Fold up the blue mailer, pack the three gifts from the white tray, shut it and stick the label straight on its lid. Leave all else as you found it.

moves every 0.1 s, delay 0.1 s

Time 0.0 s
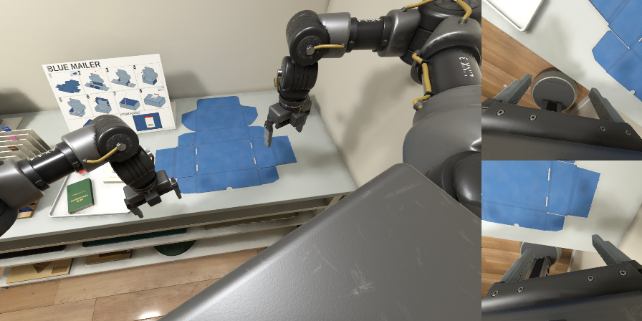C553 R532626361500600500585500552110e590545353 L438655317500600500585500552110e397573277

hold
R500497500 L500498500
R500492500e500492500 L500492500e500492500
R500484500e500484500 L500484500e500484500
R500476499e500478500 L500476500e499477500
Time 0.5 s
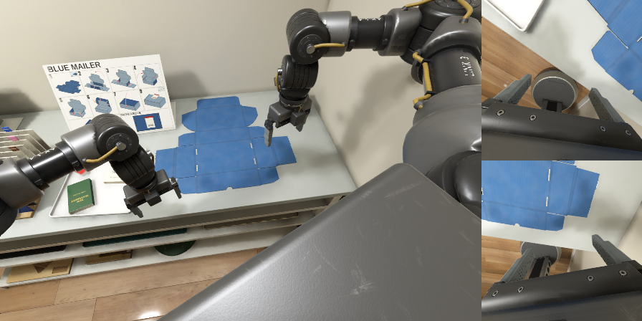C554 R532625361500600500585500552110e590544353 L438655317500600500585500552110e397573277

R500474499e500477500 L500474499e499477500
R500474499e500477500 L500474499e499477500
R500478500e500478500 L500477500e500478500
R500480500e500479500 L500479500e500478500
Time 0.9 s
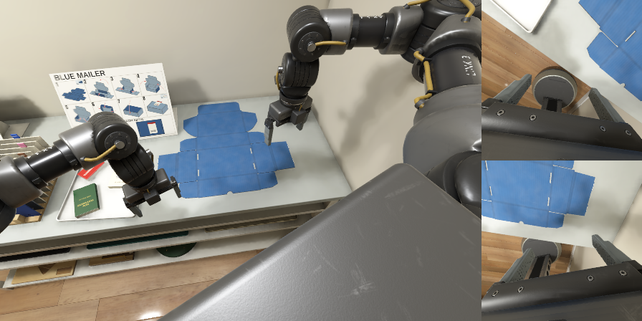C553 R533624361500600500585500552110e590544353 L438653317500600500585500552110e397572277

R500479500e500478500 L500479500e500478500
R500478500e500478500 L500478500e500478500
R500479499e500479500 L499479500e500479500
R500479499e500479500 L500479500e500479500
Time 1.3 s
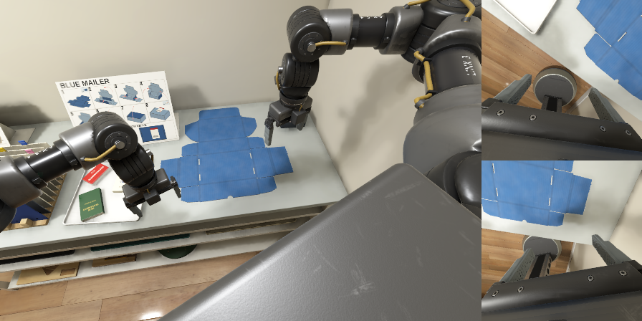C553 R533624361500600500585500552110e590544353 L438653317500600500585500552110e397572277

R500482500e499481500 L500483500e500481500
R499488500e499485501 L500488500e501486499
Le501493499
R500499500
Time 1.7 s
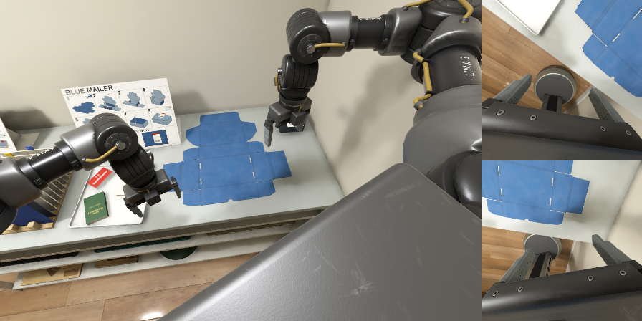C553 R532626361500600500585500552110e590545353 L438656317500600500585500552110e397574277

L500501499
hold
hold
hold
B500500505
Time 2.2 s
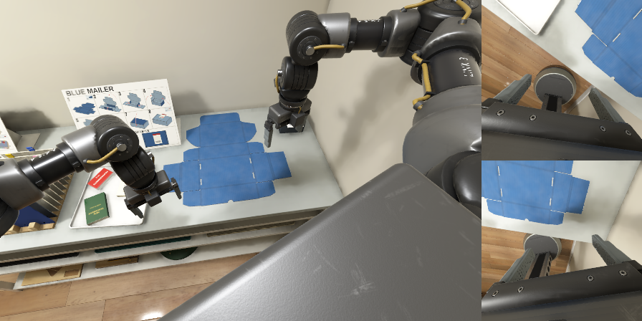C553 R532626361500600500585500552110e590545353 L438656317500600500585500552110e397574277

B500500515
B500500528
R497500500 L498500499 B500500540
B500500551
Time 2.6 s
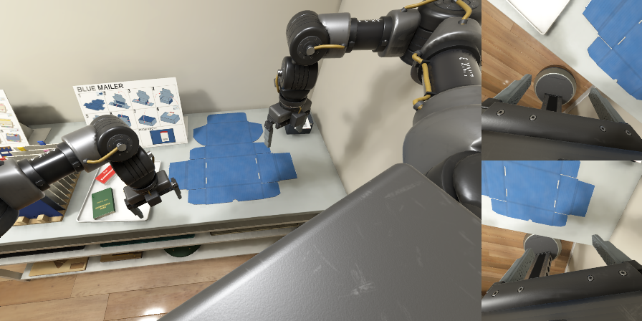C553 R532626361500600500585500552110e589545353 L438656317500600500585500552110e397574277

B500500560
B500500568
R499499499 B500500574
L499500499 B500500578
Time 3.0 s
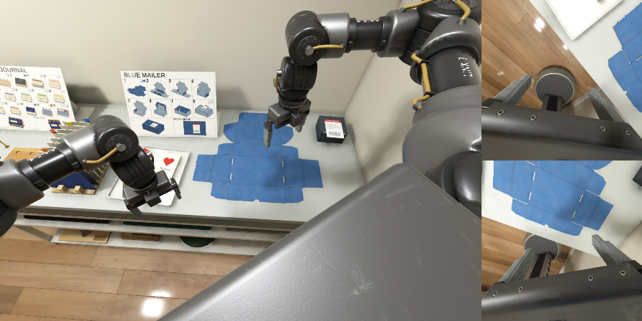C553 R532626361500600500585500552110e590545353 L438656317500600500585500552110e397574277

B500500581
B500500582
B500500582
L500499499 B500500578
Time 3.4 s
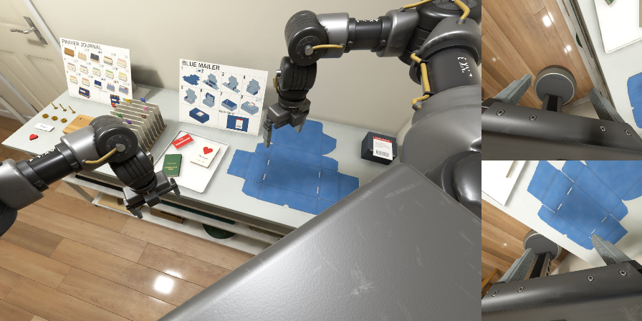C553 R532626361500600500585500552110e590545353 L438656317500600500585500552110e397574277

B500500572
B500500565
B500500557
B500500547
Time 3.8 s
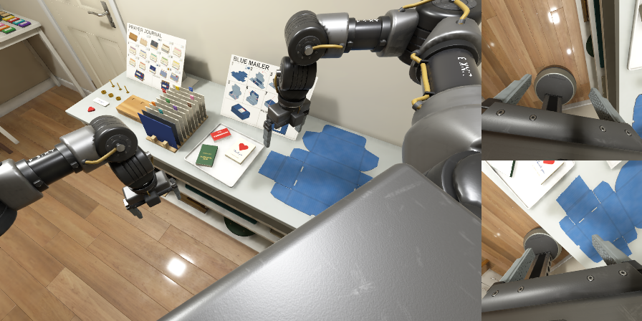C553 R532626361500600500585500552110e590545353 L438656317500600500585500552110e397574277

R502500500 L501500501 B500500536
L502500501 B500500525
B500500512
R502500500 L502499500 B506500498
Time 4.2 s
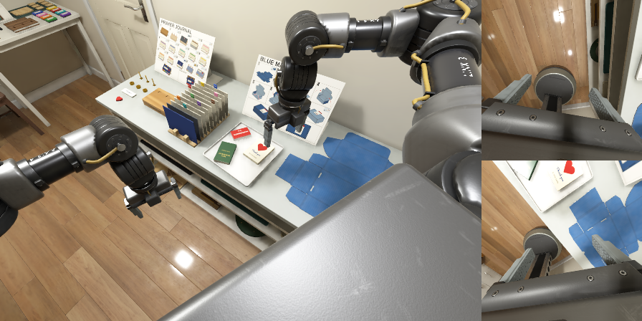C553 R532626361500600500585500552110e590545353 L438656317500600500585500552110e398574277

B519500484
B535499470
R499503505 L499503505 B546498461
R499503506 B552498457
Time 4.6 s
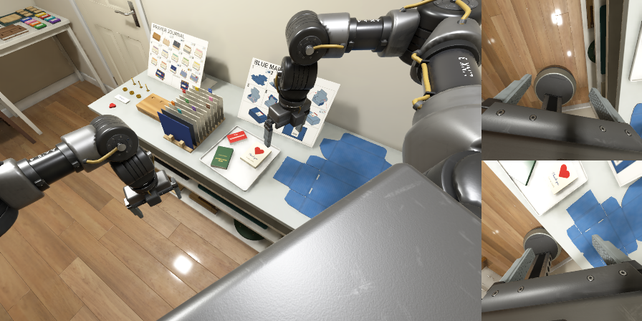C553 R532625362500600501585500552110e590545354 L438655318500600500585500552110e397574279

B549498461
B539499468
B522500481
R501497493 L501496494
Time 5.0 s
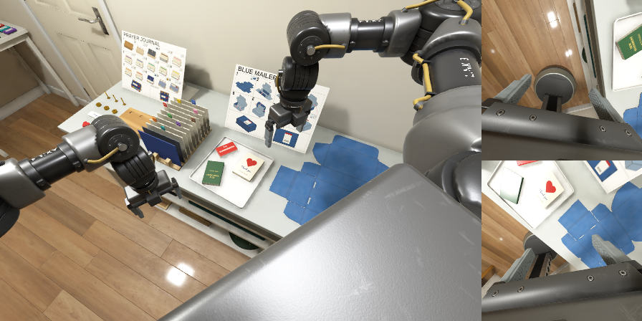C554 R533627360500600499585500552110e591545350 L439656316500600499585500552110e398573274

hold
hold
hold
hold
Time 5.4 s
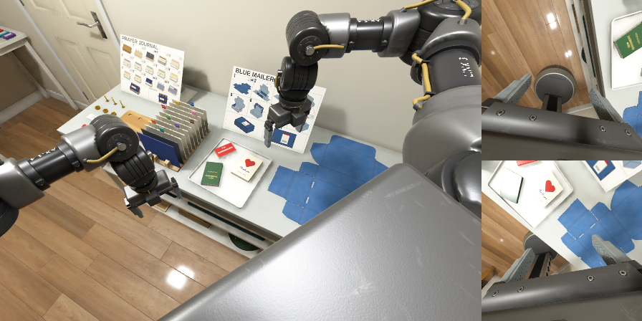C553 R532625362500600501585500552110e590545355 L438655318500600500585500552110e397574279

hold
R500500501
hold
hold
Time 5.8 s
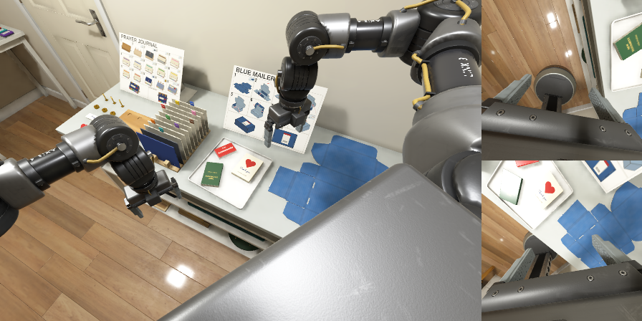C554 R532626361500600500585500552110e590545352 L438656317500600500585500552110e397573277

hold
R493506503501494502494e497499501 L502502502505511500497e495489501
R486512506502488503487e494497503 L506503504509523500494e490481500
R481516507504484504500e490497504 L508503502513529501500e489484498
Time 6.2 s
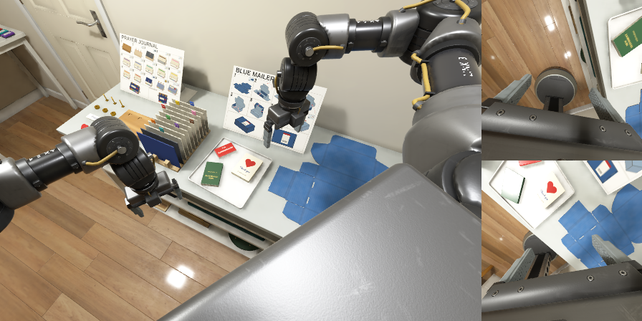C554 R530628362498600501581501559098e589544353 L439656318500600506592498539109e395570277

R479516505505484505491e490498504 L510504501514529502500
R478517505505484505500 L511505501515529503496
R477519506504485505491 L512506502515528504492
R475522508504485505500 L515506503515527505500
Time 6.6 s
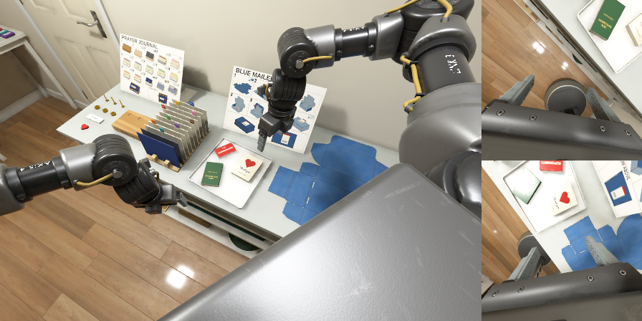C553 R521635365491599506565501576080e584546356 L444658319502597525600498498096e392570275

R474522509505485506490 L517507503515526506496
R474523508505484506500 L518508502515526507500
R473523507505484506490 L520508501515524507495e500510497
R472523507505485506500 L522509501515523507500e503511498
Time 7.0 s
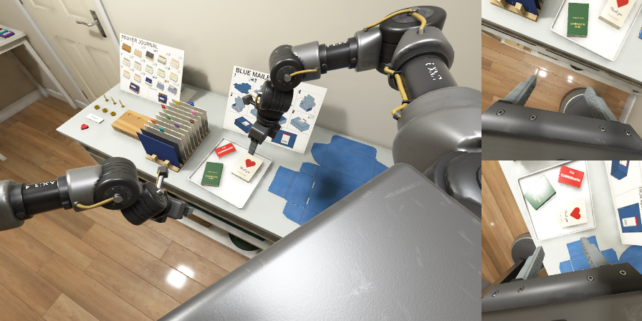C553 R510645368482598509547501588060e579553357 L451661320506590543593512464087e391574273

R472523508505485505490 L524510501514521507496e505513499
R472524508505485505500 L525511501513520507500e507513500
R471524508505484506490 L527511502513519507495
R471524507505484506500 L529512501512518506500
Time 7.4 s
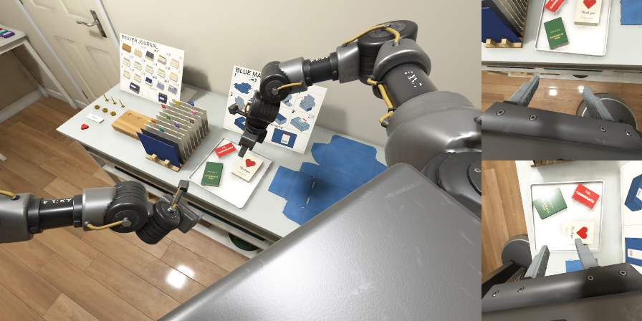C553 R499654371473596510527497596040e573559358 L461666320511581557577529443078e395578274

R472524507505485505491 L530512500511516505496
R473523506505485505500e480515501 L531512500510515505500e516516502
R473523507505484505491 L532514499509514504496e516524497
R474522507504484504500 L533514500507513503500e514529493
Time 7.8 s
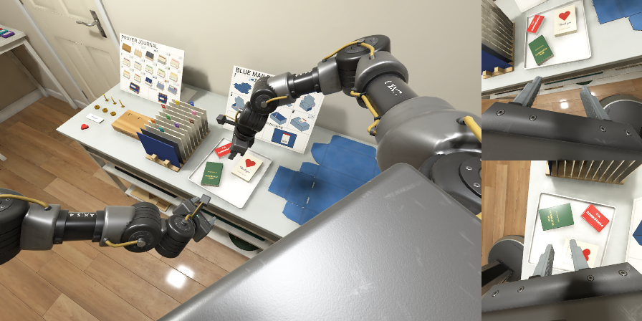C553 R487664374464593509506492600022e564566358 L474671321519574565560543433070e401586274

R475521506504485504491 L533514500506512503496e515530491
R476520505505485504500 L532514500506512503500e516529491
R477519505505485504495 L532514499506512502497e516528490
R479518504505485504500 L531513499505511502500e516527489
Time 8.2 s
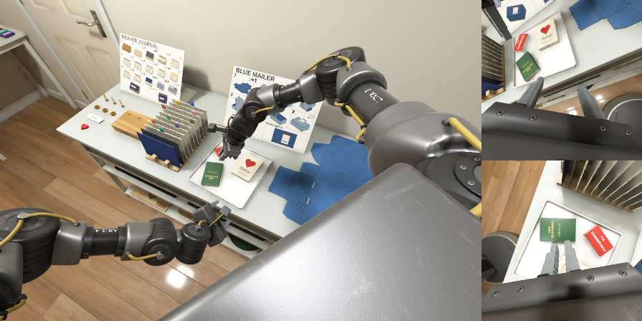C553 R478673376458590506485486598006e555572357 L487677321527570567547551428063e407598271

R480517504505485504495 L530512499504511502497e518522492
R482516504505485503500 L528512499504511503500e518517495
R484513504505486503500 L524511499503510503500e516514496
R491507502503491502500 L515506499502506502500e510509496
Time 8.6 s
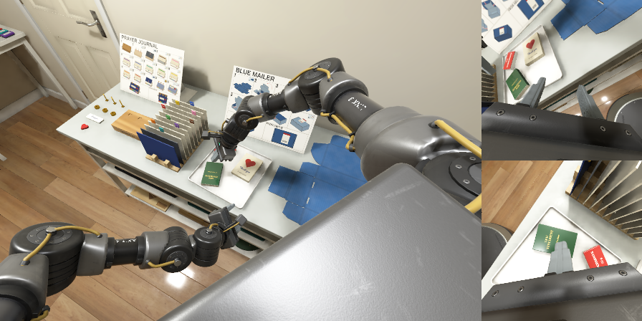C553 R470679378452588503465479591000e547577355 L498682320534567566533556425060e415605268

R497503500
R500500500
L500500499
hold
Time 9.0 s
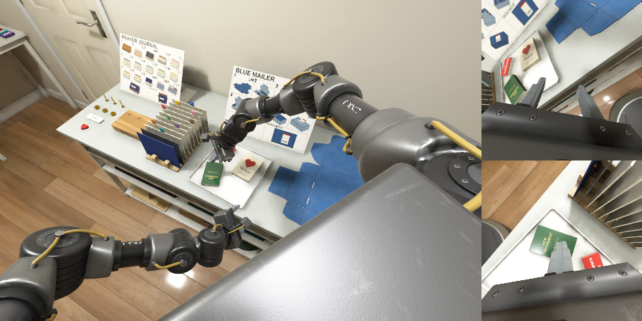C553 R469680378452588502463477590000e546578355 L500682320535567565532557424060e416606268

B500500498
B500500490
B499500479
R502499500 L501500500 B498500466
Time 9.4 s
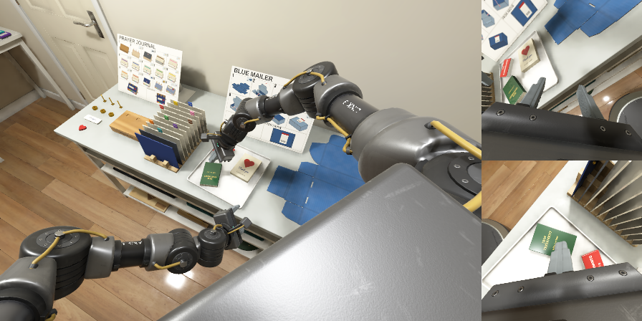C553 R469680378452588502463477590000e547578355 L500682320535567565532557424060e416606267

L502500500 B498500456
L502500500500501500500 B498500446
R501500500 B497500439
R501500500 L500500500 B496500432
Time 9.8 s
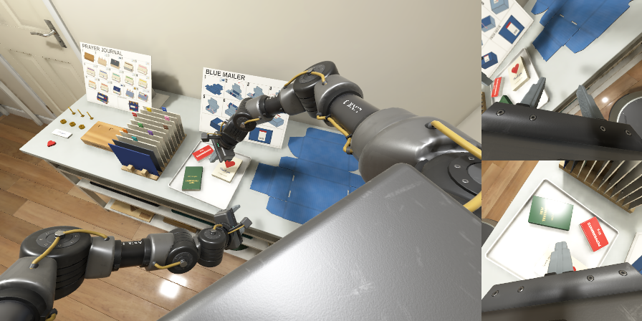C553 R469680378452588502463477590000e546578355 L500683320536567565531557424060e416606267

R501500500 B496500425
B497500420
B497500418
B496500417
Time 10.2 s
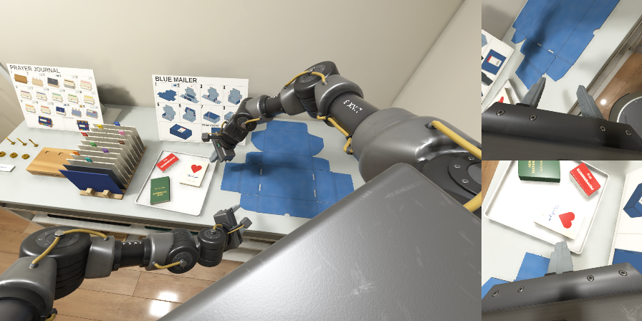C553 R470680378452588502463477590000e546578355 L500683320535567565531557424060e416606267

B496500419
R500499499 L500499499 B496500420
B496500424
B497500430
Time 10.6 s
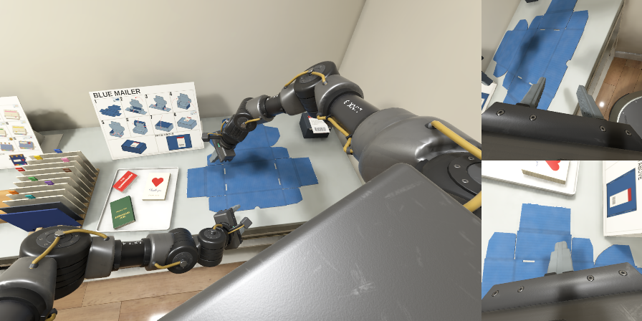C553 R470680378452588502463477590000e546578355 L500683320535567565531557424060e416606267

B497500436
B498500444
R498500499 B498500454
L499500499 B499500465
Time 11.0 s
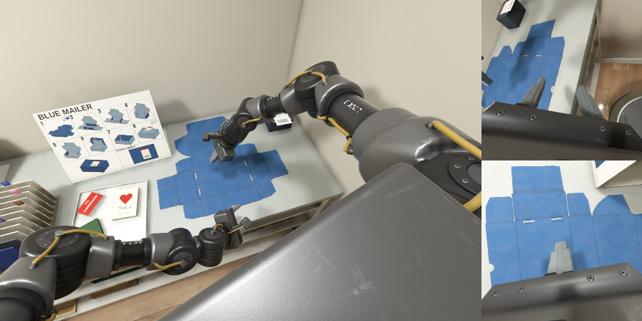C553 R470680378452587502463477590000e546578355 L500682320535567565531557424060e415606267

R498500499 B499500476
L498500500 B499500487
R497500500 L498500500
R498500499
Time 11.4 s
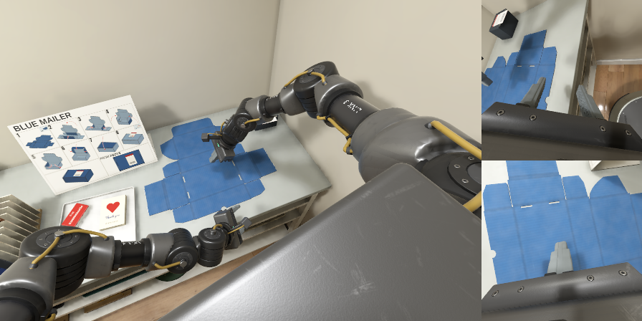C553 R469680378452587502463477590000e546578355 L500683320535567565531557424060e415606267

hold
hold
hold
R499518499 L500503499
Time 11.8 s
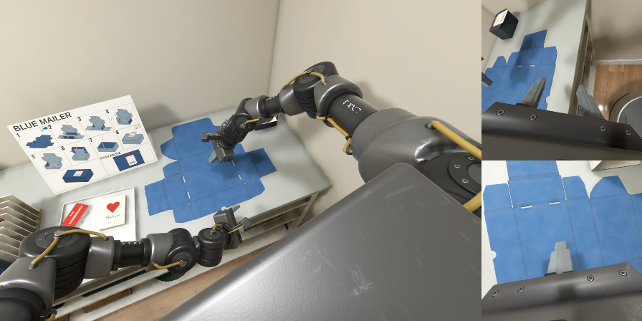C553 R469680378452588502463477590000e546578355 L500683320535567565531557424060e415606267

R498536499 L500507498
R498547497 L500509498
R498543499 L500509499500500500497e502509493
R500533499 L500508498500500500497
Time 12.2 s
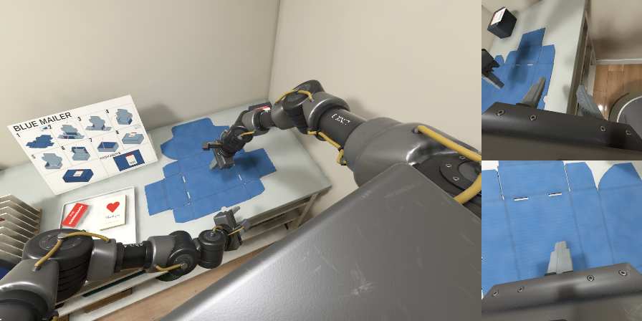C553 R468696377452588502463478590000e539591349 L500686320535567565531557424059e417609266

R500520500 L500508497
R500509500 L500508498
R501505498 L500509498e503509493
R505504488 L500509498
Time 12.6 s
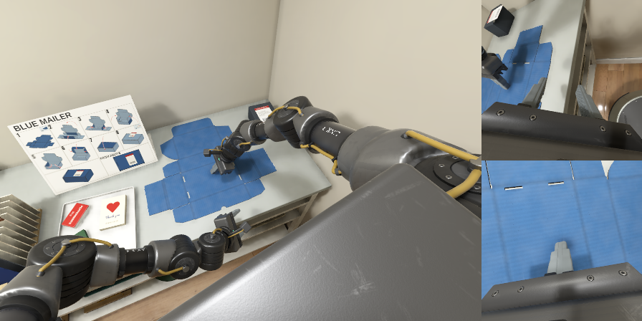C553 R468701378451587502463477590000e536595346 L500689319535567565531557424057e417611264

R509504477 L499509499500499500500
R512504469 L500508499
R514505467e519497504 L501508498
R514504467 L501508498
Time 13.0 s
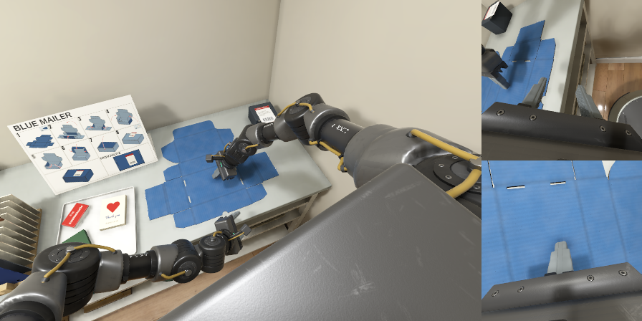C553 R472701369451587503464476590000e545594348 L500693318535567565532557424057e419614262

R514504467 L500508498500500500497e503508493
R513504468 L499509498500500500497
R513504469 L499508498
R509504479 L500504499
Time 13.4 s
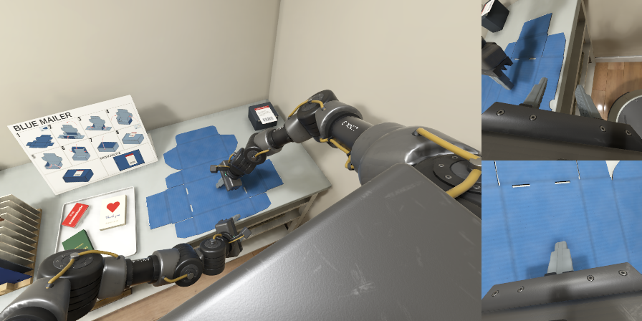C553 R477701357451587504464476590000e553593349 L500696318535567565532557424054e420617259

R505504489
L500501500
R502503497499499499500
hold
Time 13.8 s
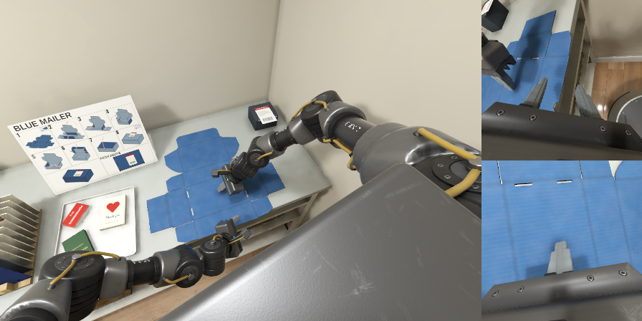C553 R478701355451587503463477590000e553593349 L500697318535567565532557424054e420617259

hold
hold
R503503494 L494500503500502500500
R504504491 L488502507500504500500
R503505492 L487513514
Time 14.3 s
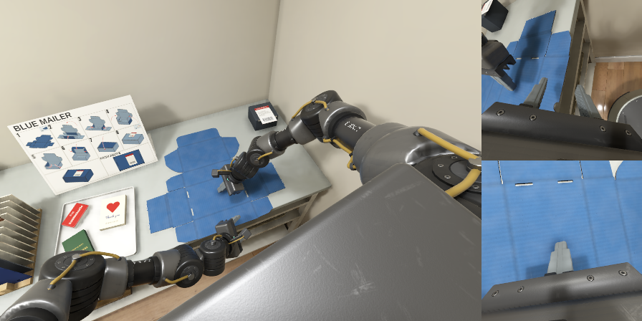C553 R478701355451587502463477590000e554593349 L498697318536567565530557424054e418616260

R502505494 L491521519e511510493
R502506495 L494514516e509509493
L495500510500500500486
L498487505
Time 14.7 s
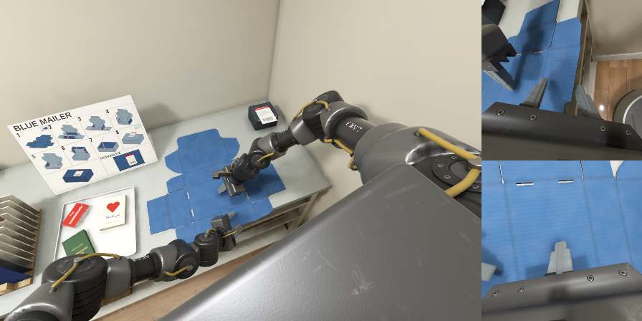C553 R478701354451587503463476590000e554593349 L495702324537567564529557423054e421618258

L499483502500500500471
L497479507
L495479511501500500480
L496483511
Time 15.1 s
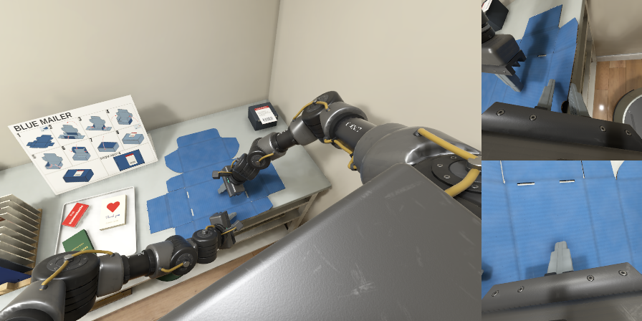C553 R478701354451587503463476590000e554594349 L495696325538567564528557423019e416615260

L495489511500499500488
L497495507
hold
hold
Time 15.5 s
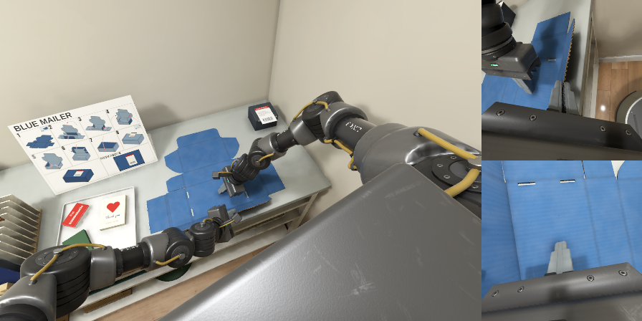C553 R478701354451587503463476590000e554594349 L494691328537567564529558424003e415613261

hold
R496491507499502499500 L498500504493500498500
R494477515499504498500 L497498508486500495500
R510464513503505495500e511470514 L496497511482500494500
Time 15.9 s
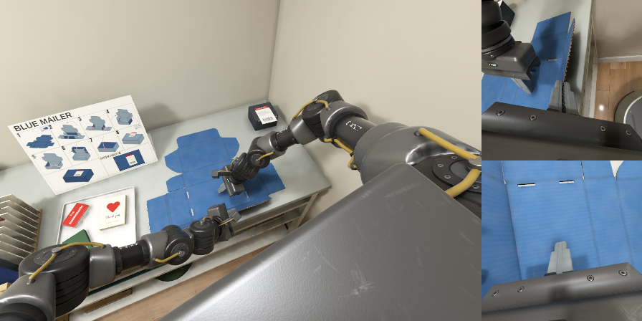C553 R477697356452588504465477591000e554591351 L493690329539570560530551420003e414612263

R535462498506505490500e526463515 L496497509482501494500
R552463487508504488500 L496496508482500494500
R555468481507504487500 L497496507483500494500
R556479475506503487500 L498499505488500496500
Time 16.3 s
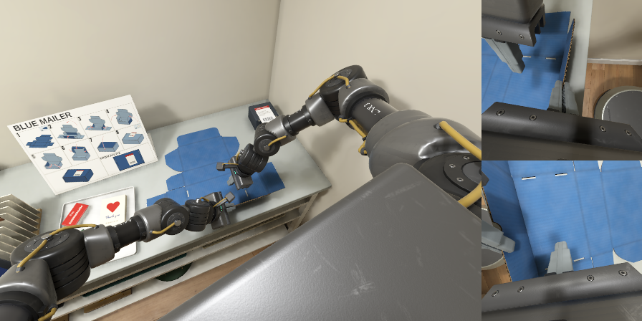C553 R494682353466593515467473591000e566577355 L491688333546578542533529410003e415606268

R556490469505503488500e523490499 L499502502
R557498465504503489500e519497496
R555503465504503489500
R544515475503503491500
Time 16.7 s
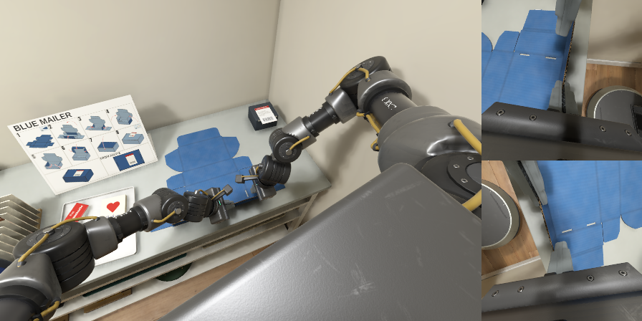C553 R517680341481596523467472590000e575576354 L492688334547579539533525409002e417605269

R528528489502502494500e511525488
R512538503501501496500
R502540512
R497524520
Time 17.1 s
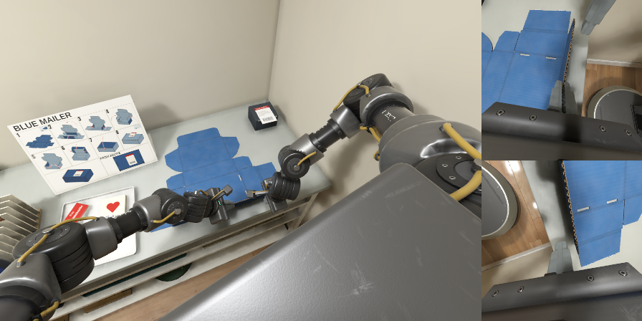C553 R524694340488596525467472590000e576585350 L492688333547579539534525409002e416605269

R496504524
R492491526500500501500
R486488525499499502500
R478487523498499503500
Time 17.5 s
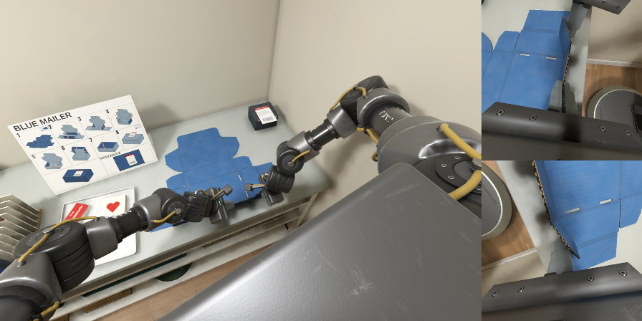C553 R520693349486596524466472590000e575583351 L491688334547579539534525409002e417605269

R471488517496499504500e485490507
R465490508496499505500e481493507
R463492499495498505500
R465496488495499504500
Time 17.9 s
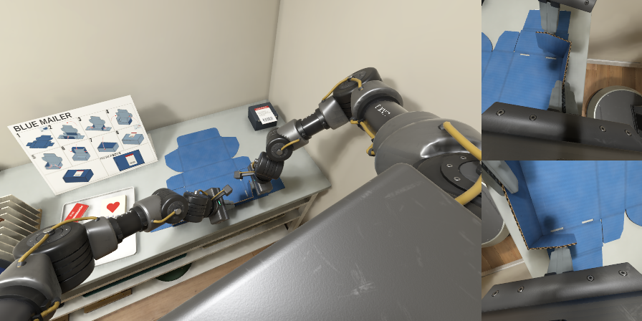C553 R508689353480596518466476591000e569580353 L492688333547579539534525409002e417605269

R469500480494499503500
R476505472495499502500
R485506471
R493504477499500500500
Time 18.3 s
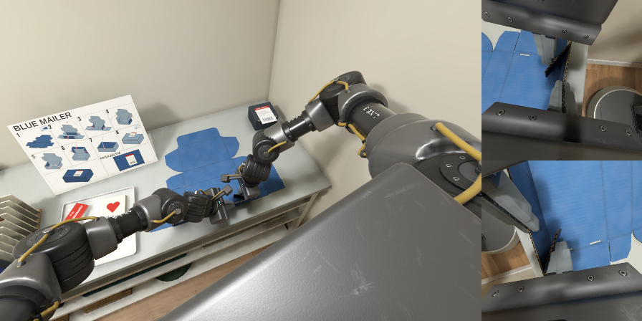C553 R498690343477597512466480592000e562584353 L492688333547579539534525409002e417605269

R499502490
R504498511502500500500
R510495526505500500500e510490503
R521495534507501498500e515487503
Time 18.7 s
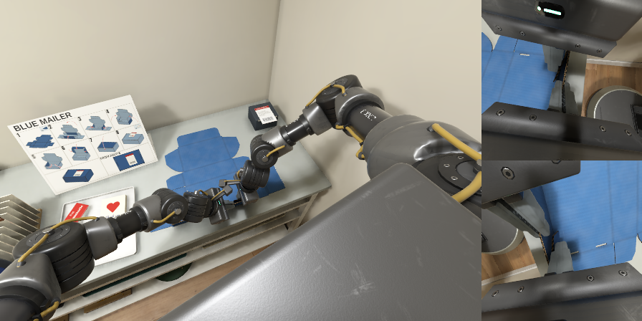C553 R499689346477596516466477591000e563584353 L492688333547579539533525409002e417605269

R530495530507501496500e519488502
R533483528506502497500e525481503
R531470530505500498500 L500502499
R522466541503496501500 L501500498501498501500e500499501
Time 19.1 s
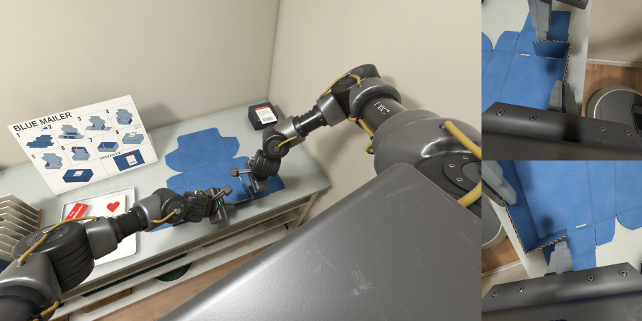C553 R511682358481595524467471590000e572576354 L492688333547579539533525409002e416605269

R512471551500491504500 L504498496502497501500
R503481560496489508500 L508495493504494502500
R497492561491490511500 L511493491506492503500
R493510553486497515500 L514487489508491504500
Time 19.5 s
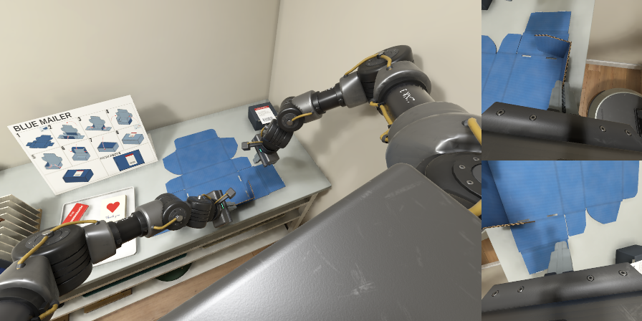C553 R513675380470594516458472586000e580568354 L494687331541578547539531414002e416607267

R490524543482504517500 L515482489508490504500
R491538528483507515500 L514478490507491504500
R491543519487507511500 L513477491507492504500
R492548507492505507500 L511479493506494503500
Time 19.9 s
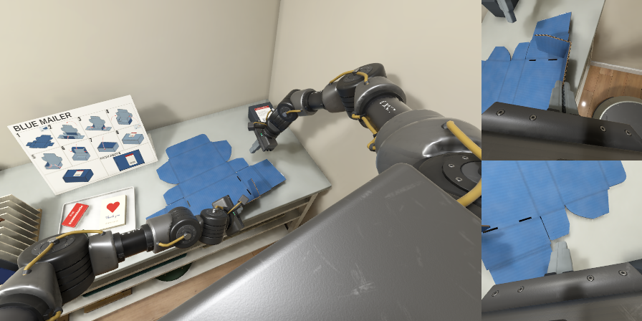C553 R510688394452588498468485594000e567583352 L500678327529574560548543424002e417609265

R493549499 L508483495504495502500
R491536493 L503489497
R487517490 L501495499e501497503
R487504491
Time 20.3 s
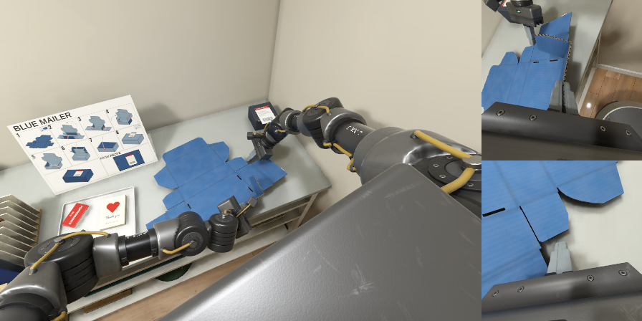C553 R506701393449586496471487595000e554597347 L502674325525572564550547427002e419609266

R491501492 L501501500
R495500496 L501514500498500499500
L499529502496500497500
R496495497 L498536503494500496500
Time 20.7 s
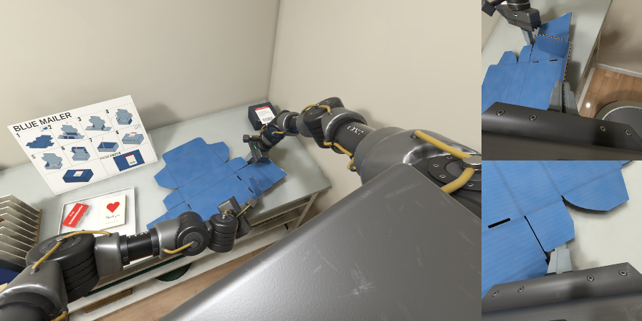C553 R504701391449586497471486595000e555596347 L502679326526574562551544426002e420611265

R494489495 L497532503494500496500
R489481491 L498522502494500496500
R484476488 L498513501495500497500
R478477484501500498500e509478511 L499505501497500498500
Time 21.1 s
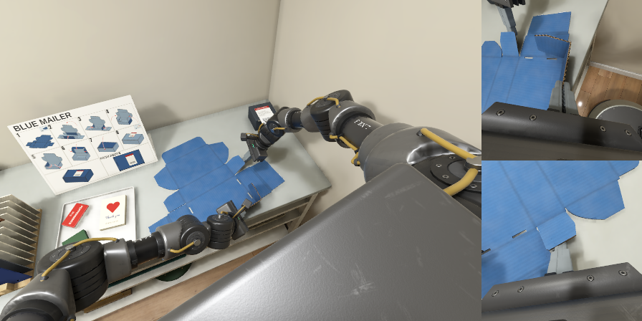C553 R500695388449586497471486595000e560590350 L501689327530576557554536423002e422614263

R473483482502500496500e499481509 Le500497503
R471492480503500494500
R471500480504499493500
R473509482505499493500
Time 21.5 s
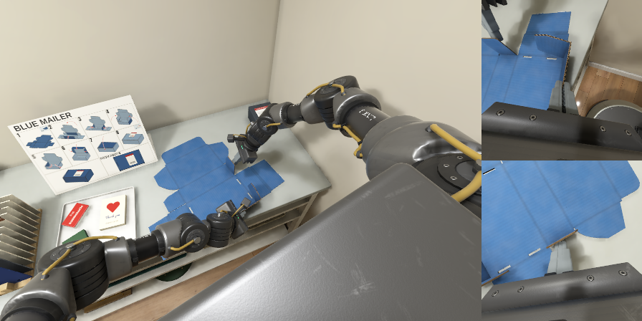C553 R489690381456590501470484594000e558585353 L501689327531577556554535423002e422613264

R475516484505500493500
R481522487504500493500
R486524491504500494500
R492519495503500496500
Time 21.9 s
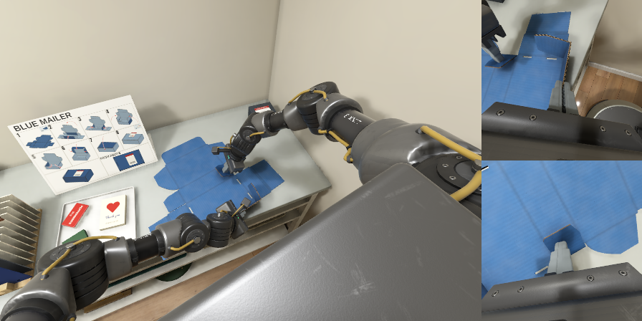C553 R481698375464593507468481593000e547590351 L501689327531577556554535423002e423613264

R497511498
R504494503499500502500
R510479507496500505500
R518472514495500507500
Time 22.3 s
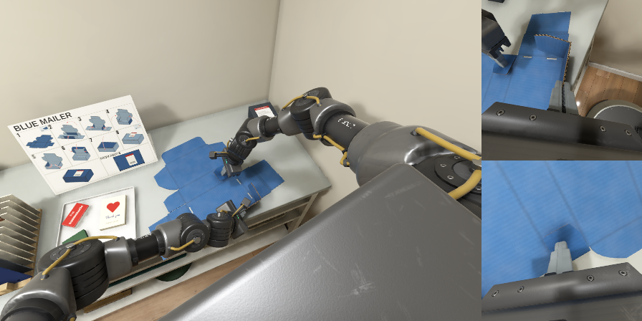C553 R482697376463593506468481593000e549590351 L501689327531577556554535423002e423613264

R524475517495500507521
R521478515498494500500e514478509 L498501502496500498500
R512477512503487491540 L496500504492500495500
R504478509506483485538 L495500506488501493500
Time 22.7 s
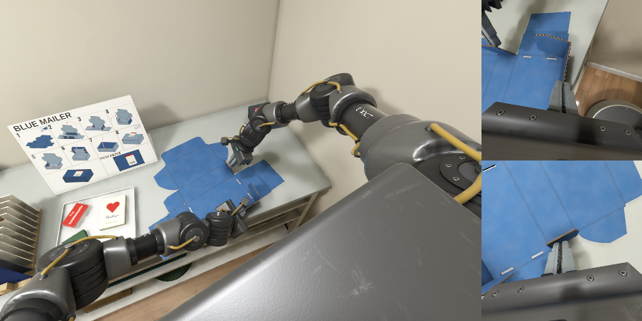C553 R489687381462593501461483590019e554581355 L500688328533578553555530422002e421613264

R502483507507485484540 L494501506487501492500
R501490503506490487531 L494502505488500492500
R501497500505494489537 L495504505489500493500
R501504498504498491500 L496506503492500495500
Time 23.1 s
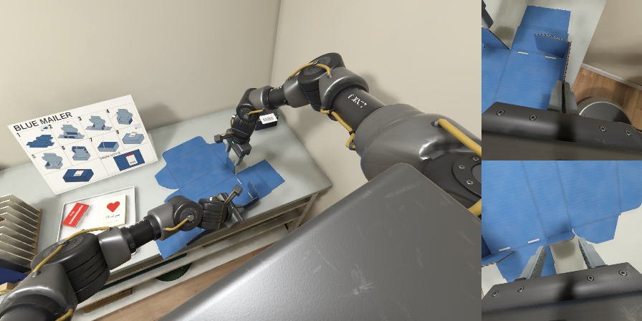C553 R491682383480598505444485582077e546574357 L499688330543581540557511418002e422611266

R497506498504500493530 L498507502
R498511497504501493500 L499508500
R498516496504501493509 L499508500
R501526497502501495500
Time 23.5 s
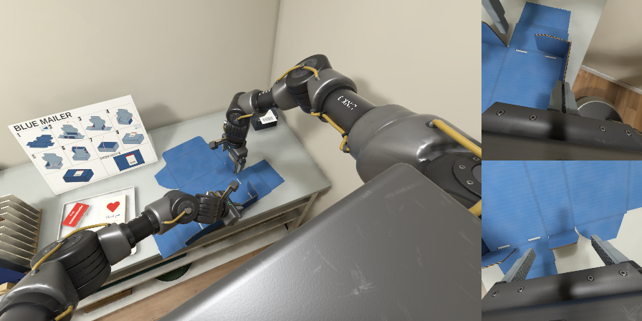C553 R490686382490599510443485581108e539576356 L499688331544581538557508418002e422610267

R502536497501501497500
R502529499
R500514500
hold
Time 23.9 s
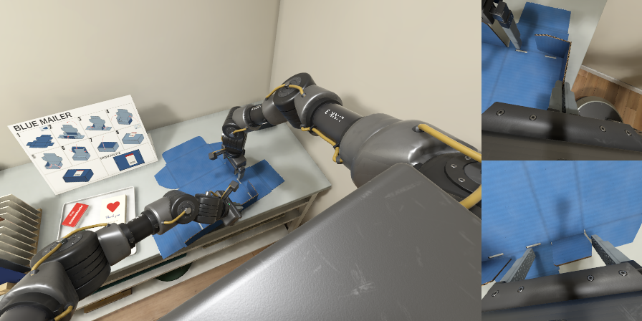C553 R490696381492599511444486581108e535584352 L499688331544581538557508418002e422610267

hold
hold
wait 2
R500502502
hold
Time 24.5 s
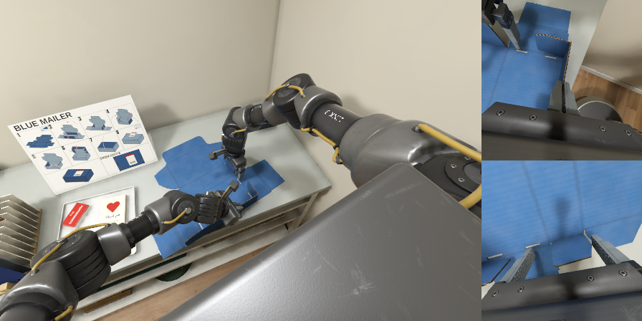C553 R490696381492599512444486581108e535584352 L499688331544581538557508418002e422610267

hold
hold
R502500499
R505498496499500500500
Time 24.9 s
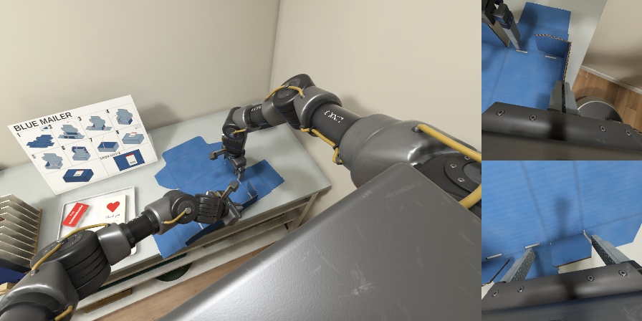C553 R491696381492599512444486581108e535584352 L499688331544581538557508418002e422610267

R507491493497500498500
R508484490495500497500e504483507
R509482486494500496500
R512483484493500495500
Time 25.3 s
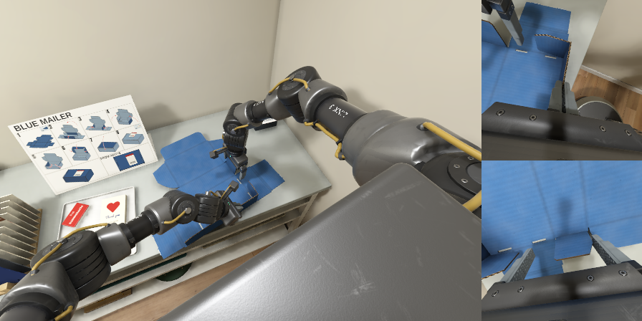C553 R493691377495600507443491582110e538578354 L499688331544581538557507418002e423610267

R515486482492500495500
R516488481492500495500
R517494478493500495500
R517498477494500496491
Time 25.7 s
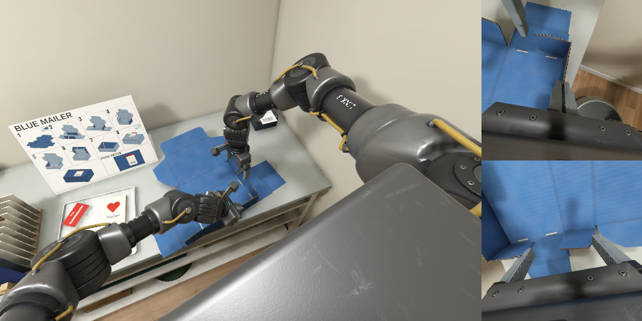C553 R497683372499600501443498582110e542573357 L499688331545581537556507417002e423610267

R518503476
R518507476495499497481
R515511480
R511514486495500497492
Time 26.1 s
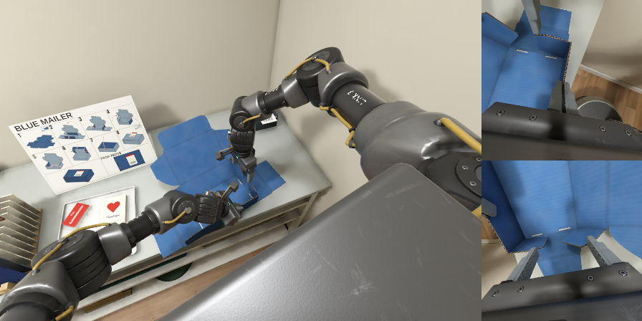C553 R502681365500600501443499582091e548572359 L499688331545581538556508418002e422610268

R508516491496500498500 L498504503
R507517493497500499500 L498500503
R507518493497499499500 L499499502498499500500
R507518491497498499500 L501498499497498500500
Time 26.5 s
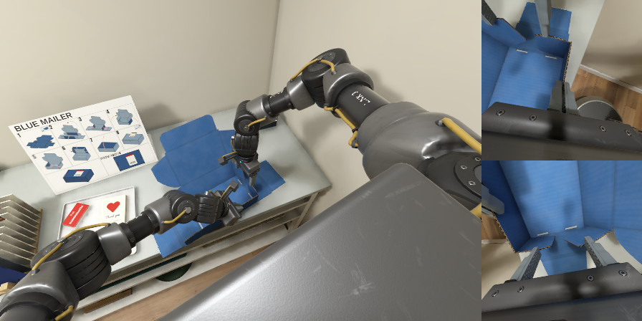C553 R504682362498600503443496582084e551572358 L499688331545581537556507417002e422610268

R508517488496497498500 L505499494498496499500
R508516485496496497497 L508501487498495499500
R508515482495495497500e497507498 L512499483498495499500
R509515480496495497500e498507498 L512498481498495498500
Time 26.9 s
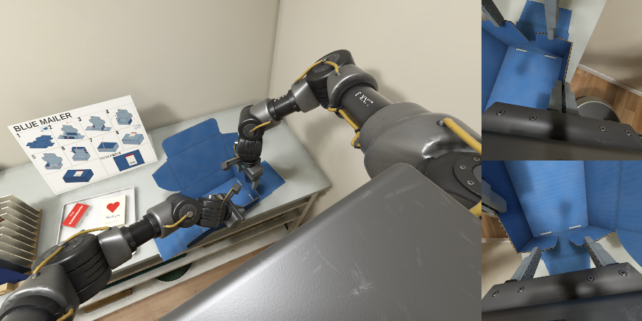C553 R506683357498600503439496579079e553573357 L502688327541582539561507421003e423612265

R509514484496496498503e498507498 L511498484
R508514488 L509498489498498498500
R507514493 L507498495
hold
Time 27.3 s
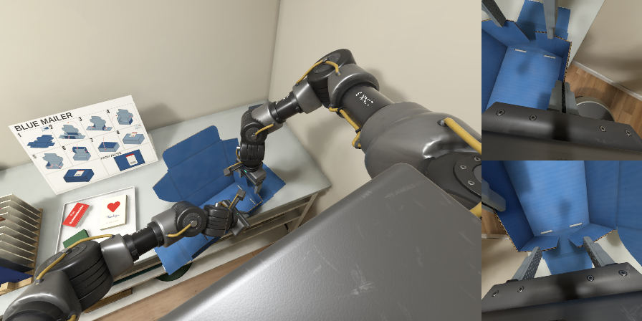C553 R508684354499600502436497577081e554573358 L504688323539583541564507424003e423615263

hold
hold
hold
hold
R504514495497499499492
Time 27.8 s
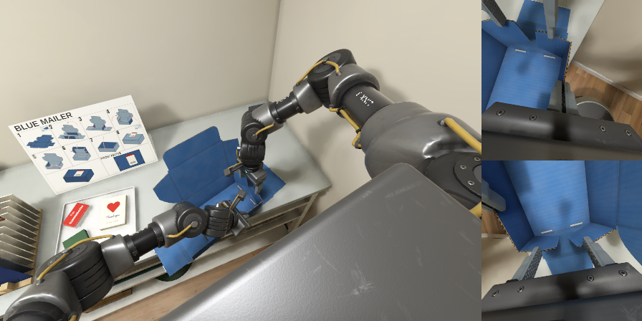C553 R508684353499600502436498577080e554573358 L504688323539583541564507424003e423615263

R503514494497499498485 L503499500
L502499500
R502514494497500498486 L502499501
R501512496 L502499500
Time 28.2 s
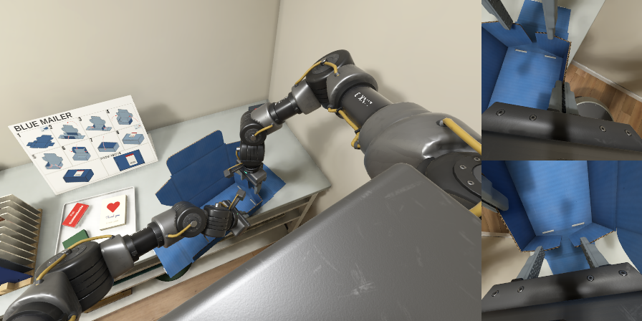C553 R509685352501600500436501577062e553573357 L504688323540582540565506424002e423615263

R501511496 L503499500
R502511496499500500500
hold
hold
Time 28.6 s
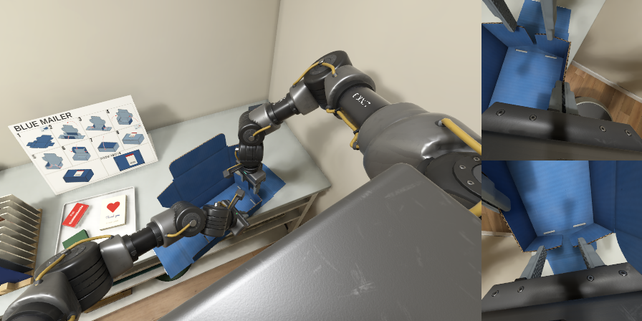C553 R508685352502600499436502577061e552573357 L504688323540582540565506424002e423615263

L503499500500501499523
hold
hold
hold
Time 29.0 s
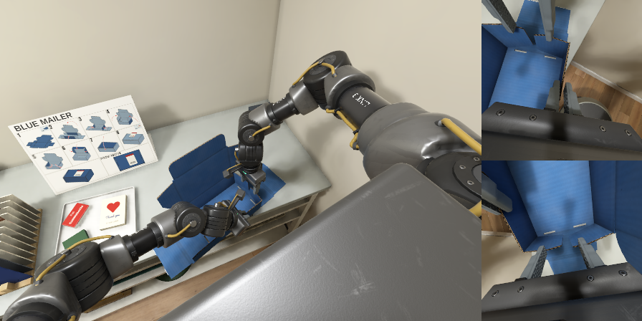C553 R508685352502600499436502577061e552573358 L504687323541582540564505424023e423615263

hold
hold
L499492501501500501500e495496504
L499477501502499502500e490492506
L491473493502499503493e482493501
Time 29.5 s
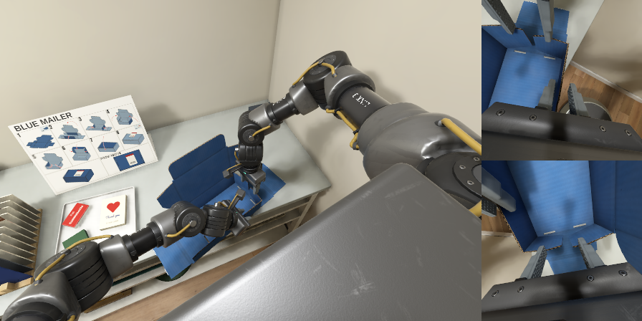C553 R508685352502600499436502577061e552573358 L504685323540582541564506424025e421613264

L479484479501499503500e472498491
L468498468499499503488e464503482
L465503463e463504478
L465503464498500502495
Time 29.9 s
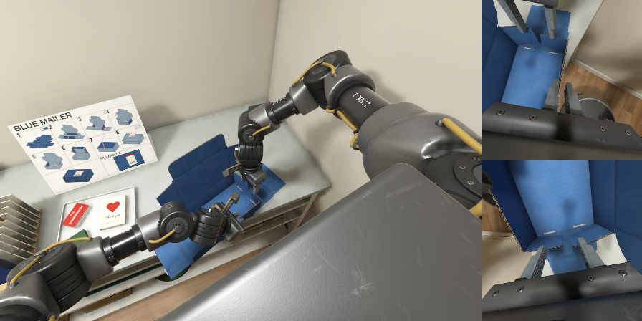C553 R508684352502600499436502577061e552573358 L495679314536583542565510425011e408613258

L465504463498500503500
L467507464499500504495
L468513464500500505500
L469519466501500506500e476504471
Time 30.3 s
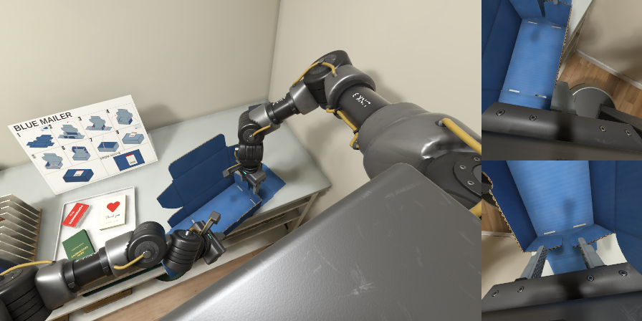C553 R508685352502600499436502577061e552573358 L481680298533585541565512425000e395614247

L471525467502499507500e480505471
L476528475501499507500e488506476
L484530488499499506500e499507487
L487524503498499504500
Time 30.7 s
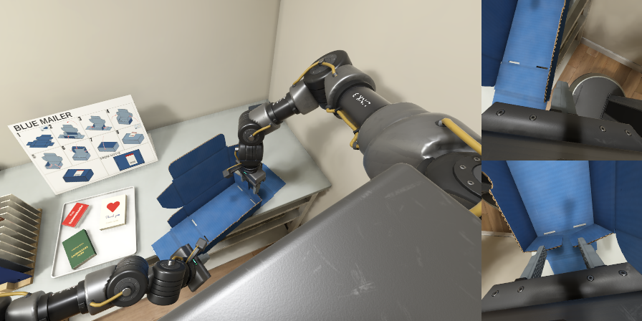C553 R508684352502600499436502577061e552573358 L471690287524587543564519426000e390617238

L484511512
L481500519
L481495523
L487494529
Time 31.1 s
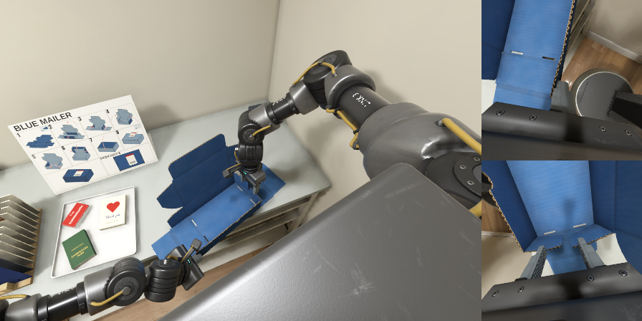C553 R508685352502600499436502577061e552573358 L464694291522588542564519426000e388615239

L494493535500500499500
L505493537499500496500e509490524
L513493536497500495500e514492526
L523495530496501493500e520496525
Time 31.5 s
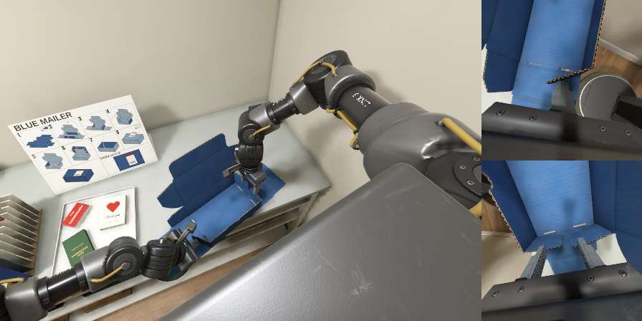C553 R508685352502600499436502577061e552573358 L463691304525588541564516425000e391611248

L531498522495501492500
L536500512495500494500
L537501503
L530501497
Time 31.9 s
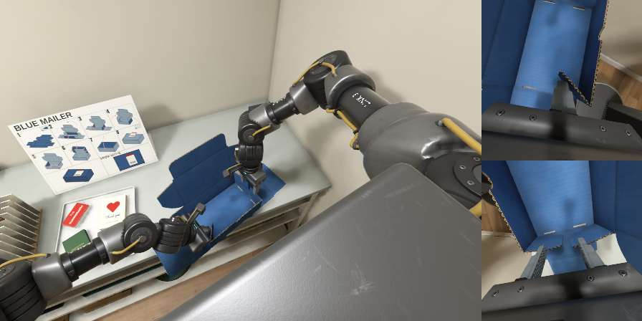C553 R508685352502600499436502577061e552573358 L475691311533588535565506424000e402612255

L517501496
L498501499501500500500
L478500505502500501500
L464500503504500504500
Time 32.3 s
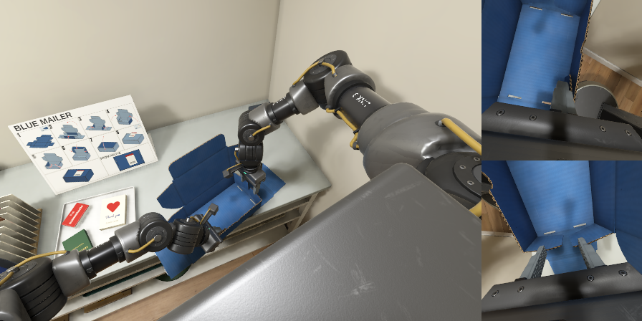C553 R508685351502600499436502577061e552573358 L479691310533587536565507424000e401613254

L460500495505500506500e471492486
L457503484502500506500e468491482
L450505479496500502500e465488480
L445508482493500498500e465486478
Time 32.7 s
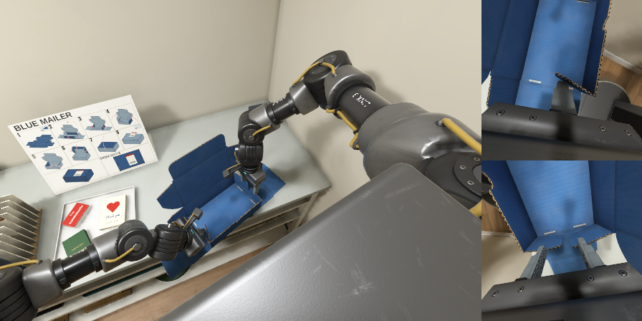C553 R508685352502600499436502577061e552573358 L463691307527588539564514425000e389609247

L443510490494500495500
L445511505498500493500
L448512520502500490500
L456510534505500489500
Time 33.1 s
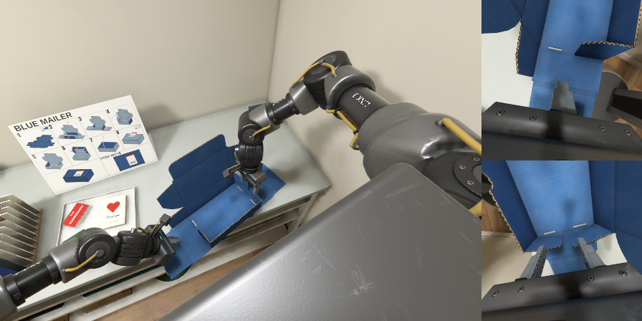C553 R508685352502600499436502577061e552573358 L440695304534588534565505424000e379605239

L465508543504500490500
L485505545502500493500
L512503541
L527502524502499500500e520504520
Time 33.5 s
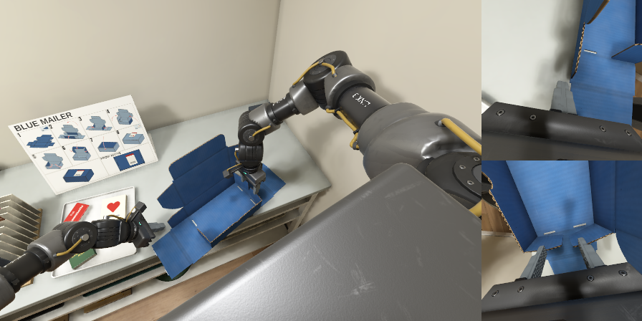C553 R508685352502600499436502577061e552573358 L429698320544581538565500424000e385606247

L524501501505498504500
L516499483506491505500
L517496479506482503500
L522493483503472501500
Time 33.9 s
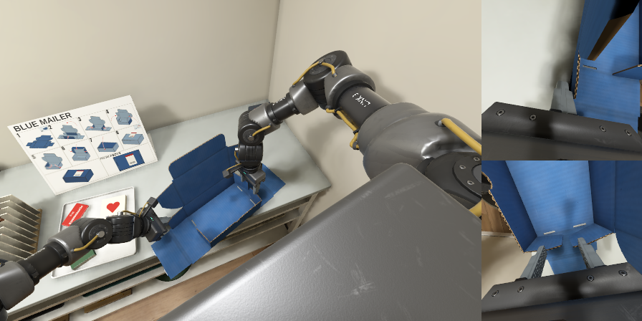C553 R508685351502600499436502577061e552573357 L438698320537580546571508430000e384610240

L526491489500465499500
L531491495497460497500
L533491501494457495500e540530497
L533491508493455494500e551529507
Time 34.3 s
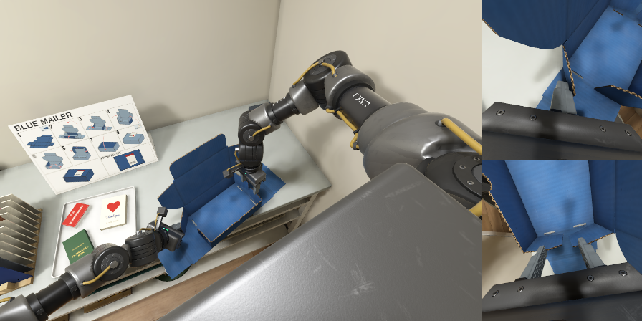C553 R508685352502600499436502577061e552573358 L448694316513581558596505472000e394622233

L530490515494454493500e560526513
L527493522495455493500e564519519
L521496529497458493500
L514499533499465495500
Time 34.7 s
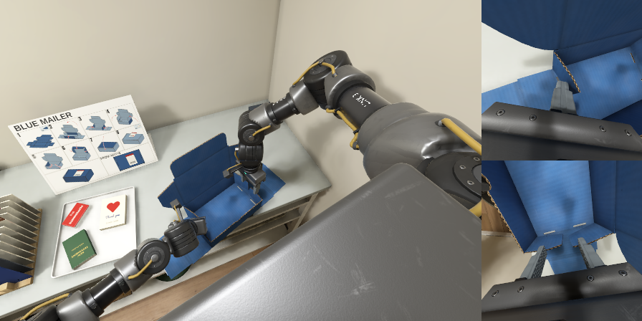C553 R508685352502600499436502577061e552573358 L459691322486585551594496533000e418630240

L505499534500474497500
L499499528500484499500
L497499519500493499500
L500500501500499498500
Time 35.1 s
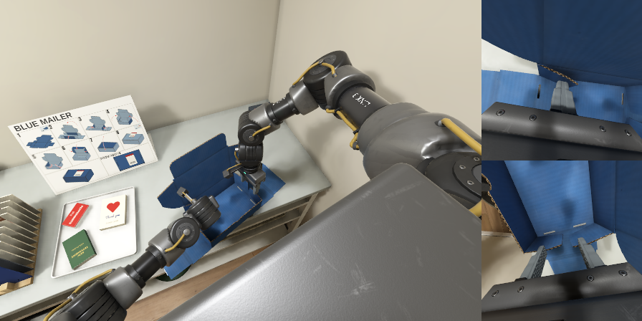C553 R508685351502600499436502577061e552573357 L460691333474586543579493561000e430627249

L502501480501502496500
L499503466503504493500
L490503463504506490500
R504511498499500500495 L481501464505506489514
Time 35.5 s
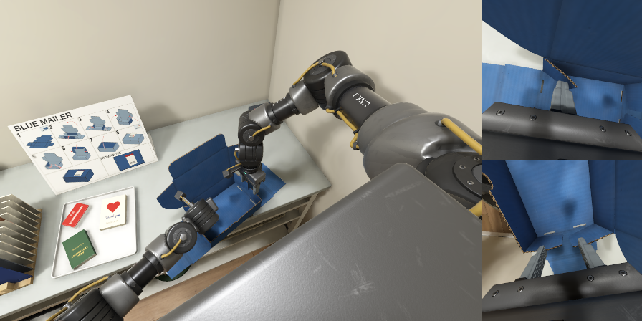C553 R508685351502600499436502577061e552573357 L460691325482587546580485558000e421632236

L475497464506506490500e459508447
R504512498499500500490 L471496463506505491529e457502446
L469499463507503492500
L467506463506500492531
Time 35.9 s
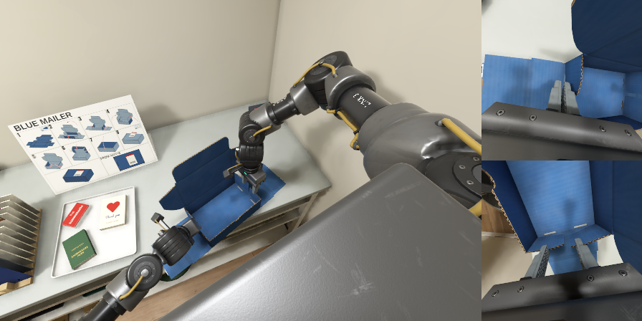C553 R508685351501600498436503577049e552574357 L450689309497584554581470551019e405634215

L465514463506497491500
L463519465505495491516
L463521466505493491500
L462522466505493491514e481487458
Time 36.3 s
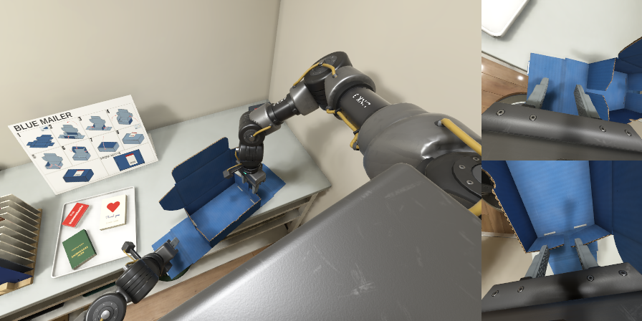C553 R508685351501600498436502577050e552574357 L436695295504579561574457551056e395630195

L462522465505493491500e482485462
L470517473504494493500
L484509486
hold
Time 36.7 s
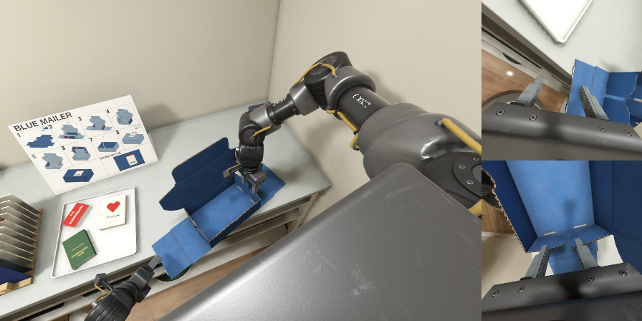C553 R508685351501600498436503577050e553574358 L423702282507575566564445555070e390626183

hold
hold
hold
hold
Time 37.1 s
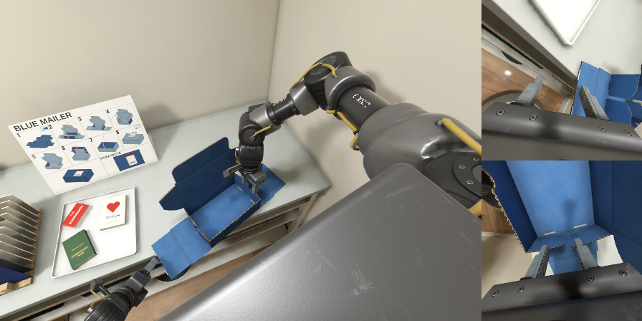C553 R508685351501600498436503577049e552574357 L422703282507575566564446555070e390626183

L501500502
hold
hold
hold
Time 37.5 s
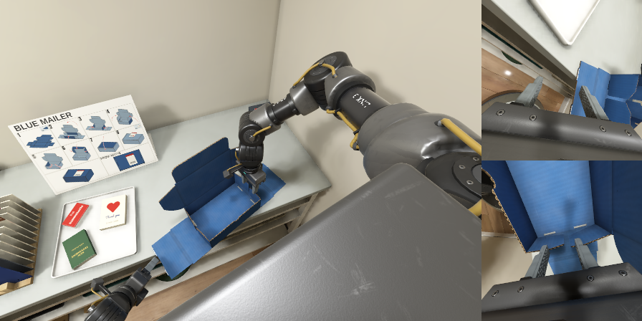C553 R508685351501600498436503577049e552574357 L423703282507575566564446555070e390626183

L500520501
L500536501
L503533502
L507518505
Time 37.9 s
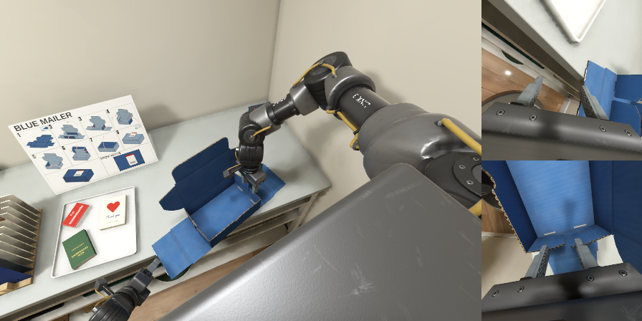C553 R508685351501600498436503577050e552574357 L423711282507575566563445555070e395629186

L507504507
L505497505
L503490503500499500500
L502485503
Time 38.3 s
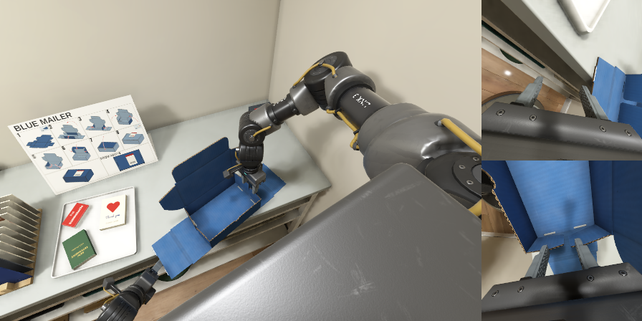C553 R508685351501600498436502577049e552574357 L425713284507575566564446555070e396630187

L503477503e490494498
L505470505
L510460510
L516452515
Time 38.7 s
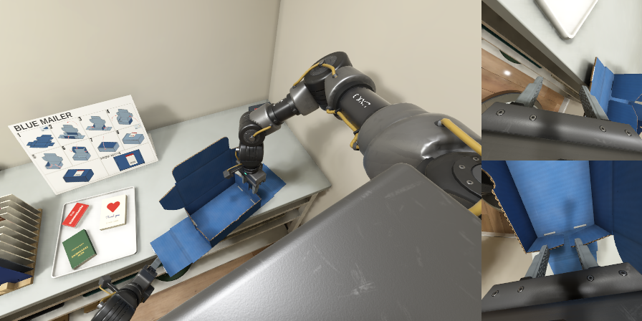C553 R508685351501600498436503577049e552574357 L426703285507575566563445555069e392628185

L525449523
L532451529e505506525
L538457534e513511535
L541466537e521514540
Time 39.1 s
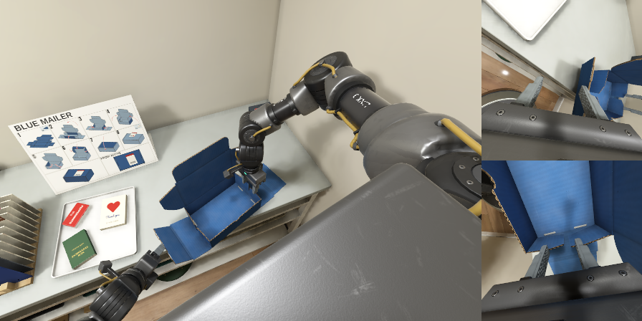C553 R508685351501600498436503577050e552574358 L436683294507574566563445555070e394630194

L542478537e528515541
L540488535e529512539
L534498529e526509533
L528506525e523506527
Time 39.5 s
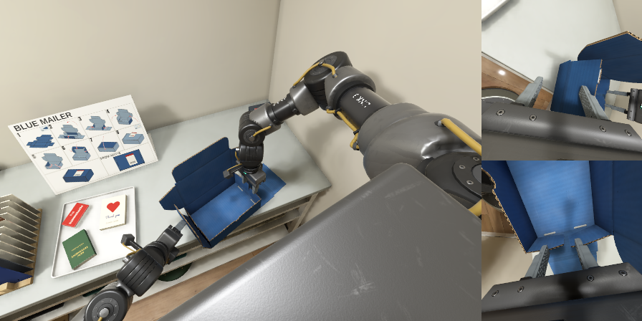C553 R508685351501600498436503577049e552574357 L452675308507574566563445555070e405635209

L523514520e520505521
L520518517498500502489e519503522
L516518514487500514500e525499540
L512515510477501526485e533493560
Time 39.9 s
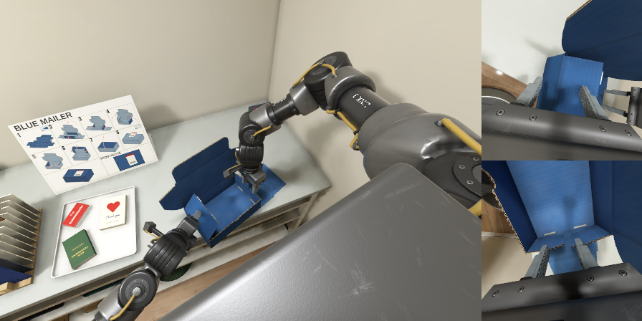C553 R508685351501600498436502577049e552574358 L460680315504576565564448556064e413636221

L507514507474501529500
L502517503477500526500
L499519500480500522500
L496519499484500518500
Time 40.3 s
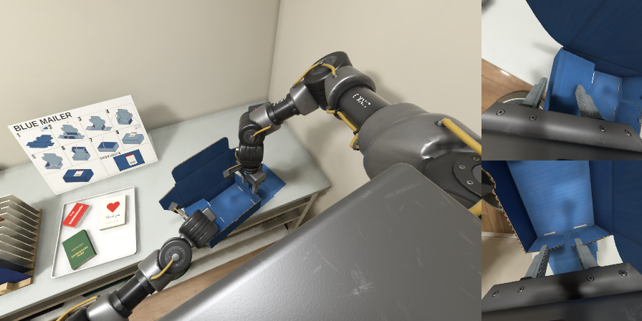C553 R508685351501600498436503577049e552574357 L462687317473589538575495566055e426631241

L494519497490500511500
L492519496496500504460
L494513497499500501460
L497506498499500500460
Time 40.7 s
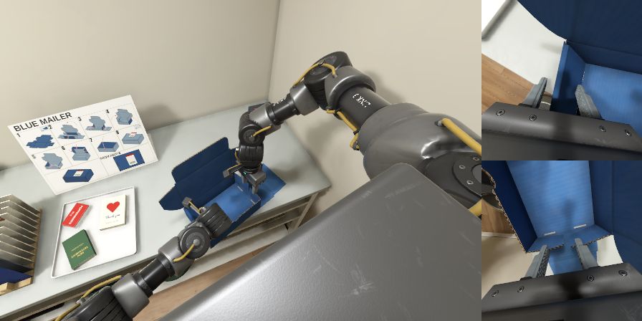C553 R508685351501600498436502577049e552574357 L460694316462588527575512565055e430630244

hold
L500500501500500500460
L498501500500499500470
L497502500499499501500
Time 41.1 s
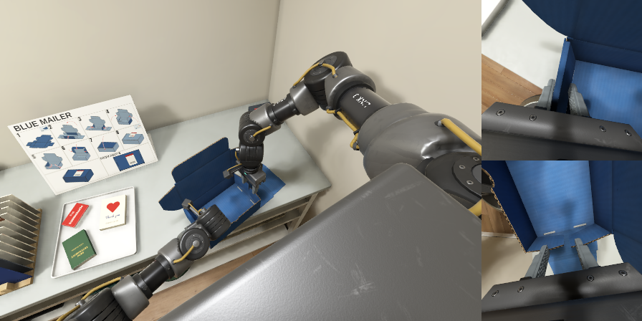C553 R508685351501600498436502577050e552574357 L460694316463589528575511565024e430631243

L498501500496499505500
L498499500494499507500
R502509498500500500500 L499500501499499501500
L500501501506499493500
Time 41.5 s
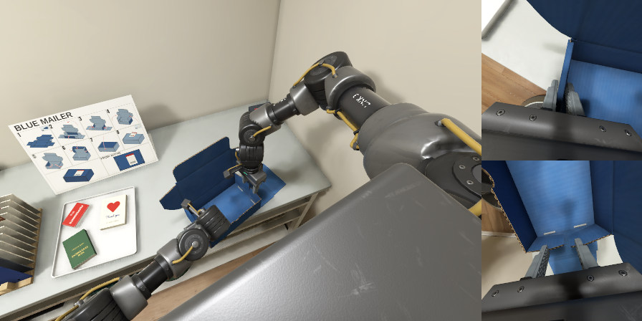C553 R509685351502600498436503577049e552574358 L460693316461588527575513565013e430631244

L499502501505499493500
R502509499 L499502501501499498500
R502509499 L499501501
hold
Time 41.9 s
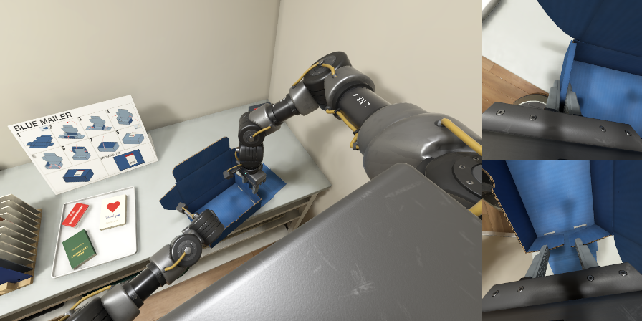C553 R509685351502600498436502577049e552574357 L460693316469589533576502565008e427632240

hold
L497508503500500500507
L495515505501500498500
L496520504501499499500
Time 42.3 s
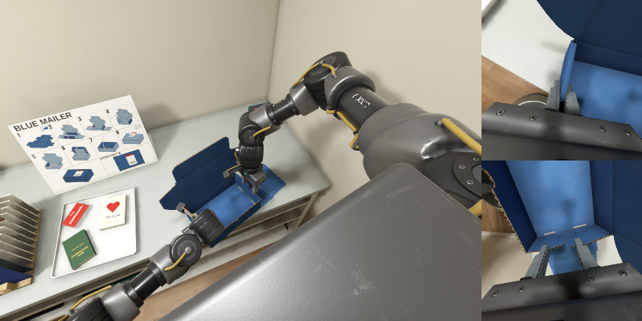C553 R508685351502600499436502577050e552574358 L460694316470589534576501565008e427632240

L495527504
R502510500 L496525503500500500507
L497523502
L498517501
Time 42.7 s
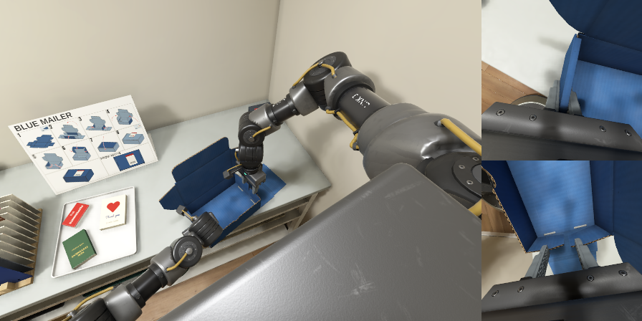C553 R508685351502600498436502577049e552574358 L459700317471589534576500565010e428633240

hold
hold
hold
hold
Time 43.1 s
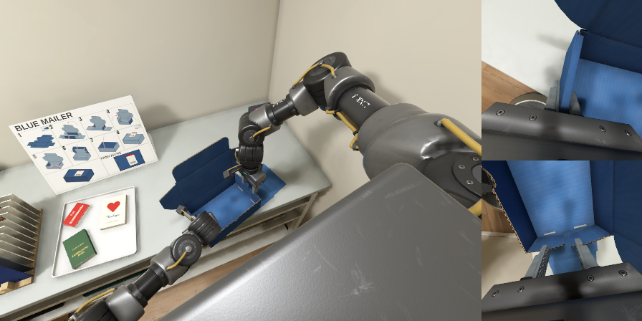C553 R508685352502600499436502577049e552574358 L459701317472590533576500565009e429633240

hold
R502503500 L497508502502499502490
R503495501500500501516 L497503502
R504482507504504508500 L497500502
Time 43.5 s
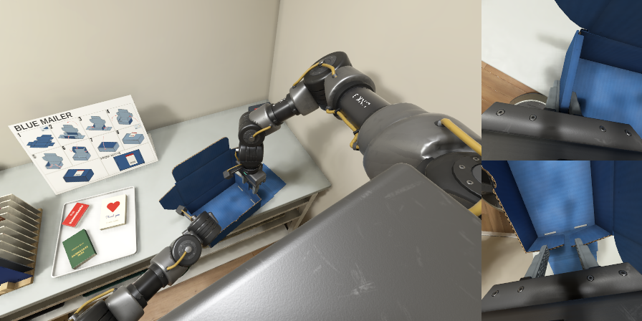C553 R509684351502600498436502577052e553573357 L459700316472590533576500565009e429633238

R504471514507510515506 L496499503
R509475522506523517500e556487496 L492499505501501502500
R512488529502536516485e549496492 L485499510500502501500
R508500538498544515500e537506490 L472500518500503501500
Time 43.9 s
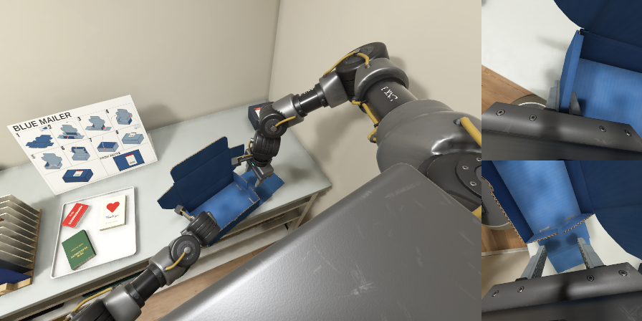C553 R512676359482598508463485592050e572568357 L456700318471589534576500565009e426632239

R500505544495546515496e524511491 L460501526500504500500
R494510549492547516500e513515492 L451500532501505500500e483491510
R491513549490547517497e504520493 L449500533501505500500
R494516548489546518500e501524492 L451500532501505501500
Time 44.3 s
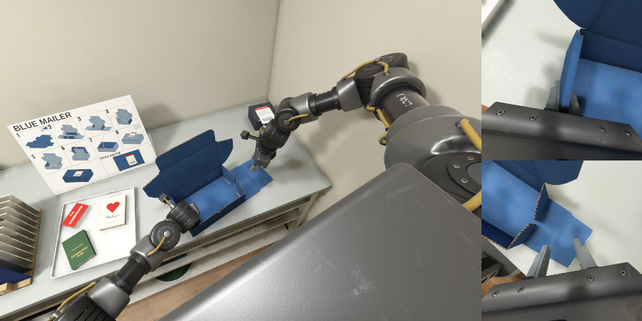C553 R511679377469594515530495595043e580574353 L438700330473589536581500559009e421629242

R499518546489545519497e500526491 L457501528500505501500
R508519543489544519500 L467500522500504501500
R515518537489540518500 L477501515501503500500
R512512523493526512500 L488500508
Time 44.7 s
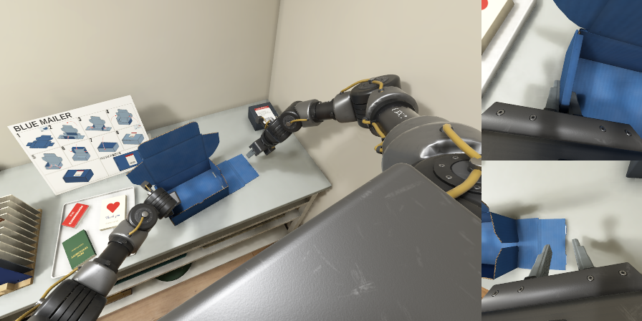C553 R513686395457587523577522560040e580585348 L424700339476590537584500554009e418625248

L495500503501500501500
R499500500 L499500500
hold
hold
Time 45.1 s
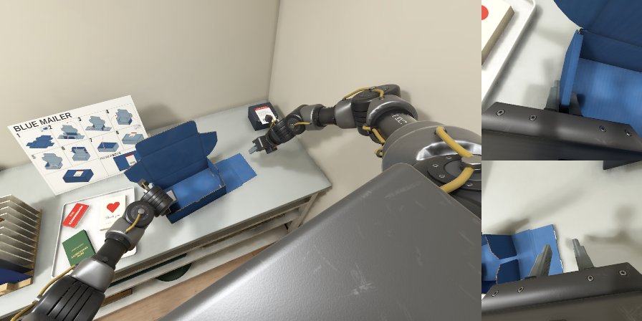C553 R514687397455586525581527552040e581587348 L423700340476589538584500554009e418624249

hold
hold
R499500498
hold
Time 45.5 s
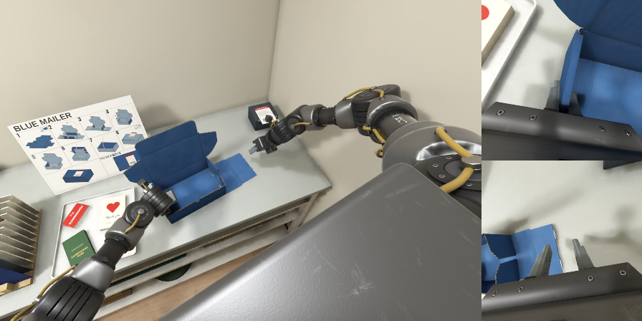C553 R514687397455586525581527552040e581587348 L423700340476589538584500554009e418624248

hold
hold
R498508502 L500501500502500497500
R496515504 L499500500504500494500
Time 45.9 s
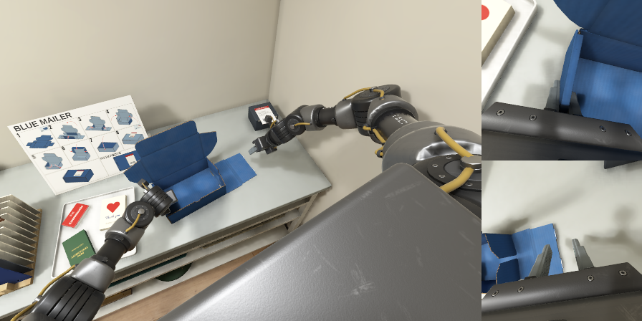C553 R514688397455586525581527552040e580587348 L423700340477589538584499554009e417624248

R496521502 L498500500506500492500
R497520501 L498499500507500491500
R495512497 L499499499505500494500
R493503495
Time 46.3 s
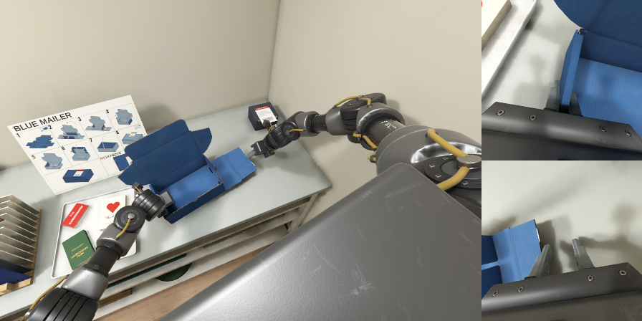C553 R512696397455586525581527552040e575593346 L423700339486588544583486554009e415627243

R493498495 L500500500
R494499496
R496501498499500502500 L501500501500500502500
R497503499498500504500 L501500501499500504500
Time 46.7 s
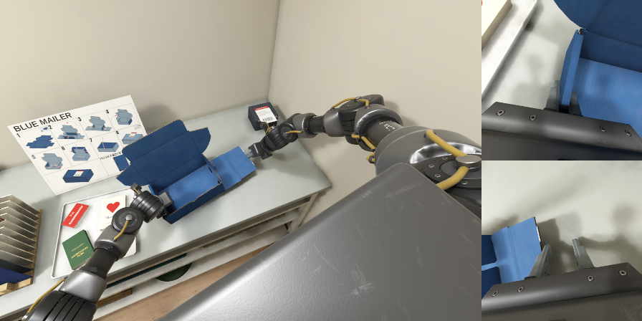C553 R510695396455586525581528552040e575593346 L422700339485588544583487554009e415627243

R498501498496500506500 L501501501497500505500
R495496496496500506500 L501501501497500506500
R490487494496500506500 L502501501497500506500
R484478490496500506510e509488504 L502501501497500506500
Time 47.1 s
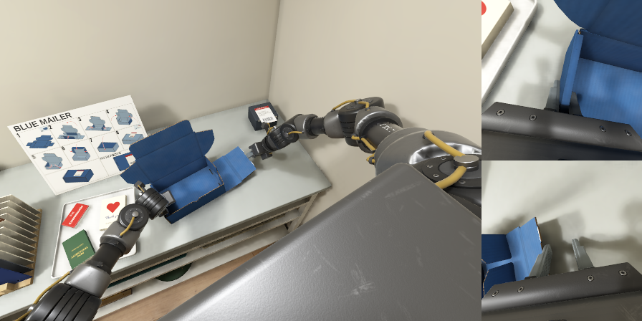C553 R508694394448583520578537550040e576593346 L422700339478589540584496554009e417625247

R475466485e511481507 L501503501
R469460481499500502521e509479508 L501504501
R462461476
R457468474500500500511
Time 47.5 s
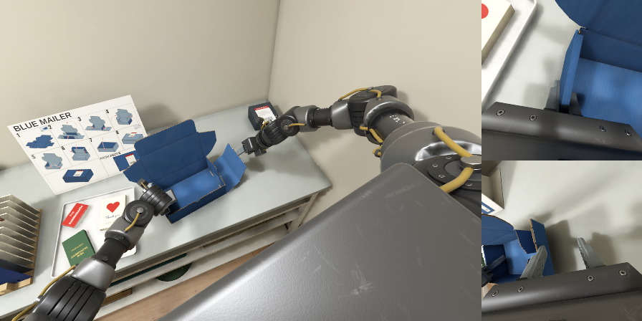C553 R497679387445581519577541549060e579586349 L422700340476590537584500554009e418624249

R456480473
R459491476
R466501479
R470508482e477509501
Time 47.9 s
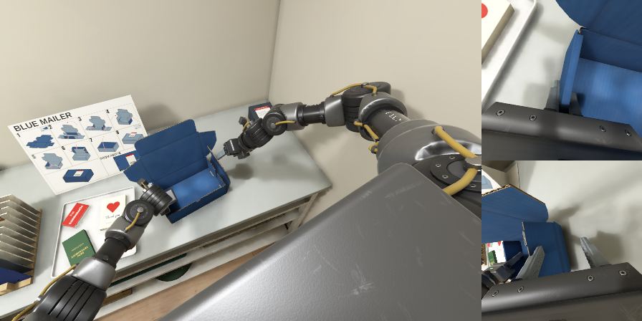C553 R481673377445581519577541549070e573587350 L423700340477590537584500554009e419624249

R475515484e477511500
R478520487501500498489 L500503500
R482521488505500492500
R486520490510500484485
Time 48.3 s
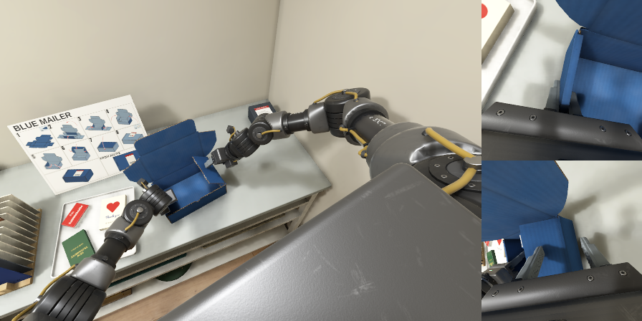C553 R471680371448583521578537550064e563591349 L423700340477590537584500554009e418624249

R492519494514500477500
R497520498515500475500
R501520501514500477500e448506493
R503519503512500480500
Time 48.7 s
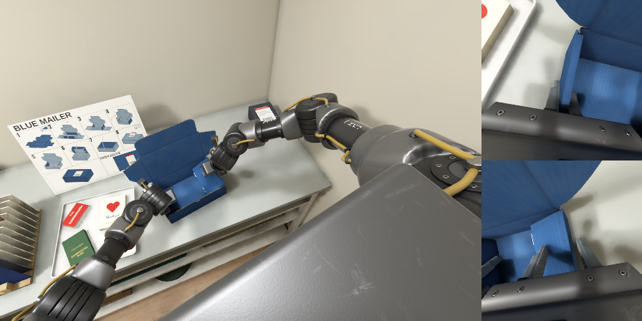C553 R470688370474589537584501554055e544594348 L423700340477590537584500554009e419624249

R506519505508500487500
R508519505504500494460
R508513505501500498460
R504506502500500500460
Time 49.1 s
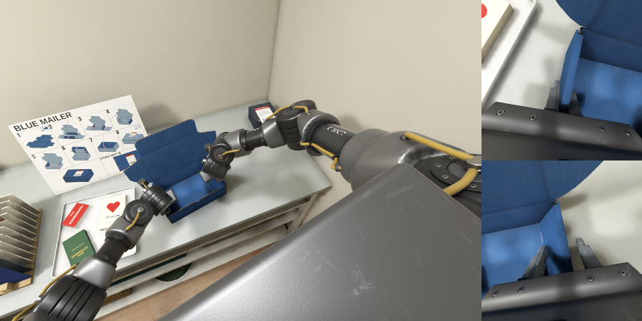C553 R472694371484588544583488554045e537597345 L423700340477590537584500554009e418624249

R502501502500500500460
R502500502500500499469
hold
R502502502502501497500
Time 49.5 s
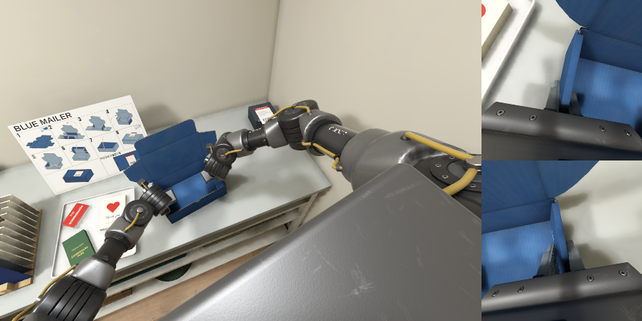C553 R471694371481589542583491555019e539597346 L423701340477590537584499554009e418624249

R502501502505501493500
R500499500505501492500 L500502501503500502500
R499499500500501499500
R500502501495501507500
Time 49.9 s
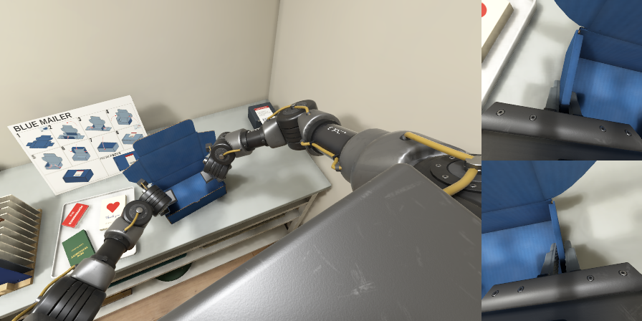C553 R472693372483589543583489555012e539597346 L423701340478590537584499554009e418624249

R501503501495501507500
Re502499501
R499500501501501499500
R499499501
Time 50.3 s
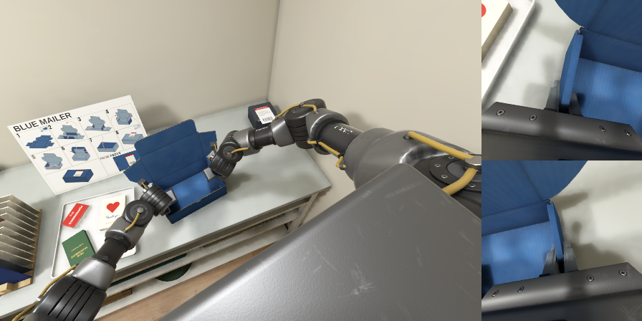C553 R472694371477589539584498555009e542596347 L423700340477590537584500554009e418624249

hold
R499504502500501500507
R498511504499501501500
R497517505499501502500
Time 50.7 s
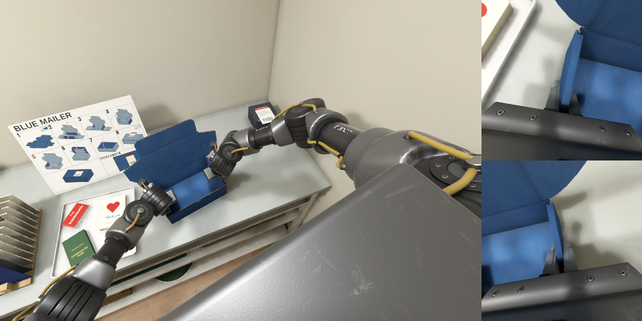C553 R472695372476589538584499555010e542597347 L423700340476590536584500555009e418624249

R498521504
R500523502500500500507
R501523501
R501518501
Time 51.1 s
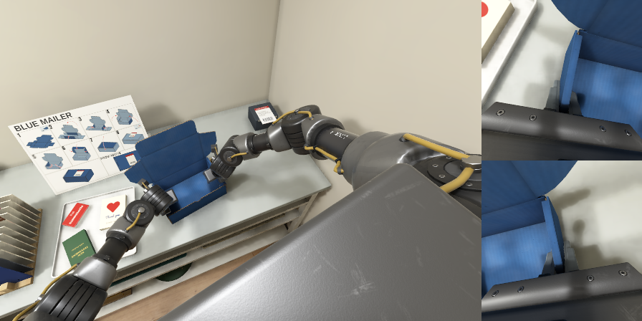C553 R471700373475589538584500555010e540600345 L423701340476590537584500555009e419624250

hold
hold
R501515502
hold
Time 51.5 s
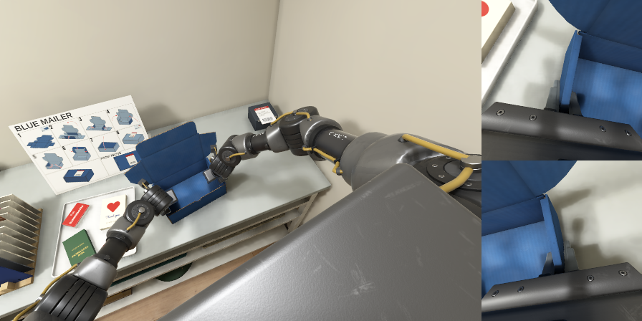C553 R471701374476590537584500555010e539600345 L423701340476590537584500555009e419624251

hold
hold
R501507502501501501510
R501500502501501501520e503498502 L499503503502501501521
R501499502e503497502
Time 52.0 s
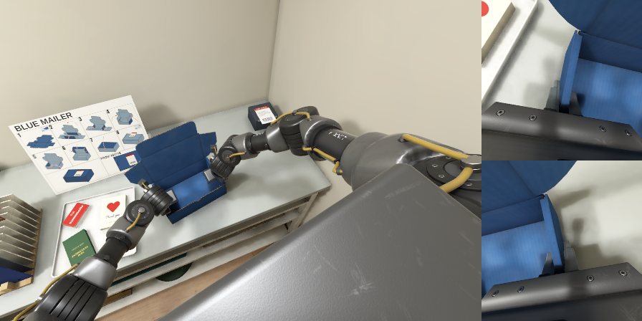C553 R471700373476590536584500555018e540600345 L423700340476590537584500555009e418624250

hold
hold
R500498501 L498501501
R500486501 L497487503
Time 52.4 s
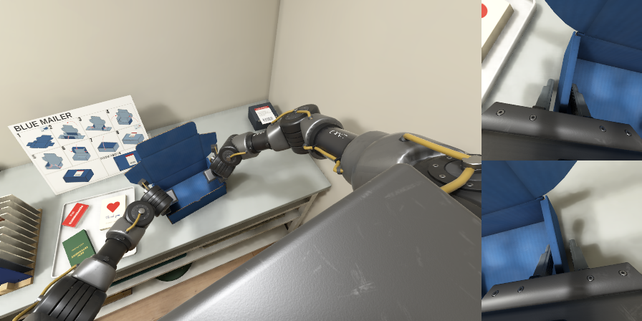C553 R471700373476589538584500554030e540599345 L423700340476590538584500554030e418624249

R500470501501500501504 L497469506501500501504
R499455501e514476516 L498453505
R500447498500498500505e512471517 L496448499500501500524
R499442495500486497500e513463519 L485457487502504498500
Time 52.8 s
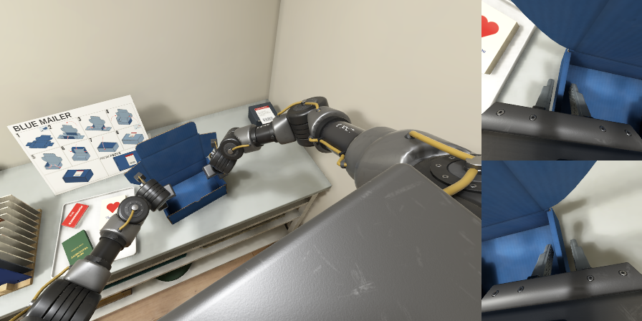C553 R472687373475589538584500554036e546590350 L423687341476589538584500554040e415625246

R499441491500473495500 L472469475504508497529
R499441489499463494500 L461482465505511496500e482517453
R499442486499459493500 L457486463505512496529e486514455
R500442486499457493500 L453489463505513496500e487510461
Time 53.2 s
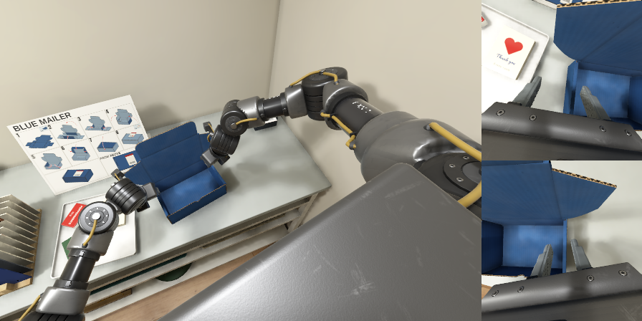C553 R472663369468591527557496582036e552573357 L411674331485588546590493544083e409631230

R499443486499457493500 L451490469504512497515e484502474
R493440489499458494500 L445493489500510501500
R484437492499459496500 L443499510495507504500
R476437496499462498500 L448508525493503506500
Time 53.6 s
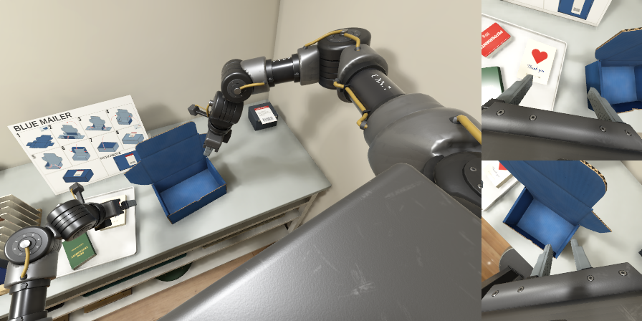C553 R470639364466594507502493600036e552555361 L391671323493586550595491529105e399628227

R470438500500465500500 L459515528493501506500
R465441503499469500500e463456496 L477513518496500505500
R462447506498473500500 L491505506
R456466513496482498500e435467484
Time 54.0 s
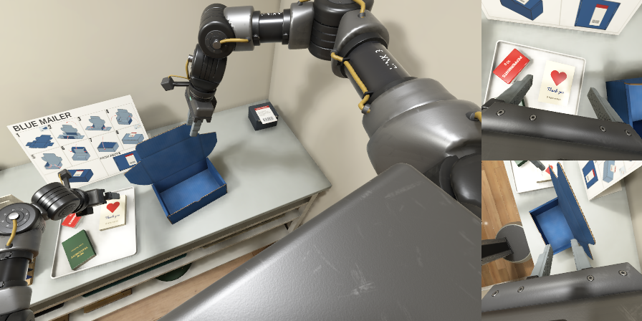C554 R458615364467594490456494590036e538538358 L377675331488589543596500527105e394621235

R452486521495491497500e424476476
R462496520e437487477
R481499512499500499500e470494487
R498501504e494498497
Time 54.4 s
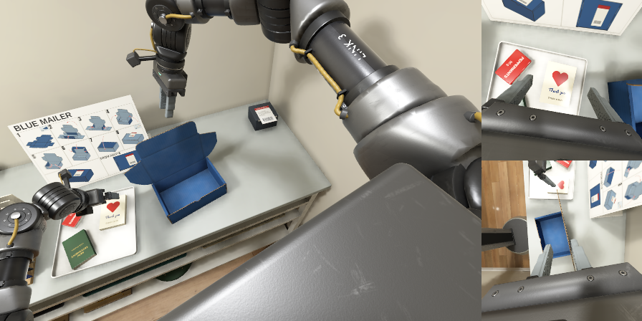C553 R442608371472594481445500584036e516531351 L377675331488589544596500528105e395621235

Re502500501
hold
hold
hold
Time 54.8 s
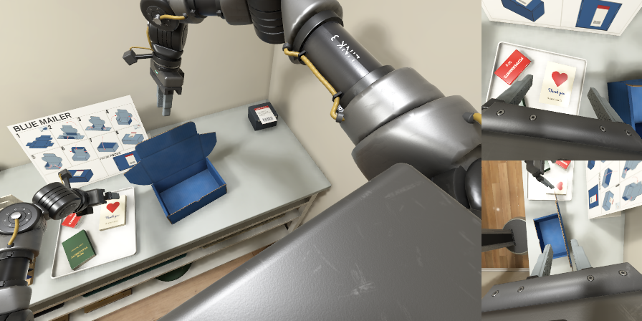C553 R442608371471594481446500584036e514531351 L376675331487589544596500528105e393621235

hold
R499500501 L499500500
R499499501 L499500499
hold
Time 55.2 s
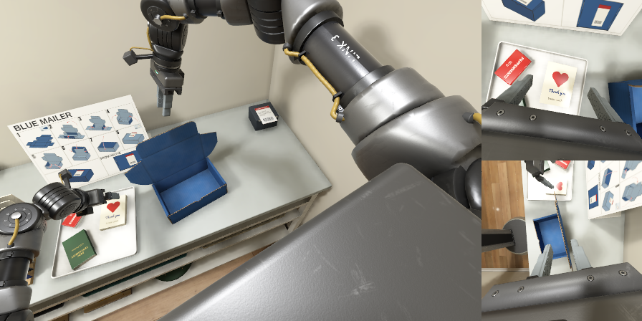C553 R442609372471594481446500584036e515531350 L377675331487589544596500528105e394621235

hold
hold
R500502500 L500501500
R501507500e500507500 L500507500e500507501
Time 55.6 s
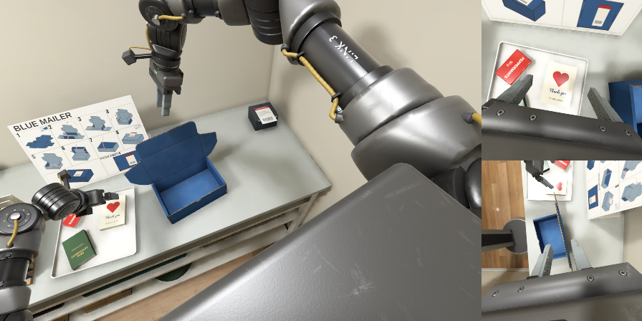C553 R441609372471594481446500584036e514532350 L376676331487589544596500528105e394621235

R501516500e500516500 L501515500e500516501
R500523500e500523500 L500523500e500522500
R499526500e500525500 L500526500e500522500
R499526500e500524500 L499526500e500522500
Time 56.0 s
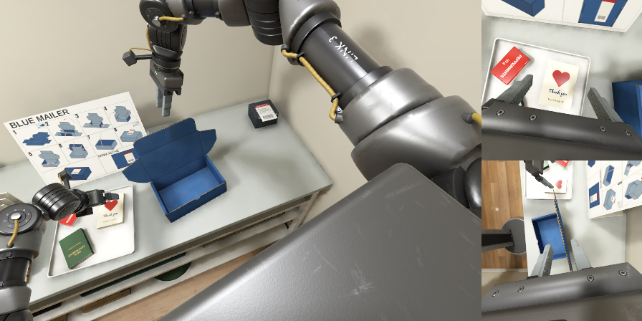C553 R441609372471594481446500584036e514533350 L376676331487589544596500528105e394622235

R500523500e500522500 L500523500e500522500
R501515499e500518499 L500515500e500521501
Le500513501
R500501500
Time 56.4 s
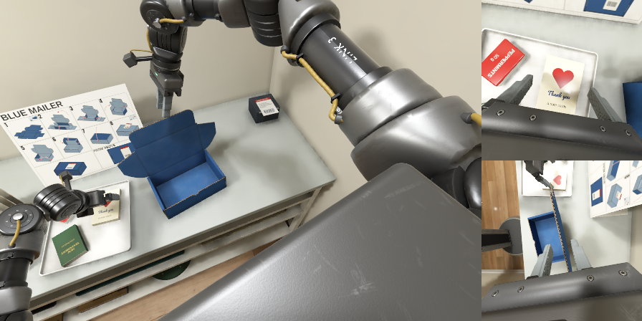C553 R441609371471594481446500584036e514532350 L376676331487589544596500528105e394621235

R500499500
L501501499
hold
hold
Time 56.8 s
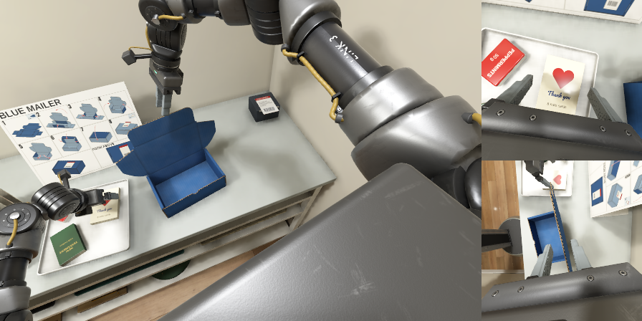C553 R441608372471594481446500584036e514531350 L376675331487589544596500528105e394621235

Le494496501
Le486490501
L499499500e480485502
Le479483503
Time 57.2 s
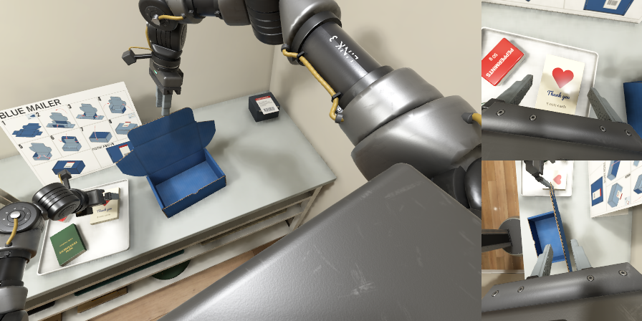C553 R441608372471594481446500584036e514532350 L376675331487589544596500528105e389617235

Le479481503
L500500500e481481504
Le482480505
Le484481505
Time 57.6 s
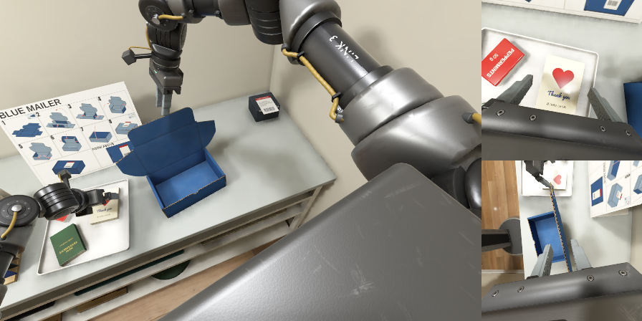C553 R441608372471594481446500584036e514531350 L376675331487589544596500528105e382610236

hold
hold
hold
hold
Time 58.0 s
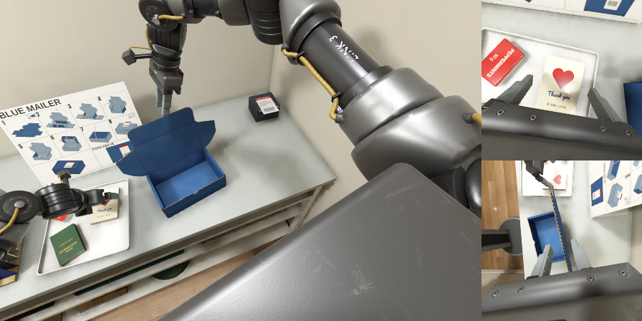C553 R441608372471594481446500584036e514531350 L376675331487589544596500528105e379607237

R496518495500499500495 L502512499
R492533491499498500483 L503522500500501500495
R492532492499498499500 L502527500
R495516497 L500520501
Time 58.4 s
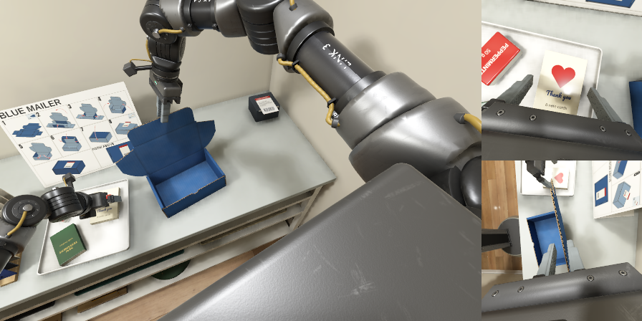C553 R439618369472594480444501583019e511538350 L377682331488589544596500527100e381609237

L500512499e502500502
Le499498502
R501499499
R500500500500500500482 L500500500500500500477
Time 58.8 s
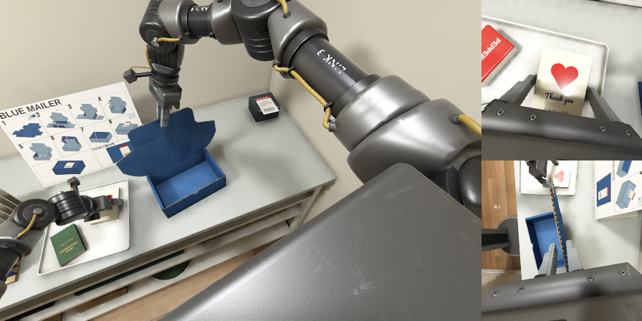C553 R439619369472594480444501583019e511538350 L377685331488589544596500527100e382609238

hold
hold
hold
R501500499
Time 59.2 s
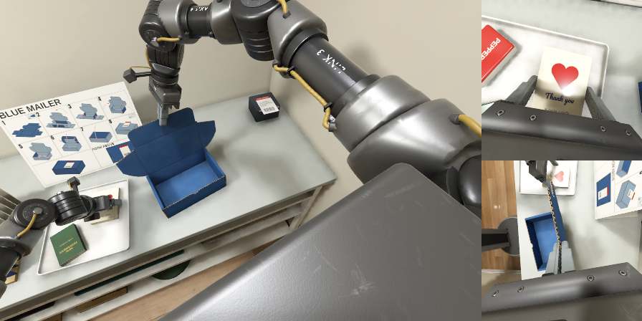C553 R439619369472594480444501583003e511538350 L377685331488589544596500527088e382609238

hold
L501498500
R500502500 L500493500
R500503500501500501500 L500486500
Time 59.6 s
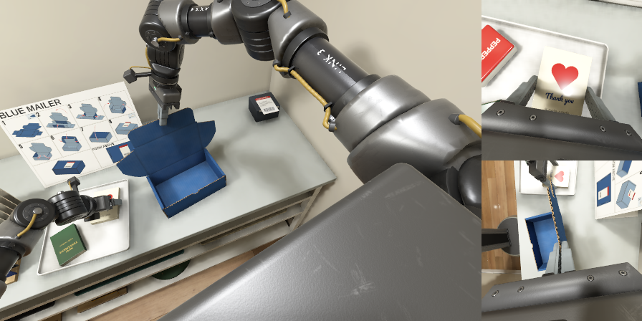C553 R439619369472594480444501583002e511538350 L377684331488589544596500527087e382609238

R500504500 L500473500
L501464500
L500472501
hold
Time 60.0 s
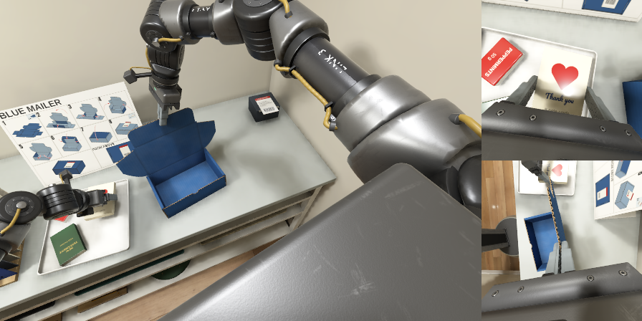C553 R438619369472594481444500583002e511539350 L377673331488589544596500527087e378606237

hold
hold
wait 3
L501499501
hold
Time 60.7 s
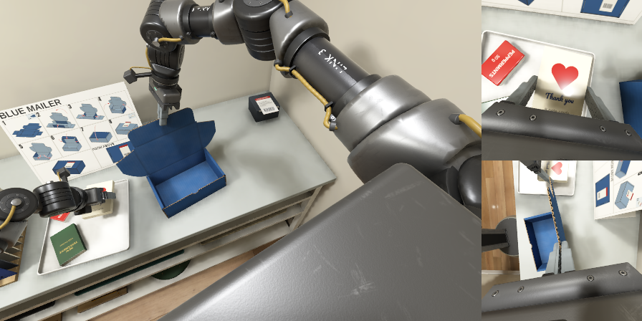C553 R438619369472594481444500583002e511539350 L377673331488589544596500527087e378606238

L501499501
hold
hold
L517489486503500497500
L534478472505499494500
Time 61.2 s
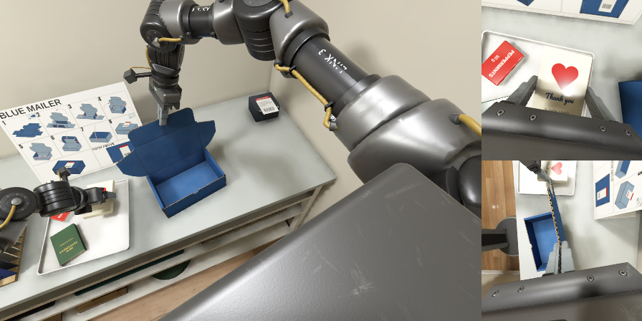C553 R438619369472594481444500583002e511538350 L380671329489589545596498527087e378607235

L545473465507498492500
L549473472507498492500e499512474
L552479491506495493500e509511495
L554485511505493495500e521512517
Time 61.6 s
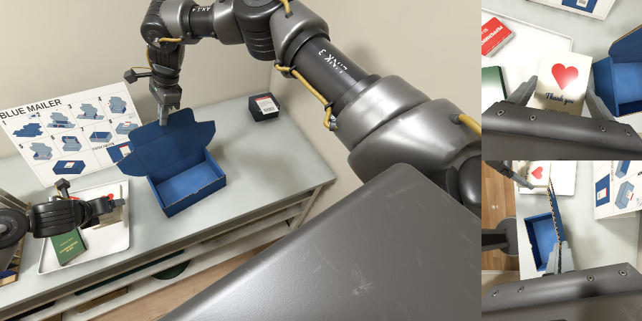C553 R439619369472594481444499583002e511539351 L399660320495585553594486530087e378612225

L555491526504491496500e532513533
L553494534503491497500
L550496537502491498500
L548499535502493499500
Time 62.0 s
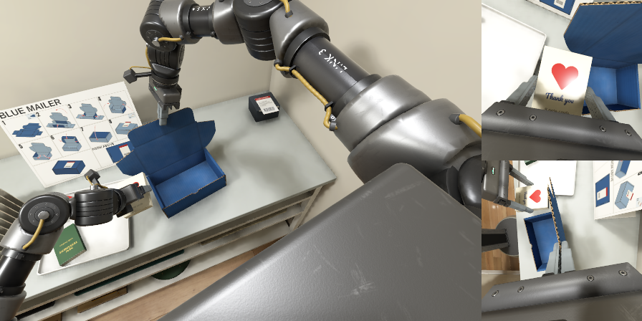C553 R438619369472594481444500583002e511538350 L420657331492583556589481541087e392617239

L547501534
L545504533501499500500e528493533
L542509532499499501500e528489534
L537517529497498502500e530488533
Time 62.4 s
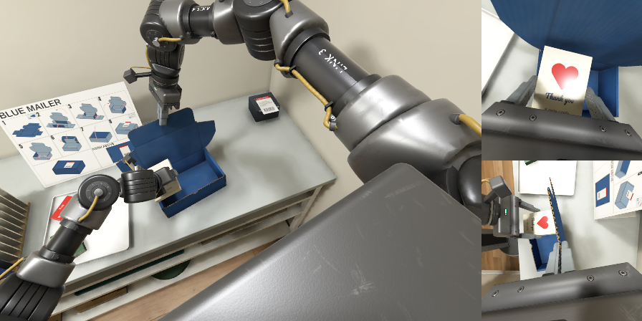C553 R438619369472594481444500583002e511539350 L438659345490582556587481545087e405615254

L526530520494496503500e531491528
L514541511491495505500e531493523
L505548504489494507500e533494520
L501548501489494507500e536493519
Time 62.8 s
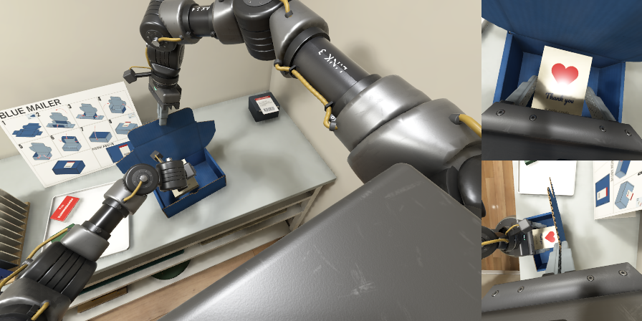C553 R438619369472594481444500583002e511538350 L446674351481587545585492552087e418612264

L499537499492495505500e528494513
L498524499496497503515
L498511499
hold
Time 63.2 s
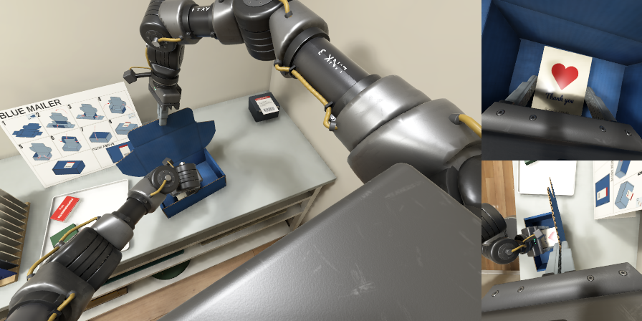C553 R438619369472594481444500583002e511539350 L446685351474589537582500557102e427610268

hold
L499499500
L500489501501501499500
L500476501504502497500
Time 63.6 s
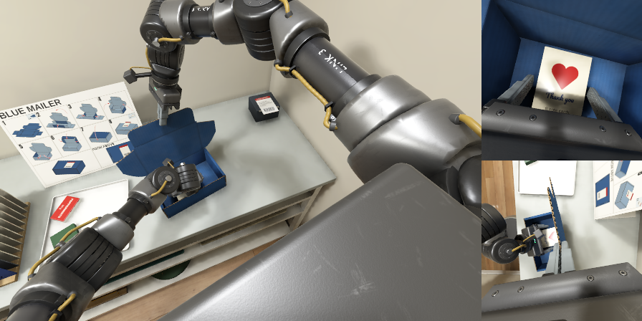C553 R438619369472594481444500583002e511539350 L446684350475589538583500556102e425610267

L499459501508505494500
L496448498512508492500e460507479
L484449489512508493500
L469459479510506494500
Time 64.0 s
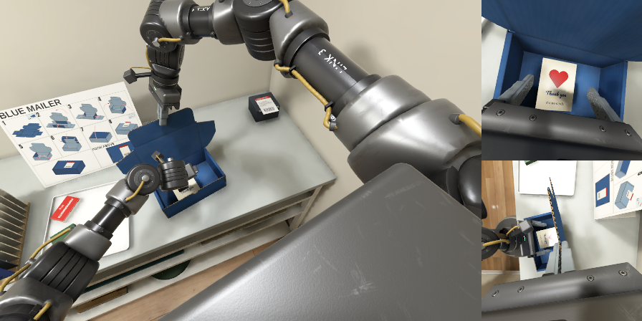C553 R438619369472594481444500583002e511539350 L444665349486584552587485548102e411613259

L454477468e458512459
L446490461502500499496e461510457
L442499457499498500500e465508458
L440502456497496501491e469505459
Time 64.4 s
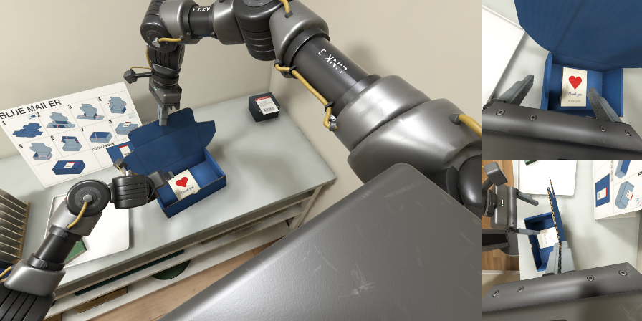C553 R438619369472594481444500583002e511539350 L424658334490582556587480545098e395618242

L438504456496494502500e471501462
L438505457496493502500e472496463
L438507459495493503500e472493466
L435509462494493503500e472489467
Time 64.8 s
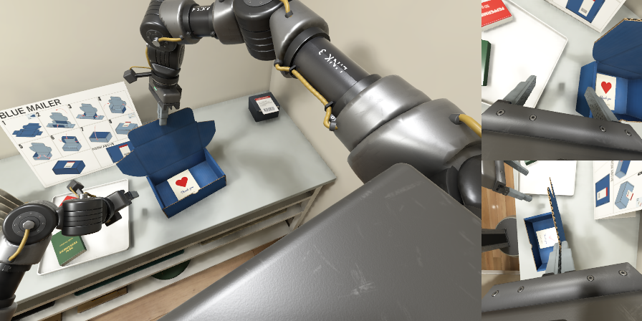C553 R438619369472594481444500583002e511539350 L399659316482584551583485554093e383617226

L434511466493494503500
L432512468492494503497
L434513470492494504500
L438516473492494504500
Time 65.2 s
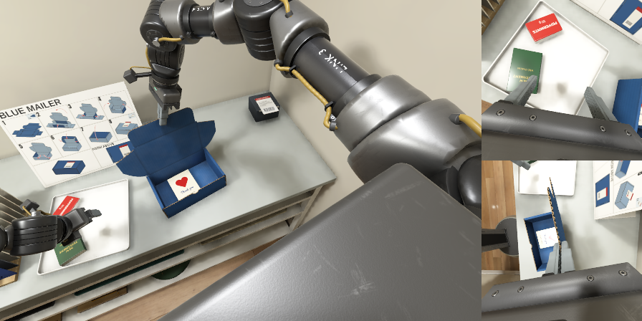C553 R439619369472594481444500583002e511539350 L372664303475588541579494561090e374611215

L454526480494495503500
L471533488
L488526494499499501500
hold
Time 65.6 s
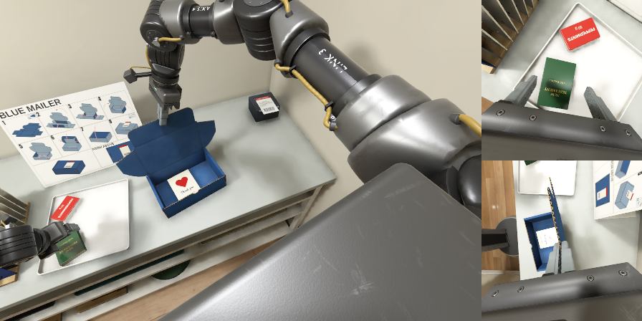C553 R439619369472594481444500583002e512539350 L359674297471589534576500565090e372611209

hold
L501500501
hold
L500507501
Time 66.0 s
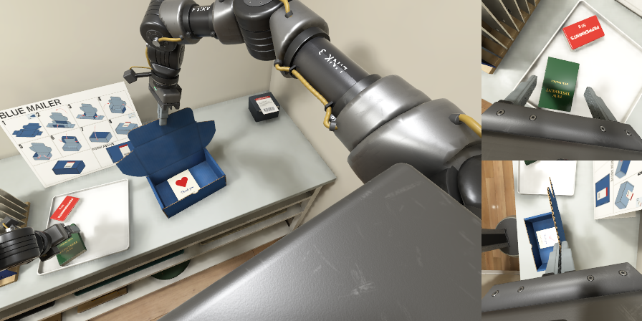C553 R438619369472594481444500583002e511539350 L359675297470589534576500565090e372611209

L499518502
L500525502500500500495
L500524501
L500517500e502501500
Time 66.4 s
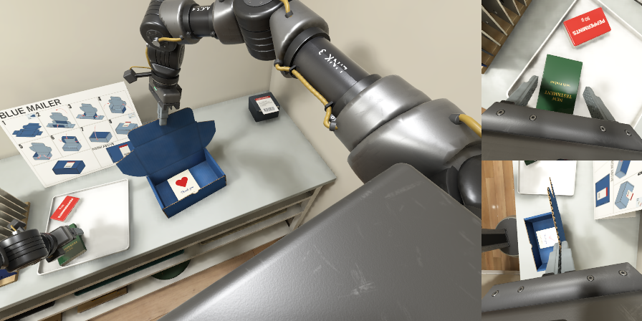C553 R438619369472594481444500583002e511539350 L359683297470589534576500565085e374613209

L500508500e499499500
hold
hold
L500500500500500500478
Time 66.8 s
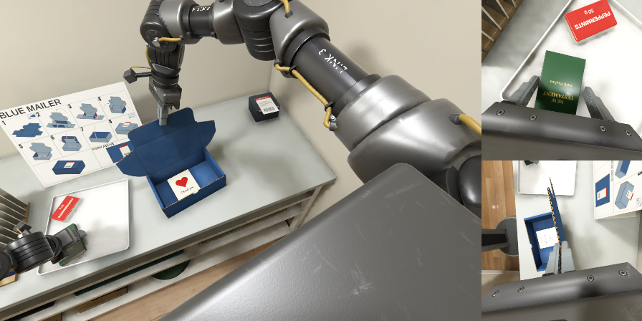C553 R438619369472594481444500583002e511539350 L359685297470589534576500565085e373613209

hold
hold
hold
hold
hold
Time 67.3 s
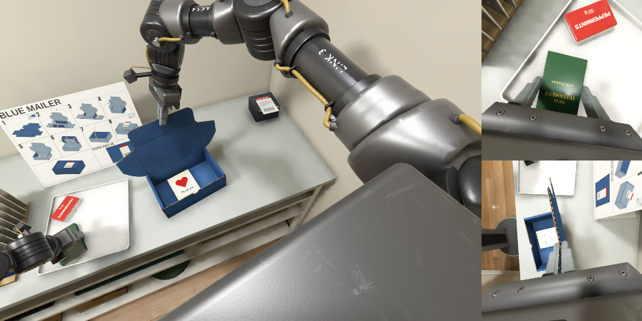C553 R438619369472594481444500583002e511539350 L359685297470589534576500565074e373613208

L500497501
L499491501
L499479501
L500466501
L500467501
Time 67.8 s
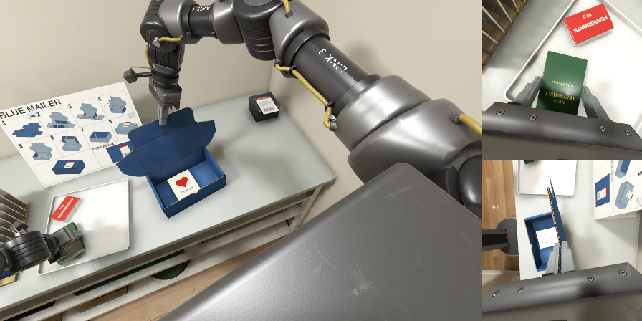C553 R439619369472594481444500583002e511539350 L359679297470589535576500565074e372611208

L499480501
hold
hold
hold
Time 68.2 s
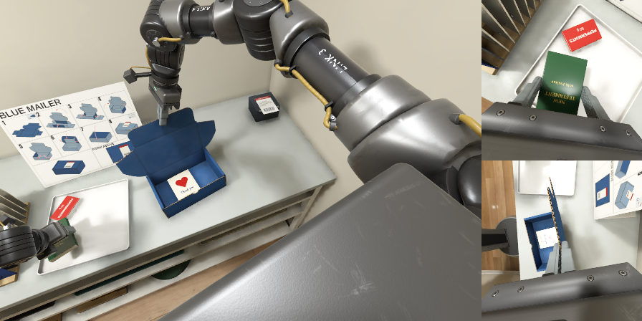C553 R438619369472594481444500583002e511539350 L358672297470589534576500565074e371610209

L525491511503502499500
L550483522505504497500
L565479528507505496500e516512522
L563479529507505497500e517510525
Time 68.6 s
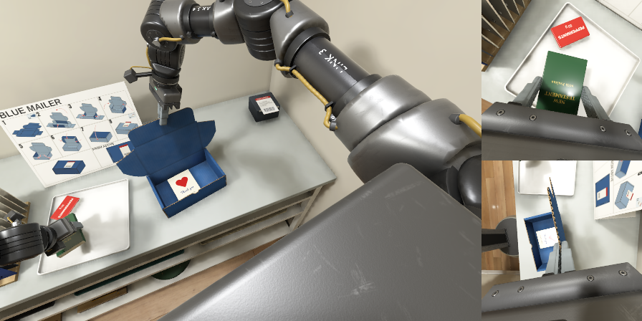C553 R439619369472594481444500583002e511539350 L371668303474588540578495562074e376613214

L562481529507506497500
L561482531506506497500
L561485534505507497500
L560488538505507497500
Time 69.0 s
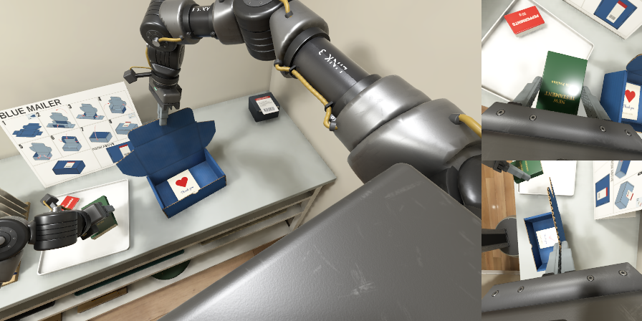C553 R439619369472594481444500583002e511539350 L396660315481585549582486555074e385618227

L558493540504507497500e526503535
L556495541503506498500e525500535
L555497541503505498500e526497536
L553500539502504499500e527496535
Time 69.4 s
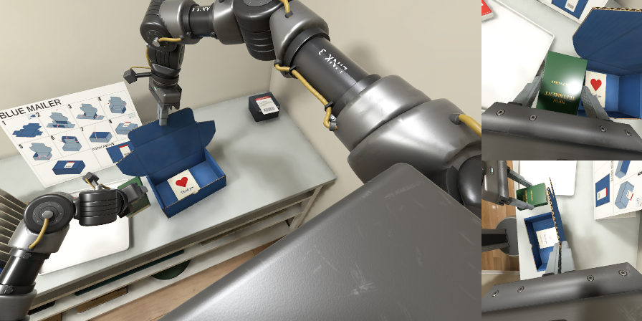C553 R439619369472594481444500583002e511539350 L419658331488583555586481547074e396618242

L551503538e527493535
L548507536e530490536
L540519530496498502500e533489535
L530532523492495505500
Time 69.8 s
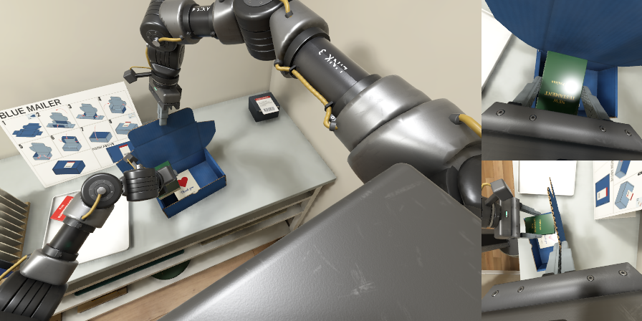C553 R438619369472594481444500583002e511538350 L439659346490582556587481545074e408615256

L517544513488492507500
L506550505487492508500
L500540500490494506500
L498525499495497504515
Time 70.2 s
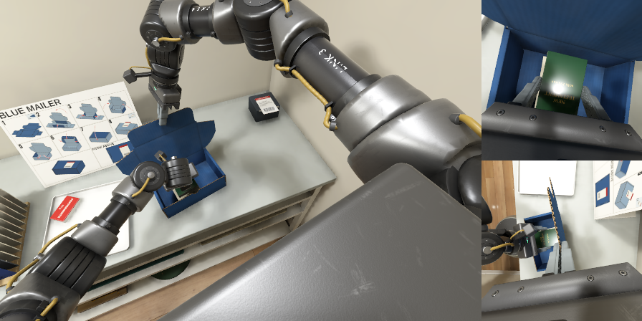C553 R438619369472594481444500583002e511538350 L446677351477589540584497555074e424611267

L498511498
hold
hold
L500499501
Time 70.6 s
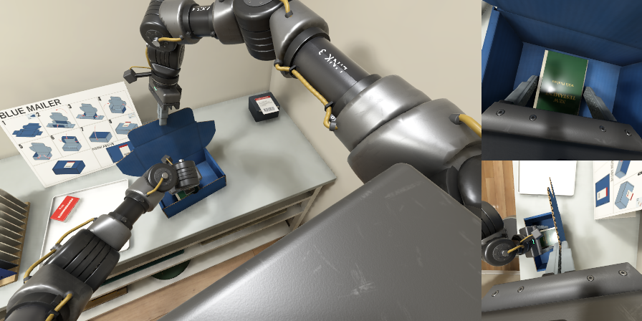C553 R438619369472594481444500583002e511539350 L446681351474589538583500556089e425611267

L500489501501500499500
L500475501504502497500
L498460499509506494500e469506484
L493452496514509491500e457508476
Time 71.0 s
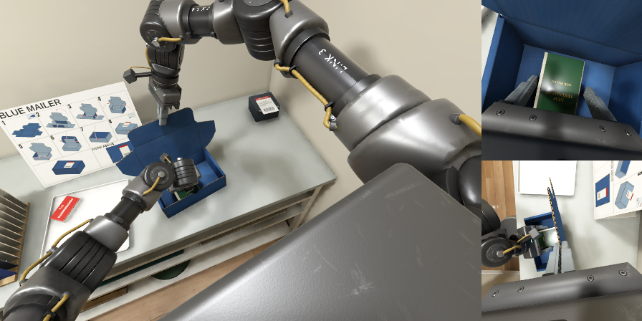C553 R438619369472594481444500583002e511538350 L446674351477588541584496554089e419612264

L477457485513508492500e452511466
L461472473508505495500e455514459
L449486464504500498500e462514457
L445494461501495499507e470513459
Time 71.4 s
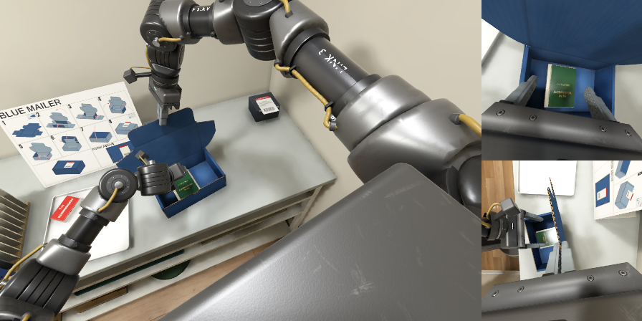C553 R438619369472594481444500583002e511539350 L435659343490582556587480545089e402617249

L442500458498485500500e485515463
L441502458497476501513e506520470
L441503461496470501500e532530474
L438505464495467501503e540531476
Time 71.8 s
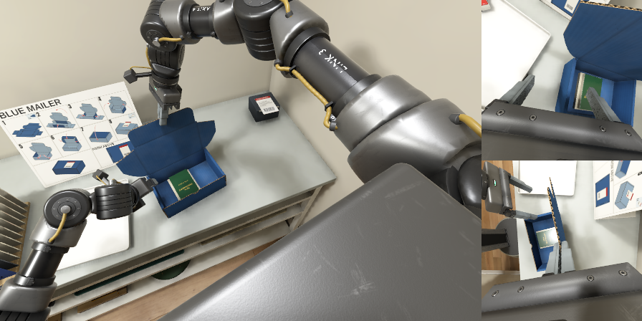C553 R439619369472594481444500583002e511539350 L413658326477583551575481564102e402625235

L435509473493469501500e520515487
L431510486493474501500e488495501
L430509502493481501500
L431509512494486500500
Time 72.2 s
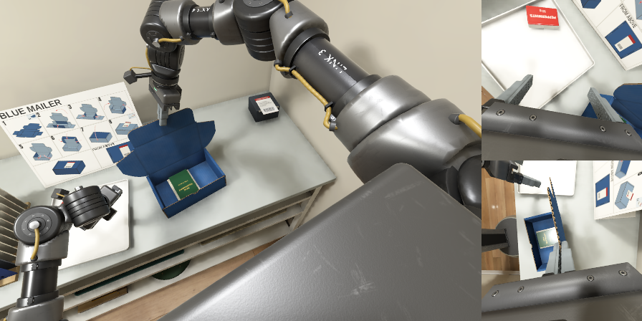C553 R438619369471594481444499583002e511539351 L386661318460586532545487589105e401626234

L433508517494488500500
L433508518494489500500
L436510517494489500500
L440513516495490499500
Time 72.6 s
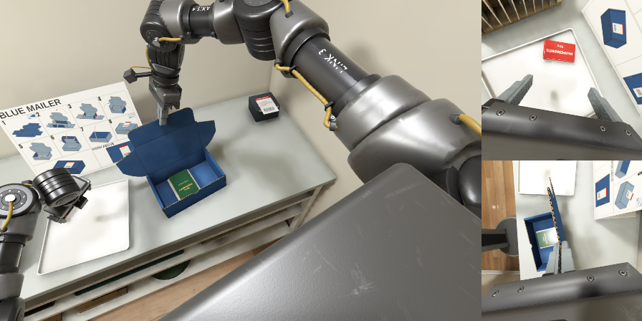C553 R438619369472594481444500583002e511539350 L359664324456588517529496596105e387609245

L456523512496493499500
L474530507498496500500
L489524502
L496510502
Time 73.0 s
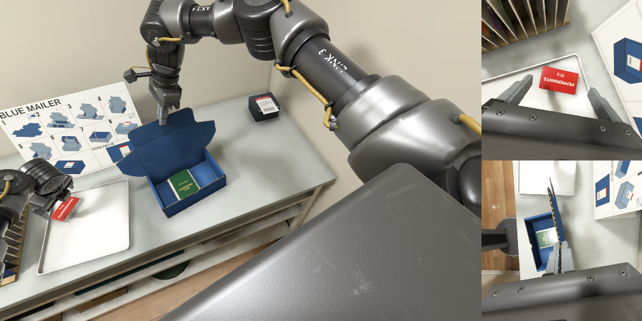C553 R438619369472594481444500583002e511538350 L343674327456589508520501598105e387600255

hold
hold
hold
hold
L500512499
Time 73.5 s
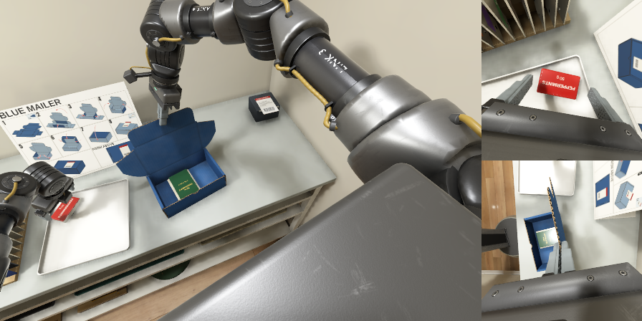C553 R438619369472594481444500583002e511539350 L343675328456589509520500598105e387600255

L501523499500501500495
L501527499
L501522501
L500512500
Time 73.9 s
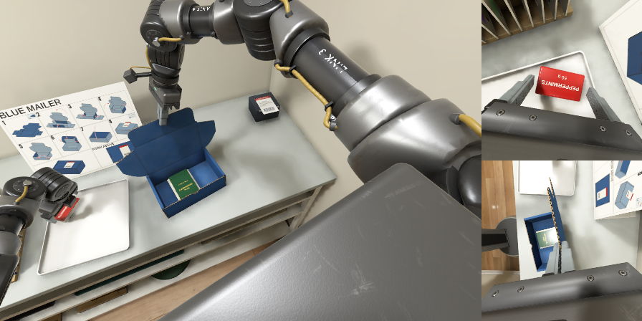C553 R438619369472594481444500583002e511539350 L343683327456589509521500598100e392600259

hold
L499500500
L499501501500500500477
hold
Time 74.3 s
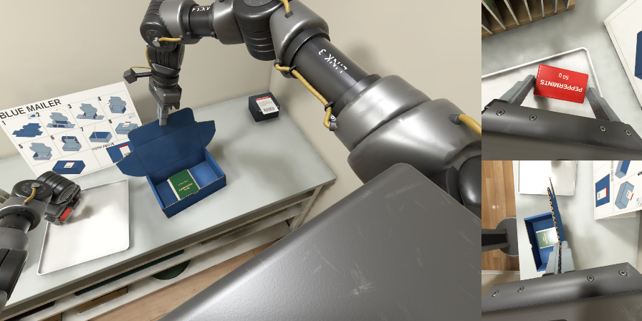C553 R438619369472594481444500583002e511539350 L343685327456589509521500598100e393600260

L500500501
hold
hold
hold
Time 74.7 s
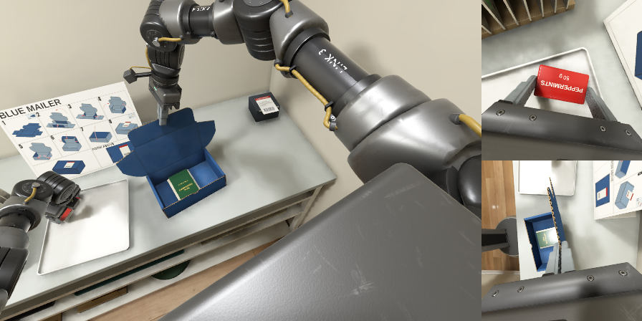C553 R438619369472594481444500583002e511539350 L343685327456589509521500598091e393600260

L500499501
L500494501e495498497
L500486501e489499492
L500473500e483499485
L500464500
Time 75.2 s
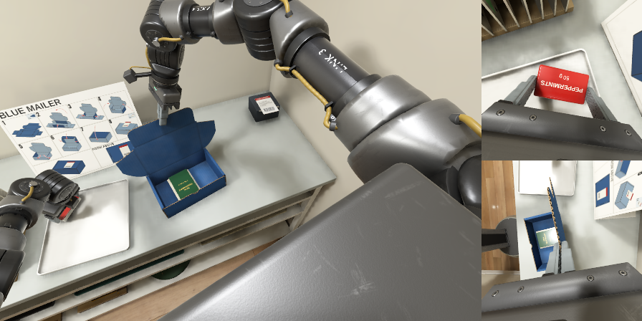C553 R438619369472594481444500583002e511538350 L343681327456589509521500598091e389600256

L499472500
hold
hold
hold
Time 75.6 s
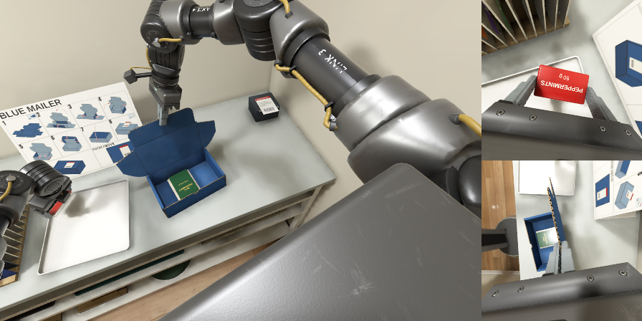C553 R438619369471594481444499583002e511539350 L343672327456589509521500598091e386600254

hold
L523495495502504500500e495515481
L547489489504508500500e496530465
L560487484505510501500e504538461
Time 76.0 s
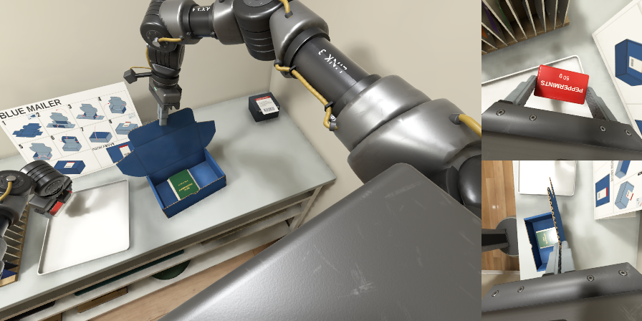C553 R438619369472594481444500583002e511538350 L349671326456589512525498597091e385605247

L560485484505510501500e515536469
L561486485505510500500e525536475
L562486486505510500500
L562487487505511500500
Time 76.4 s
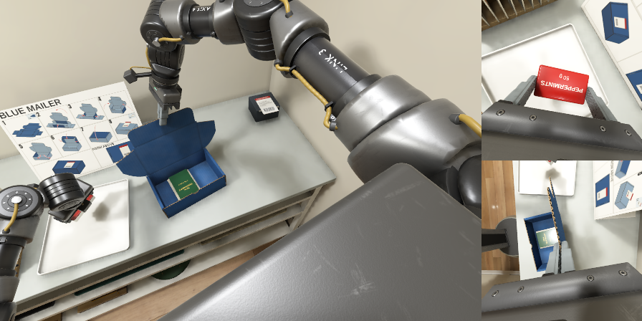C553 R438619369472594481444500583002e511539350 L374665320458587526538491592091e394620236

L563486491505513501500e550536482
L563488503505518500500e538524489
L564490516505524499500e519509499
L561492530505530499500e497494510
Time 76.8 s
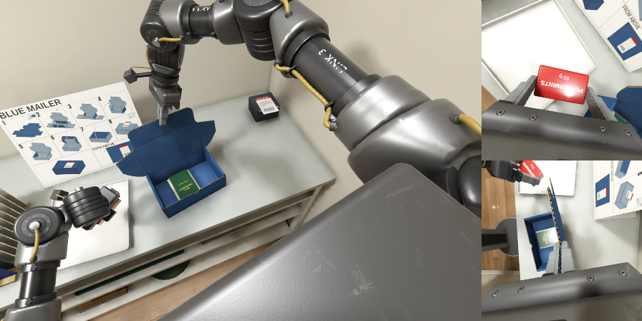C553 R438619369471594481444499583002e511539351 L399659319465584541557485581091e408630232

L559495538504532499500e485485518
L556497541503529499500e485480525
L554499540502522498500e494481529
L551502538502513498500e505484532
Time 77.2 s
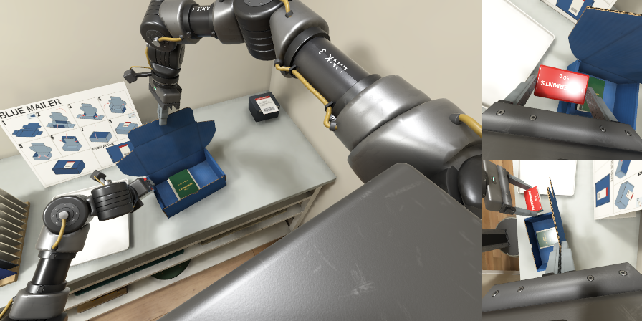C553 R439619369472594481444500583002e511539350 L422657333485582554584481552091e404623241

L549504536501506499500e515485534
L544511533498500502500e523485537
L539520529494497504500
L526534519489494507500
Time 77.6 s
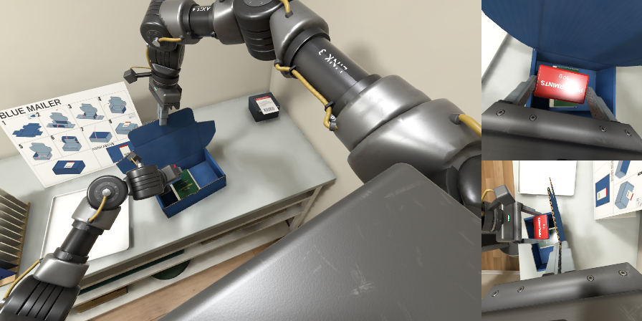C553 R438619369472594481444500583002e511539350 L441661347488583554587483546091e413617256

L512543509485491509500
L503538502488492507500
L500525500494496504512
L499511500
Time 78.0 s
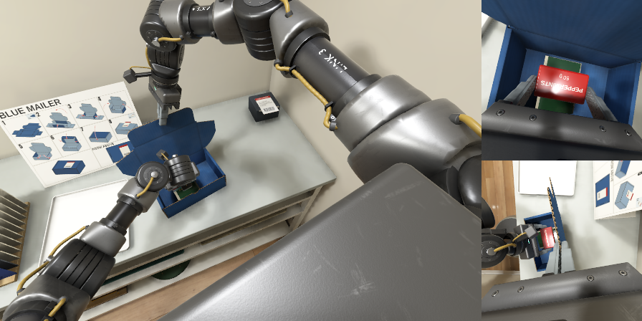C553 R438619369472594481444500583002e511538350 L445675351475589538583499556091e425613265

hold
hold
L500499500
L500490500501501499500
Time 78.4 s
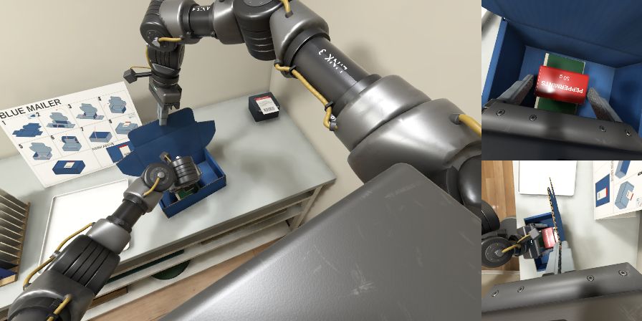C553 R438619369472594481444500583002e511539350 L445677351474589538583500556103e425613265

L500478500503502498500
L497466500509505494500e476508484
L493460496515509491500e463511474
L476466484514508492500e456515462
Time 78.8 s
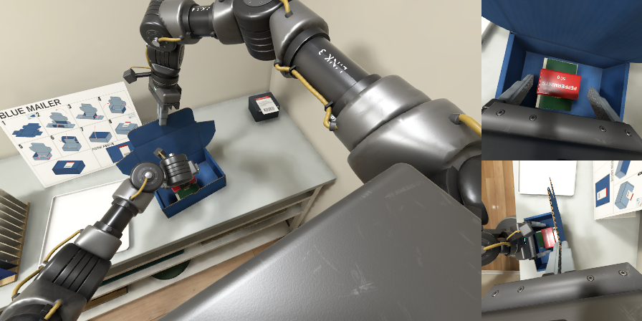C553 R438619369472594481444500583002e511539350 L444664350484585550586488550103e416616259

L459478470508506495487e460518456
L447488464502510500500e463513458
L446493465498517505468e463503466
L452495472496525510500e462490480
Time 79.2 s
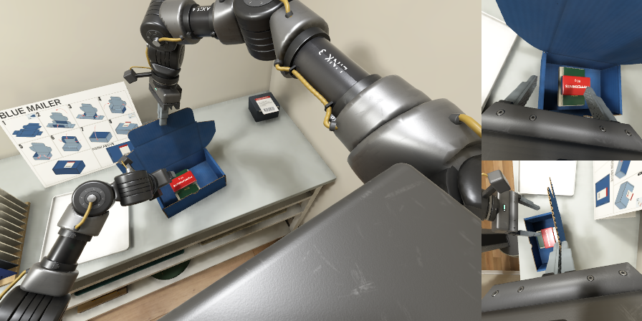C553 R438619369471594481444499583002e511539351 L427657337493582557592484535076e401621243

L460496480494532513467
L468496487493536515500
L472495491493537515467e462465505
L472495496494539514500e462459508
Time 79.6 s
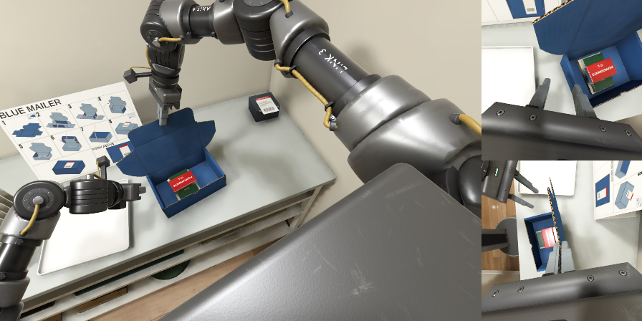C553 R438619369472594481444500583002e511539350 L413655330502586551599504489029e386611241

L469494502494541513480e464453511
L467493517496540509500e477455520
L466490532498538505492
L474491539499532502500
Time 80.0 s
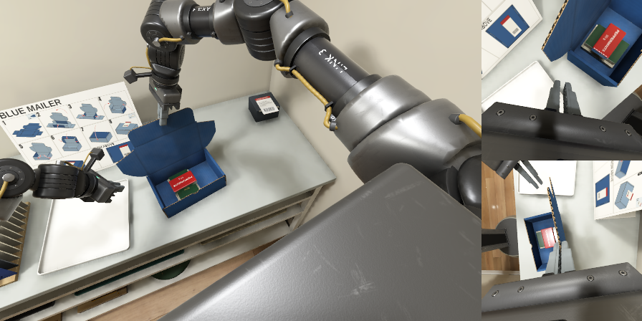C553 R439619369471594481444499583002e512539351 L400653336516590541577515438000e376593249

L484492539500527500500
L499493536500520500500e525461548
L520494532500511500500e529472541
L529496523499503500500
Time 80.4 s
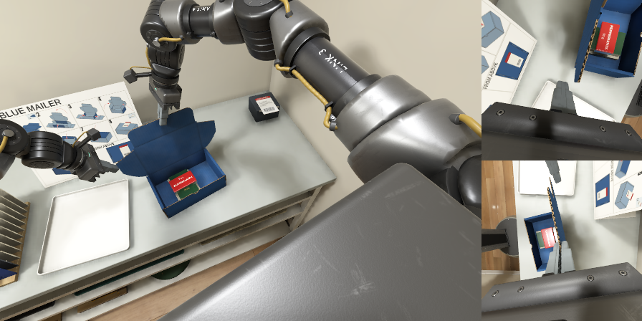C553 R439619369472594481444500583002e511539350 L399649350527590535556514418000e385579267

L521500511499500500500
hold
hold
R501504500 L500501501
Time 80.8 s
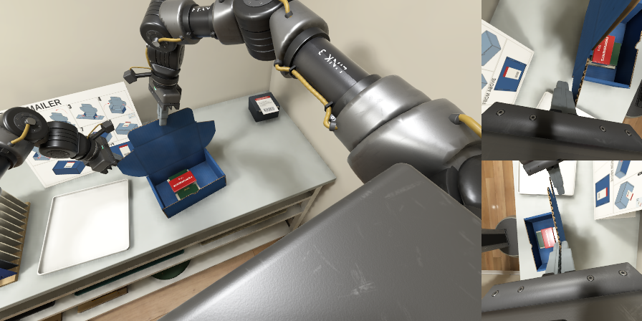C553 R439619369471594481444500583002e511539350 L404649353528590534556514418000e389578270

L501500501
R500504500 L501500499
L501500491501500501500
L504501482503500502500
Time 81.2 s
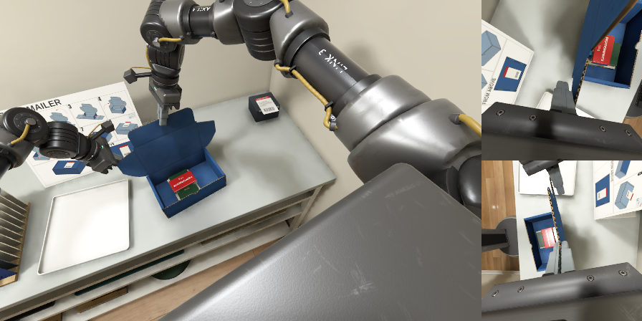C553 R438619369472594481444500583002e511539350 L404649352527590535556514418000e387579268

L508501477505501502500
L514501478507501502500
L519501483513501506500
L524501487519501510500
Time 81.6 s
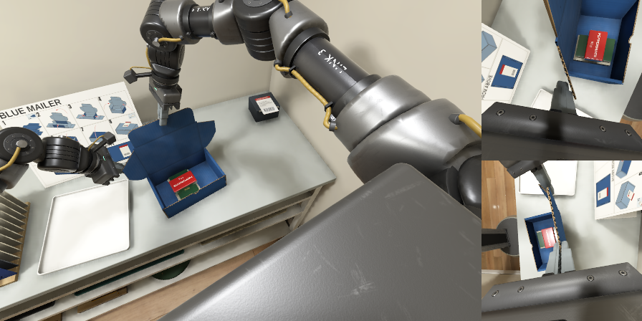C553 R439619369472594481444500583002e511539350 L409649344522587544554526420000e378589255

L528501492521501512500
L530501498519500511500
L530501507514499510500
L529501514510498510500
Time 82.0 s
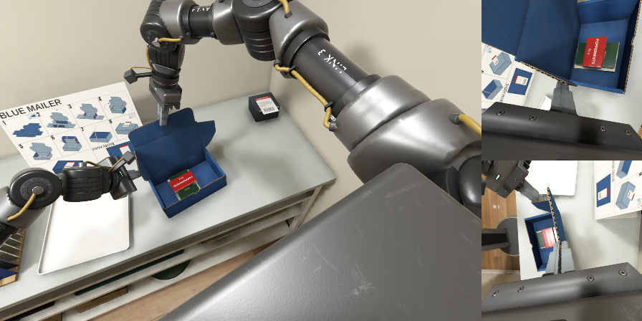C553 R439619369472594481443500582002e511539351 L420649343509576565548554431000e379601245

L525500523506497510500
L520501528503496510500
L511500531501495509500
L505500529500495508500
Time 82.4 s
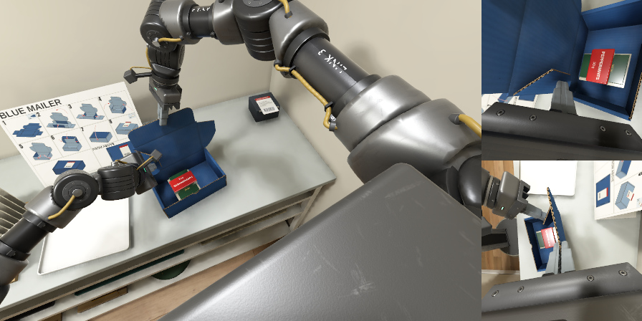C553 R438619369472594481444500583002e511539350 L428649352495572569544564436000e388602254

L500500521
L499500511
L499500494499501497500
R501504499 L500500479498504493500
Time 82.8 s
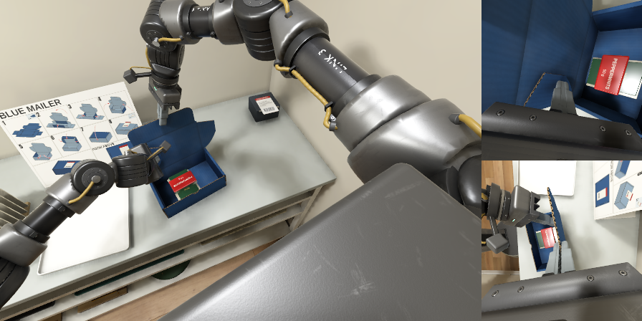C553 R438619369471594481444499583002e511539350 L428649356492573568543564437000e391601257

L493501470496505490500e478504476
R500504500499500500523 L485501469493505487500e475498477
R500504500 L476501475490504485500
R501502500 L472498481488503485513
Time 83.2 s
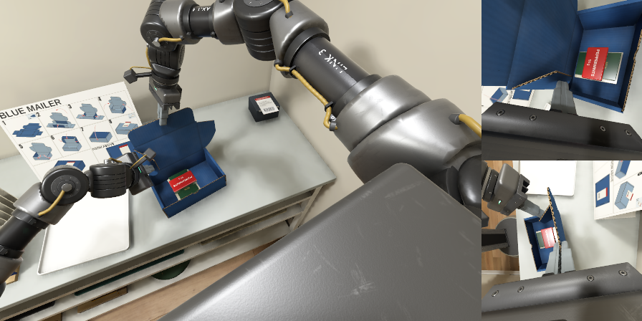C553 R438619369472594481444500583006e511539350 L423649345509578562549551429000e382601249

R504487503500500500500 L480479482488503487500
R510468508500500500490 L492454481490502489521
R519467520 L504438490493502490500e480452515
R528482533500500500484 L510436502495502489507e482439521
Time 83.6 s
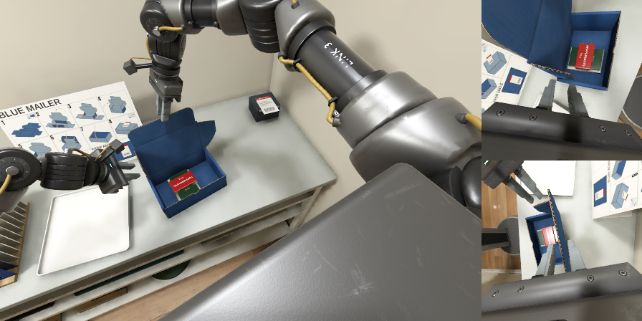C553 R442611373472594481444500583011e514533351 L419634338524582552554533422024e375590250

R535503543 L514440518495503487500e494444527
R538519545500500500493 L516446531496503486504e508457531
R539530542 L521457540497503489500
R539532539 L524466544499502492500
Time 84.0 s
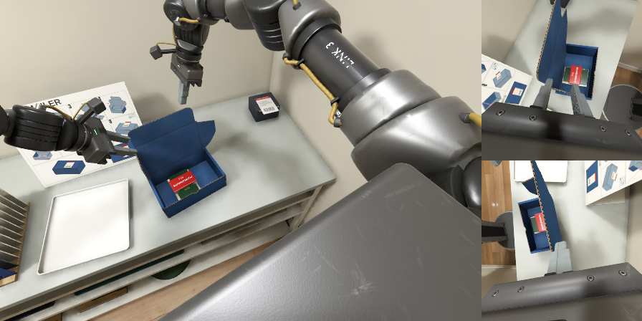C553 R457616389472594480444500583000e517537352 L425613348539579547555520419035e376571261

R532536529 L527484543499501495500
R523542518 L526501539500500498495
R511547506 L523518532
R502547499 L519528524500499500485
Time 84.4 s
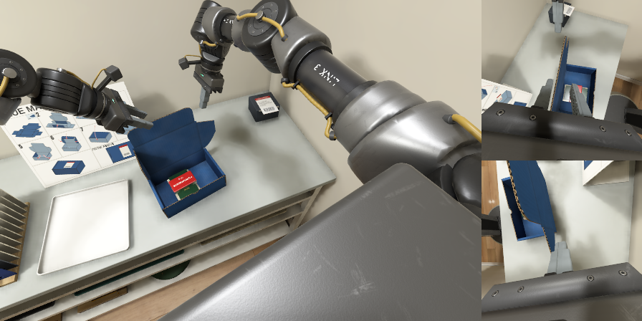C553 R466632398472594480444500583000e515551353 L435611364544578545555517418030e390565275

R497547494 L513525515500499500500
R497544493 L506514507501500500482
R498529494 L502505502501500501500
R499512497
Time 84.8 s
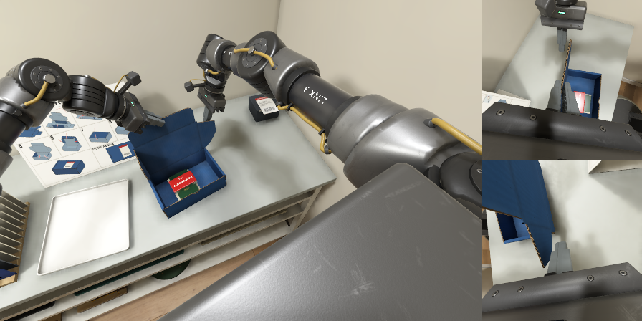C553 R466649396472594480444500583000e514563350 L439617369544577545555517418002e396567278

hold
hold
L499504501
L499505500
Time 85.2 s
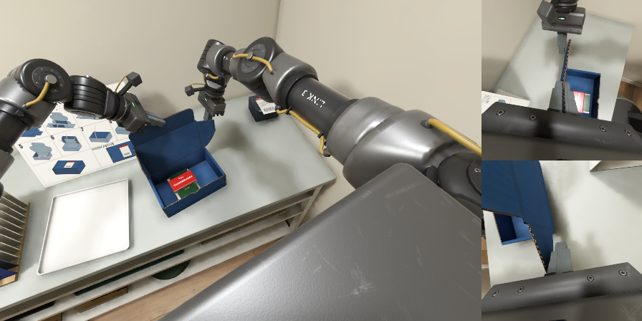C553 R466649396472594481444500583000e513563350 L439617369544577545555517418002e396567278

L499506500
hold
hold
L499506501
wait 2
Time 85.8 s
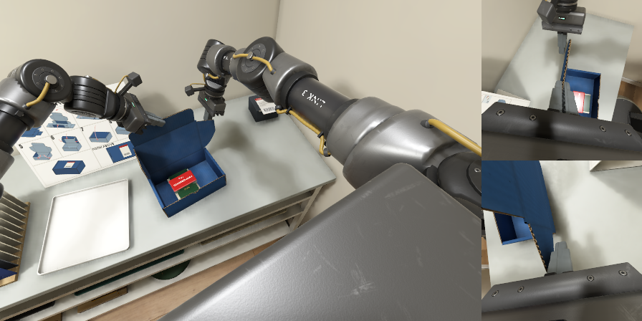C553 R466649396472594481444500583000e513563351 L439617369544577546555517418002e396567279

hold
R501501501
R502501502
hold
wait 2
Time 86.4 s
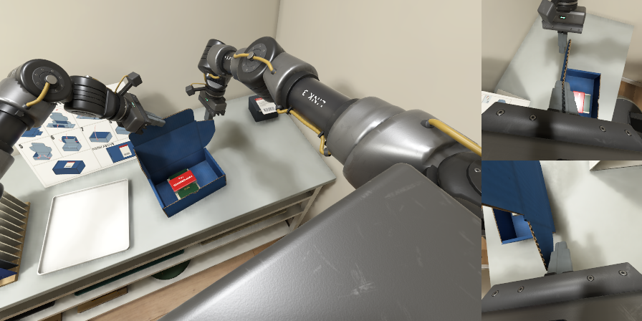C553 R466649396471594481444500583000e514563351 L439617369544577546555517418002e396567278

R509503495502500502500
R517503489506500504500
R519500485510500508500
R515498483513499511500
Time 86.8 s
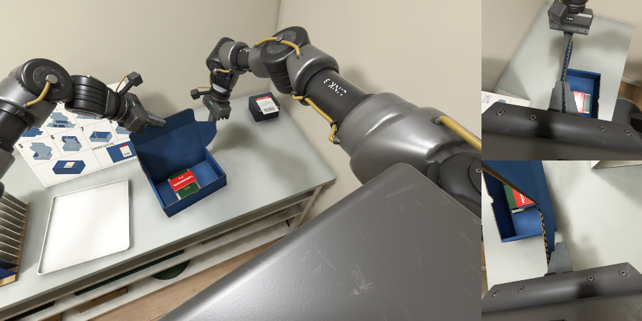C553 R471650392466593488444490582000e534560358 L439617369544577545555517418002e396567278

R509498479516499513500
R503499475519499515500
R497501472519499516500
R492501471518500515500
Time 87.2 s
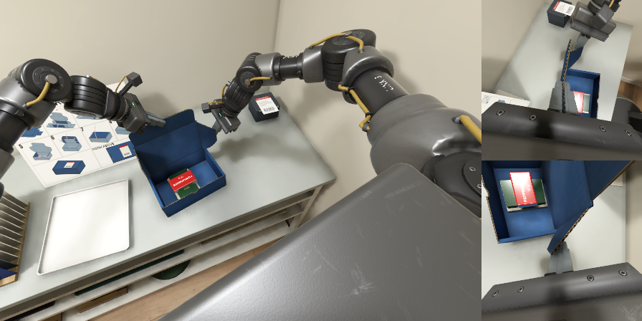C553 R473649383449585510448460575000e563564359 L439617369544578545555517418002e396567279

R485500474515501511500
R479501476513502507500
R472502483512503503500
R467502490511504500500
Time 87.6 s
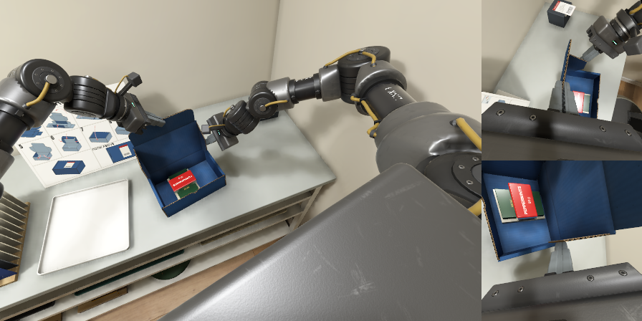C553 R466649375441575528455440566000e566571357 L439617369544578545555517418002e396567279

R466502498509505498500
R469502505507505497500
R477502507504503498500
R486502505502501499500
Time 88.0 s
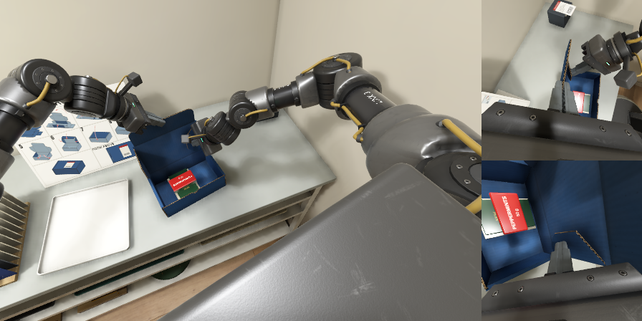C553 R455649375445573540458434562000e553574357 L439617369544578546555517418002e396567279

R501502500498499500500
R516501493494497500500
R529501493489496500500e529489502
R535501499486495499500
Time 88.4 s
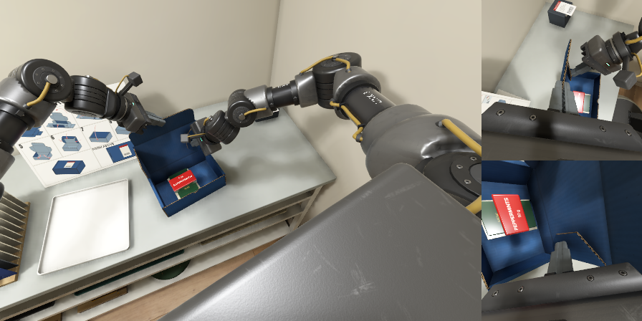C553 R460649374444576533455439566000e558572358 L439617369544577546555517418002e396567279

R533501509483495497500
R530502518481496495500
R525506511484497496500
R524515493491498499500
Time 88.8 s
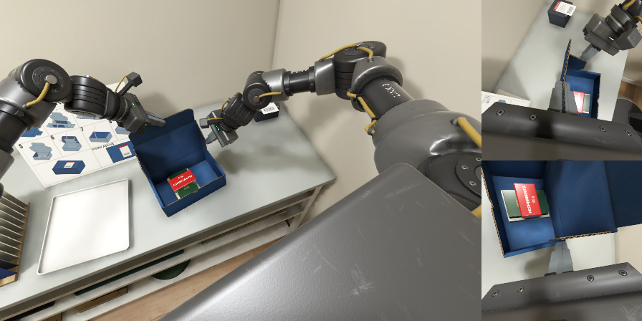C553 R472650378447584511449457575000e565567358 L439617369544577546555517418002e396567278

R523522477496499501500
R522524473498499502500
R516518480499499502500
R508510490
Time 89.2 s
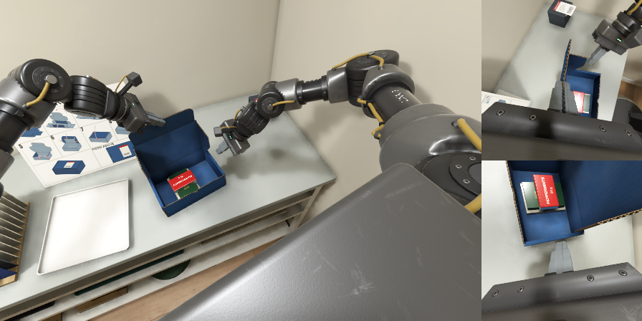C553 R481658369445583507449459576000e574572355 L439617369544577546555517418002e396567279

hold
hold
hold
R496513486499500501500e496507499
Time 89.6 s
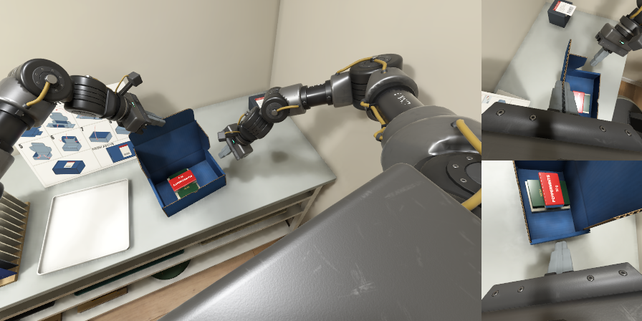C553 R481658368444583507449459575000e575572355 L439617369544578546555517418002e396567278

R493524473499501501500 L499506500501499502500
R494525476499501501500 L504508495510500507500e488527485
R497516491 L508508490520501514500e482547473
R499511500 L511509487527502518500e482556466
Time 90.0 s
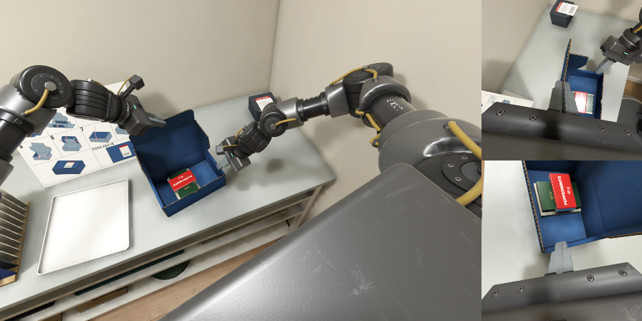C553 R479667360443582507450459576000e573578353 L441618367536575556552533422002e392576273

L511512488530502519500
L511514489532502519500
L508516492530501518500e497556457
L505517495528500517500e508558458
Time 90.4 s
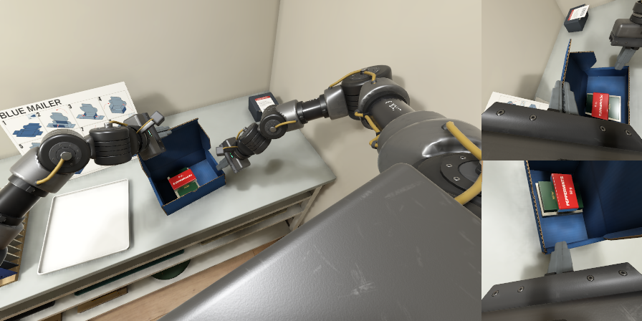C553 R479667361443582507450459576000e573578354 L445622362520552583536575444002e387597258

L504518497526500517500e520556462
L502520500528500518500e530553466
L499522503529500519512e533545473
L498517503521499514500e524527485
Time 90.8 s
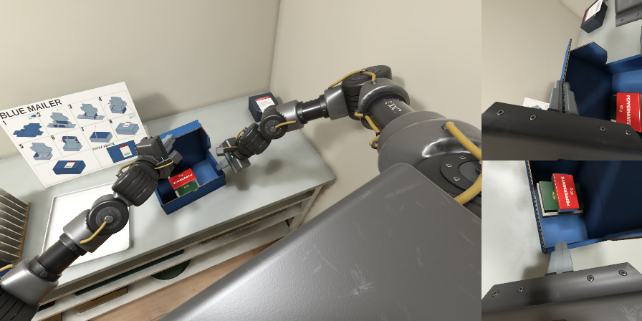C553 R479667361443582507451458576000e573579354 L445628362511520597514597479002e396617244

hold
hold
R501506500 L500503501498499499522
L501506500488500493500
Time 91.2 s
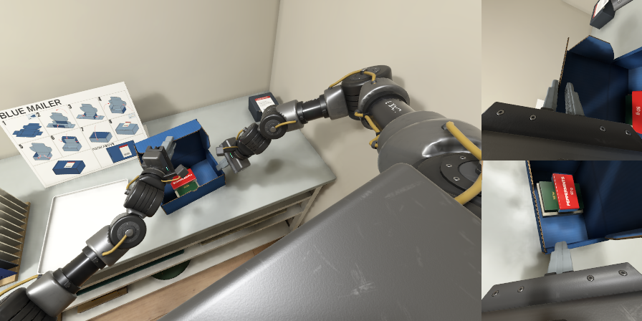C553 R479667361443582507451458576000e573578354 L445630361509512599509599487029e399620243

L503508498475500484500
L504509496468500479514e485481513
L505512492466500478500e484472522
L504514491466500479507e489469529
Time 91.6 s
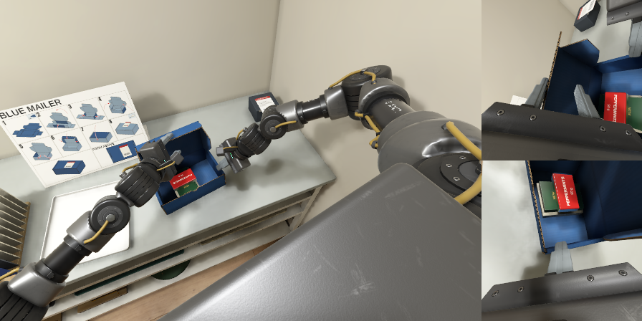C553 R479667361443582507451458576000e573579354 L447633360517544588532582453052e394613248

L503516492465500479500e500470534
L502516494465501479500
L500514497468501481500
L500509497472500484500
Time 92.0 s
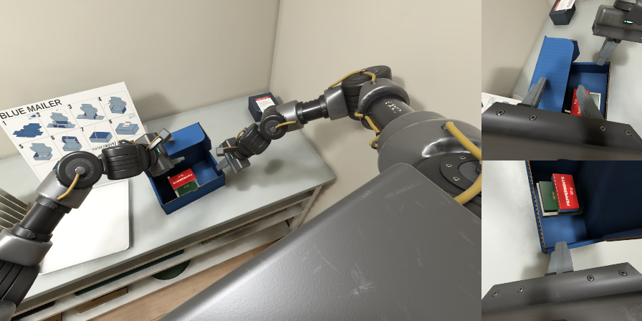C553 R479667361442581507451458576000e573579354 L448637357534570562550543425058e396602261

L503495493478500488500
L505480490482500490500
L503462494485500491500e495457524
L499453501486500492505e491442526
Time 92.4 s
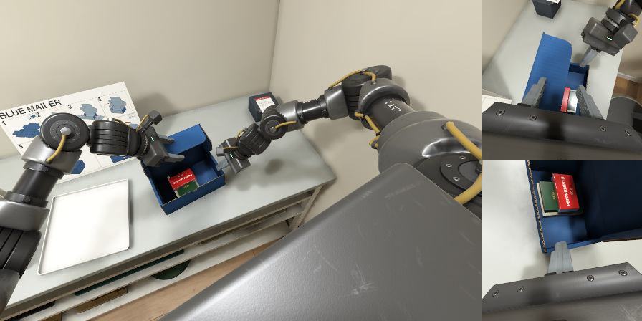C553 R479667360442581507451458576000e573578353 L450629354545578544554515417058e397591270

L490462516489500494500e495437526
L483480529492501496500e506440524
L478491536494501497500e520442526
L481492529497500498500e521457521
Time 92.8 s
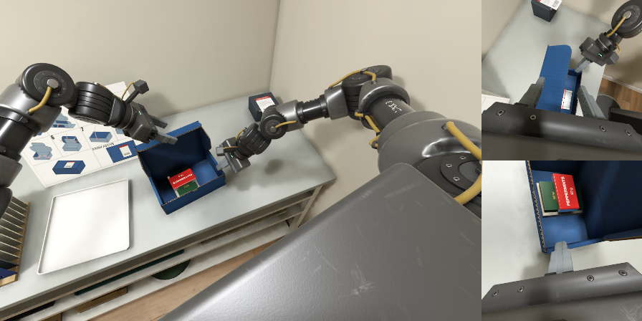C553 R479667360443582507451458576000e574578354 L445619363551579534554501416063e399566281

L489495515
hold
hold
hold
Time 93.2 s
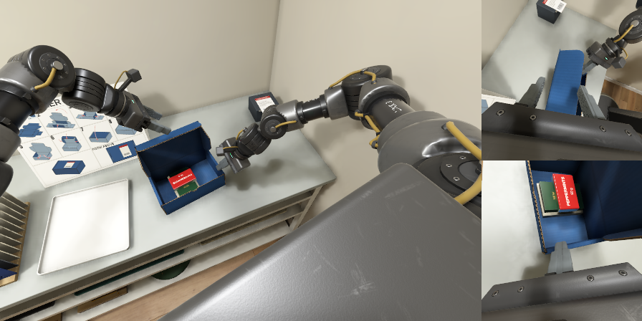C553 R479667361443582507451458576000e574578354 L442617366551579534555500416063e402561283

L500501502
hold
L500501504499501500500
L498501508500502500500
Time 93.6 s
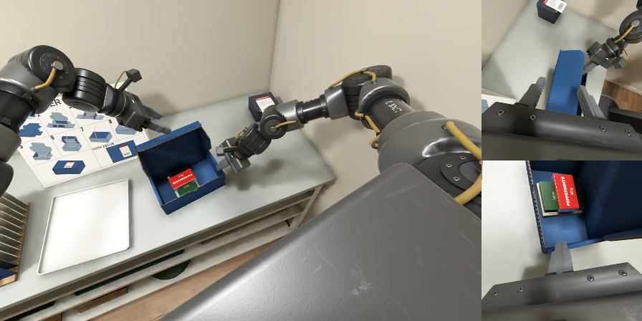C553 R479667360443582507451458576000e574578354 L442617367551579533554500416063e403560284

L499510508500502500500
L500527503500501500497
L501534499
L500529498500500500488
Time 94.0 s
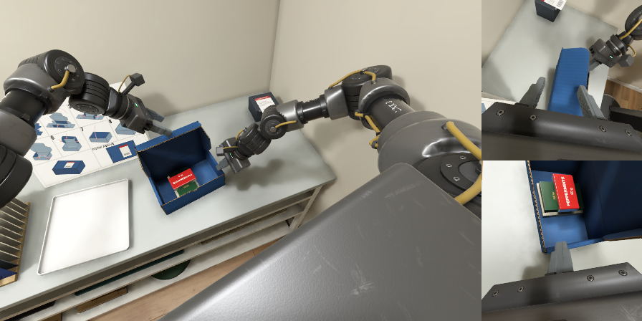C553 R479667360442581507451458576000e573578353 L442625368552579532553500415060e408562285

L500522499
L501520498500500500484
L501518498
L502523496499500500483
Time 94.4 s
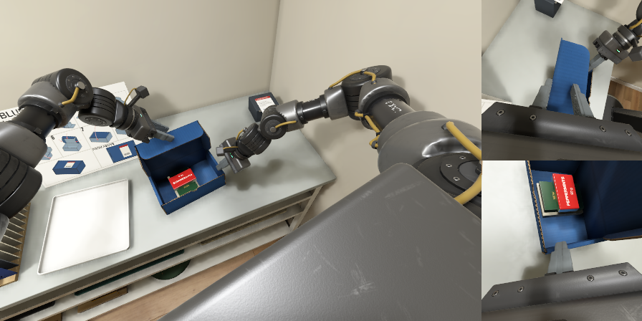C553 R479667361442581508451458576000e573579354 L442630368553578534553501415035e407566285

L502528496
L502532497496500501492
R499503504499500500500 L498503506499500500500
L497501507498500500507
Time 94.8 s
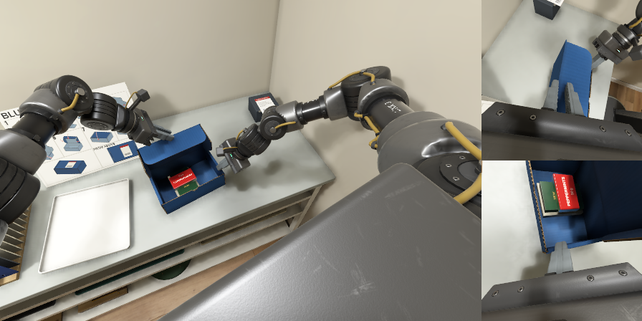C553 R479667362442581508451457576000e573579355 L442630368553577535552503415014e405568285

L499506506499500500500
R499503502
L502506499500500500500
hold
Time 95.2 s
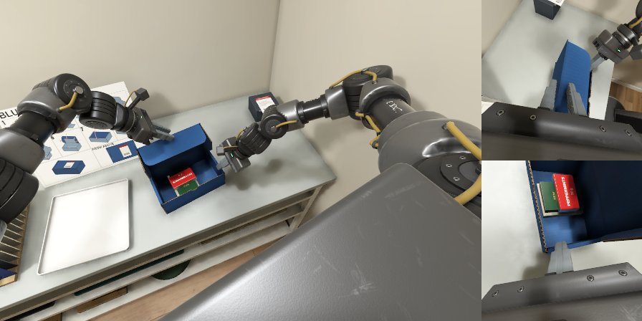C553 R479667361442581508451458576000e573579354 L442631368554577535552502415021e406568284

hold
R499505501 L499492503500500501517
R499506501 L498481505499500501540
R500508501 L495474507498500501527
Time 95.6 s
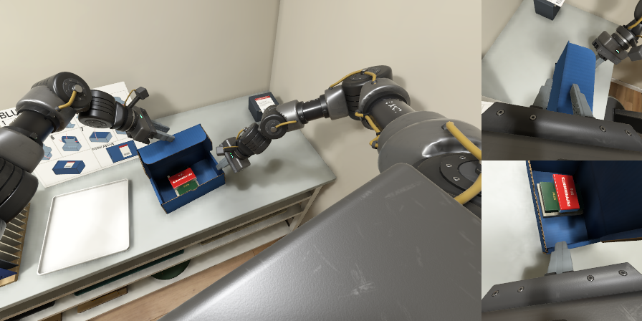C553 R479667361442581508451458576000e574579353 L442627368553577535552502415050e406565284

R500509502 L493476507497499501535
R500510502 L493482507498499501500
L494489507
L497495506
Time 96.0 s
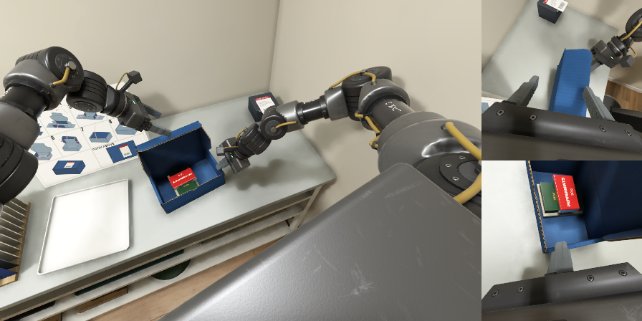C553 R479667361442581508451458576000e573579354 L440619371552579533553500415085e413556288

hold
hold
hold
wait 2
L497503503
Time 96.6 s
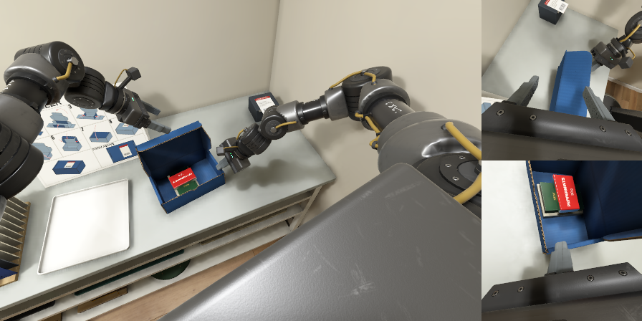C553 R479667361442581508451458576000e574579354 L440618371552579533553500415085e414555289

hold
hold
hold
L500517502499500500497e499507499
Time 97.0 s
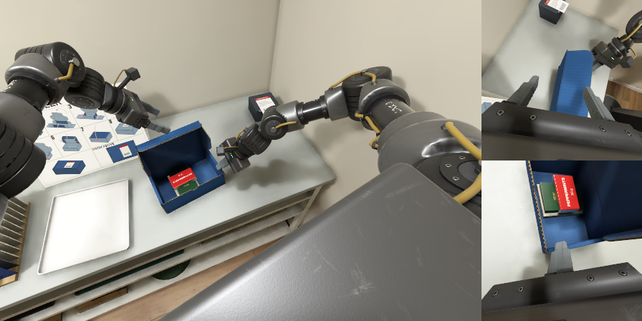C553 R479667361442581508451458576000e573579354 L439619371552579533553500415085e415555289

L501530501e501515498
L501533500e499517498
L500524501500500500497e496513497
L500521501e499511499
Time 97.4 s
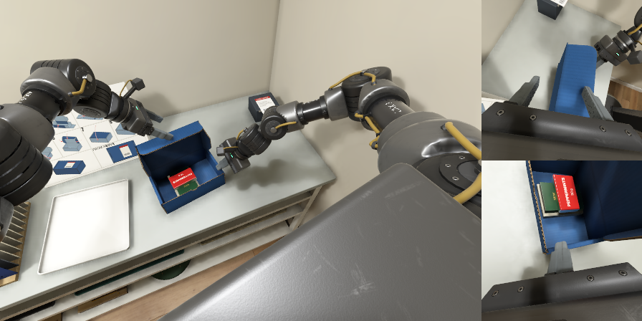C553 R479667361442581508451458576000e573579354 L440628371552579532553499415079e415561288

L499519502500500500485e503510500
L499518501e502510498
L500516500500500501478
L501515498
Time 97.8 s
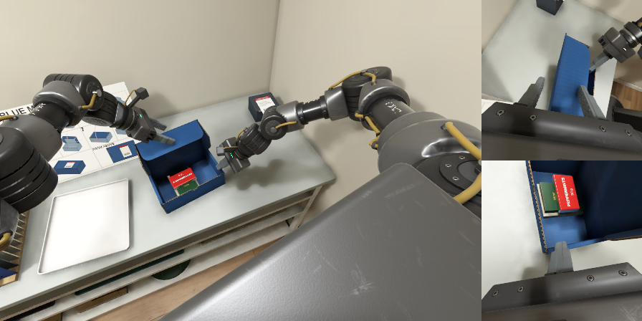C553 R479667361442581508451458576000e573579354 L440635370553579532553499415057e415564288

L502514498500500501475
L501513497
L501512498500500500490
L500511499500500500488
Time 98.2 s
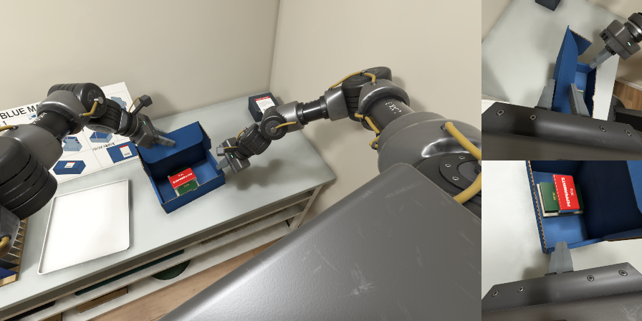C553 R479667361442581508451457576000e573579354 L441639369552579532553500415023e412568286

L500510500
L500507501499500500497
hold
hold
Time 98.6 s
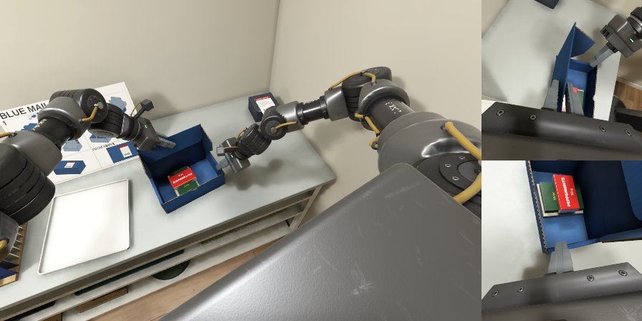C553 R479667361442581508451457576000e573579354 L441641368552579533553500415014e412569286

hold
R504496506500502498500
R509484513500503497500 L501505500500500501500
R512479524502505494500 L506508494504501503500e476520485
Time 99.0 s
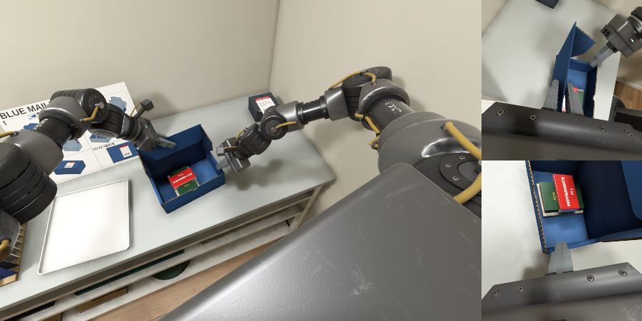C553 R480666362443582509452458577000e575577354 L442641368552579532553500415014e411569285

R515482531504505491500 L509508488509501506500e462535473
R517486536507506490510 L509506484513501508500e461544466
R521496547511507494507 L509509482518501510500e466549460
R527507559515509498507 L511514480523500513500
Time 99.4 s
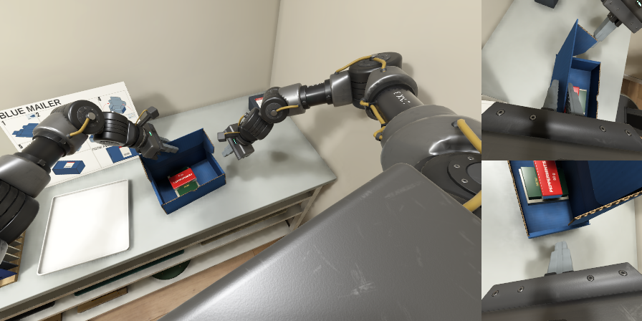C553 R486659375453586519453458578009e575570355 L445643363546578542551516415014e397584273

R533516566518510501500e512511494 L512519479526500515500
R534519567521510503509e512517492 L513521480526500515500
R536518563523511504500e513522489 L512526480525500515500
R539516558524512505504e512526487 L510529482525500515500
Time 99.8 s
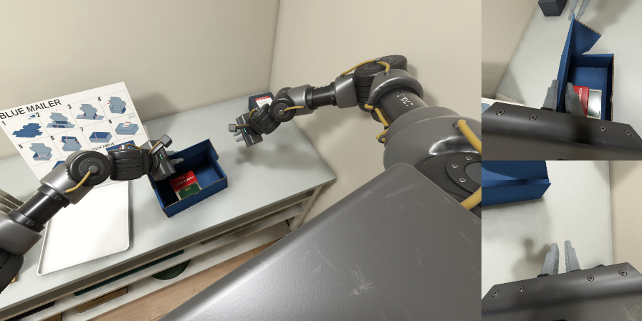C553 R498665401456577545464438570013e580576352 L449649356531566568544554428014e390602255

R543510548524512505500e512526486 L508530486526500516500
R546506538525512505505e511527485 L506530489524500515510
R547502529525512505500e509528484 L503522493
R549500523525512505500e505531483 L500512496501500501520
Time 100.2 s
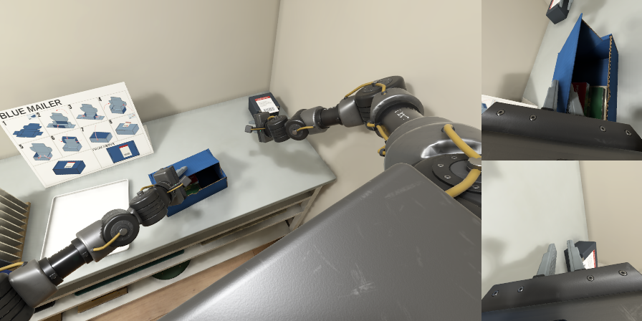C553 R515669419461555574479416551022e584587347 L453660350519545587529582451016e394615245

R550500525523510505500e499533483 L499504498492500495500
R549502527520507505500e492535483 L500502498487500493508
R533501519513504504500e491525488 L501502496485500492500
R514500507506502502503 L502500496485500491508
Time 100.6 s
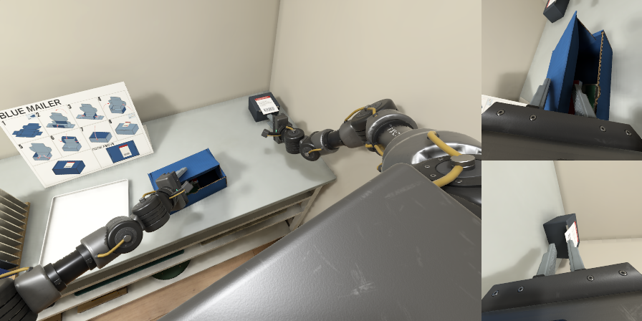C553 R535669430468529590490404527022e583598341 L454662348522553582535574442043e392612247

L503499495484500491500
L502497496484500491508
L503497495484500491500
L504498494485500491505
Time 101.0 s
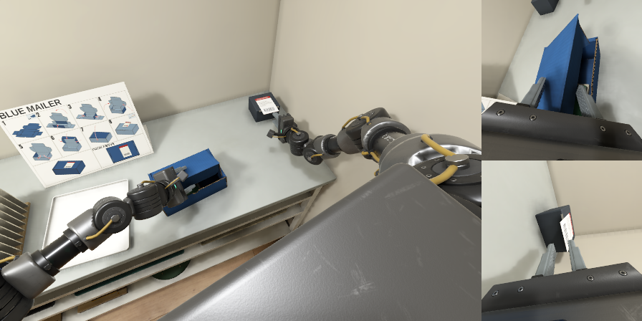C553 R536669430469526591491403524025e582599340 L455661347530566569543555429061e392608251

L506504491488500493500
L506510490491500495500
L505515490492501496497
L504517492493501496500
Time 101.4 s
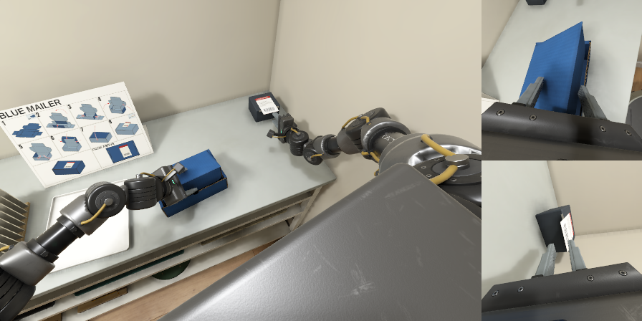C553 R536669430469526592491403524025e582599340 L457663343536573559548540422067e393608252

L503518495494500496496
L502518497495500497500
L500516498496500499503
L499512499
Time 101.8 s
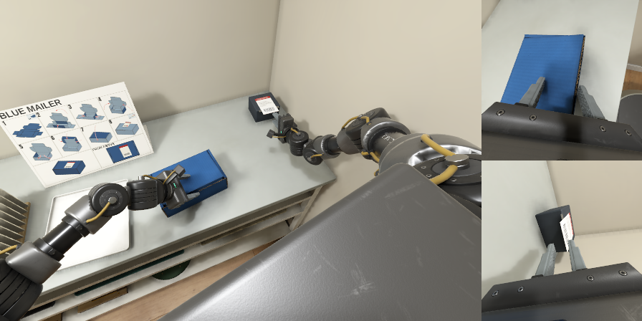C553 R536669430469526592492403524025e582599341 L458669342540575553549531419063e395609253

L499504501
hold
hold
hold
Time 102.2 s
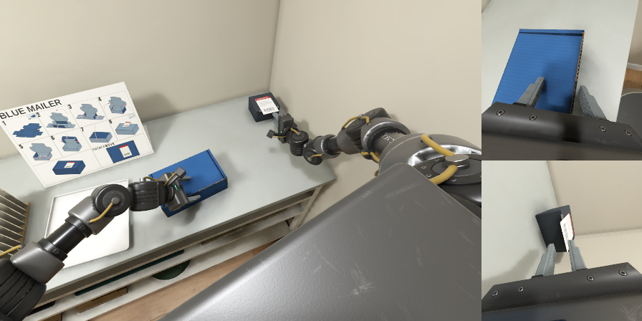C553 R536669430469526592492403524025e582599341 L458670341540575553549531419066e395609253

hold
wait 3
R499501500
hold
R499500500
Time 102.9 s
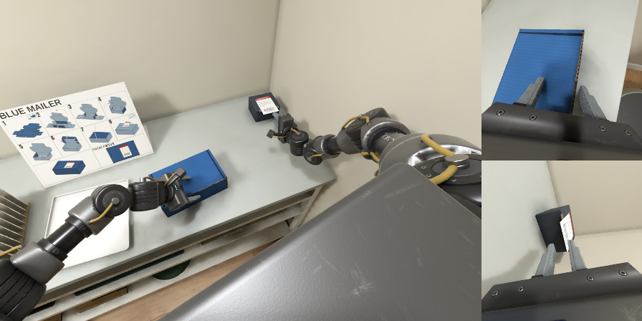C553 R536669430469526592492403524025e582599340 L458670341540575553549531419066e395609253

hold
hold
hold
R495502513 L499495501
R491503525 L496487500
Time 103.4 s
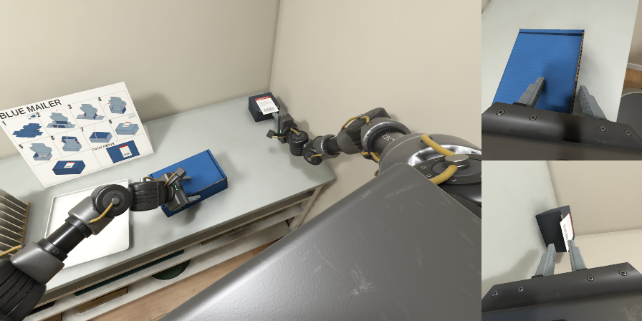C553 R536669432469526592491403524025e581599341 L458670341540575552549531418066e395609253

R489502529 L484476494499500502500
R492500523500500500485 L471471485498500504500
R496497512 L464470476497499505500e466478490
R498494503500500499479 L464473471496499505500
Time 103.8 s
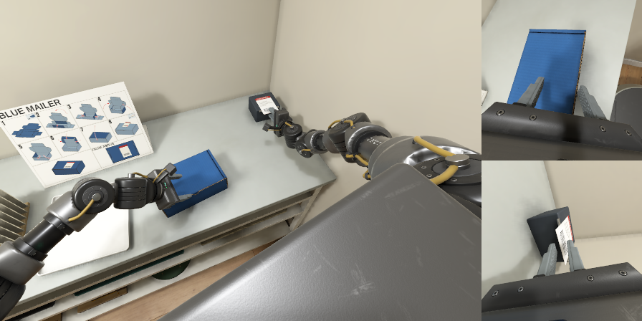C553 R533669441469526591492403524010e572603340 L449660336536578551548531418066e386603250

R500493500 L465478466496499506500
R500495500 L466481463497499505500
R501497499500500500500 L466484461497499505500
R500496499 L465484461497498505500
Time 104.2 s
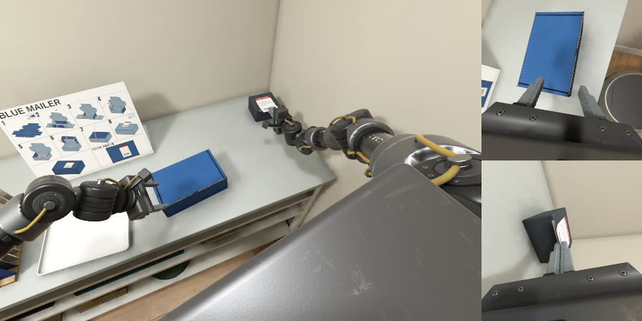C553 R532667441469526592491403524000e573601342 L434652321529583548548531418066e373596241

R501492498 L466484460497498505500
R501486497 L468485462497498505500
R503476493 L480490475
R499469489499500500500
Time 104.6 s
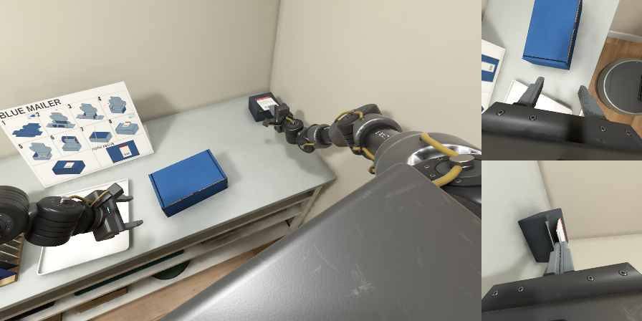C553 R533661440469526592491403524000e579596344 L423646307523586546548531418066e365590232

R479472484497501499500e518469510
R454480479493501498500e501475512 L500500501
R438485476492501498500e487483512
R434485475491501498500e481488512
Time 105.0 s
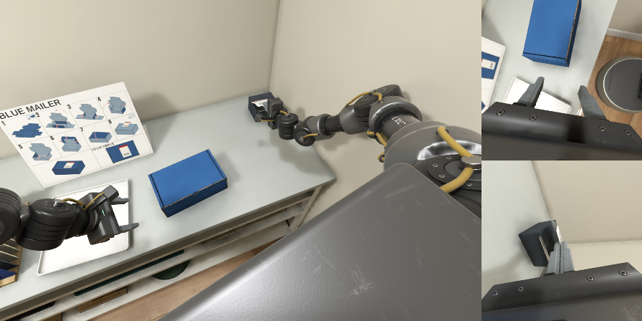C553 R518652432471533590490406532000e582586348 L422646307523586545548531418066e364590231

R435485473491501497500e477492511
R440486472492500497500e475495509
R443488467493499498500e474499507
R446491460494499498500e474503504
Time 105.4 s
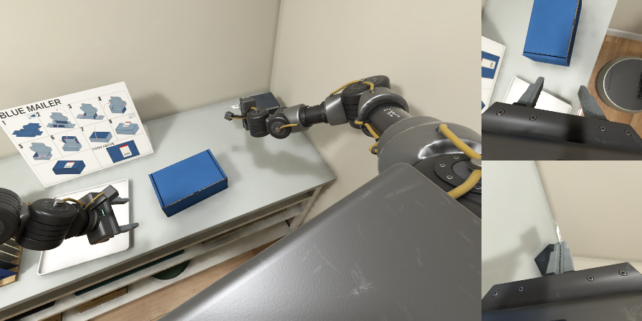C553 R494647420473544586486410542000e572583351 L422646307523586545548531418066e364590232

R450493453495498498500e476506502
R455495446496496499500e478507501
R464499442498495500500e480505501
R469501438500494500500
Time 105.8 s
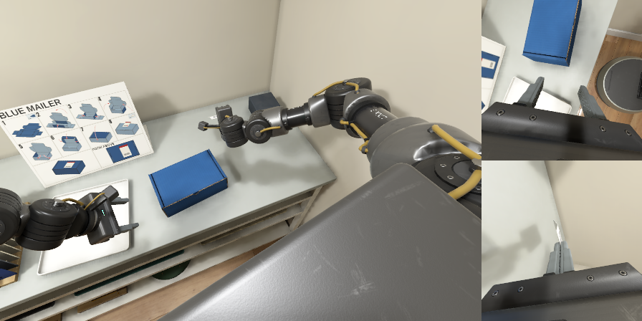C553 R476644399470549582483413546000e564585352 L423646307523586545548531418066e365590232

R473502437501494500500
R474504437501494501500
R477504442500494501500
R479503448500494500500
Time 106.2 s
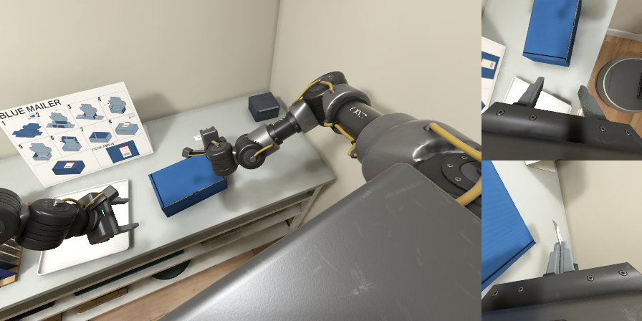C553 R465646373462548579480412543000e548582354 L422646307523586545548531418066e364590232

R483502456501495500500
R485502461501496500500
R486502463501497500500
R487502464500497500500
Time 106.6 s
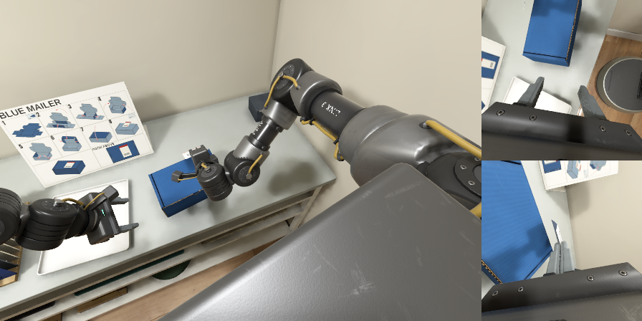C553 R459646356457547577477412541000e528575353 L422646307523586545548531418066e364590232

R491500477
hold
hold
hold
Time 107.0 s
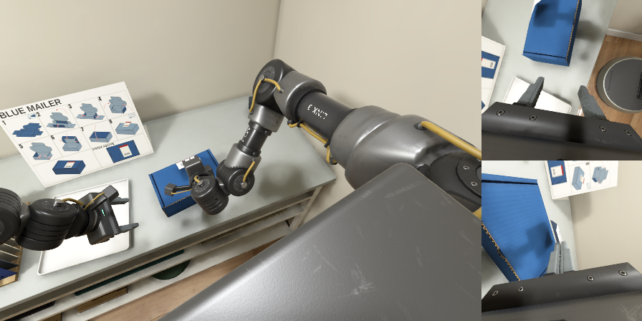C553 R457647351456547577476412541000e523575351 L422646307523586545548531418066e364590232

hold
hold
hold
R500500499 L500498498
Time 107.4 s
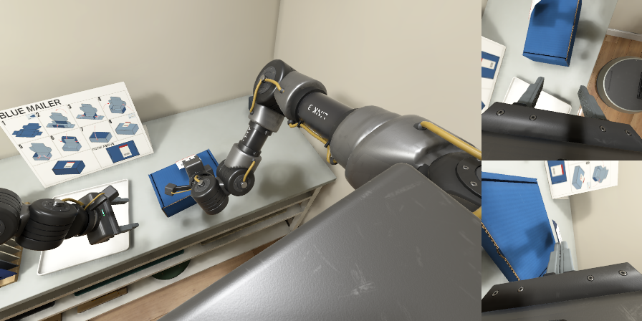C553 R457647351456547577476412541000e523575351 L422646307523586545548531418066e364590232

R500500499 L501498498
hold
L501499499
hold
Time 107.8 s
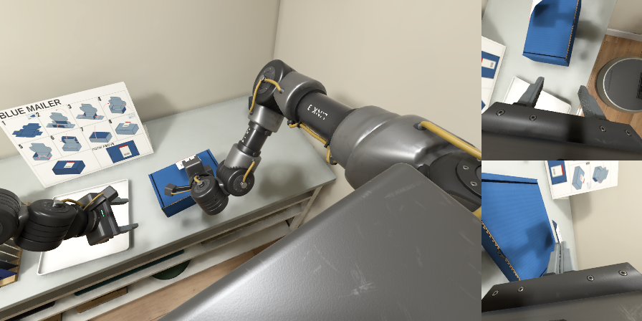C553 R457647350456547577476412541000e522575351 L423645306523586545548531418066e364590231

hold
R500509500
R500519499 L500500500
R504526493
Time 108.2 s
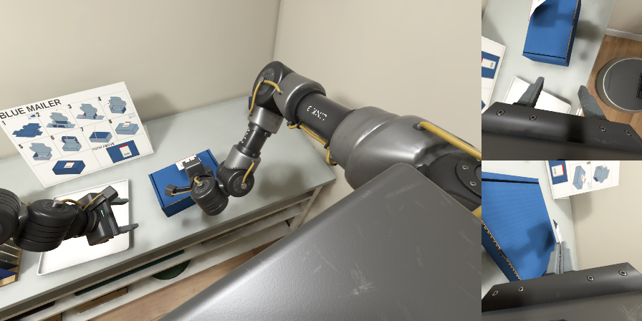C553 R457650350456547577476412541000e521577350 L423645306523586545548531418066e364590232

R507526487e486508492
R508525486e487508492
R506523489e491511492
R505521493e495512493
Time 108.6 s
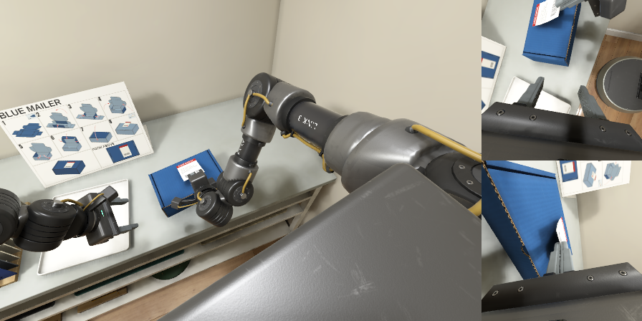C553 R459660346456547577476411540000e516580347 L423645306523586545548531418066e364590232

R503519495500500500512e498511495
R502509498e500505498
R501500499e502500501
R501496500e503498502
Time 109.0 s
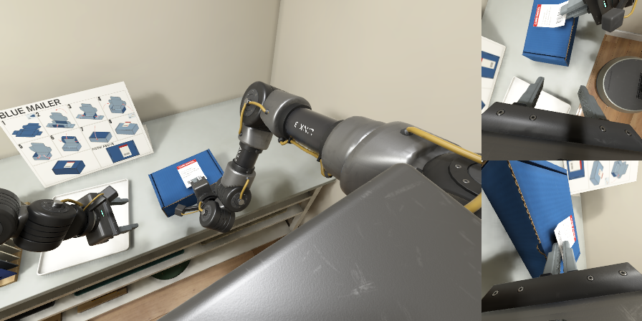C553 R460665344456546577477411540012e515583345 L423645306523586545548531418066e364590231

R502498498e502499501
R506498489e497499499
R510496482499500499488
R505495490495500497500
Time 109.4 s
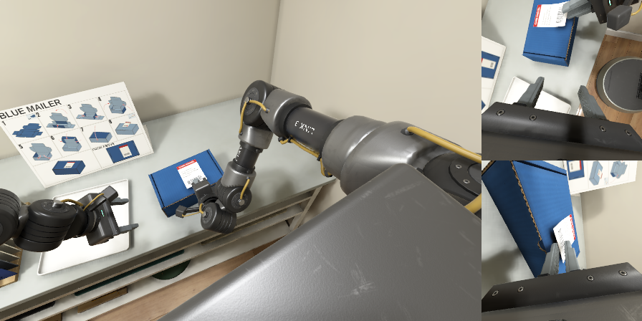C553 R462664340456547576476412541010e515582345 L423646306523586545548531418066e364590231

R496494504491500495500
R491493514489500494500
R490495519489500494500
R489499523491499495500e560551483
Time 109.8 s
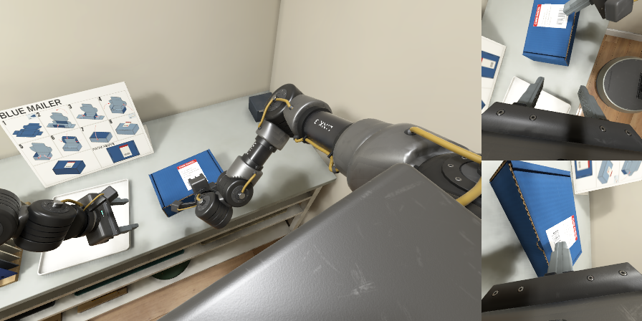C553 R459661344461561569469421552000e537593347 L423646306523586545548531418066e364590231

R487502525492499496500e543551472
R485503525493499496500
R484505530492500496500e506537469
R482509534491500495500e489530471
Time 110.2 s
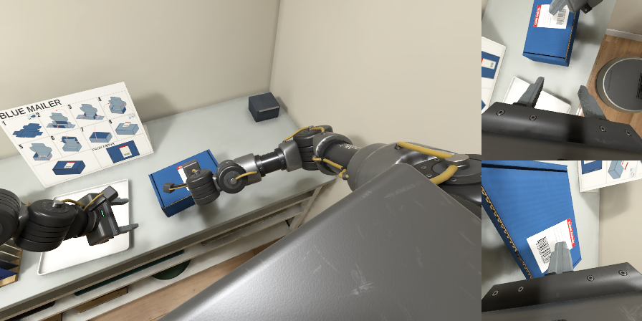C553 R454663354465571561464429561000e549613335 L423645306523586545548531418066e364590232

R486512528492500496500e484521478
R494516514495500497500e490509489
R499513504
R501507500
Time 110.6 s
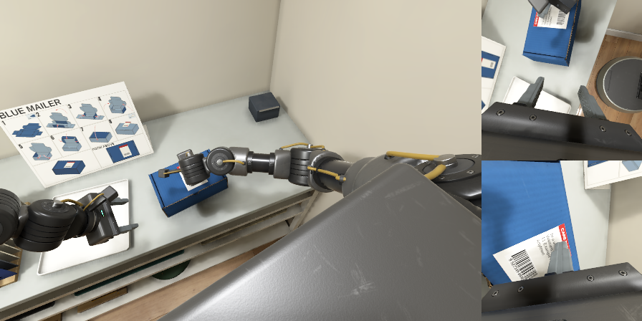C553 R450667362468577556461436566000e544618329 L423646306523586545548531418066e364590232

R501502499
R502496497
R507493489
R514493476
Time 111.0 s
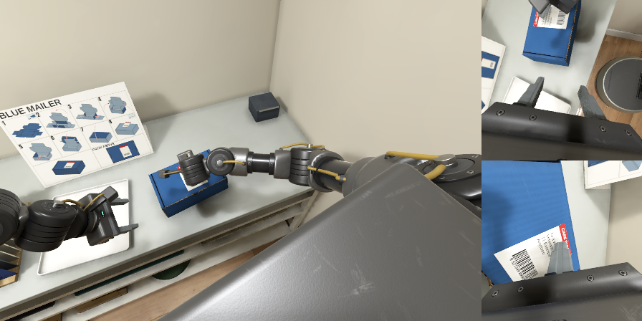C554 R451666360468577556461436566000e546619328 L423646306523586545548531418066e364590231

R515500474 L501499499500500501500
R509509484
R502512497
hold
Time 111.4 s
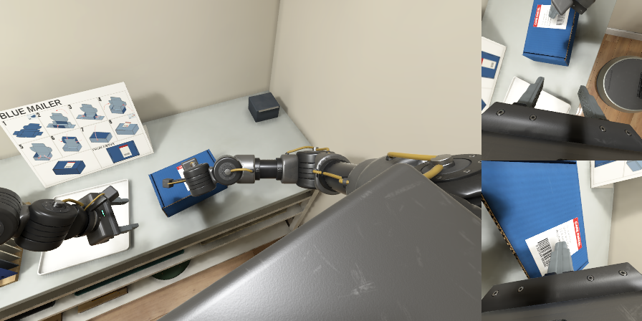C553 R455668353468576556461435566000e549619329 L422645307522586545548531418066e364590232

R500501500
R501495498
R506492489
R514493476
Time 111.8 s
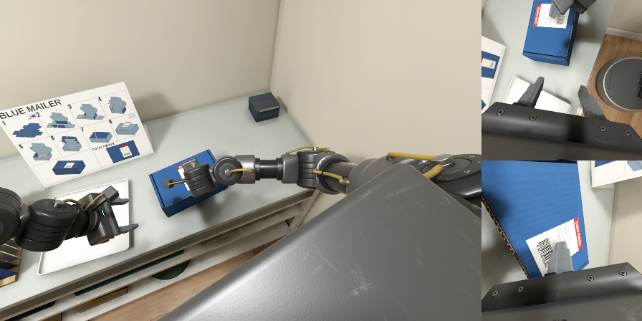C553 R456666352468577556461436566000e550620327 L423646306522586545548531418066e364590232

R515500474
R509510485
R503513497
hold
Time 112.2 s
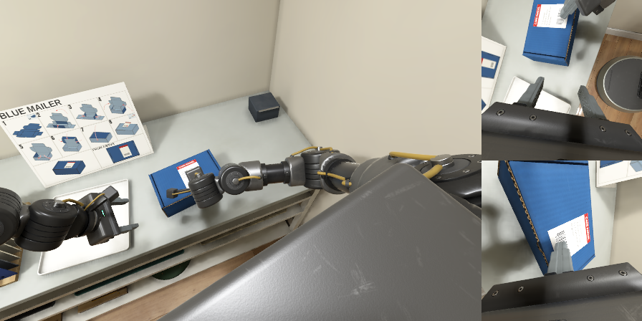C553 R460668345468576556461435566000e553619329 L423646307522586545548531418066e364590232

R501500500
R501494498
R503483497498500500510
R506471499497499499509
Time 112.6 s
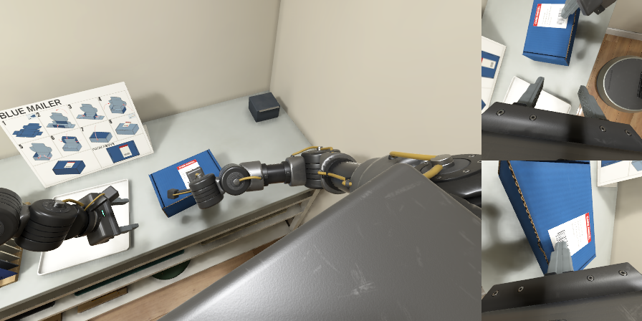C553 R460665344468577555461436566000e554621326 L423646306522586545548531418066e364590232

R511465502495499498529e501542439
R520466509494499498500e493542426
R531470515493499499540e483534424
R539471521493499499540e468523431
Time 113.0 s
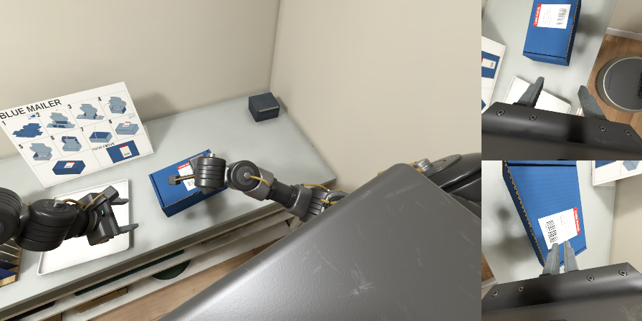C553 R468652348469582547458443571024e551638297 L423645307522586545548531418066e364590232

R542472522493499498527e454511447
R533479516494499498500e461502471
R517490508e483499492
R506497503e500500502
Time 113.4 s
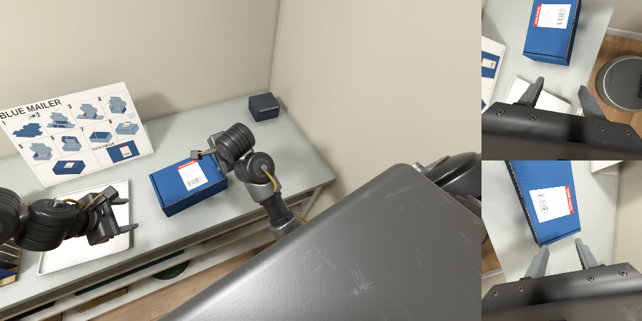C553 R480644353469587539456450575051e536640281 L423645306522586545548531418066e365590232

Re504500503
hold
hold
R499500500
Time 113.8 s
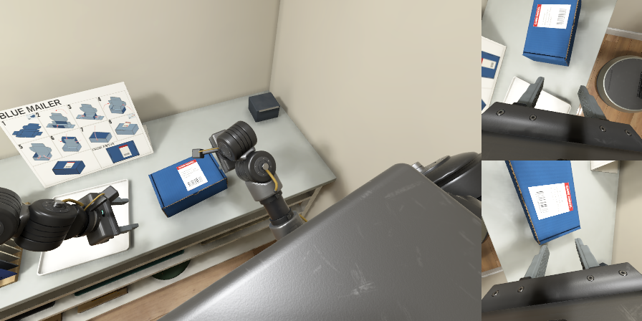C553 R481644354470586540456450575051e537640281 L423646306522586545548531418066e364590232

hold
hold
hold
hold
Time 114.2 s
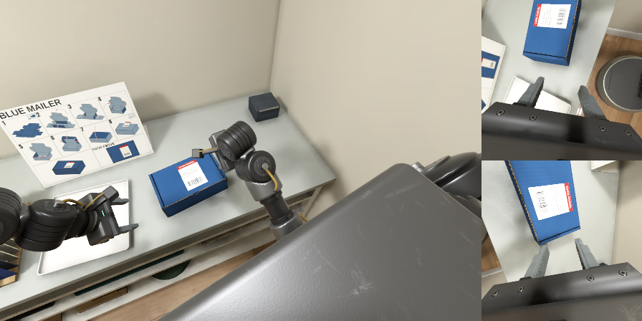C553 R481644354470587540456450575051e537640282 L423646306522586545548531418066e364590232

hold
hold
hold
hold
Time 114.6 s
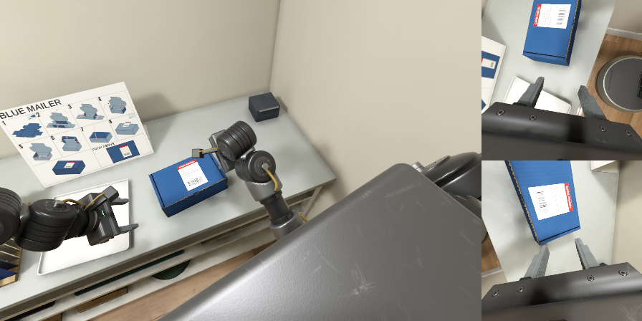C553 R481644354470587540456450575051e537640282 L423646306522586545548531418066e364590232

hold
hold
hold
hold
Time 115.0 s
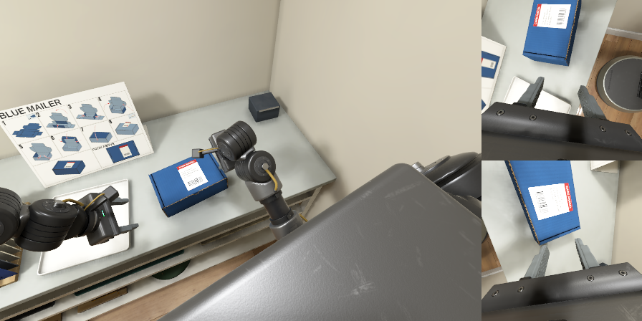C553 R481644354470586540456450575051e537640282 L423646306522586545548531418066e364590232

done
